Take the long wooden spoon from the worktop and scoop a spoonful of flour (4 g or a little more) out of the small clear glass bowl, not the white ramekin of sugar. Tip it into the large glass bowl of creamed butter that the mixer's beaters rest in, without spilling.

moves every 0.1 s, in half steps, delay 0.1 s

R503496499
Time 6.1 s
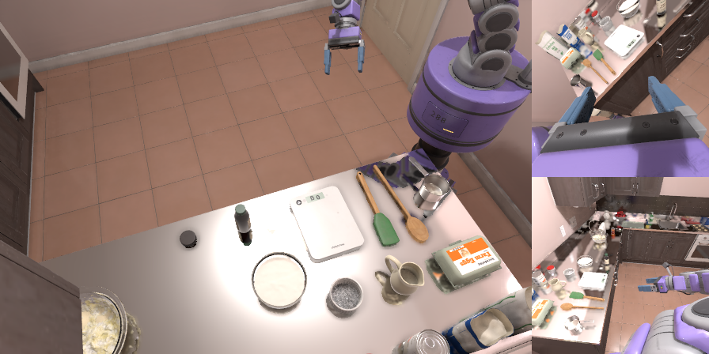C557 R556698476494556417407528526094e600621539

R504498500 B499500503
B495499510
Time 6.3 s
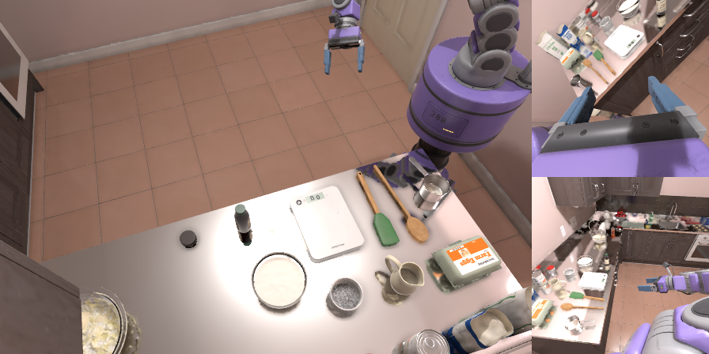C557 R556698476494556417407528525094e600621538

B490497520
B486495530
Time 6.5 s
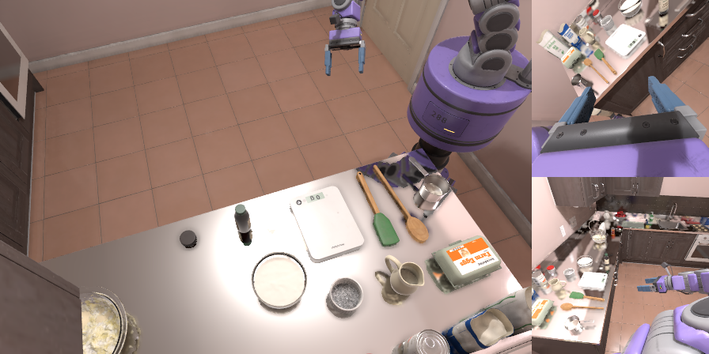C557 R557698475496556417407528524094e600621538

B481493539
B477491548
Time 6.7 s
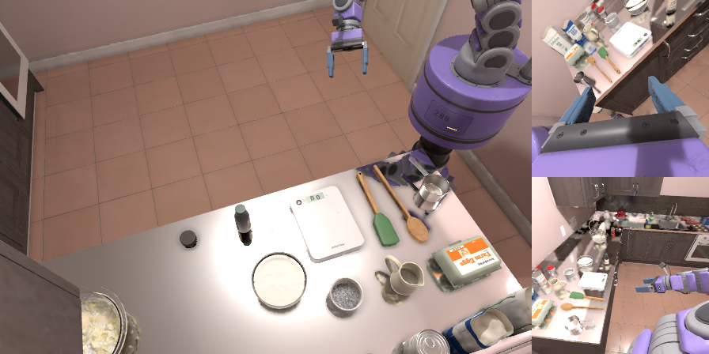C557 R559698472500556417406528519094e599621538

B473490556
B470489563
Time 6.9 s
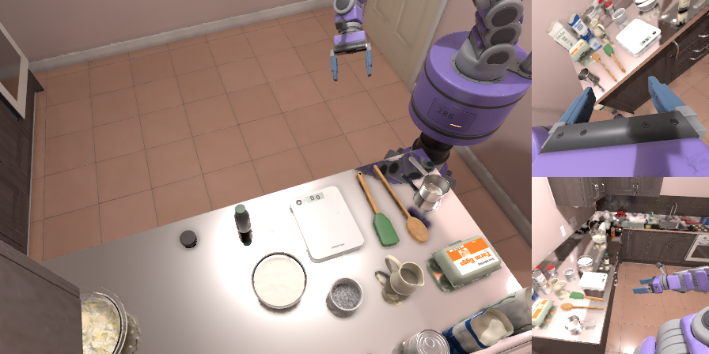C557 R563698469506556417405528512094e598621537

B467488569
B465487575
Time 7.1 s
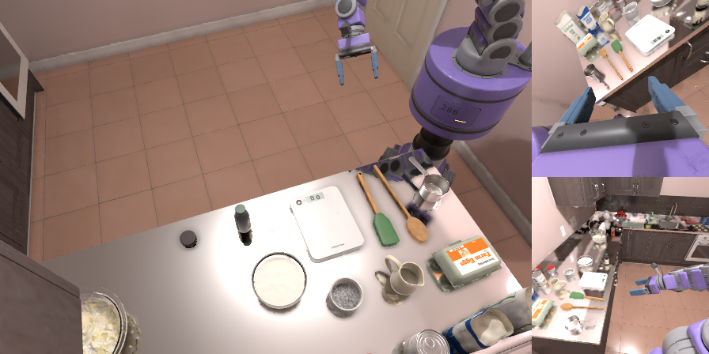C557 R569698465514556418404528503094e596621536

B463486579
B462485580
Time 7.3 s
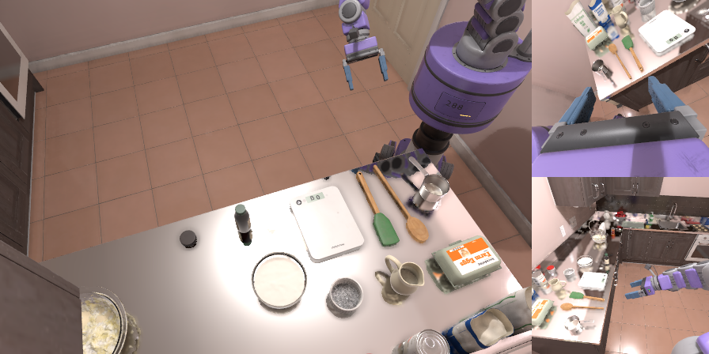C557 R576698460523556420404528492094e595621534

B460485583
B461485582
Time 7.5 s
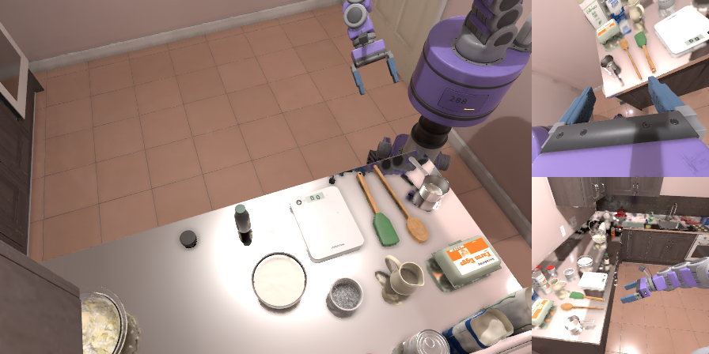C557 R584698457533556424406528480094e594621533

B462485581
B463485578
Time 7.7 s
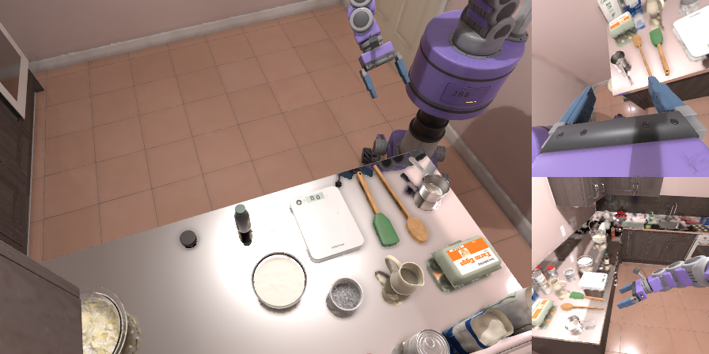C557 R592698454542556428409528469094e593621531

B465486575
B467488570
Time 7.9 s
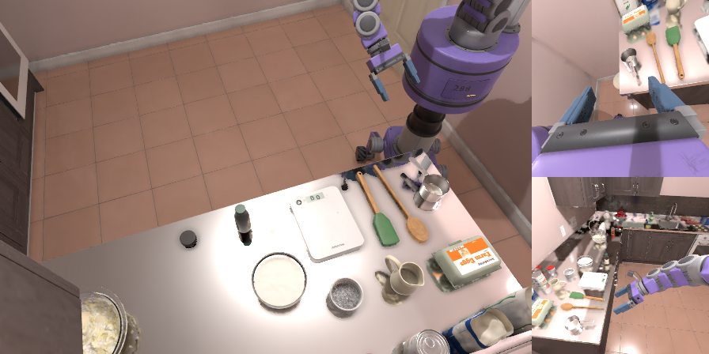C557 R600698453550556434413528458094e592621529

B471490562
B474491555
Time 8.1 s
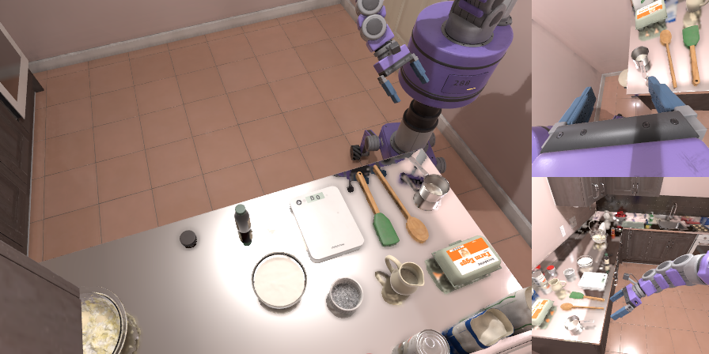C557 R607698452556556439418528450094e591621527

B477492548
B481493539
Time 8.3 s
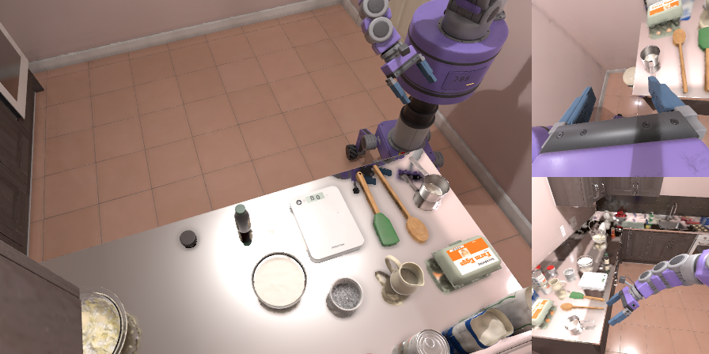C557 R613698452561556444422528443094e591621525

B486495529
B490497520
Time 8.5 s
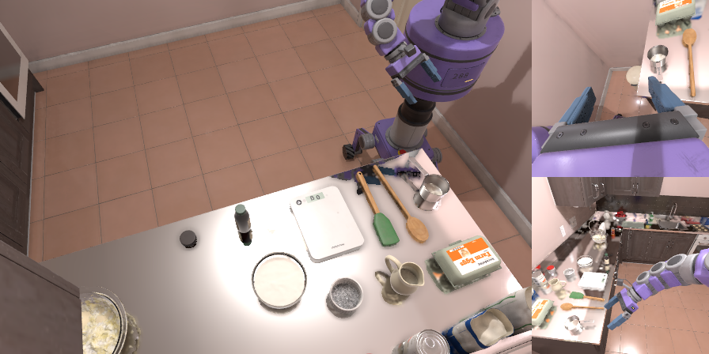C557 R617698453564556447426528439094e591621524

B495499510
R504496502
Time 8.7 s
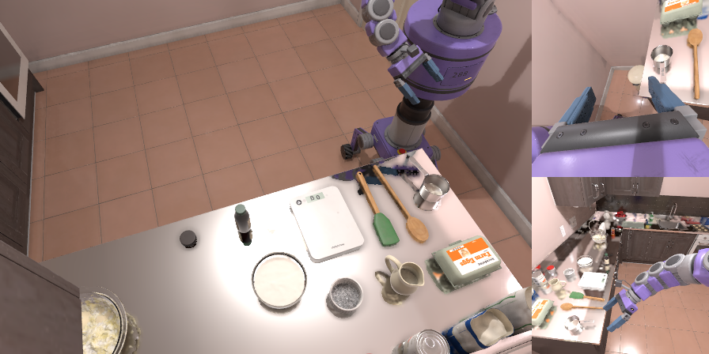C557 R618698453565556449427528437094e591621524

hold
hold
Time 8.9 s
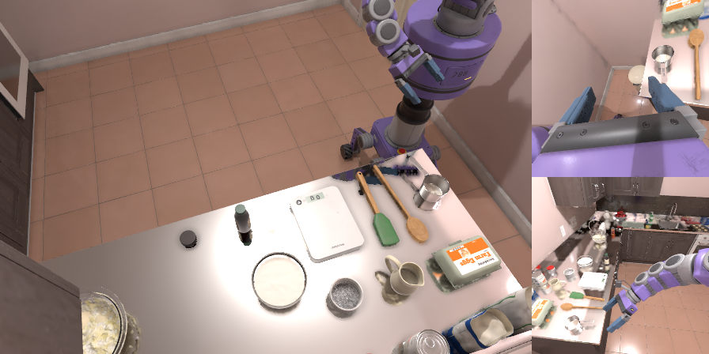C557 R619698453565556449427528437094e591621524

hold
R493504491499502502460
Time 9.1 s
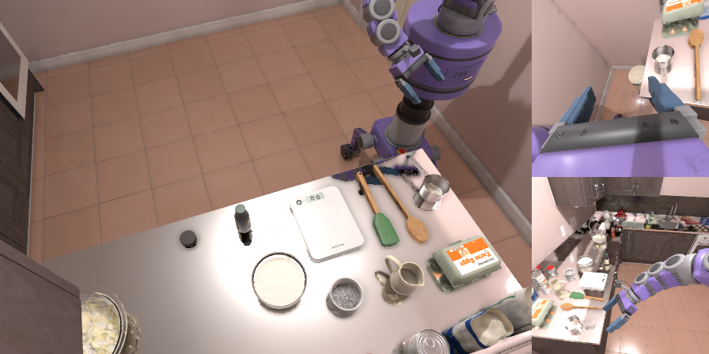C557 R619698453565556449427528437094e591621524

R483512474498506504460
R470524451497510507460
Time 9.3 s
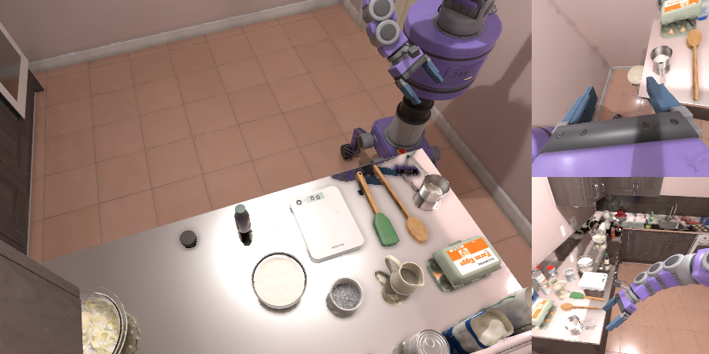C557 R617699451564556448426527438084e591621523

R458534433495512511464
R452542422495516513500
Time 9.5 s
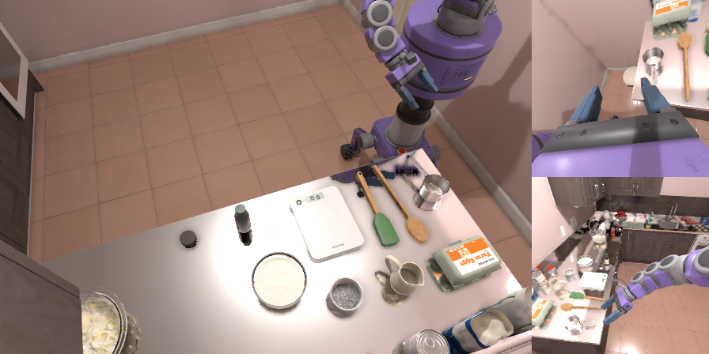C557 R614702445561557445423524440066e590623520

R451546418494518515500
R453550418494518515500
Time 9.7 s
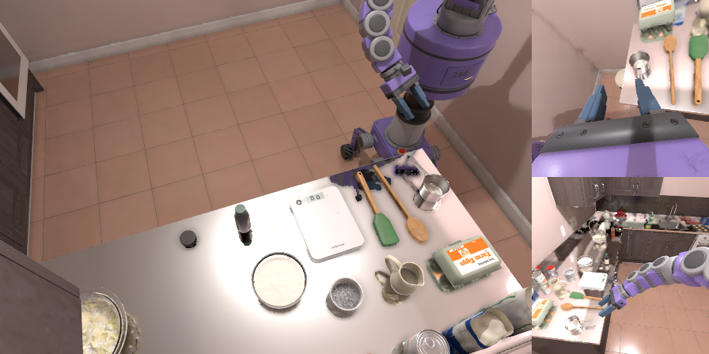C557 R608707436555559441419520444048e589627514

R458554418492516514500
R463558420492516514500
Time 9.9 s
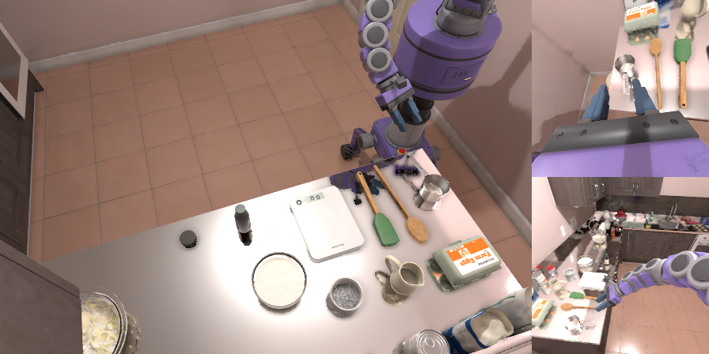C557 R603713428549560437416515448043e589632507

R464562423495516513500
R472566426495516513500
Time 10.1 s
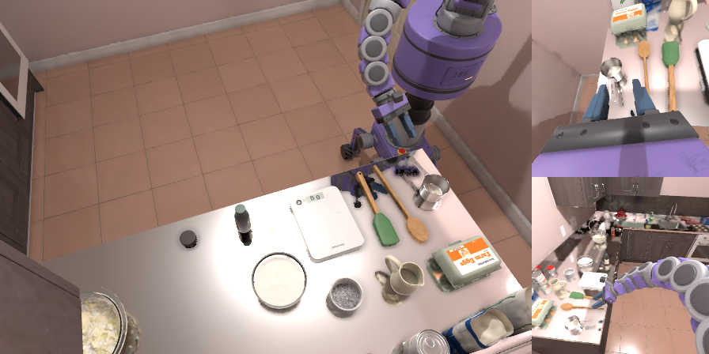C557 R599720419544561433413511452043e590638501

R480570432495514511500
R489568442496512509500
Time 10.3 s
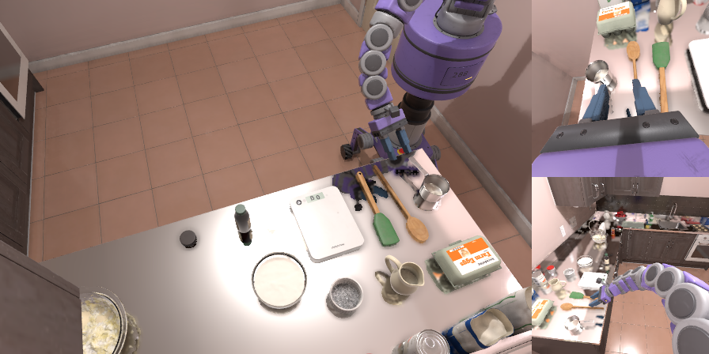C557 R596728411538561431410507456043e592645493

R492566449496510509500
R501566455497508507500
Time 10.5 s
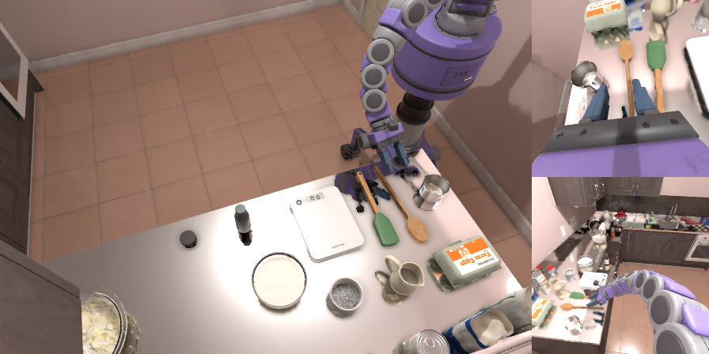C557 R594736405534562429409504459043e594652486

R506566459497508507500
R508550469e524550458
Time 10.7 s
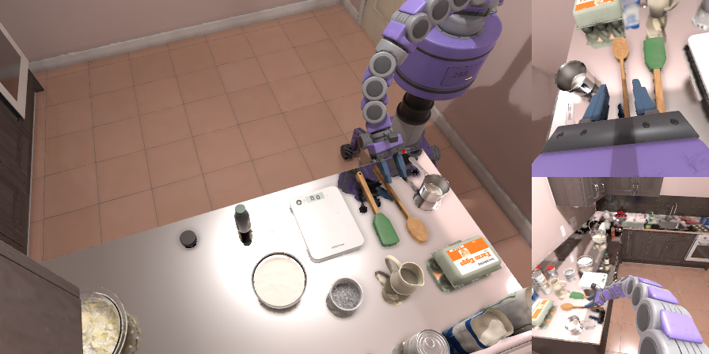C557 R594743400532562428408502461043e598659480

R509532482497504503500e509532473
R505514493e501516487
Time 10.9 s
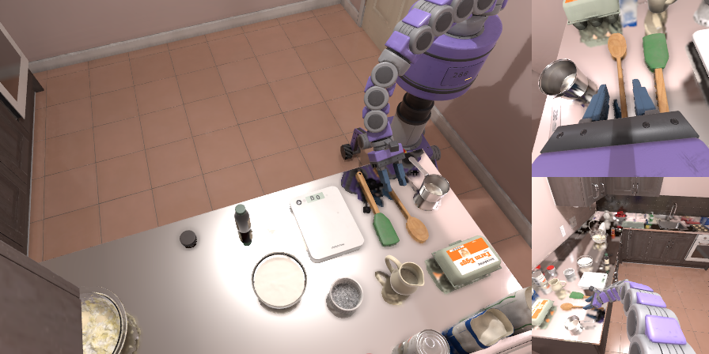C557 R595748397530562427407501463043e601665476

R502504501
hold
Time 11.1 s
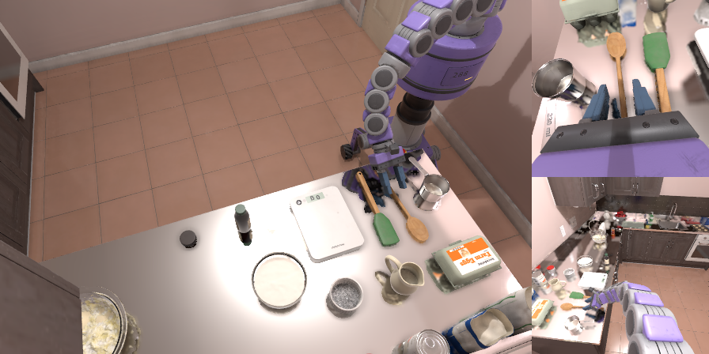C557 R596750396529561426407500463043e601666474

hold
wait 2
R503494503
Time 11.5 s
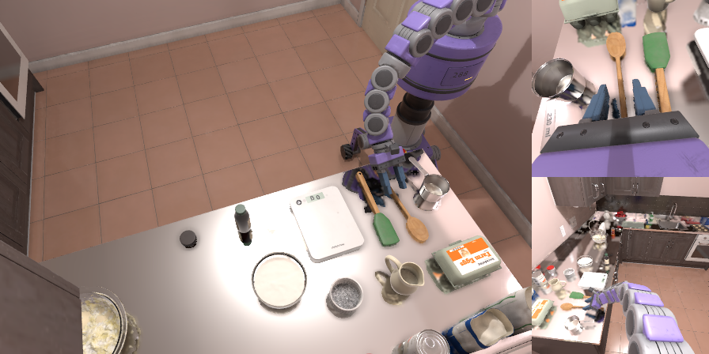C557 R596750396529561426407500463043e601666474

hold
R502496505
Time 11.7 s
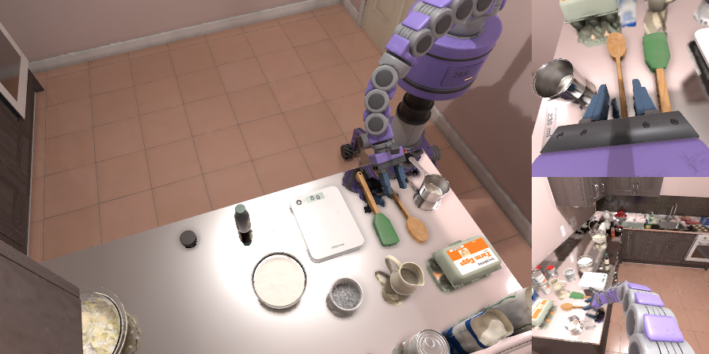C557 R596750396529561426407500464043e601666474

hold
R501496503
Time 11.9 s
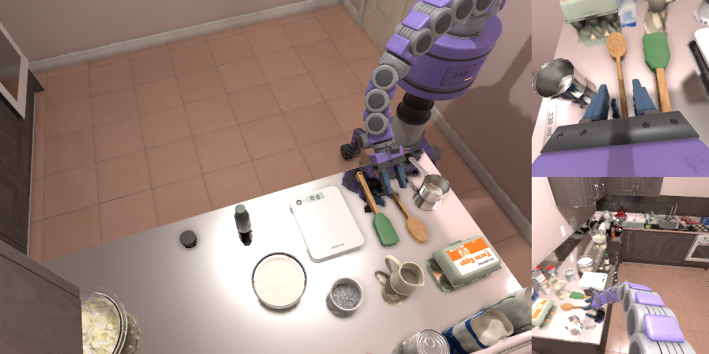C557 R596750396529561426407500464043e601666475

hold
R501500503
R501506503
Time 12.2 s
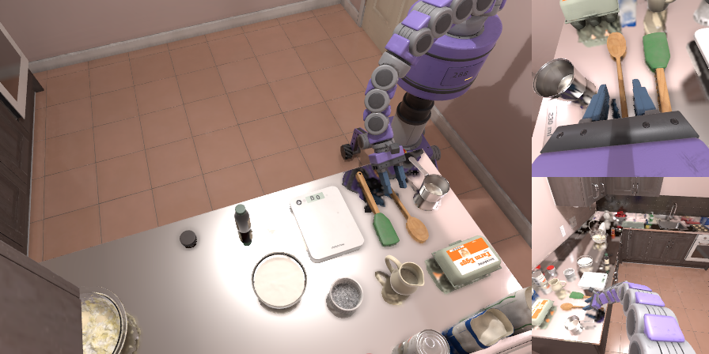C557 R596750396529561426407500464043e601666475

R501508503
R501508503500502500500
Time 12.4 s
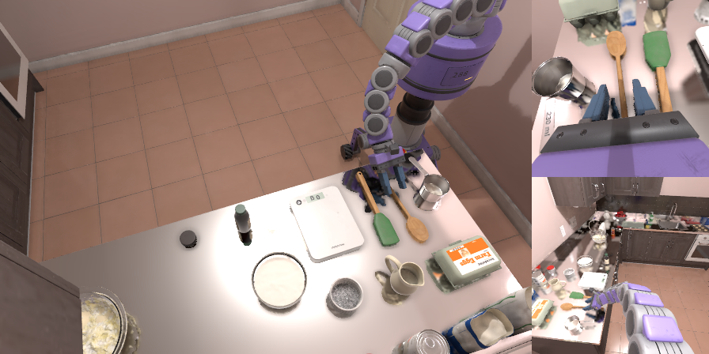C557 R596751396529561426407500463043e601667474

R501508503
R501508503
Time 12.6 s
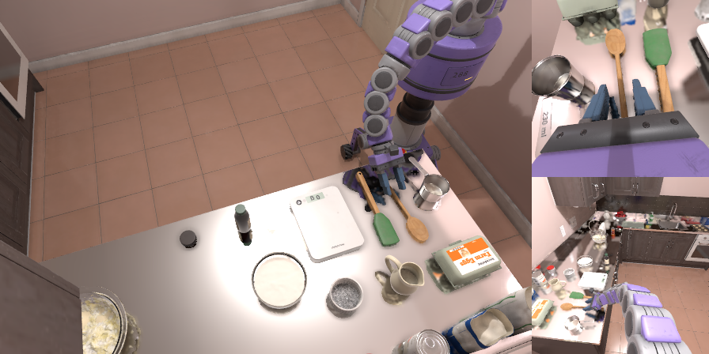C557 R596752396528561426407500464043e601668474

R502508501
R502506501
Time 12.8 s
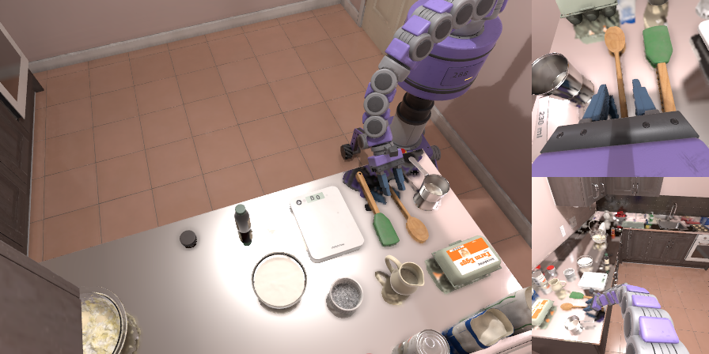C557 R596754396528561426407500464043e601669474

R501506503
R501506503
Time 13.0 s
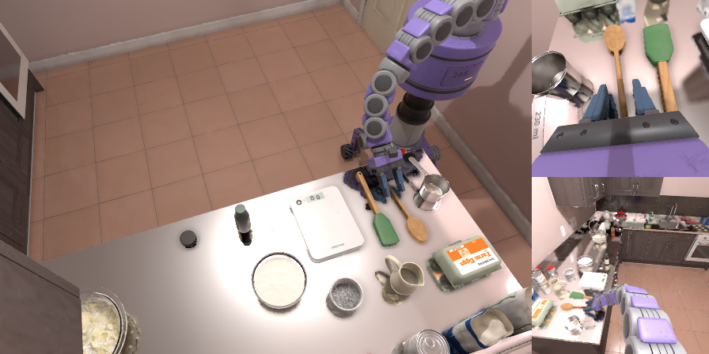C557 R596755396528561426407500464043e602670473

R501496503
hold
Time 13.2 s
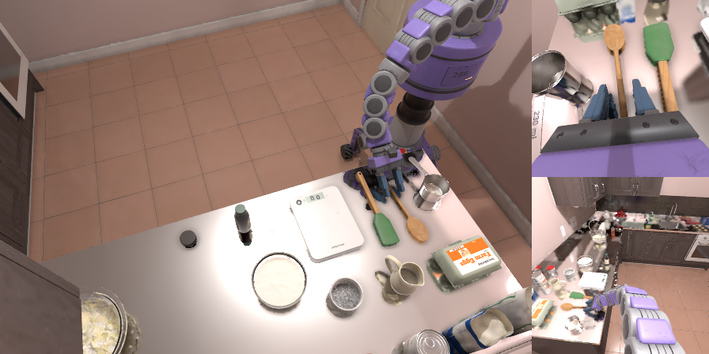C557 R596755396528561426407500464043e602671473

hold
hold
hold
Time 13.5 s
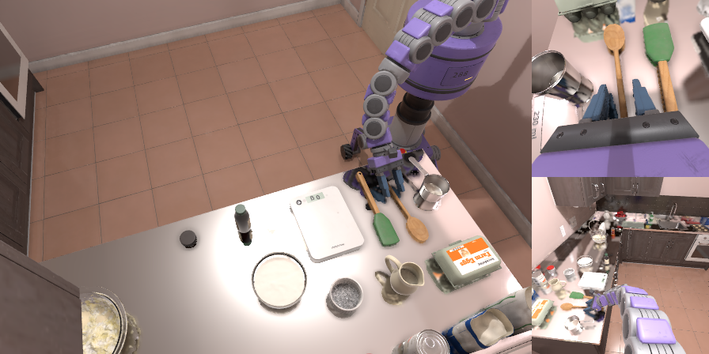C557 R596755396528561426407500464043e602671473

hold
R501496503500500500460
R504496502500500500460
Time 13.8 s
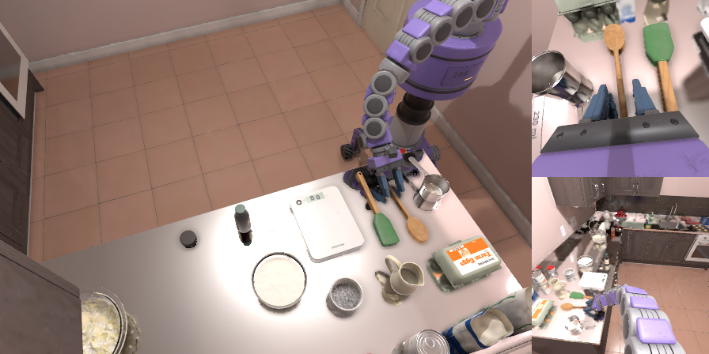C557 R596755396528561426407500464042e602671473

R504496502500500500462
hold
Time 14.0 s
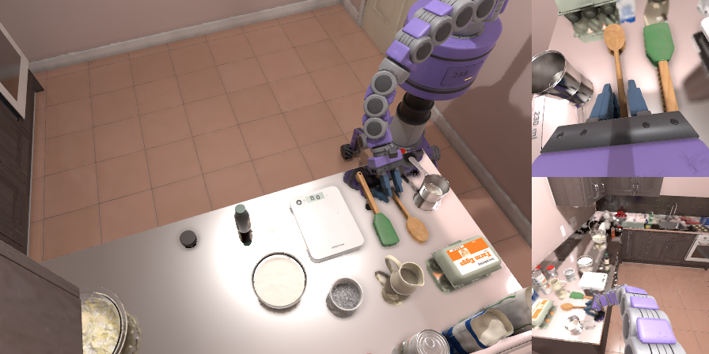C557 R596755396528561426407500464024e602671473

hold
hold
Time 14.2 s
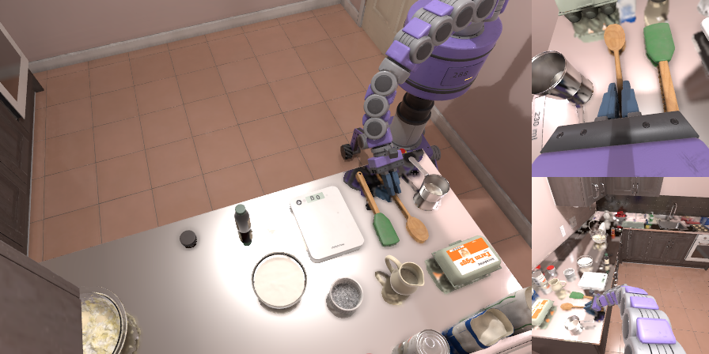C557 R596755396528561426407500464011e602671473

hold
R501488503
R501472503
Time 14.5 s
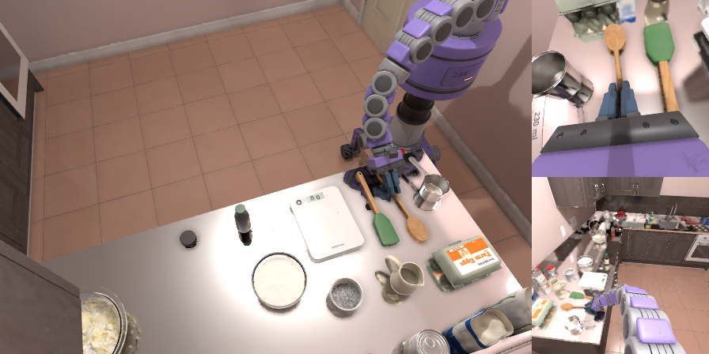C557 R596755396528561426407500464010e602671473

R499444502
R501418503
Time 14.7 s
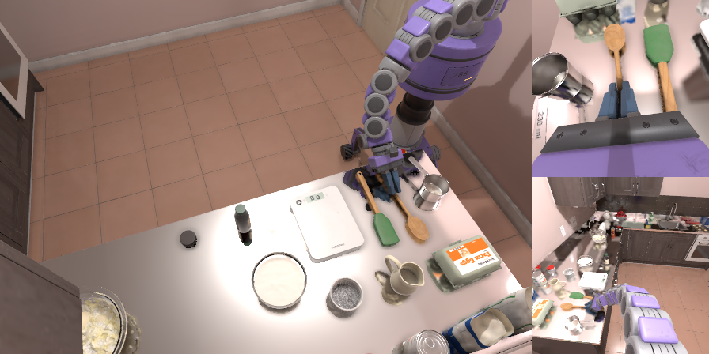C557 R596753396528561426407500464010e601669474

R501400503500500500500
R500390500
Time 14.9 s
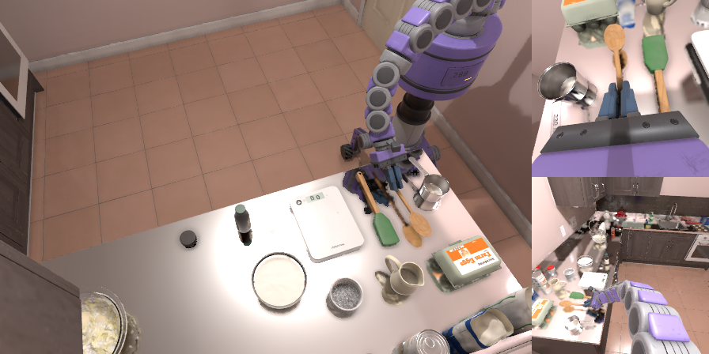C557 R596745396528562426406500465010e600662476

R499392502
R501396503
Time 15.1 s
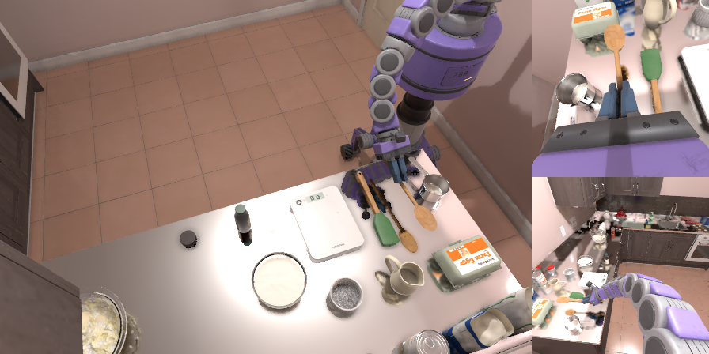C557 R596734396527562426406499465010e599652479

R502412501
R501440503
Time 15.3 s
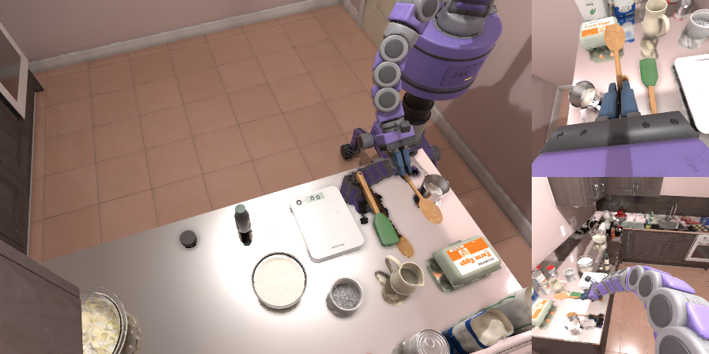C557 R596723396527562426406499465011e598643482

R502466501
R501484503
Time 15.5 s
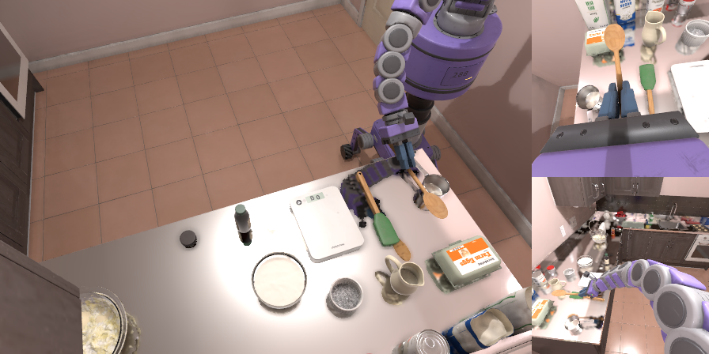C557 R596716396528562427407500464011e599638483

hold
hold
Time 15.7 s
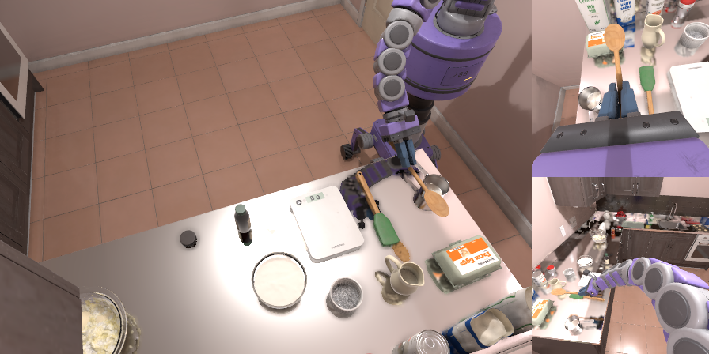C557 R596715396528562426407500464011e599637483

hold
B500498500
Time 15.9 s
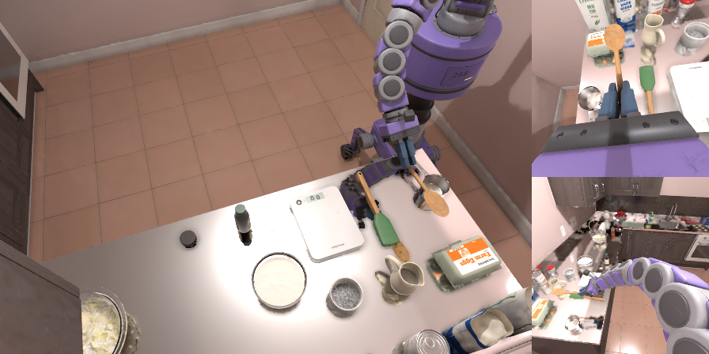C557 R596715396528562426407500464011e599637483

B501492500
B501483500
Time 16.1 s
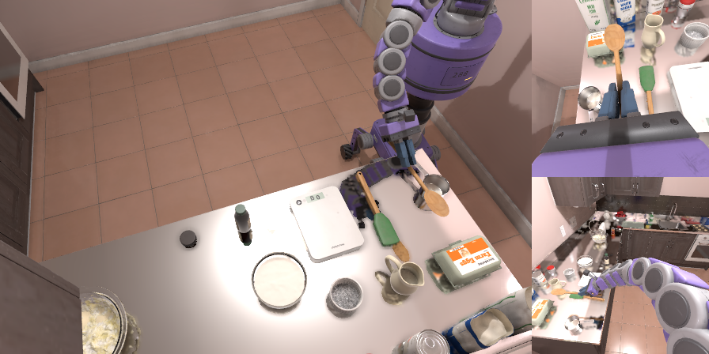C557 R596715396528562426407500464011e598637483

B502474500
B503466500
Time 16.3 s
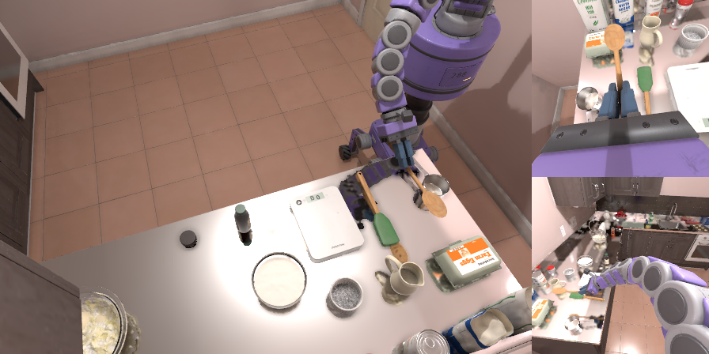C557 R593714395528562426407499464011e595637482

R490500498 B503459500
B503452500
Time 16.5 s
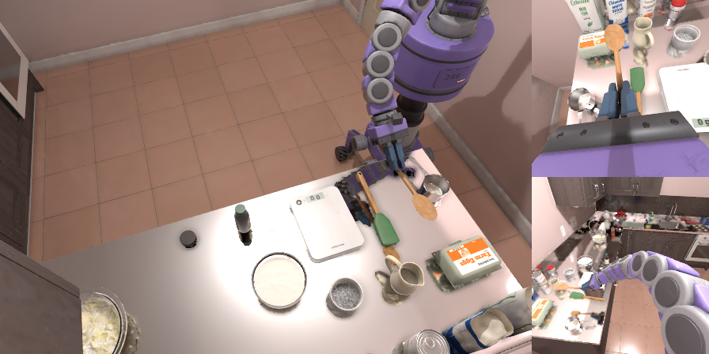C557 R585715392528562426407500464011e589637480

B504446500
B505442499
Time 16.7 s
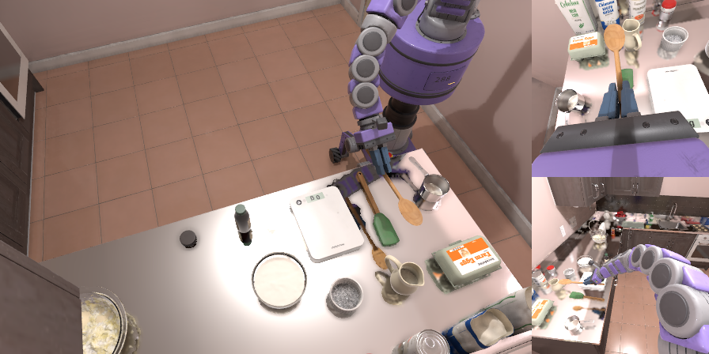C557 R574715389528562426407500464011e579638476

B505437499
B505434500
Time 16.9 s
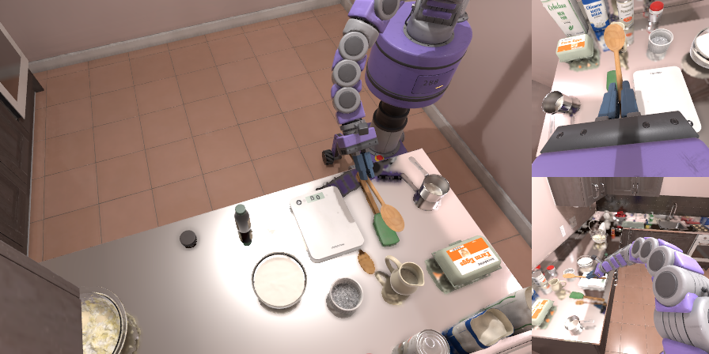C557 R561715385528562426406500465011e567638473

B505430500
B505428500
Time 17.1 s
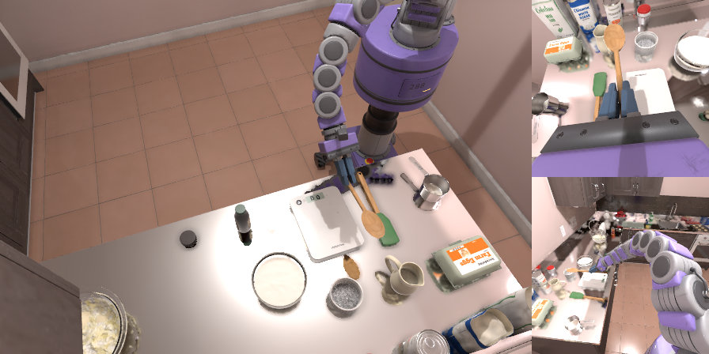C557 R548714381528562426406500465011e554637469

B505428499
B505429499
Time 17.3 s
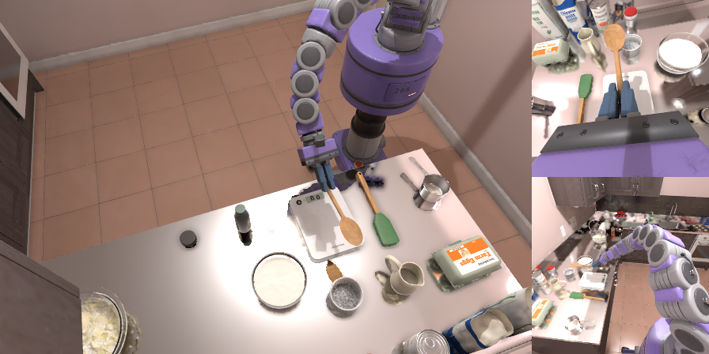C557 R533715376528562426406500465011e539637464

B506430500
B506433500
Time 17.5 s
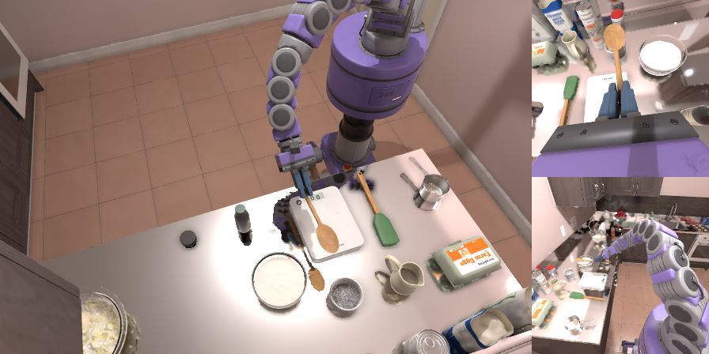C557 R517715371528562426406500465011e524637459

B505437499
B504442499
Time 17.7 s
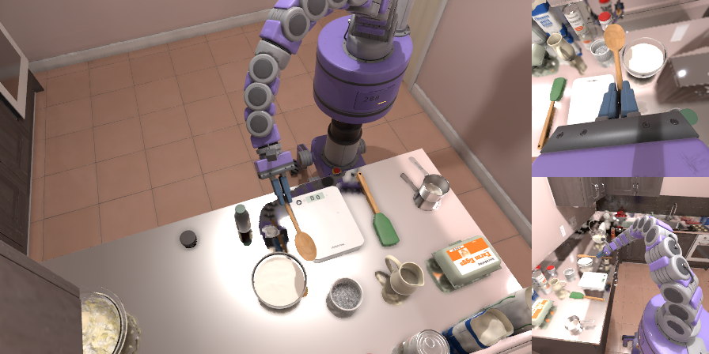C557 R503715366528562426406500465011e510637455

B504447500
B503452500
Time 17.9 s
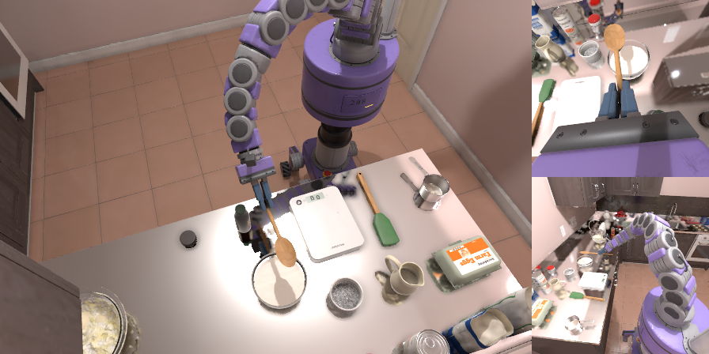C557 R492715363528562426406500465011e498637451

B503459500
B503467500
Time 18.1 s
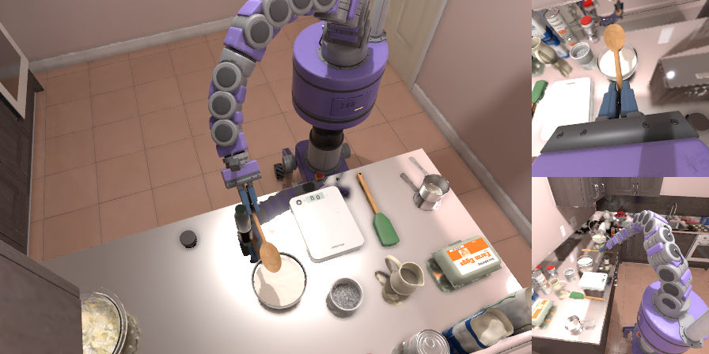C557 R483715360528562426406500465011e488636448

B502475500
B501484500
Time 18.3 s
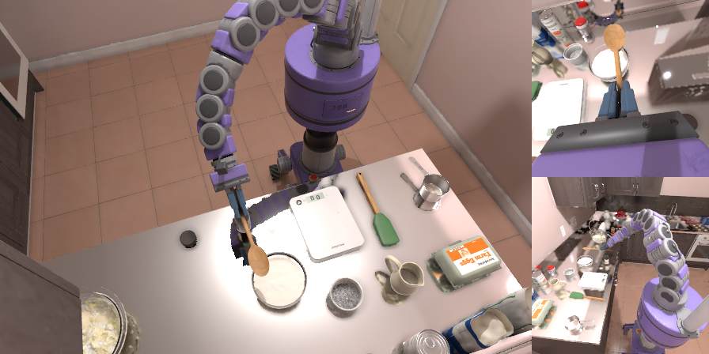C557 R476715358528562426406500465011e481636446

B500492500
hold
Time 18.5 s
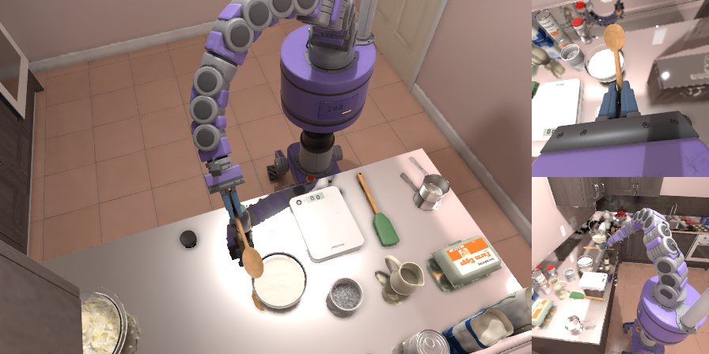C557 R473715357528562426406500465011e478636445

hold
hold
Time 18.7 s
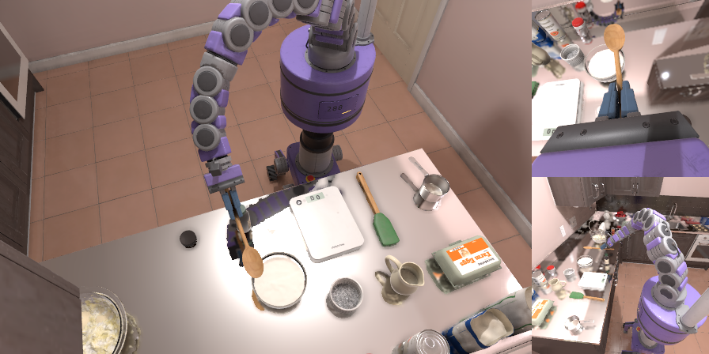C557 R474714357528562426406500465011e477636445

hold
hold
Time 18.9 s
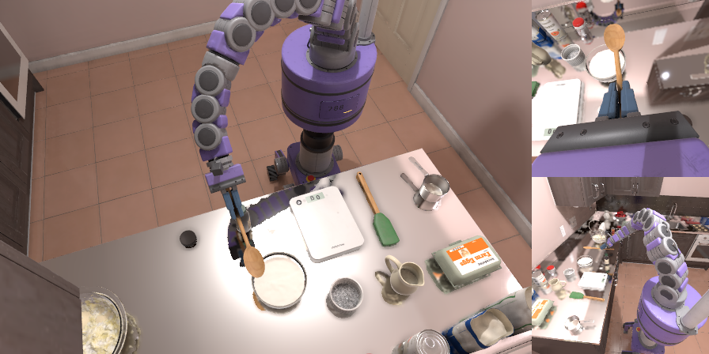C557 R474714357528562426406500465011e477636445

hold
hold
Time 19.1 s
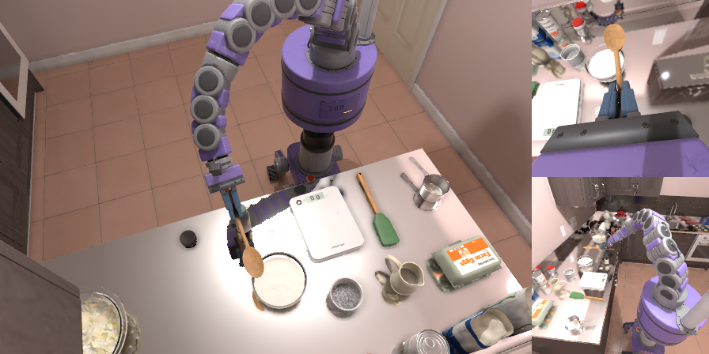C557 R474715357528562426406500465011e477637445

hold
hold
R515496506502506501500
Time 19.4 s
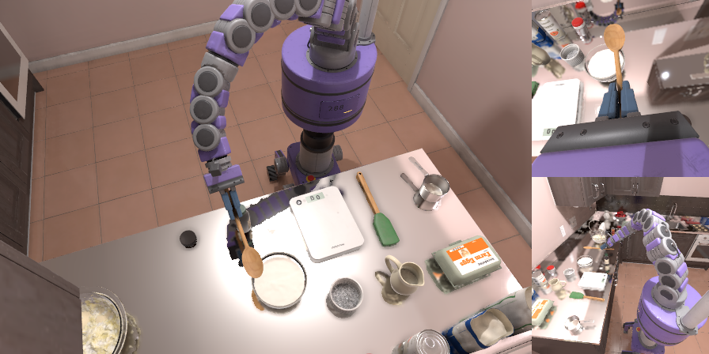C557 R473715357528562426406500465011e477637444

R533498509506512500500
R558498512513518501500
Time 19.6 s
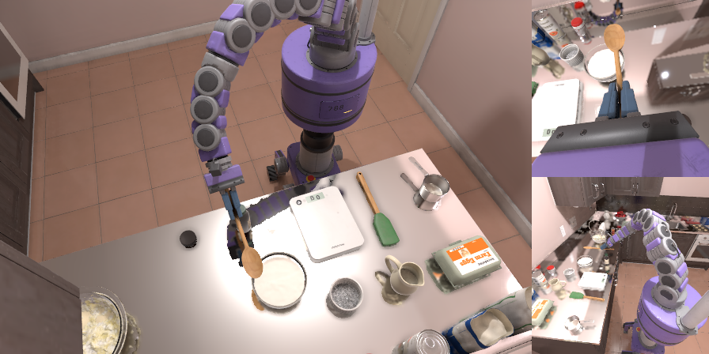C557 R474715357526562426406500467011e477636445

R573498512518524503500
R581498513522526505500
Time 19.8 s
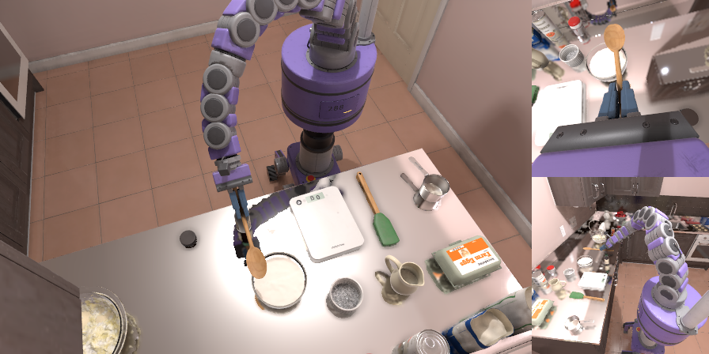C557 R480715358521565427404501473011e481633446

R579502513526526504500
R563504508526522504500
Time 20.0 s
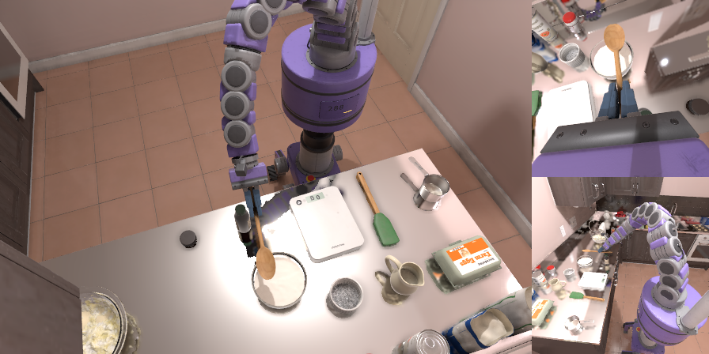C557 R489716360514571431402502483011e489628444

R552506504524520503500
R537506500523514503500e596476439
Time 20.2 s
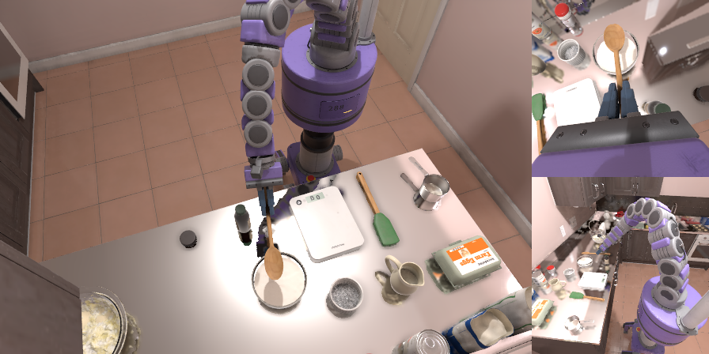C557 R496716360507578437400502491011e499622438

R524506499523508503500e580490446
R514506497521504502500e564502455
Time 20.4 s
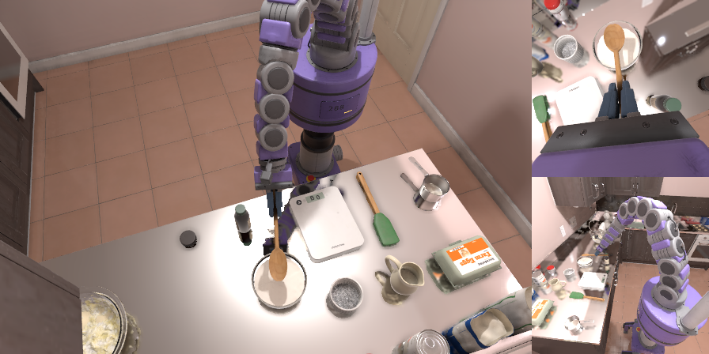C557 R500717360502583444400501497011e510619432

R510508497521502502500e551512460
R507516499524500499500e530526463
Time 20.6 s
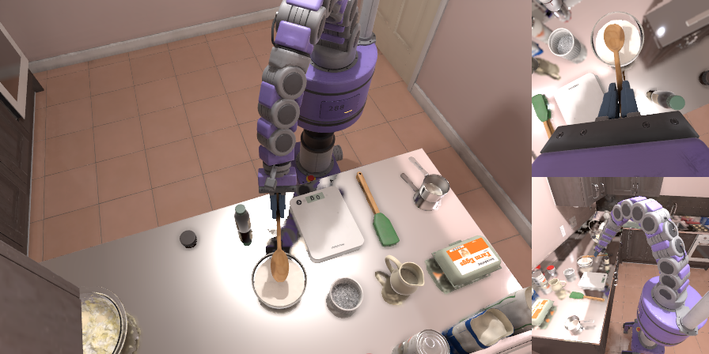C557 R501718360500587451400500499011e517618427

R503522493522500498500
R501528487
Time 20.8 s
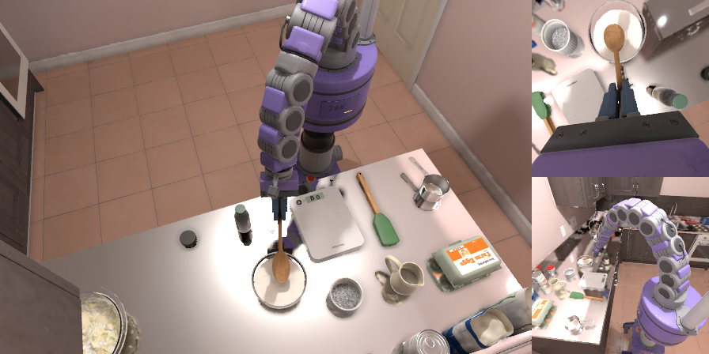C557 R501721359500592460400500499011e521621422

R500530483496500498500
R501530481489500500500
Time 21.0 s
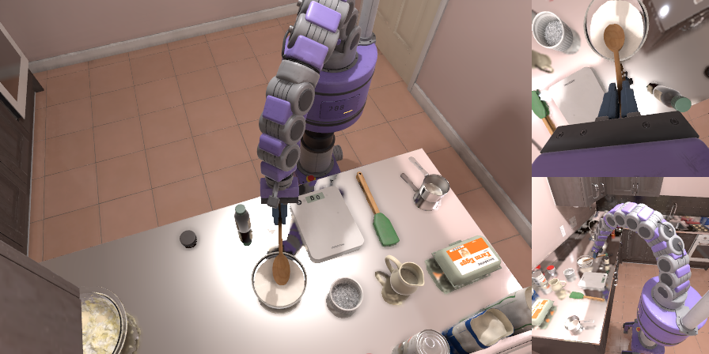C557 R501724358500594465400500499011e521625420

R501524481487500501500
R502520484485500500500
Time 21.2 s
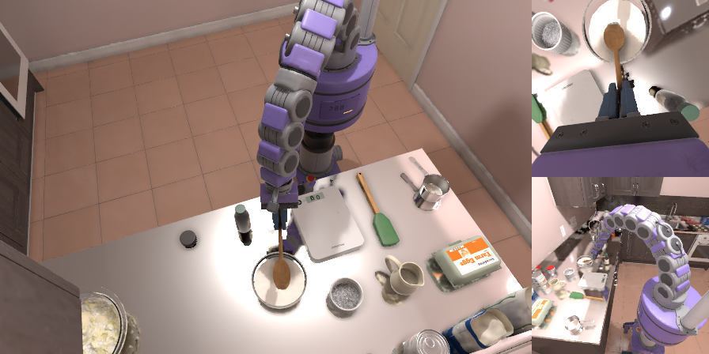C557 R501728356501592462400501499011e520628418

R501518492487500499500
R501510498
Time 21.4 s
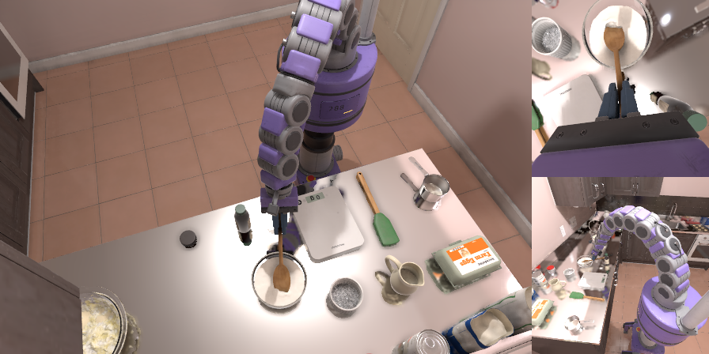C557 R501731353501590457400501499011e518630418

hold
R501498503499500502500
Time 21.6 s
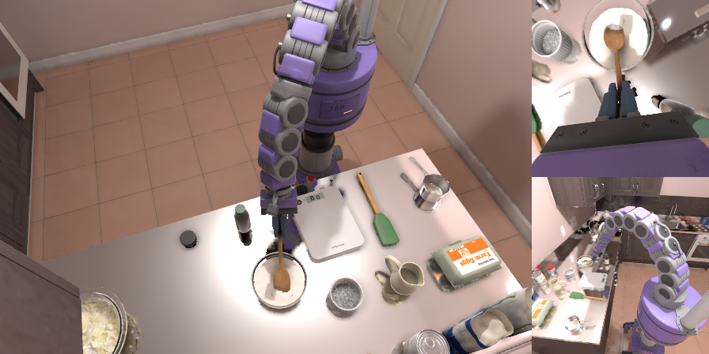C557 R501732353501589454400501499011e517631417

hold
hold
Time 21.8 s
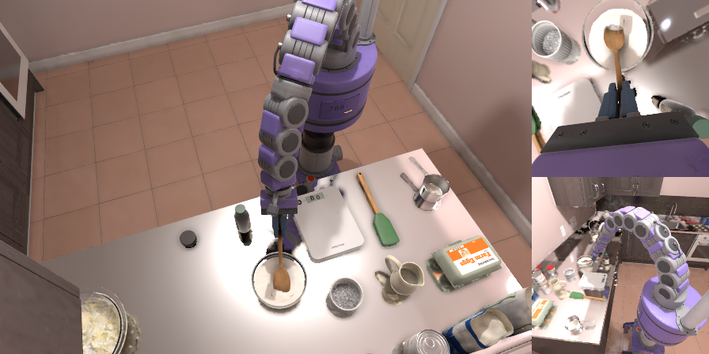C557 R501732353501589454400501499011e517631417

hold
R500496504
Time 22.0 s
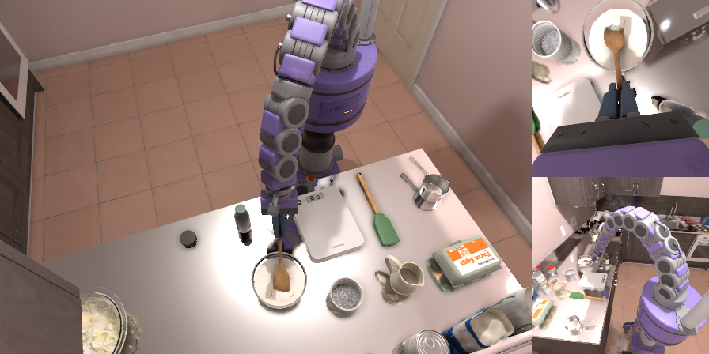C557 R501732353501589454400500499011e517631417

hold
Re489500500
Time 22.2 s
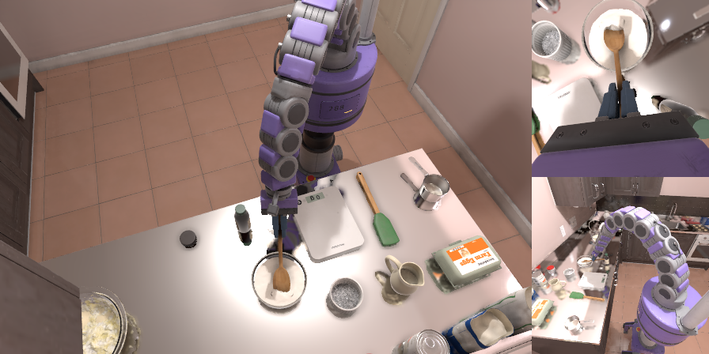C557 R501732353501589454400500499011e517631418

hold
R501498503e487502499
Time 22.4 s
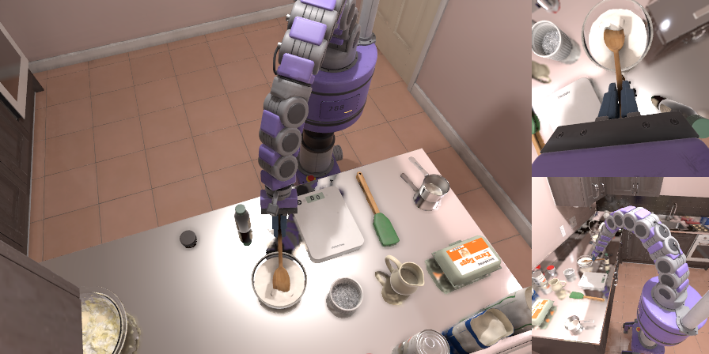C557 R501732353501589454400500499011e516630418

Re487502501
hold
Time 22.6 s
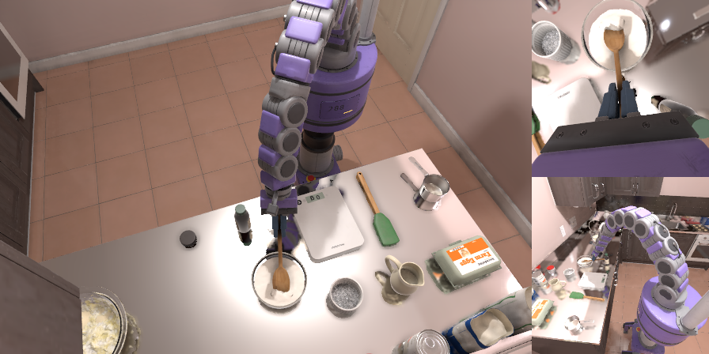C557 R501732353501589454400500499011e514630418

Re493504501
R498496504
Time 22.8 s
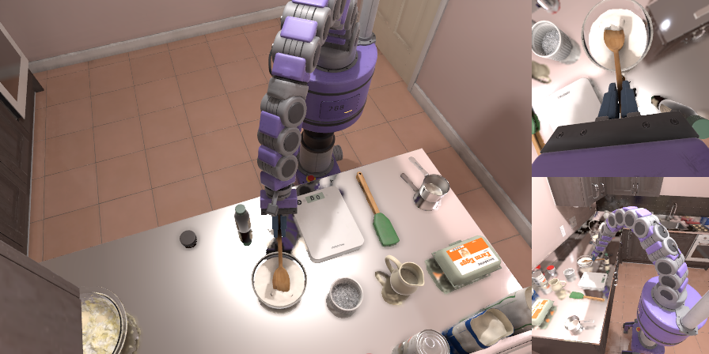C557 R501732353501589454400501499011e513630418

Re491504501
Re491504501
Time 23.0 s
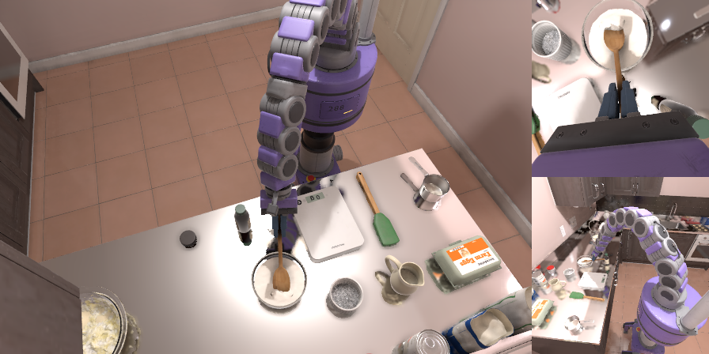C557 R501732353501589454400501499011e512631419

Re493506501
Re495506502
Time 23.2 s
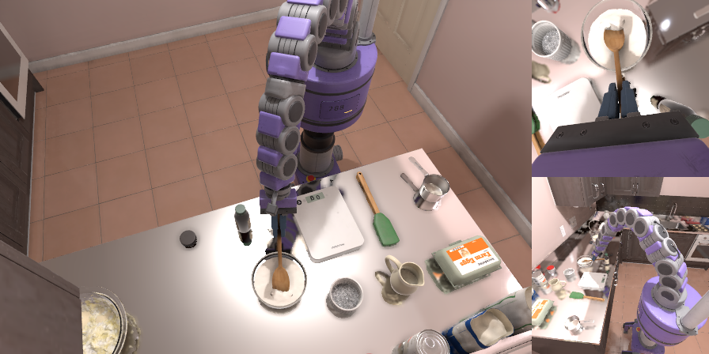C557 R501732353501589454400501499011e511631420

Re494506504
R499498502502502501500
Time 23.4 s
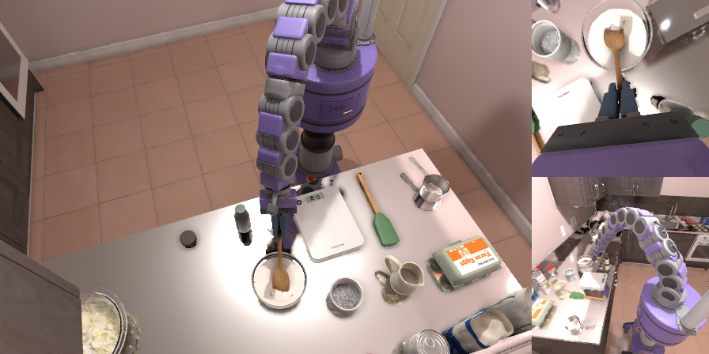C557 R501732353501589454400501499011e510631420

R499500497
R501502492504500502500
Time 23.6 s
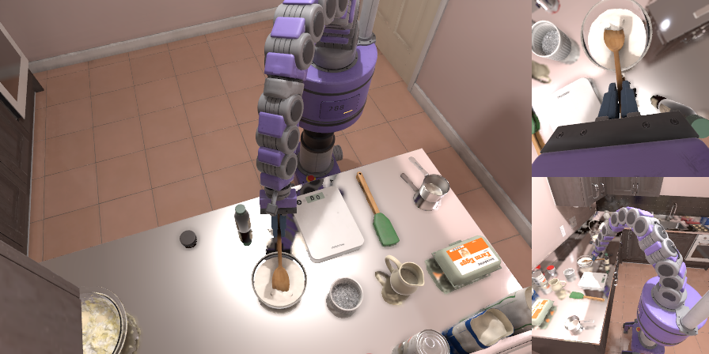C557 R501732353501589454400501499011e510632421

R502502490504500502500
R503502493
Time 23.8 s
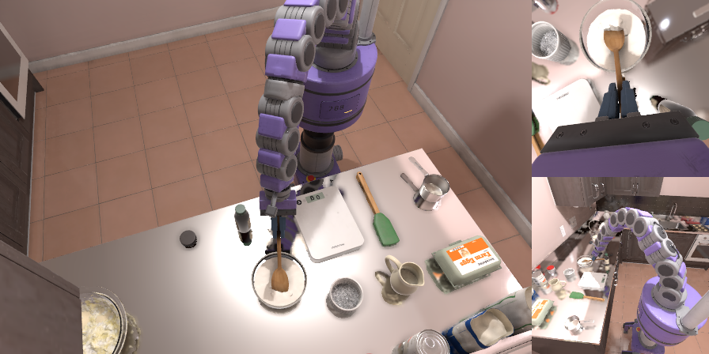C557 R501733352501589455400500499011e510632419

R503500499498502499500
R500498504494500500500
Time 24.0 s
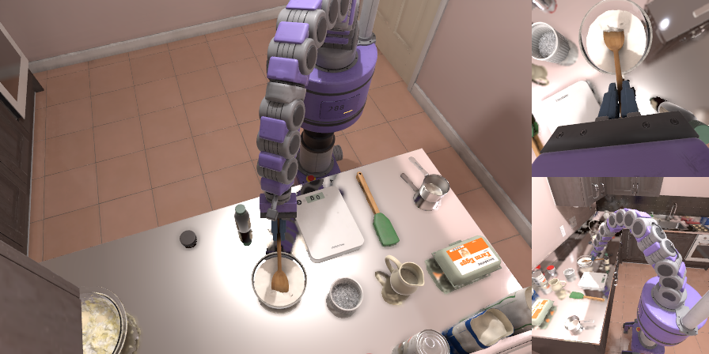C557 R501733350500590455400500499011e511633418

R498498510485500500500
R497498512478500500500
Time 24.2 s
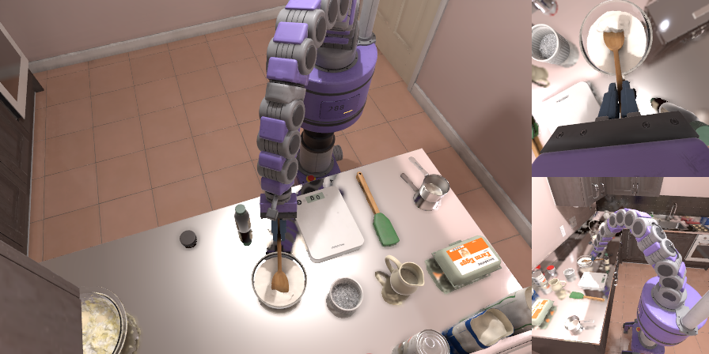C557 R501734351501588453400500500011e510633419

R498500514474500500500
R500504515471500501500
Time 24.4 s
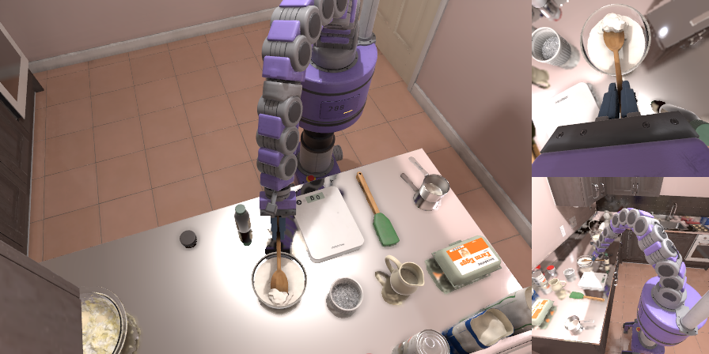C557 R501734351500585447400500500011e507634423

R498504514468500500500
R500504515468500500500e453574574
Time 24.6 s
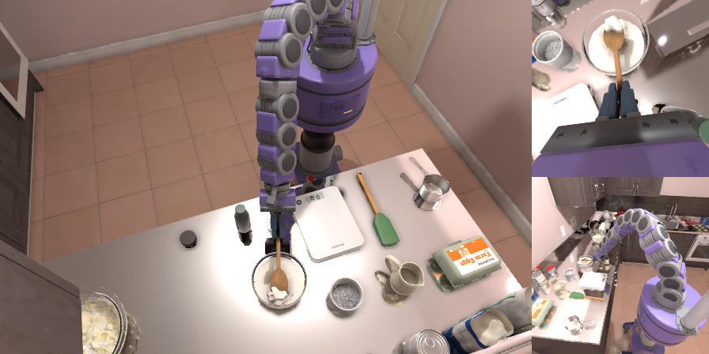C557 R501735353500579438400500500011e502638430

R502504516470500501500e463574569
R504492512472498500500e468548547
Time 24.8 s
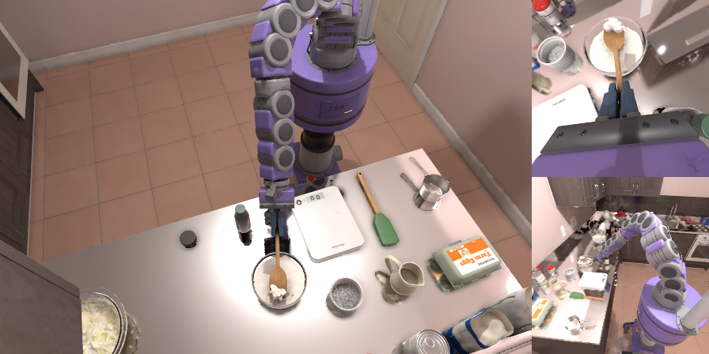C557 R500735354500571429400500500011e497645438

R502472512478500500500e474510526
R506454511486498498500e481480514
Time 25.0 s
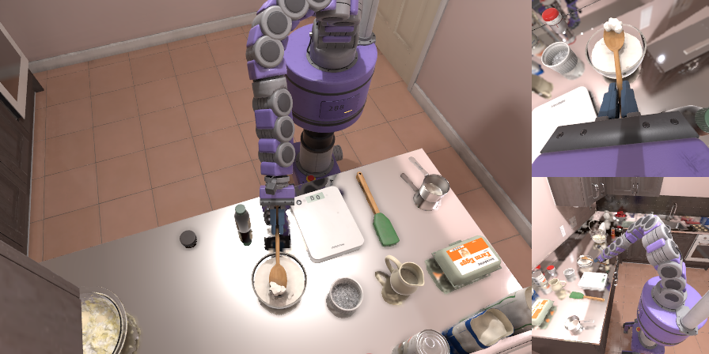C557 R500735355499563422400499500011e493651444

R504440512490498498500
R502438512
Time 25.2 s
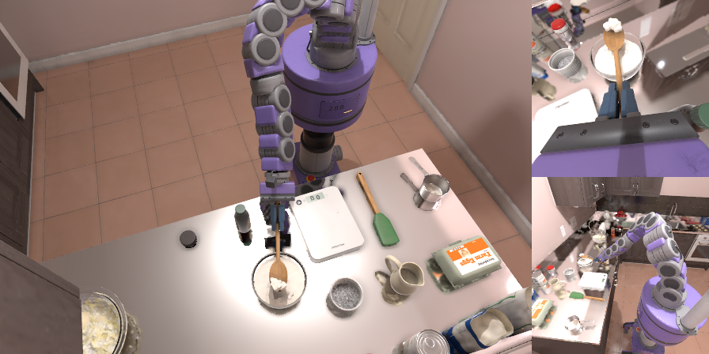C557 R501731356500559419400499500011e492648445

R503442510496500498500
R500450506
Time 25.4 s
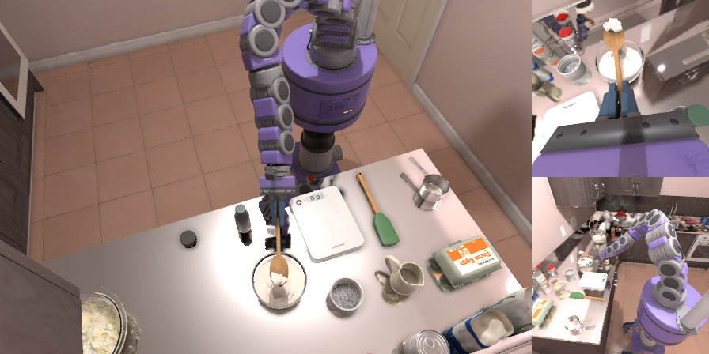C557 R501725357500557418400500499011e491644448

R500466504
R503480503
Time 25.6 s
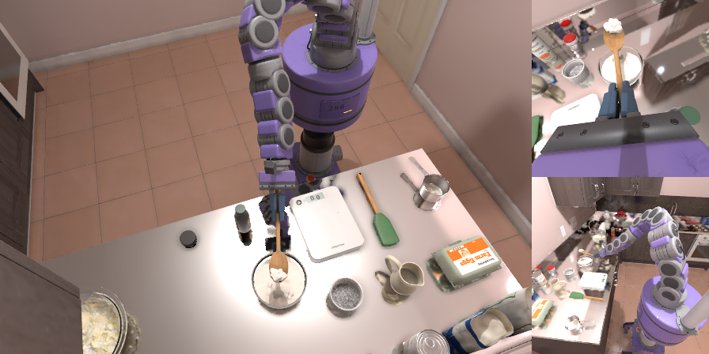C557 R501719358500556417400500500011e491640449

R501488503
hold
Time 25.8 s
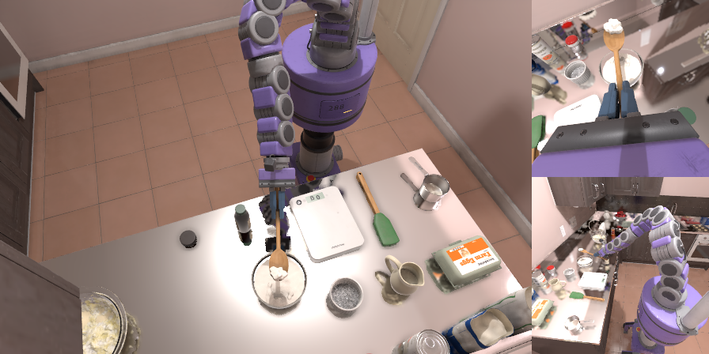C557 R501717358501556417400500499011e491638450

hold
hold
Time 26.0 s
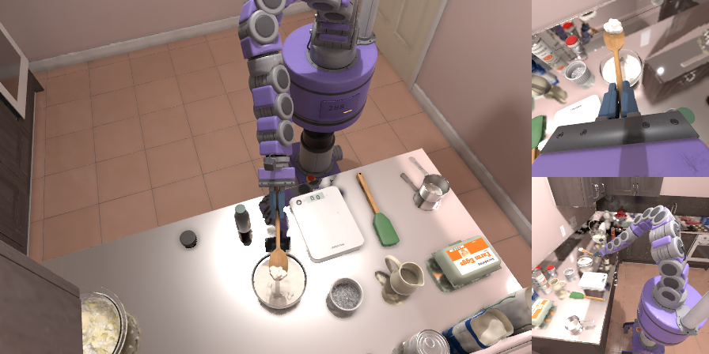C557 R501717358501556417400500500011e491638450

R503496503
hold
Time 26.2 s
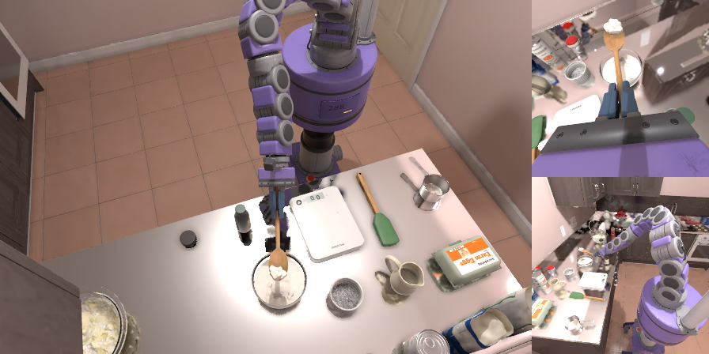C557 R501717358501556417400500499011e491638450

B500496500
B501489500
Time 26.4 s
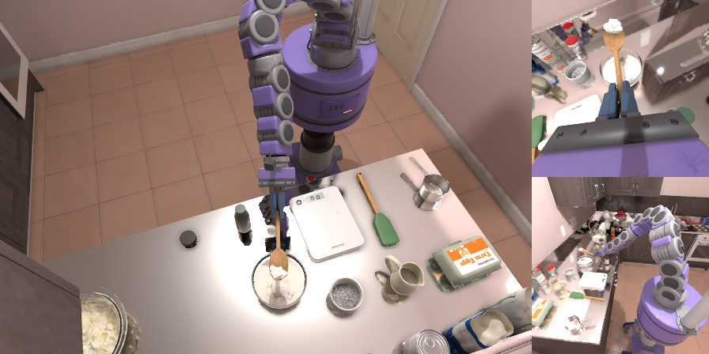C557 R501717358501556417400500500011e491638450

B502480500
B503471500
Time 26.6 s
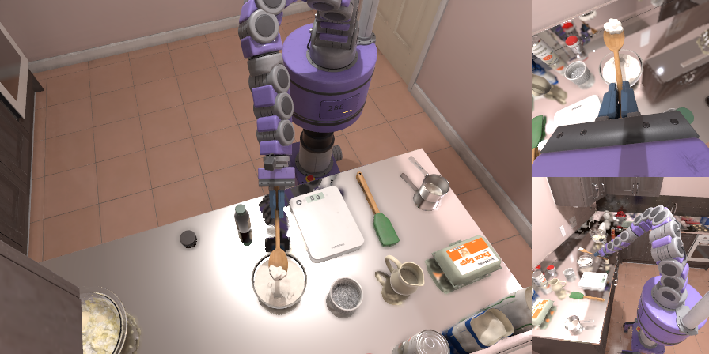C557 R500717358500556417400500500011e489638450

B503462500
B504455500
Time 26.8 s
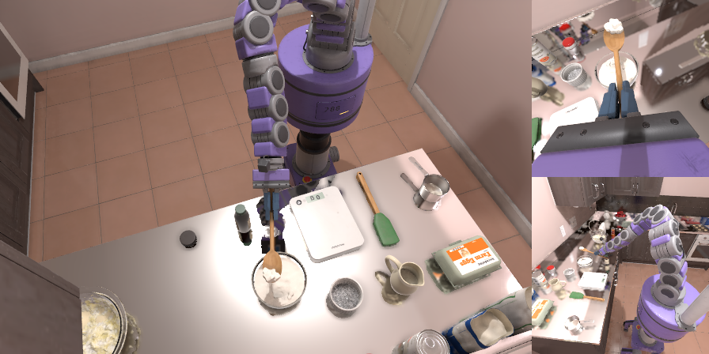C557 R495717356500556417400500500011e483639448

B505449500
B505443500
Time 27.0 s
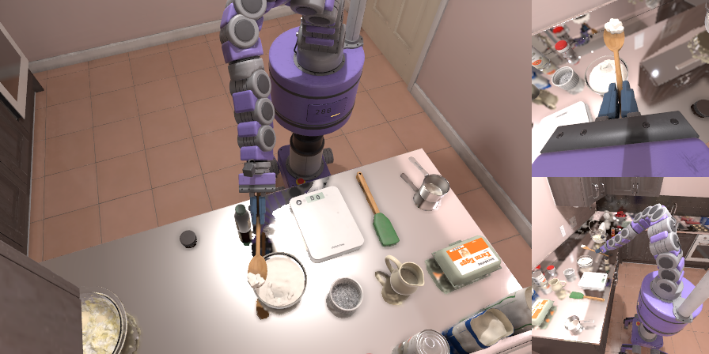C557 R485717353500556417400500500011e474639445

B505438500
B506434500
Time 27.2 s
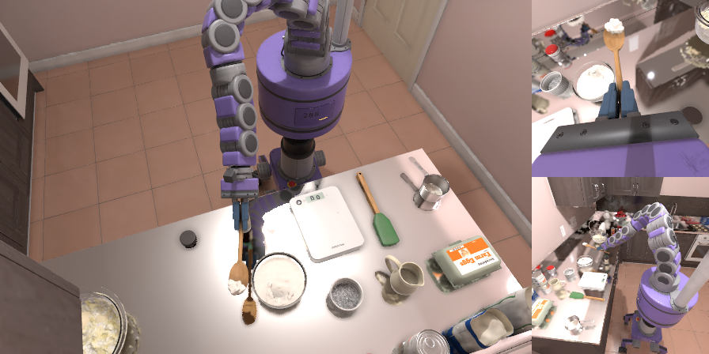C557 R474717348500556417400500500011e463639441

B506431500
B506430500
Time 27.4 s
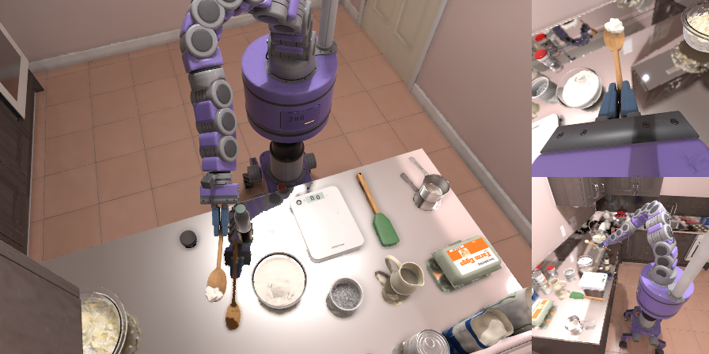C557 R460717344500556417400500500011e449639437

B506429500
B507430499
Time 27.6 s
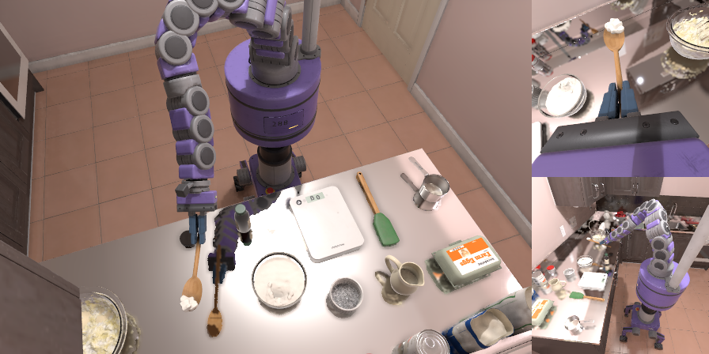C557 R446717339500556417400500500011e435639432

B506433499
B506436500
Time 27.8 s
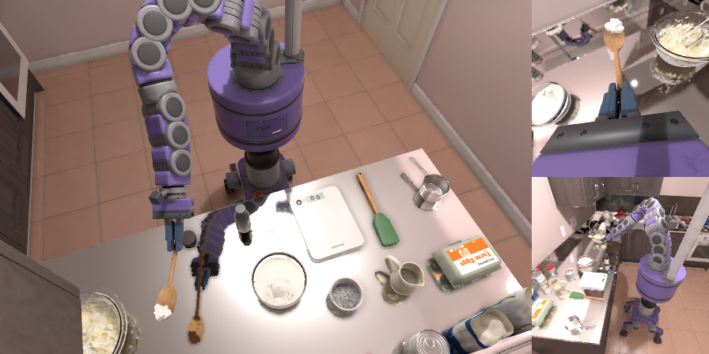C557 R431717335500556417400500500011e421638427

B505440500
B505446500
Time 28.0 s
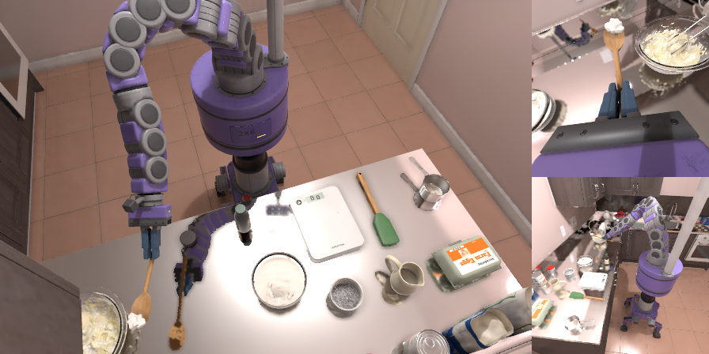C557 R417717330501556417400500500011e407638423

B504452500
B504459500
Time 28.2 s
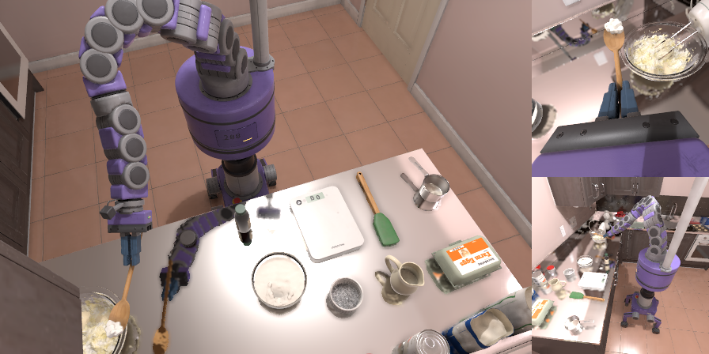C557 R406717326501556417400500500011e396638419

B503468500
B502476500
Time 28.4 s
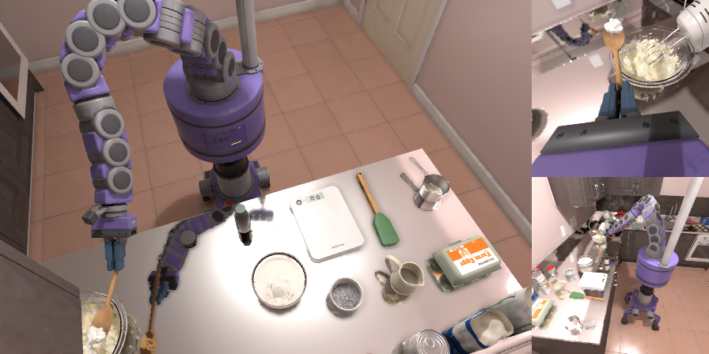C557 R397717323500556417400500500011e388638416

B501485500
hold
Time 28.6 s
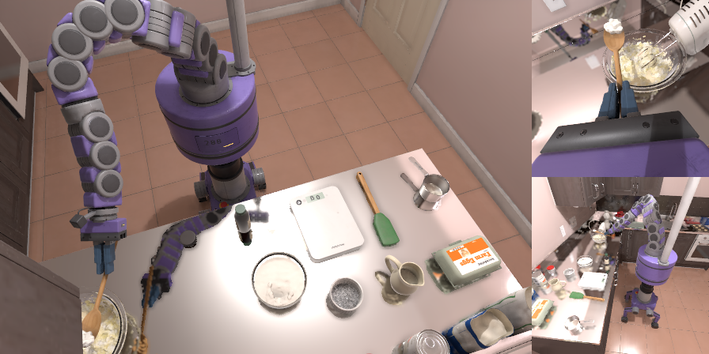C557 R392717322500556417400500500011e383637414

hold
hold
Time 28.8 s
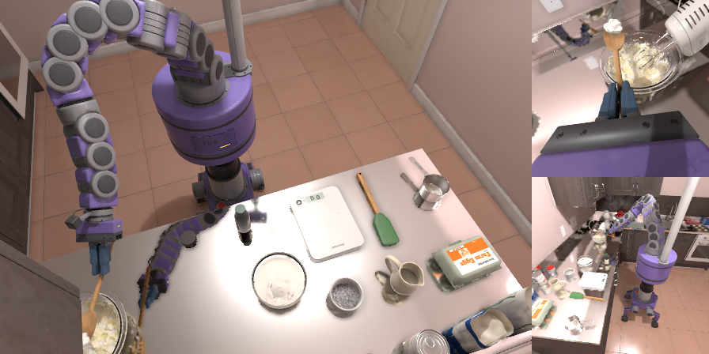C557 R390717321500556417400500500011e381637413

hold
hold
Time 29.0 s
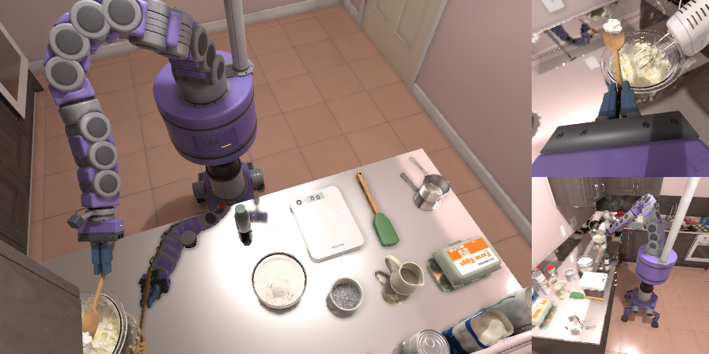C557 R392717322500556417400500500011e382637413

hold
hold
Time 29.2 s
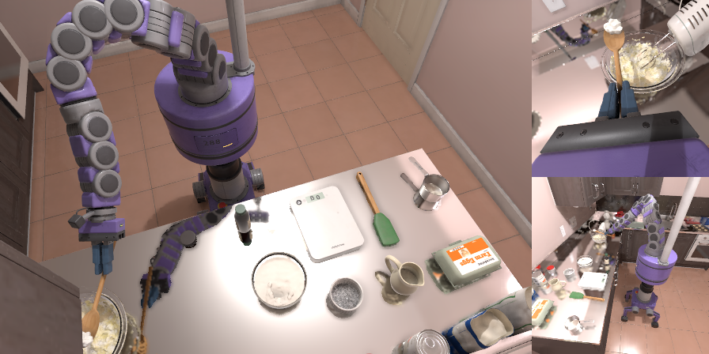C557 R392717321500556417400500500011e381638413

hold
hold
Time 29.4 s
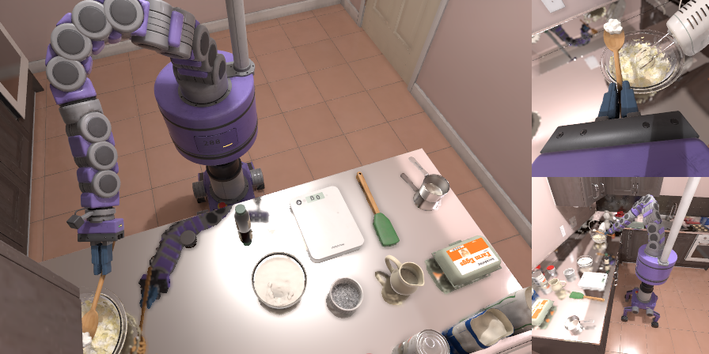C557 R391717321500556417400500500011e381638414

hold
R497498514507500499500
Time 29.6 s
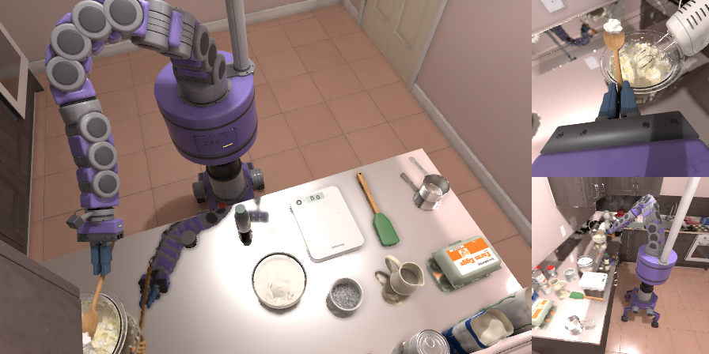C557 R391717321500556417400500500011e381638414

R494502526517498496500
R489502532525496491500
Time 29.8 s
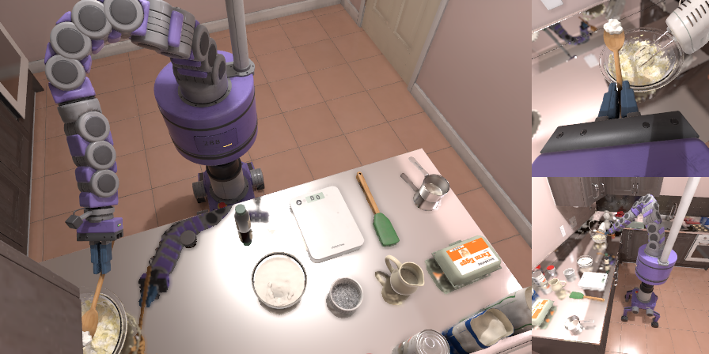C557 R390717323501559420400501499011e381637414

R486498533531496489500
R487486523534498486500
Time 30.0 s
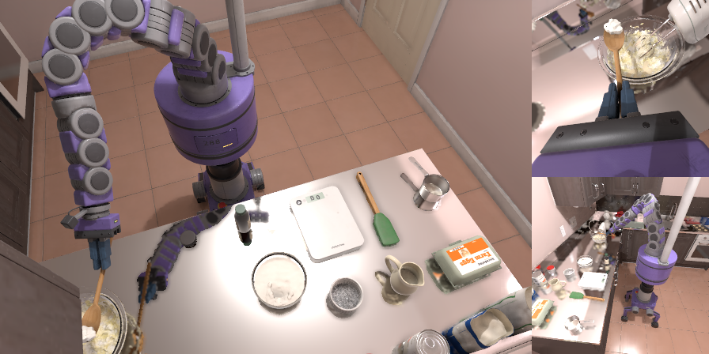C557 R389718326505567426400505498011e380634414

R492476510535498484500
R494472500529502477500
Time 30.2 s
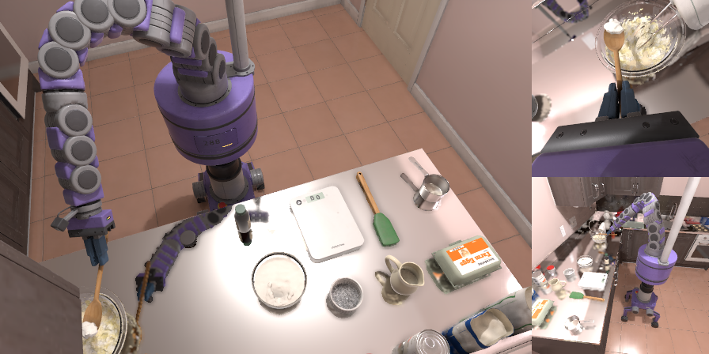C557 R388717328510575435401512498011e380630414

R496478498522506472500
R498484499515508467500e497508480
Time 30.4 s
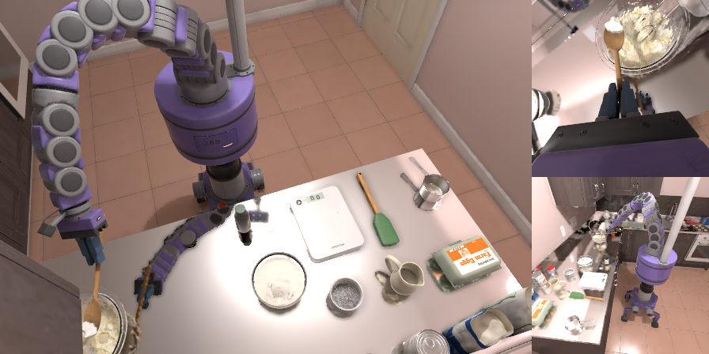C557 R387714328517580442402521500011e381627412

R501488498512510466500e493508475
R503488499509512467500e491512479
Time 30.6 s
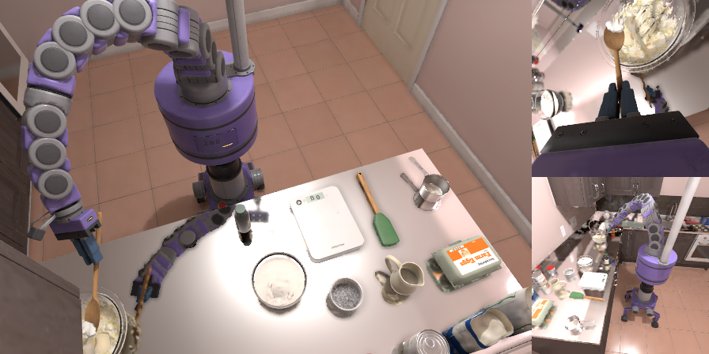C557 R387713328525580446406533505011e381628410

R501488498507512466500e489516485
R504494502505512465500e483520484
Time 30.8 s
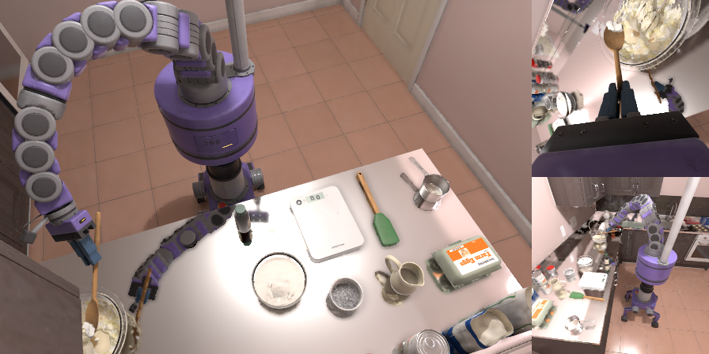C557 R387712327533578447411544510011e380629408

R500496500503514465500
R502494501503514465500e481524494
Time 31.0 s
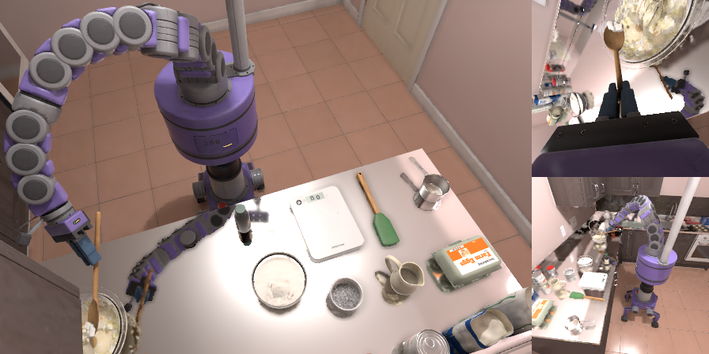C557 R386712327540575447418555515011e378630407

R505496504503514465500
R501498503503516465500
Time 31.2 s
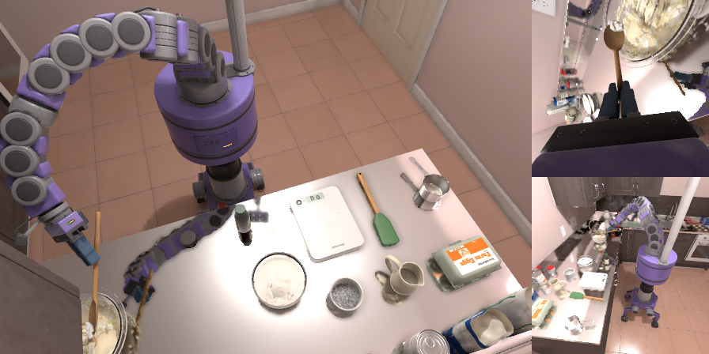C557 R387712327547570446427565520011e376633407

R504494502503516467500e479528498
R503494503503514467500
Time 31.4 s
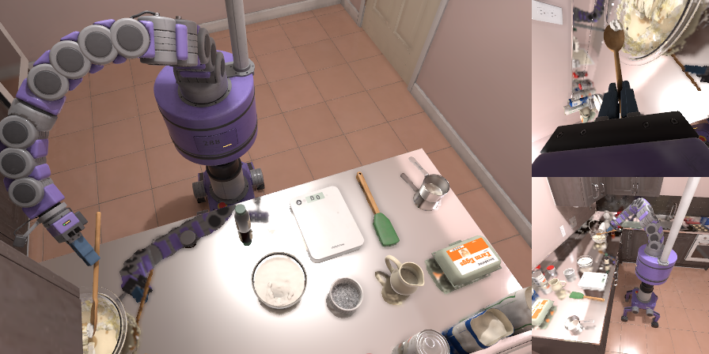C557 R387712327552564443438574525011e374637407

R502498505503514467500e479532498
R503498503501516466500
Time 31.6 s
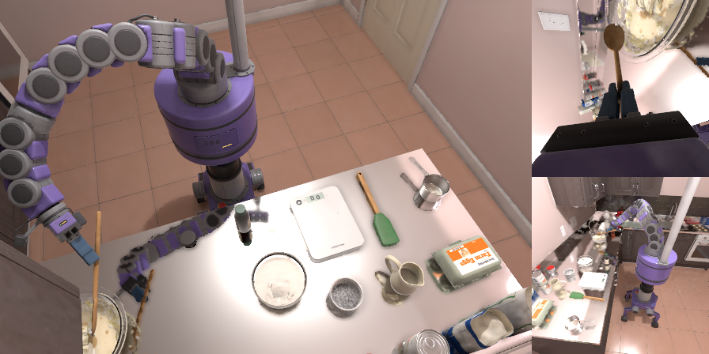C557 R387711327557557441449581529011e372639407

R505498504501516466500e477532504
R505496504501516466500
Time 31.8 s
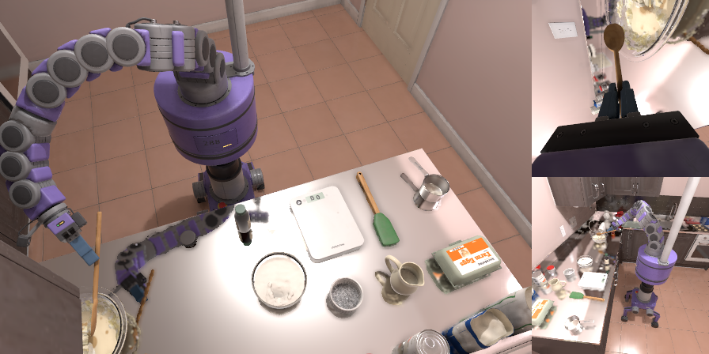C557 R387712327560550438461586532011e370642408

R503498503503514467500e481530503
R503498503500512472500
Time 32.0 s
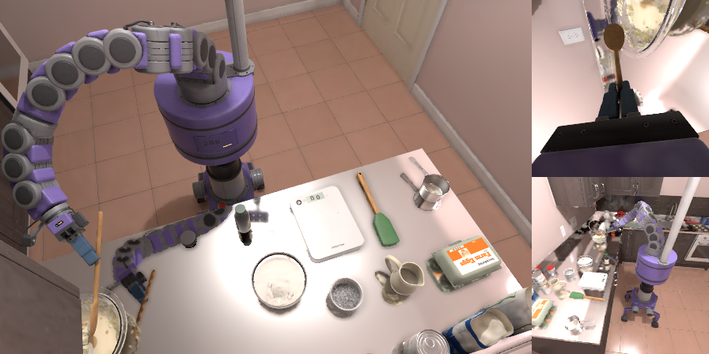C557 R387712327562543435475590535011e367645409

R503498503500510478500
hold
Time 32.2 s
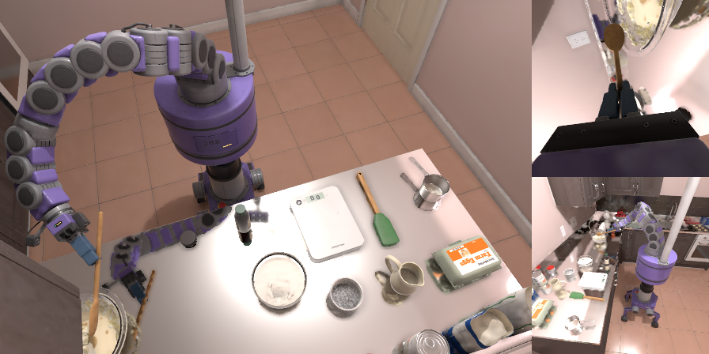C557 R387712327564537432485592536011e366648409

hold
R503496503500500500500e493496495
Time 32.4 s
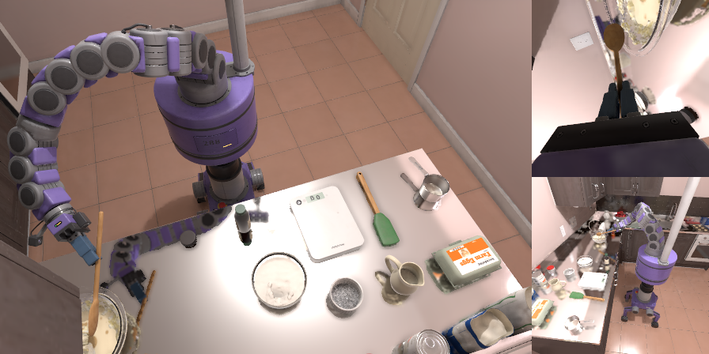C557 R387712327564535431488593536011e365650410

Re495498496
R500498504
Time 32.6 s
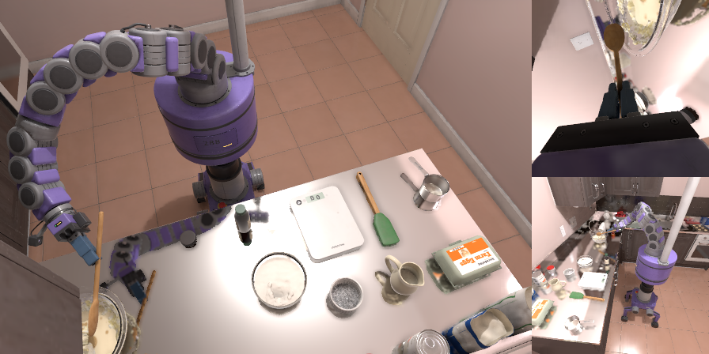C557 R387712327563535431488592536011e365649410

hold
hold
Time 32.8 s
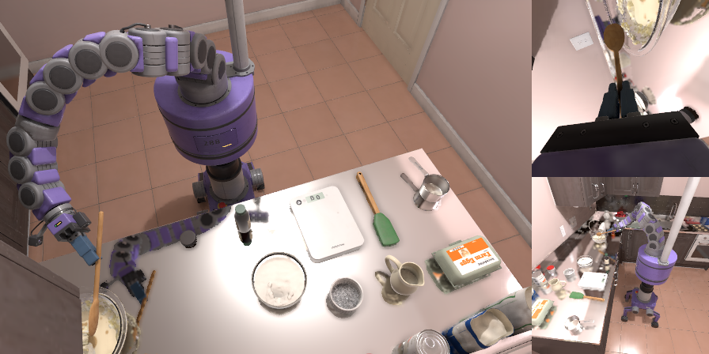C557 R387712327564535431488592536011e365649410

hold
hold
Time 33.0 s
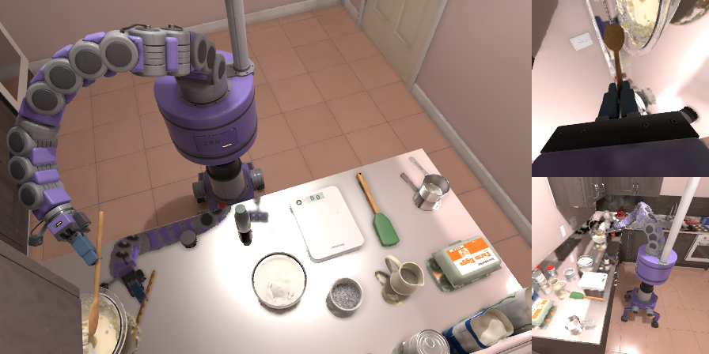C557 R387712327564535431488592536011e365649410

R505496504497496507500
R507498505493492517500
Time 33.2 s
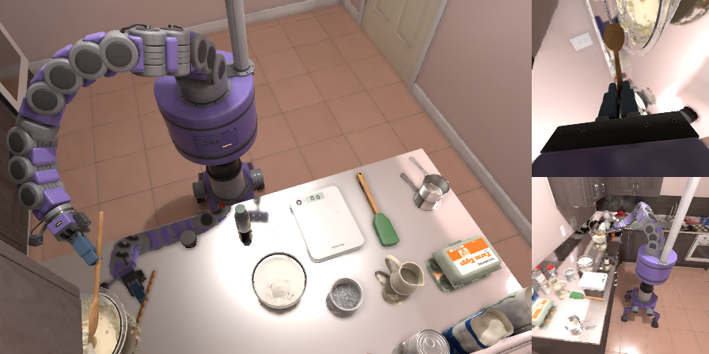C557 R387712327564535431488592536011e365649410

R510498506492488525500
R514500508490486530500
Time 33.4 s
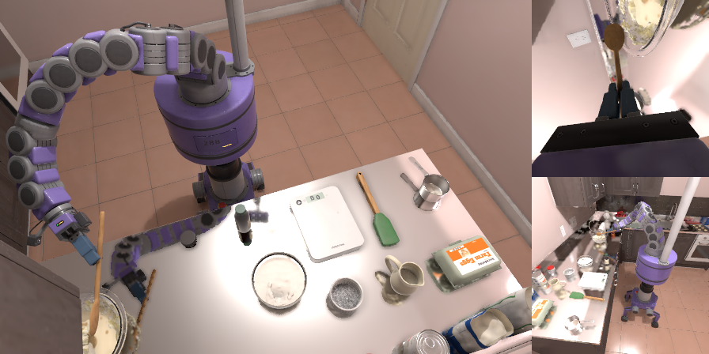C557 R388712327563538433479592533011e365648410

R518500509489484532500
R519500508488484534500
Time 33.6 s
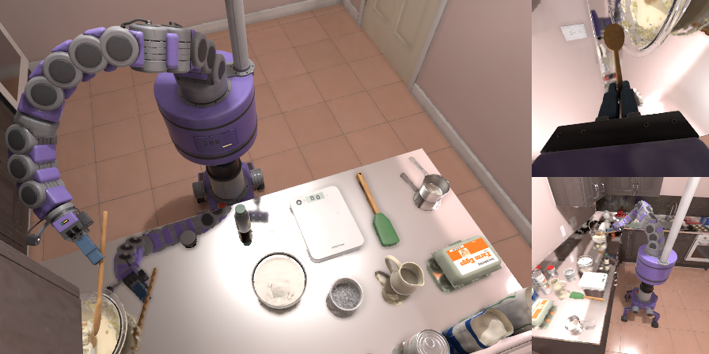C557 R390713328562543435467590528011e366646410

R519502508488484534500
R520504508486484533500
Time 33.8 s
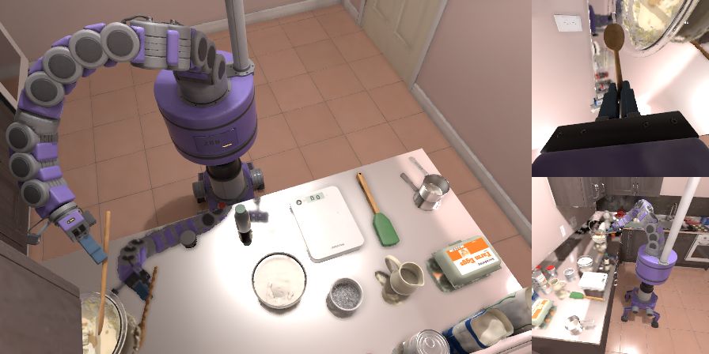C557 R392713328560548436454586522011e368643410

R525508508487484532500
R529508508487484532500
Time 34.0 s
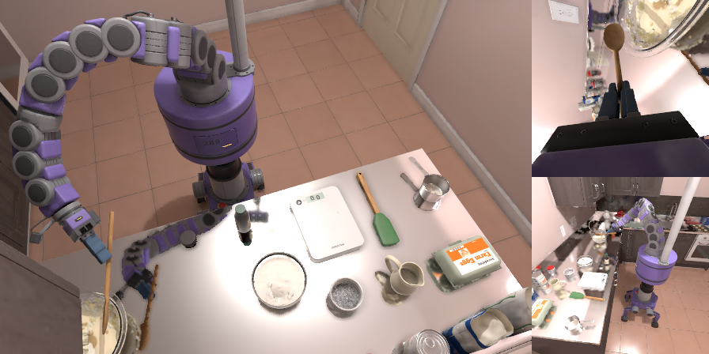C557 R394714329558552437443581515011e369641410

R529508508485486533500
R536506508485486533500
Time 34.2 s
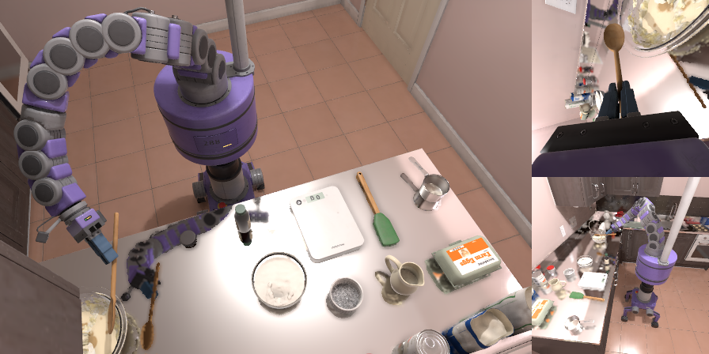C557 R397716329555556438433574508011e371639411

R537508509485484533500
R538512507486484533500
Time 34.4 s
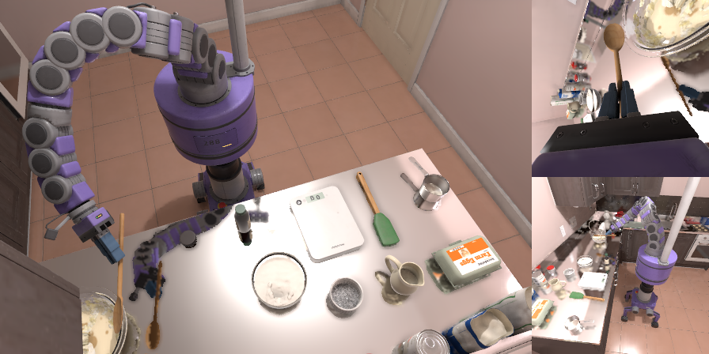C557 R401717330550559437424565500011e373638412

R540512508487486532500
R540508508485486531500
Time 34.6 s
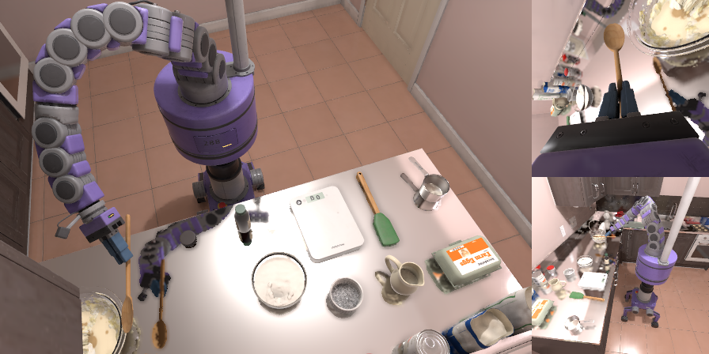C557 R405719330547562437417555492011e375638413

R541512506485486533500
R537520504484488534500
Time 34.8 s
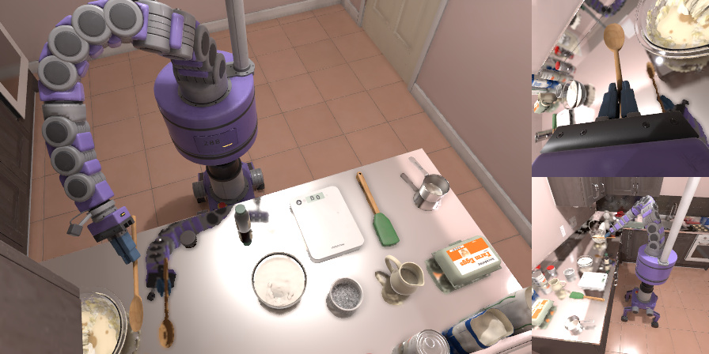C557 R409720331543564436412545485011e377638414

R536534506483488532500
R532542506482488527500e508556512
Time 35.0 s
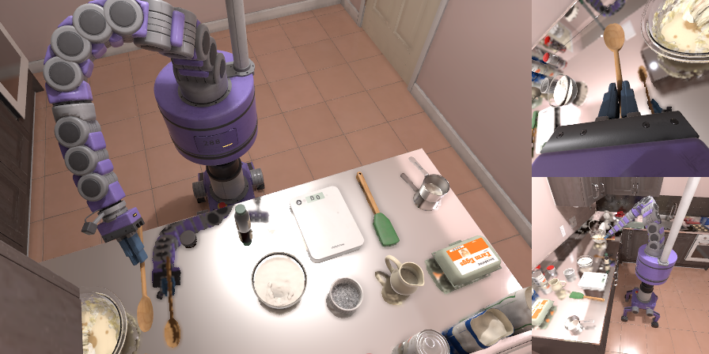C557 R413723331537565434408532479011e379640415

R520536504485492520500e505546504
R513524505493496512500e504526495
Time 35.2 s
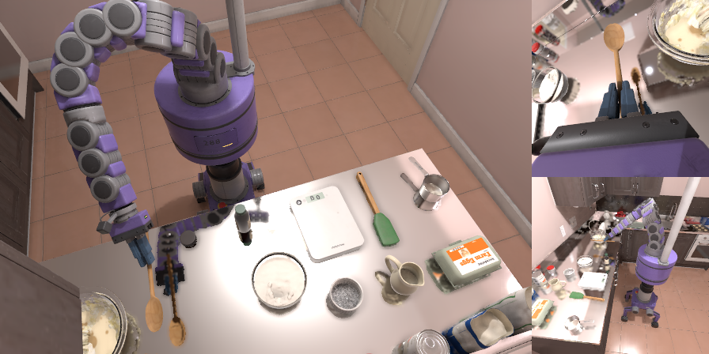C557 R416728331534564431406522474011e380646416

R507518505497498507500e504514491
R507514503496496505500e502514490
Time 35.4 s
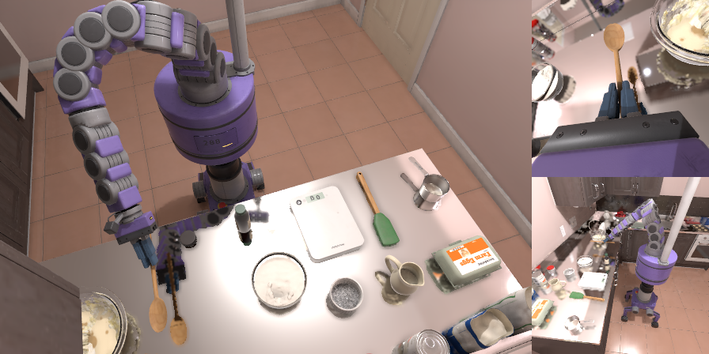C557 R417730331532564430406518473011e380649416

R504512502495496507500e502514490
R506514502495498507500e503512488
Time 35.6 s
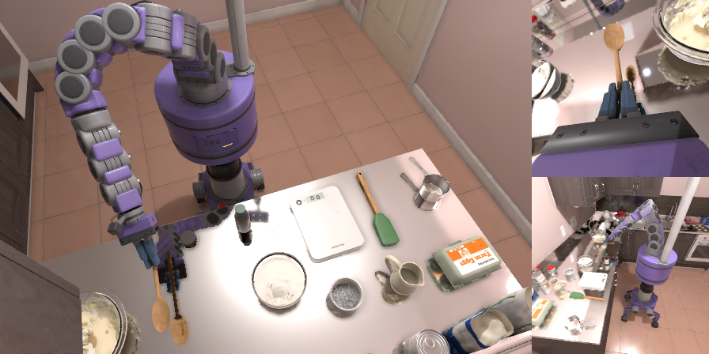C557 R418732331532563430406516471011e381651416

R507512503495498507500e503510486
R506514502495498507500e503508488
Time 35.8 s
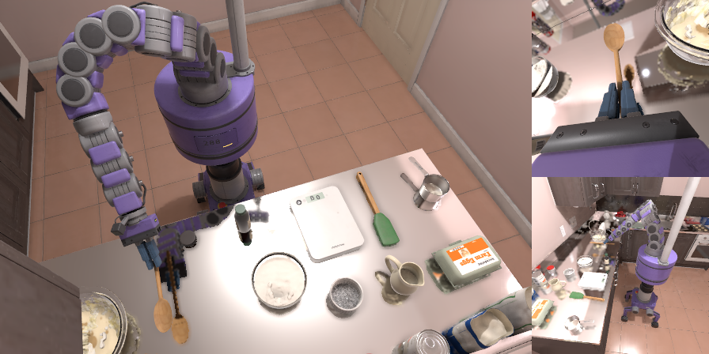C557 R418734331531563429406514470011e381652415

R505514504495498507500e502514494
R505516504496498505500
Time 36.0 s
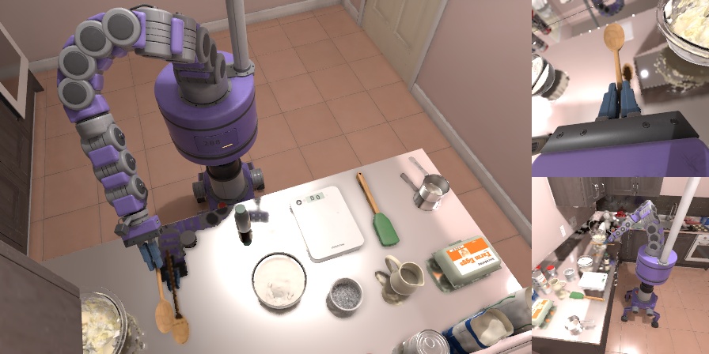C557 R418736331530563428405511469011e381653414

R505536504494498509500e505522478
R505566504492498514500e511542457
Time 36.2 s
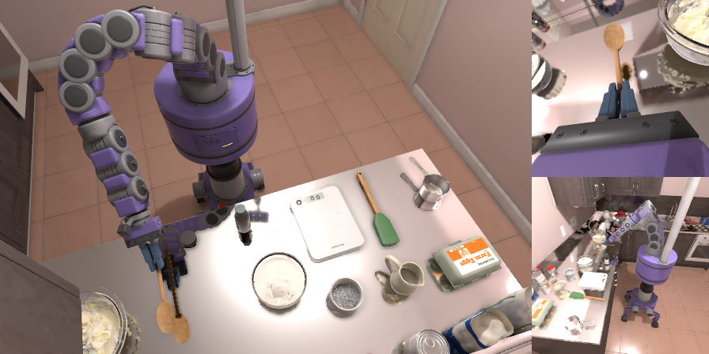C557 R419738331530562428405509469011e381655414

R505574504493500512500e514546456
R503558503495500507500e513536458
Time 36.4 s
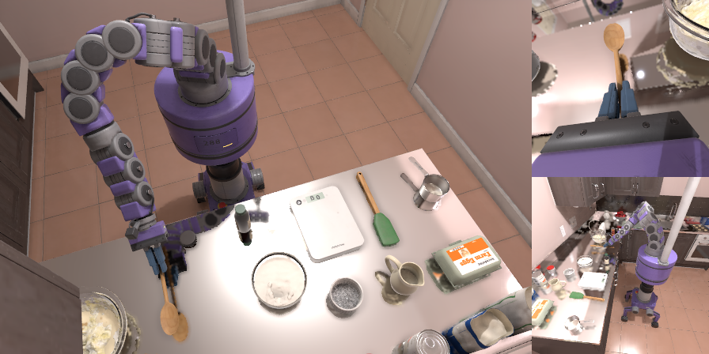C557 R419747331527562426405502468011e382659409

R503538503e511522463
R503522503
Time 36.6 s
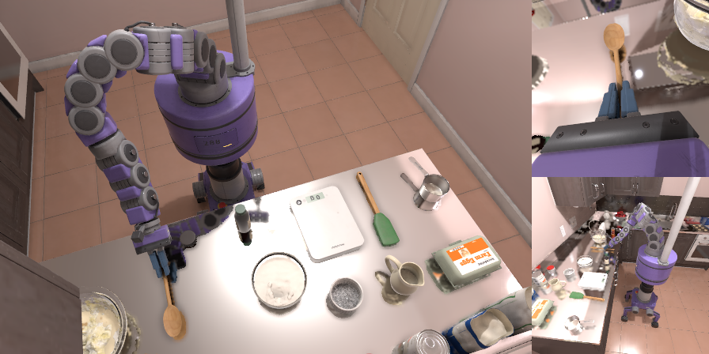C557 R419752331526561425405500468011e383663405

R502510505
R503500503
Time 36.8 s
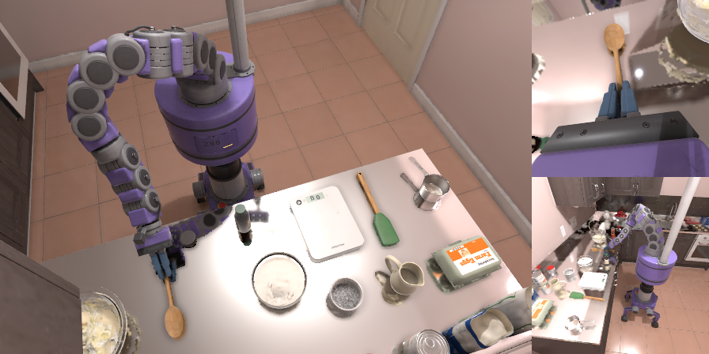C557 R419755331525561425405500468011e384665402

hold
hold
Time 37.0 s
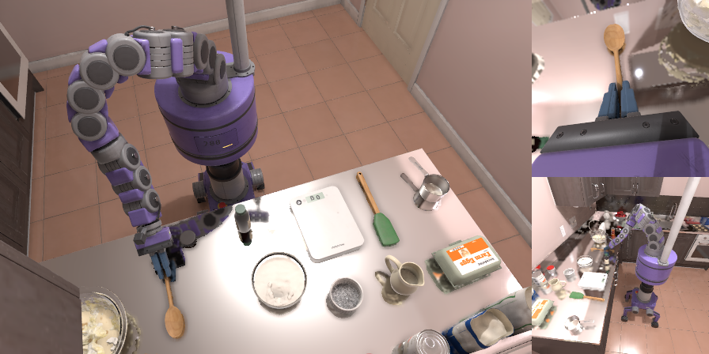C557 R419755331525561425405500468011e384665402

R501496503500500500500
hold
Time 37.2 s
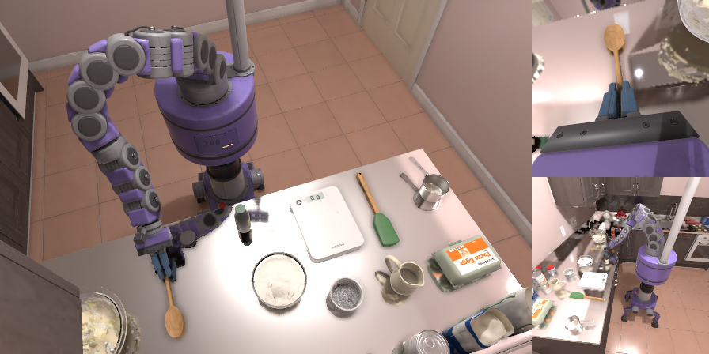C557 R419755331525561425405500468011e384665402

hold
hold
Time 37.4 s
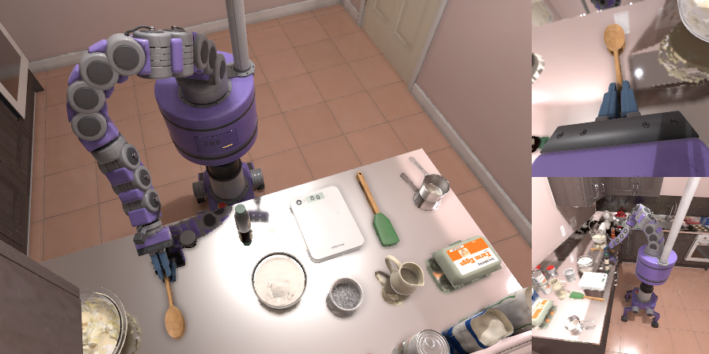C557 R419755331525562425405500468011e384665402

hold
R501496503500500500532
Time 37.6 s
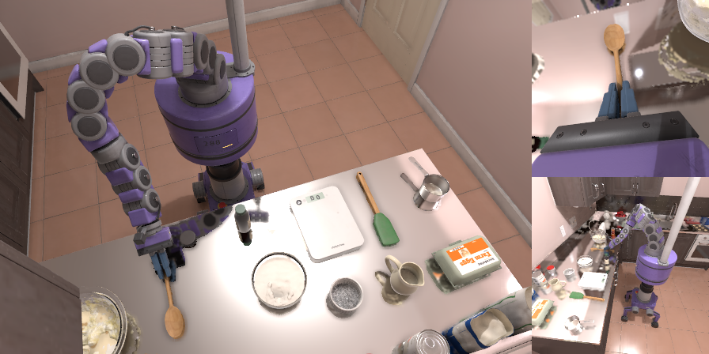C557 R419755331525562425405500468011e384665402

hold
hold
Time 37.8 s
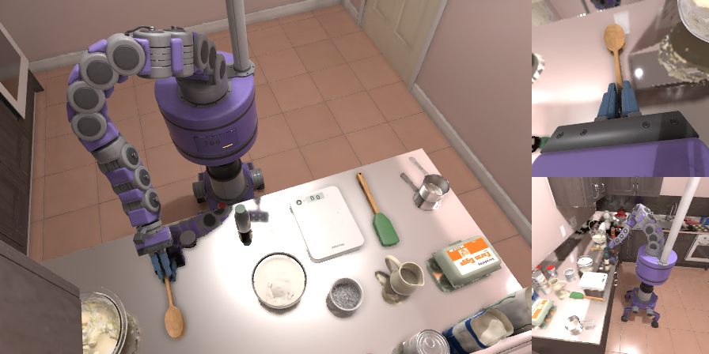C557 R419755331525562425405500468017e384665402

hold
hold
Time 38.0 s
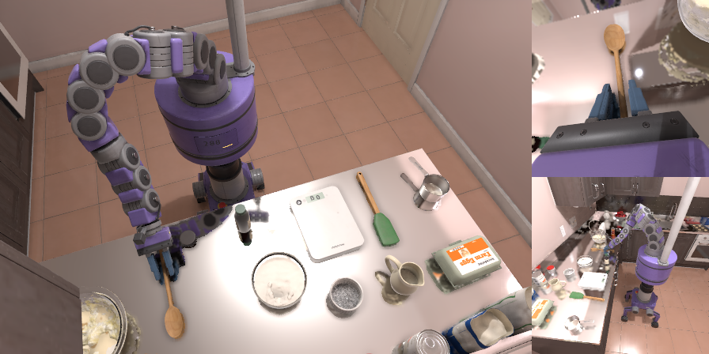C557 R419755331525562425405500468035e384665402

hold
R503488503
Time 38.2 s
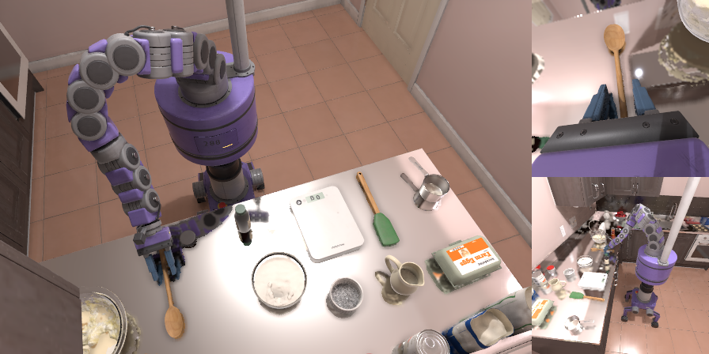C557 R419755331525562425405500468043e384665402

R502474505
R498450510
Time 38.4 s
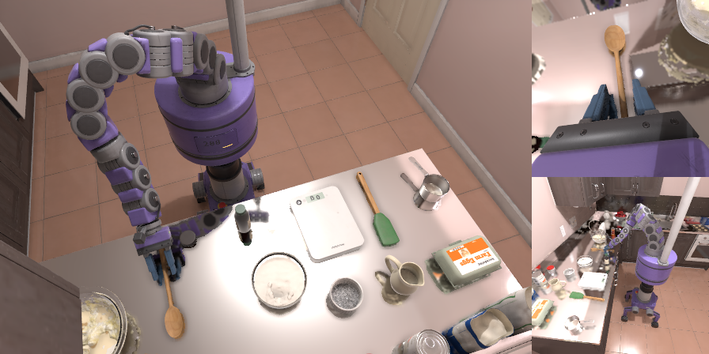C557 R419753331525562425405500468043e384664403

R495424517
R492404525
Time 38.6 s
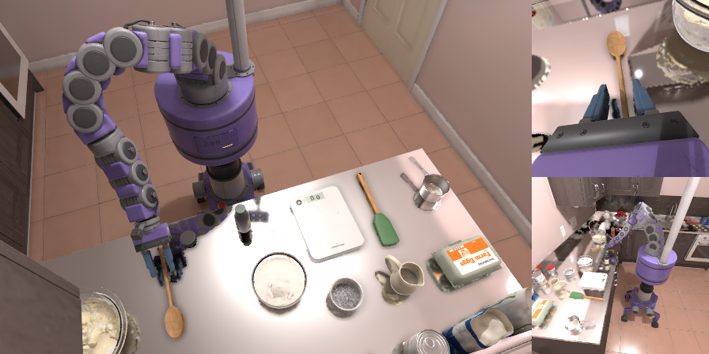C557 R419748332525562426405500468043e383661405

R492396531498500499500
R492410531
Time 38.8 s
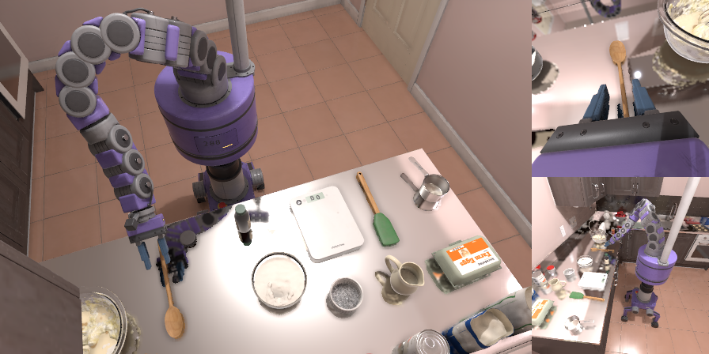C557 R417737335525562425405500469043e382653409

R494436526
R498462514
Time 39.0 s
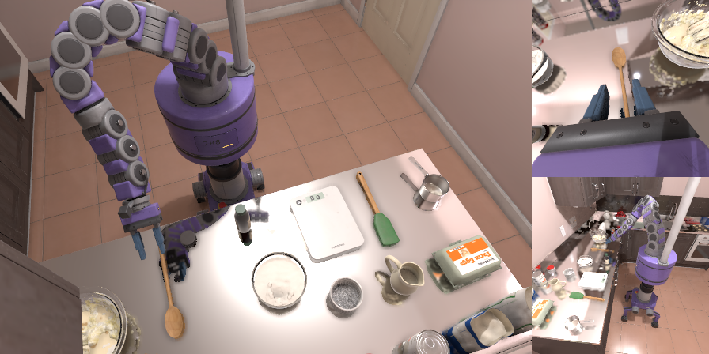C557 R416729338524561425405500469043e381644414

R501484507
hold
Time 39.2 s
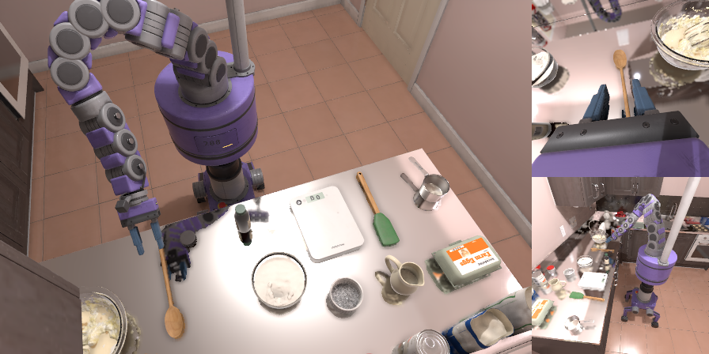C557 R416726340525561425405500468043e381640417

hold
hold
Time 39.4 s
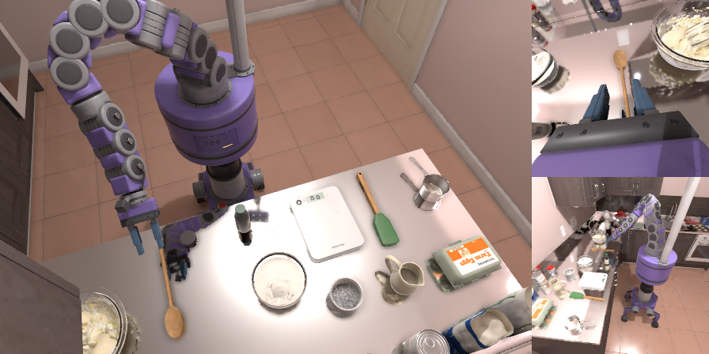C557 R416726340525561425405500468043e380640418

R501496503
hold
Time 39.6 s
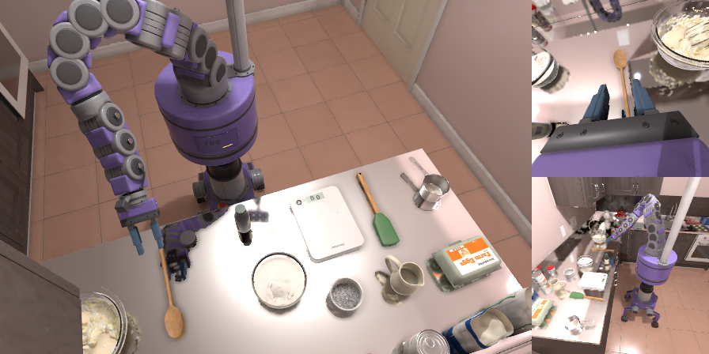C557 R416726340525561425405500468043e380640418

R499494502
hold
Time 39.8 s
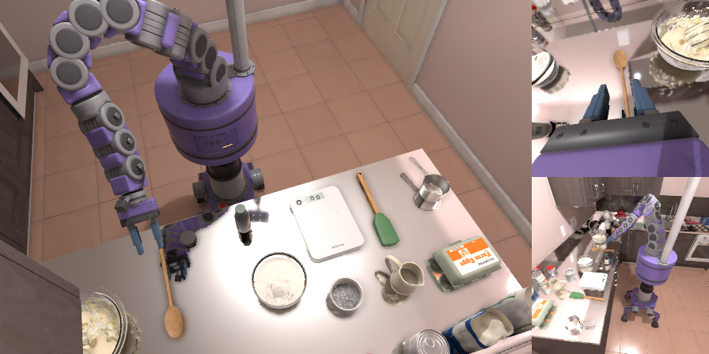C557 R416726340525561425405500468043e380640418

hold
R504498502
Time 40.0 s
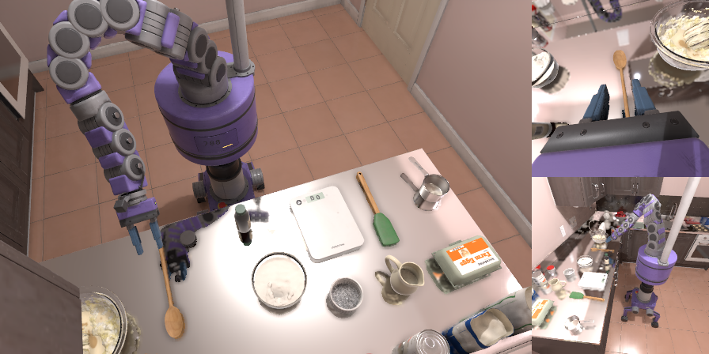C557 R416726339525561425405500468043e380640418

hold
hold
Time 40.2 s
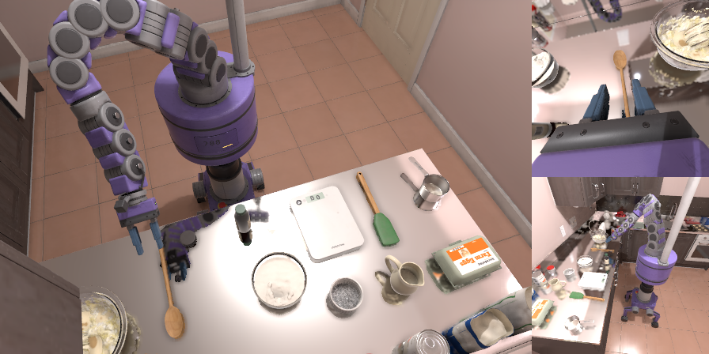C557 R416726339525561425405500468043e380640418

hold
hold
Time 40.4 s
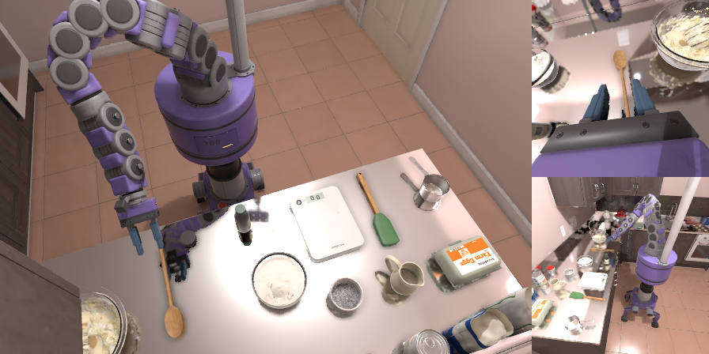C557 R416726339525561425405500468043e380640418

hold
hold
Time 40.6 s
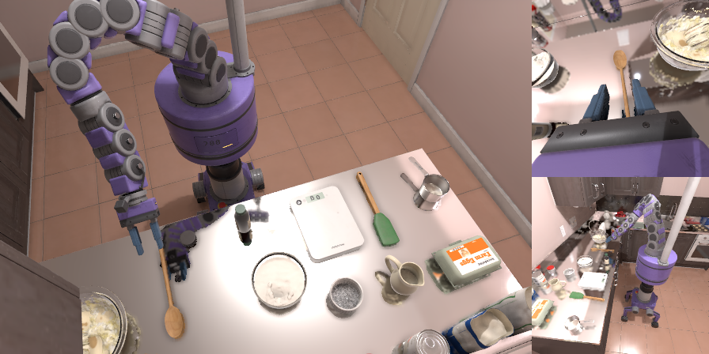C557 R416726339525561425405500468043e380640418

hold
hold
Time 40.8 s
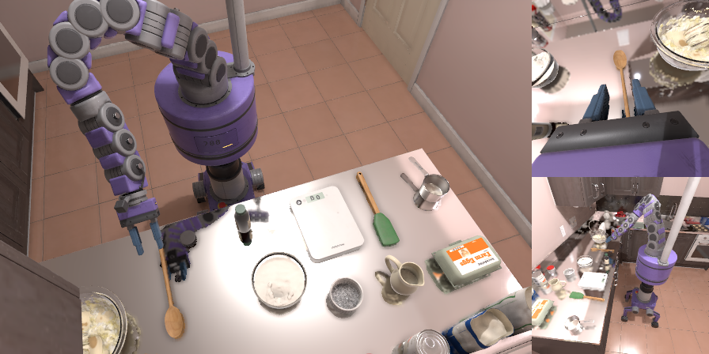C557 R416726339525561425405500468043e380640418

hold
hold
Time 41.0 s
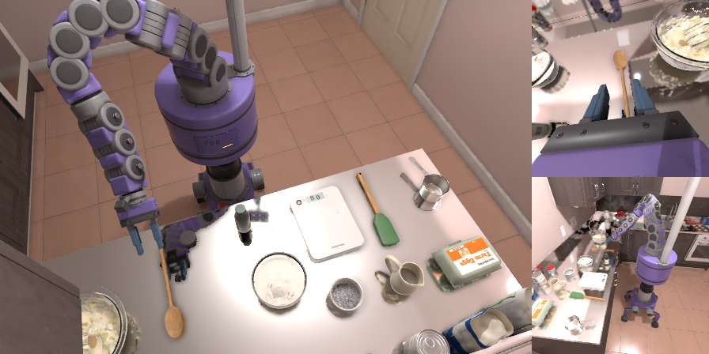C557 R416726339525561425405500468043e380640418

hold
hold
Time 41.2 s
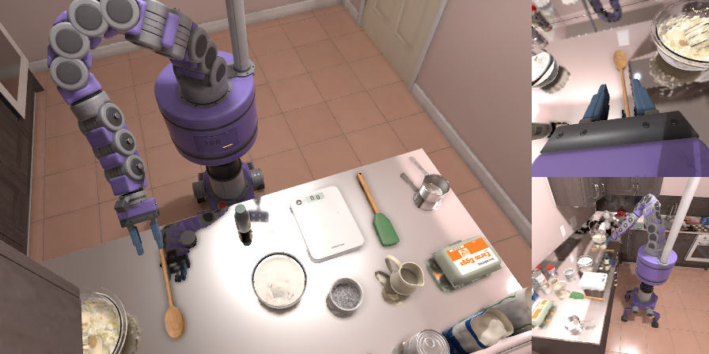C557 R416726339525561425405500468043e380640418

hold
hold
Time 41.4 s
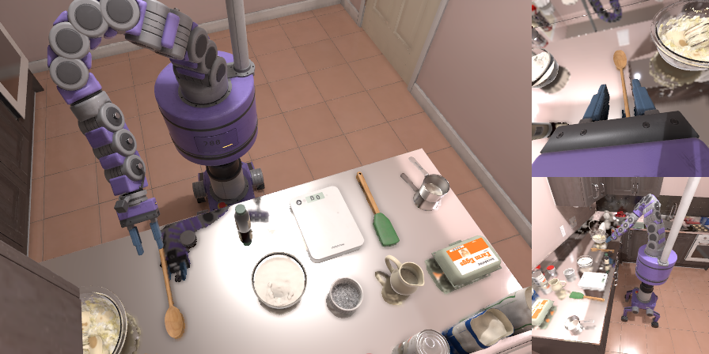C557 R416726339525561425405500468043e380640418

hold
hold
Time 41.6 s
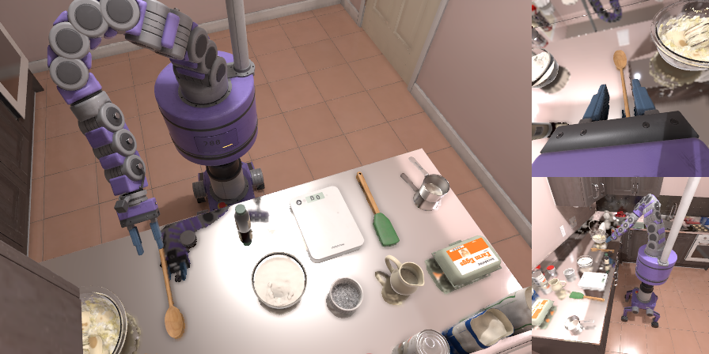C557 R416726339525561425405500468043e380640418

hold
hold
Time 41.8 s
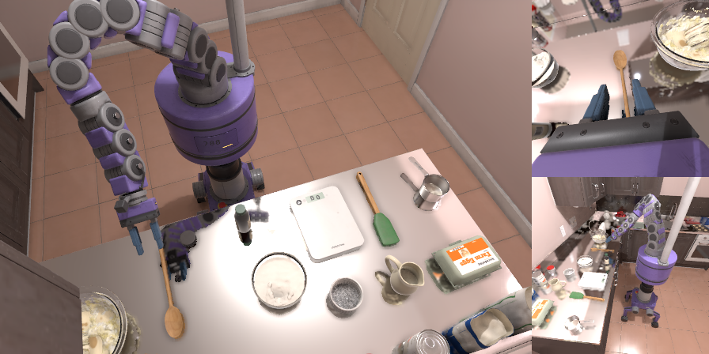C557 R416726339525561425405500468043e380640418

hold
hold
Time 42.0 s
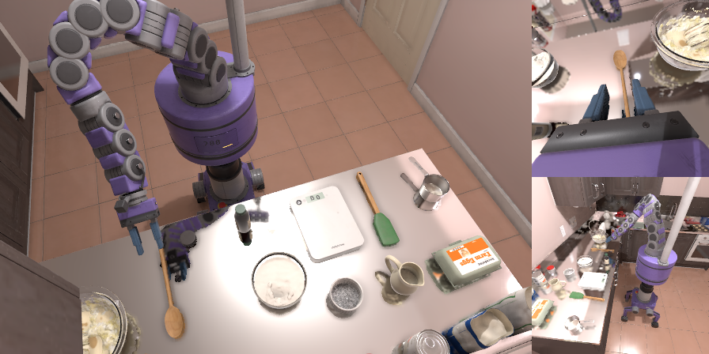C557 R416726339525561425405500468043e380640418

hold
hold
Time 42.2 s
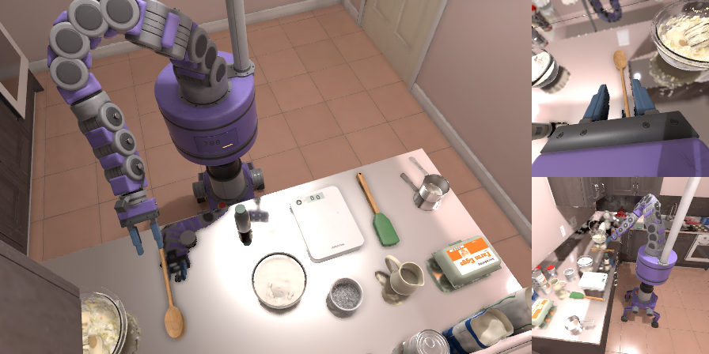C557 R416726339525561425405500468043e380640418

hold
hold
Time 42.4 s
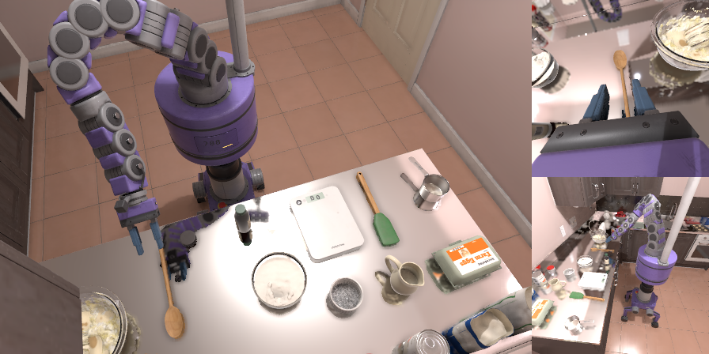C557 R416726339525561425405500468043e380640418

hold
hold
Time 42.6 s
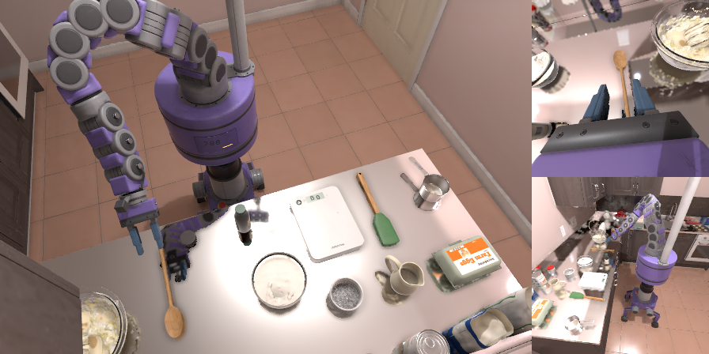C557 R416726339525561425405500468043e380640418

hold
hold
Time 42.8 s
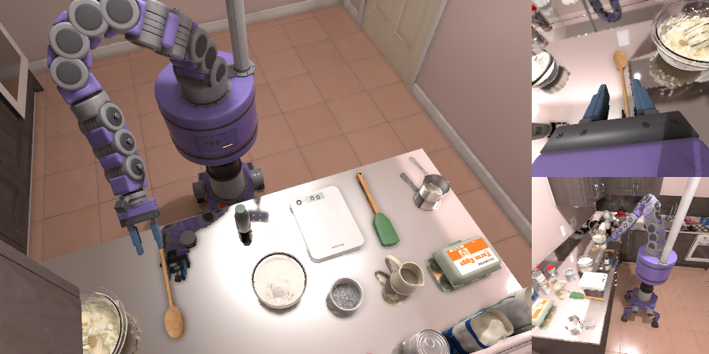C557 R416726339525561425405500468043e380640418

hold
hold
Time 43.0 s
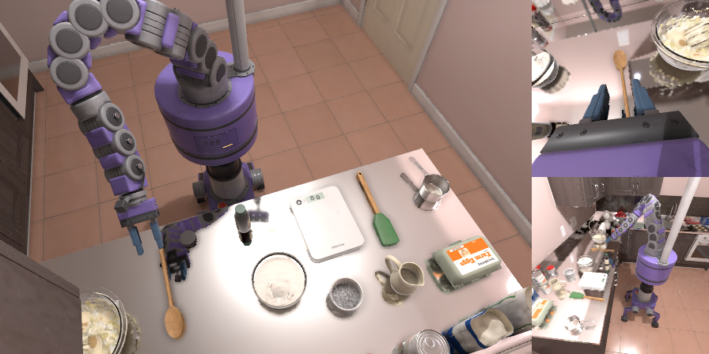C557 R416726339525561425405500468043e380640418

hold
hold
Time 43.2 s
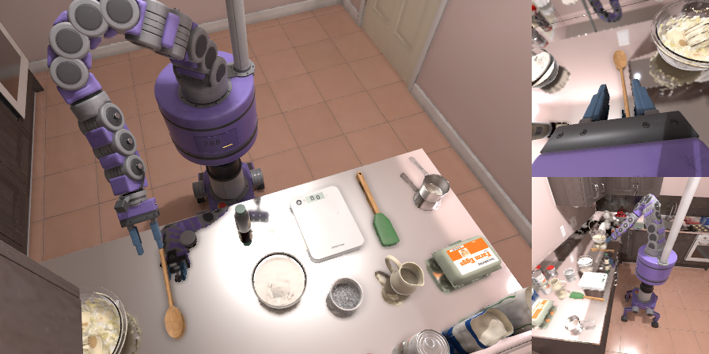C557 R416726339525561425405500468043e380640418

hold
hold
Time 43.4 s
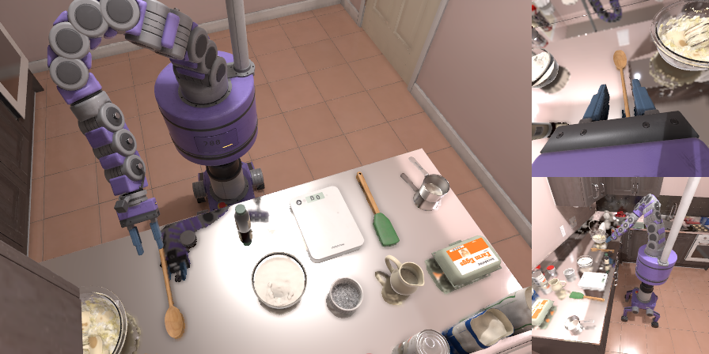C557 R416726339525561425405500468043e380640418

hold
hold
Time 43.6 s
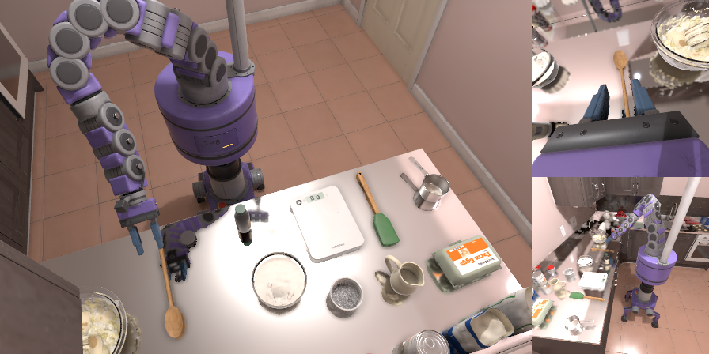C557 R416726339525561425405500468043e380640418

hold
hold
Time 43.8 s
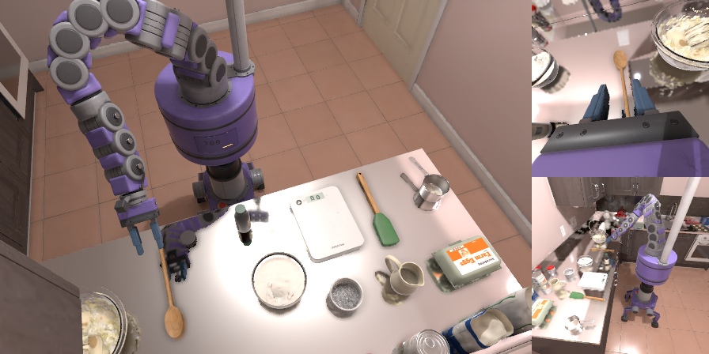C557 R416726339525561425405500468043e380640418

hold
hold
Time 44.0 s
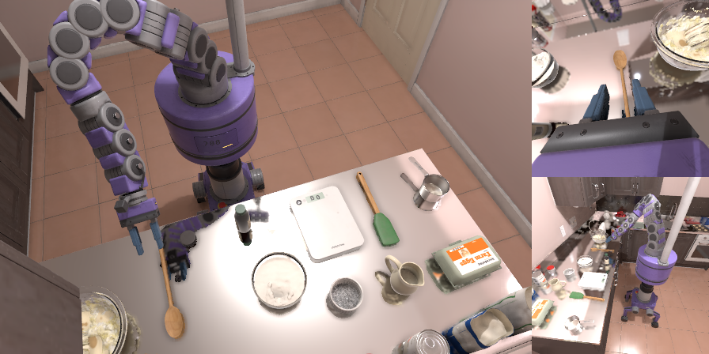C557 R416726339525561425405500468043e380640418

hold
hold
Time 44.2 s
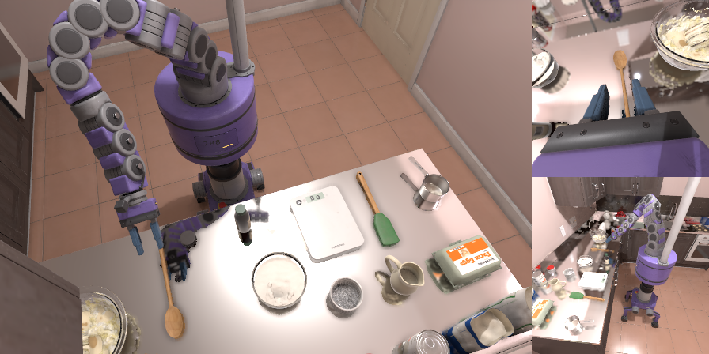C557 R416726339525561425405500468043e380640418

hold
hold
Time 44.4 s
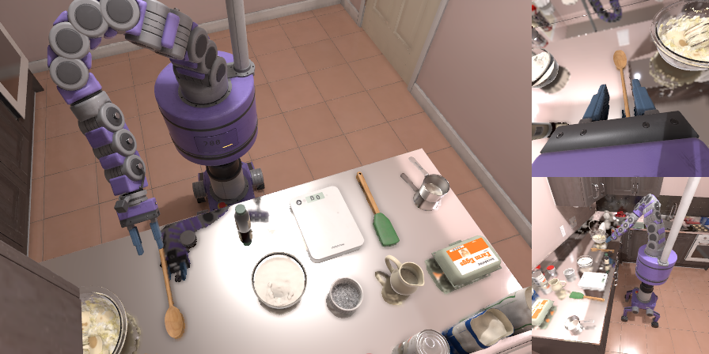C557 R416726339525561425405500468043e380640418

hold
hold
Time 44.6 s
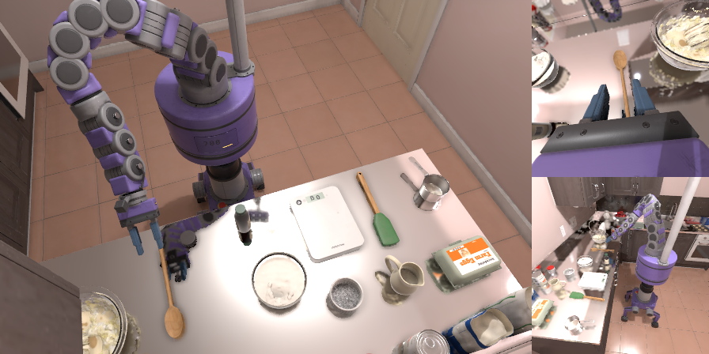C557 R416726339525561425405500468043e380640418

hold
hold
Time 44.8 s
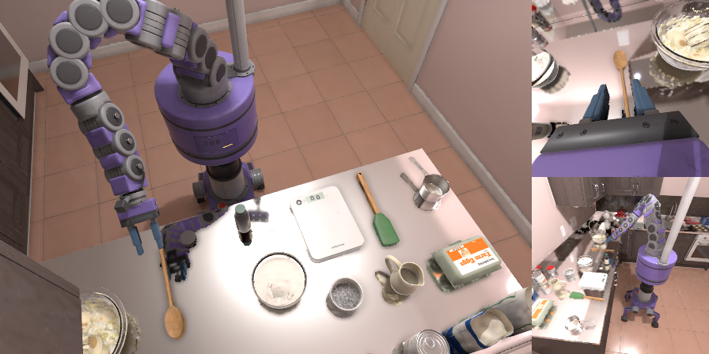C557 R416726339525561425405500468043e380640418

hold
hold
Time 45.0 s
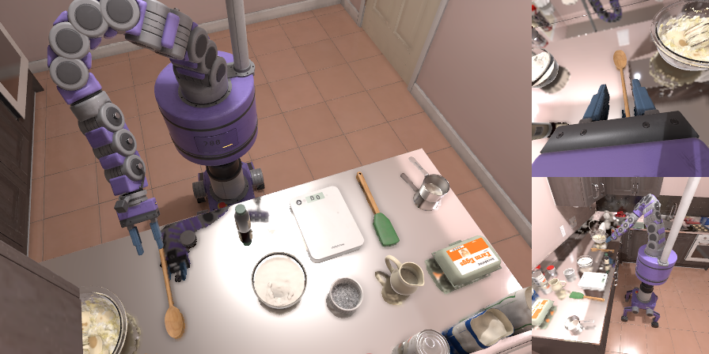C557 R416726339525561425405500468043e380640418

hold
hold
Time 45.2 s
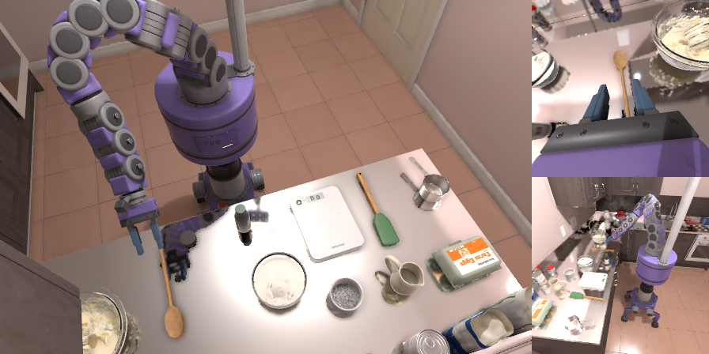C557 R416726339525561425405500468043e380640418

hold
hold
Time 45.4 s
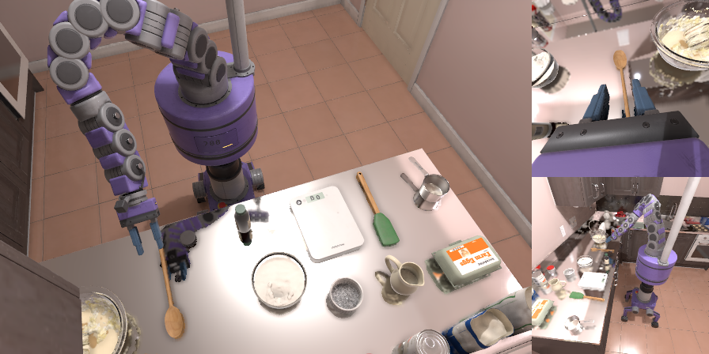C557 R416726339525561425405500468043e380640418

hold
hold
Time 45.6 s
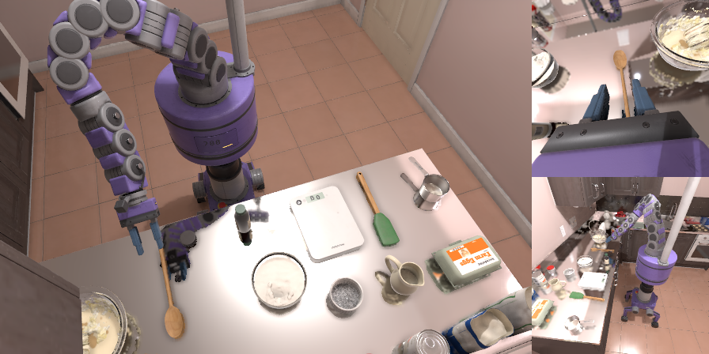C557 R416726339525561425405500468043e380640418

hold
hold
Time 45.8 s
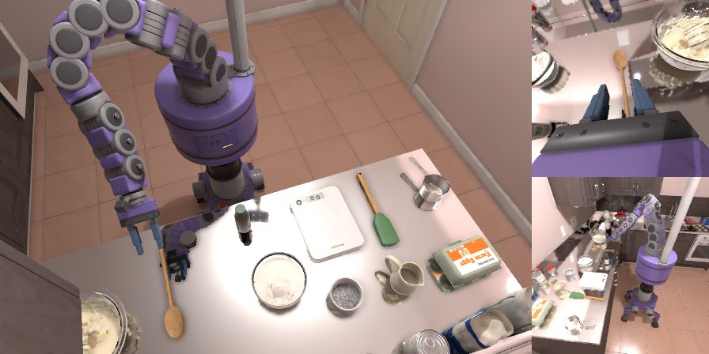C557 R416726339525561425405500468043e380640418

done
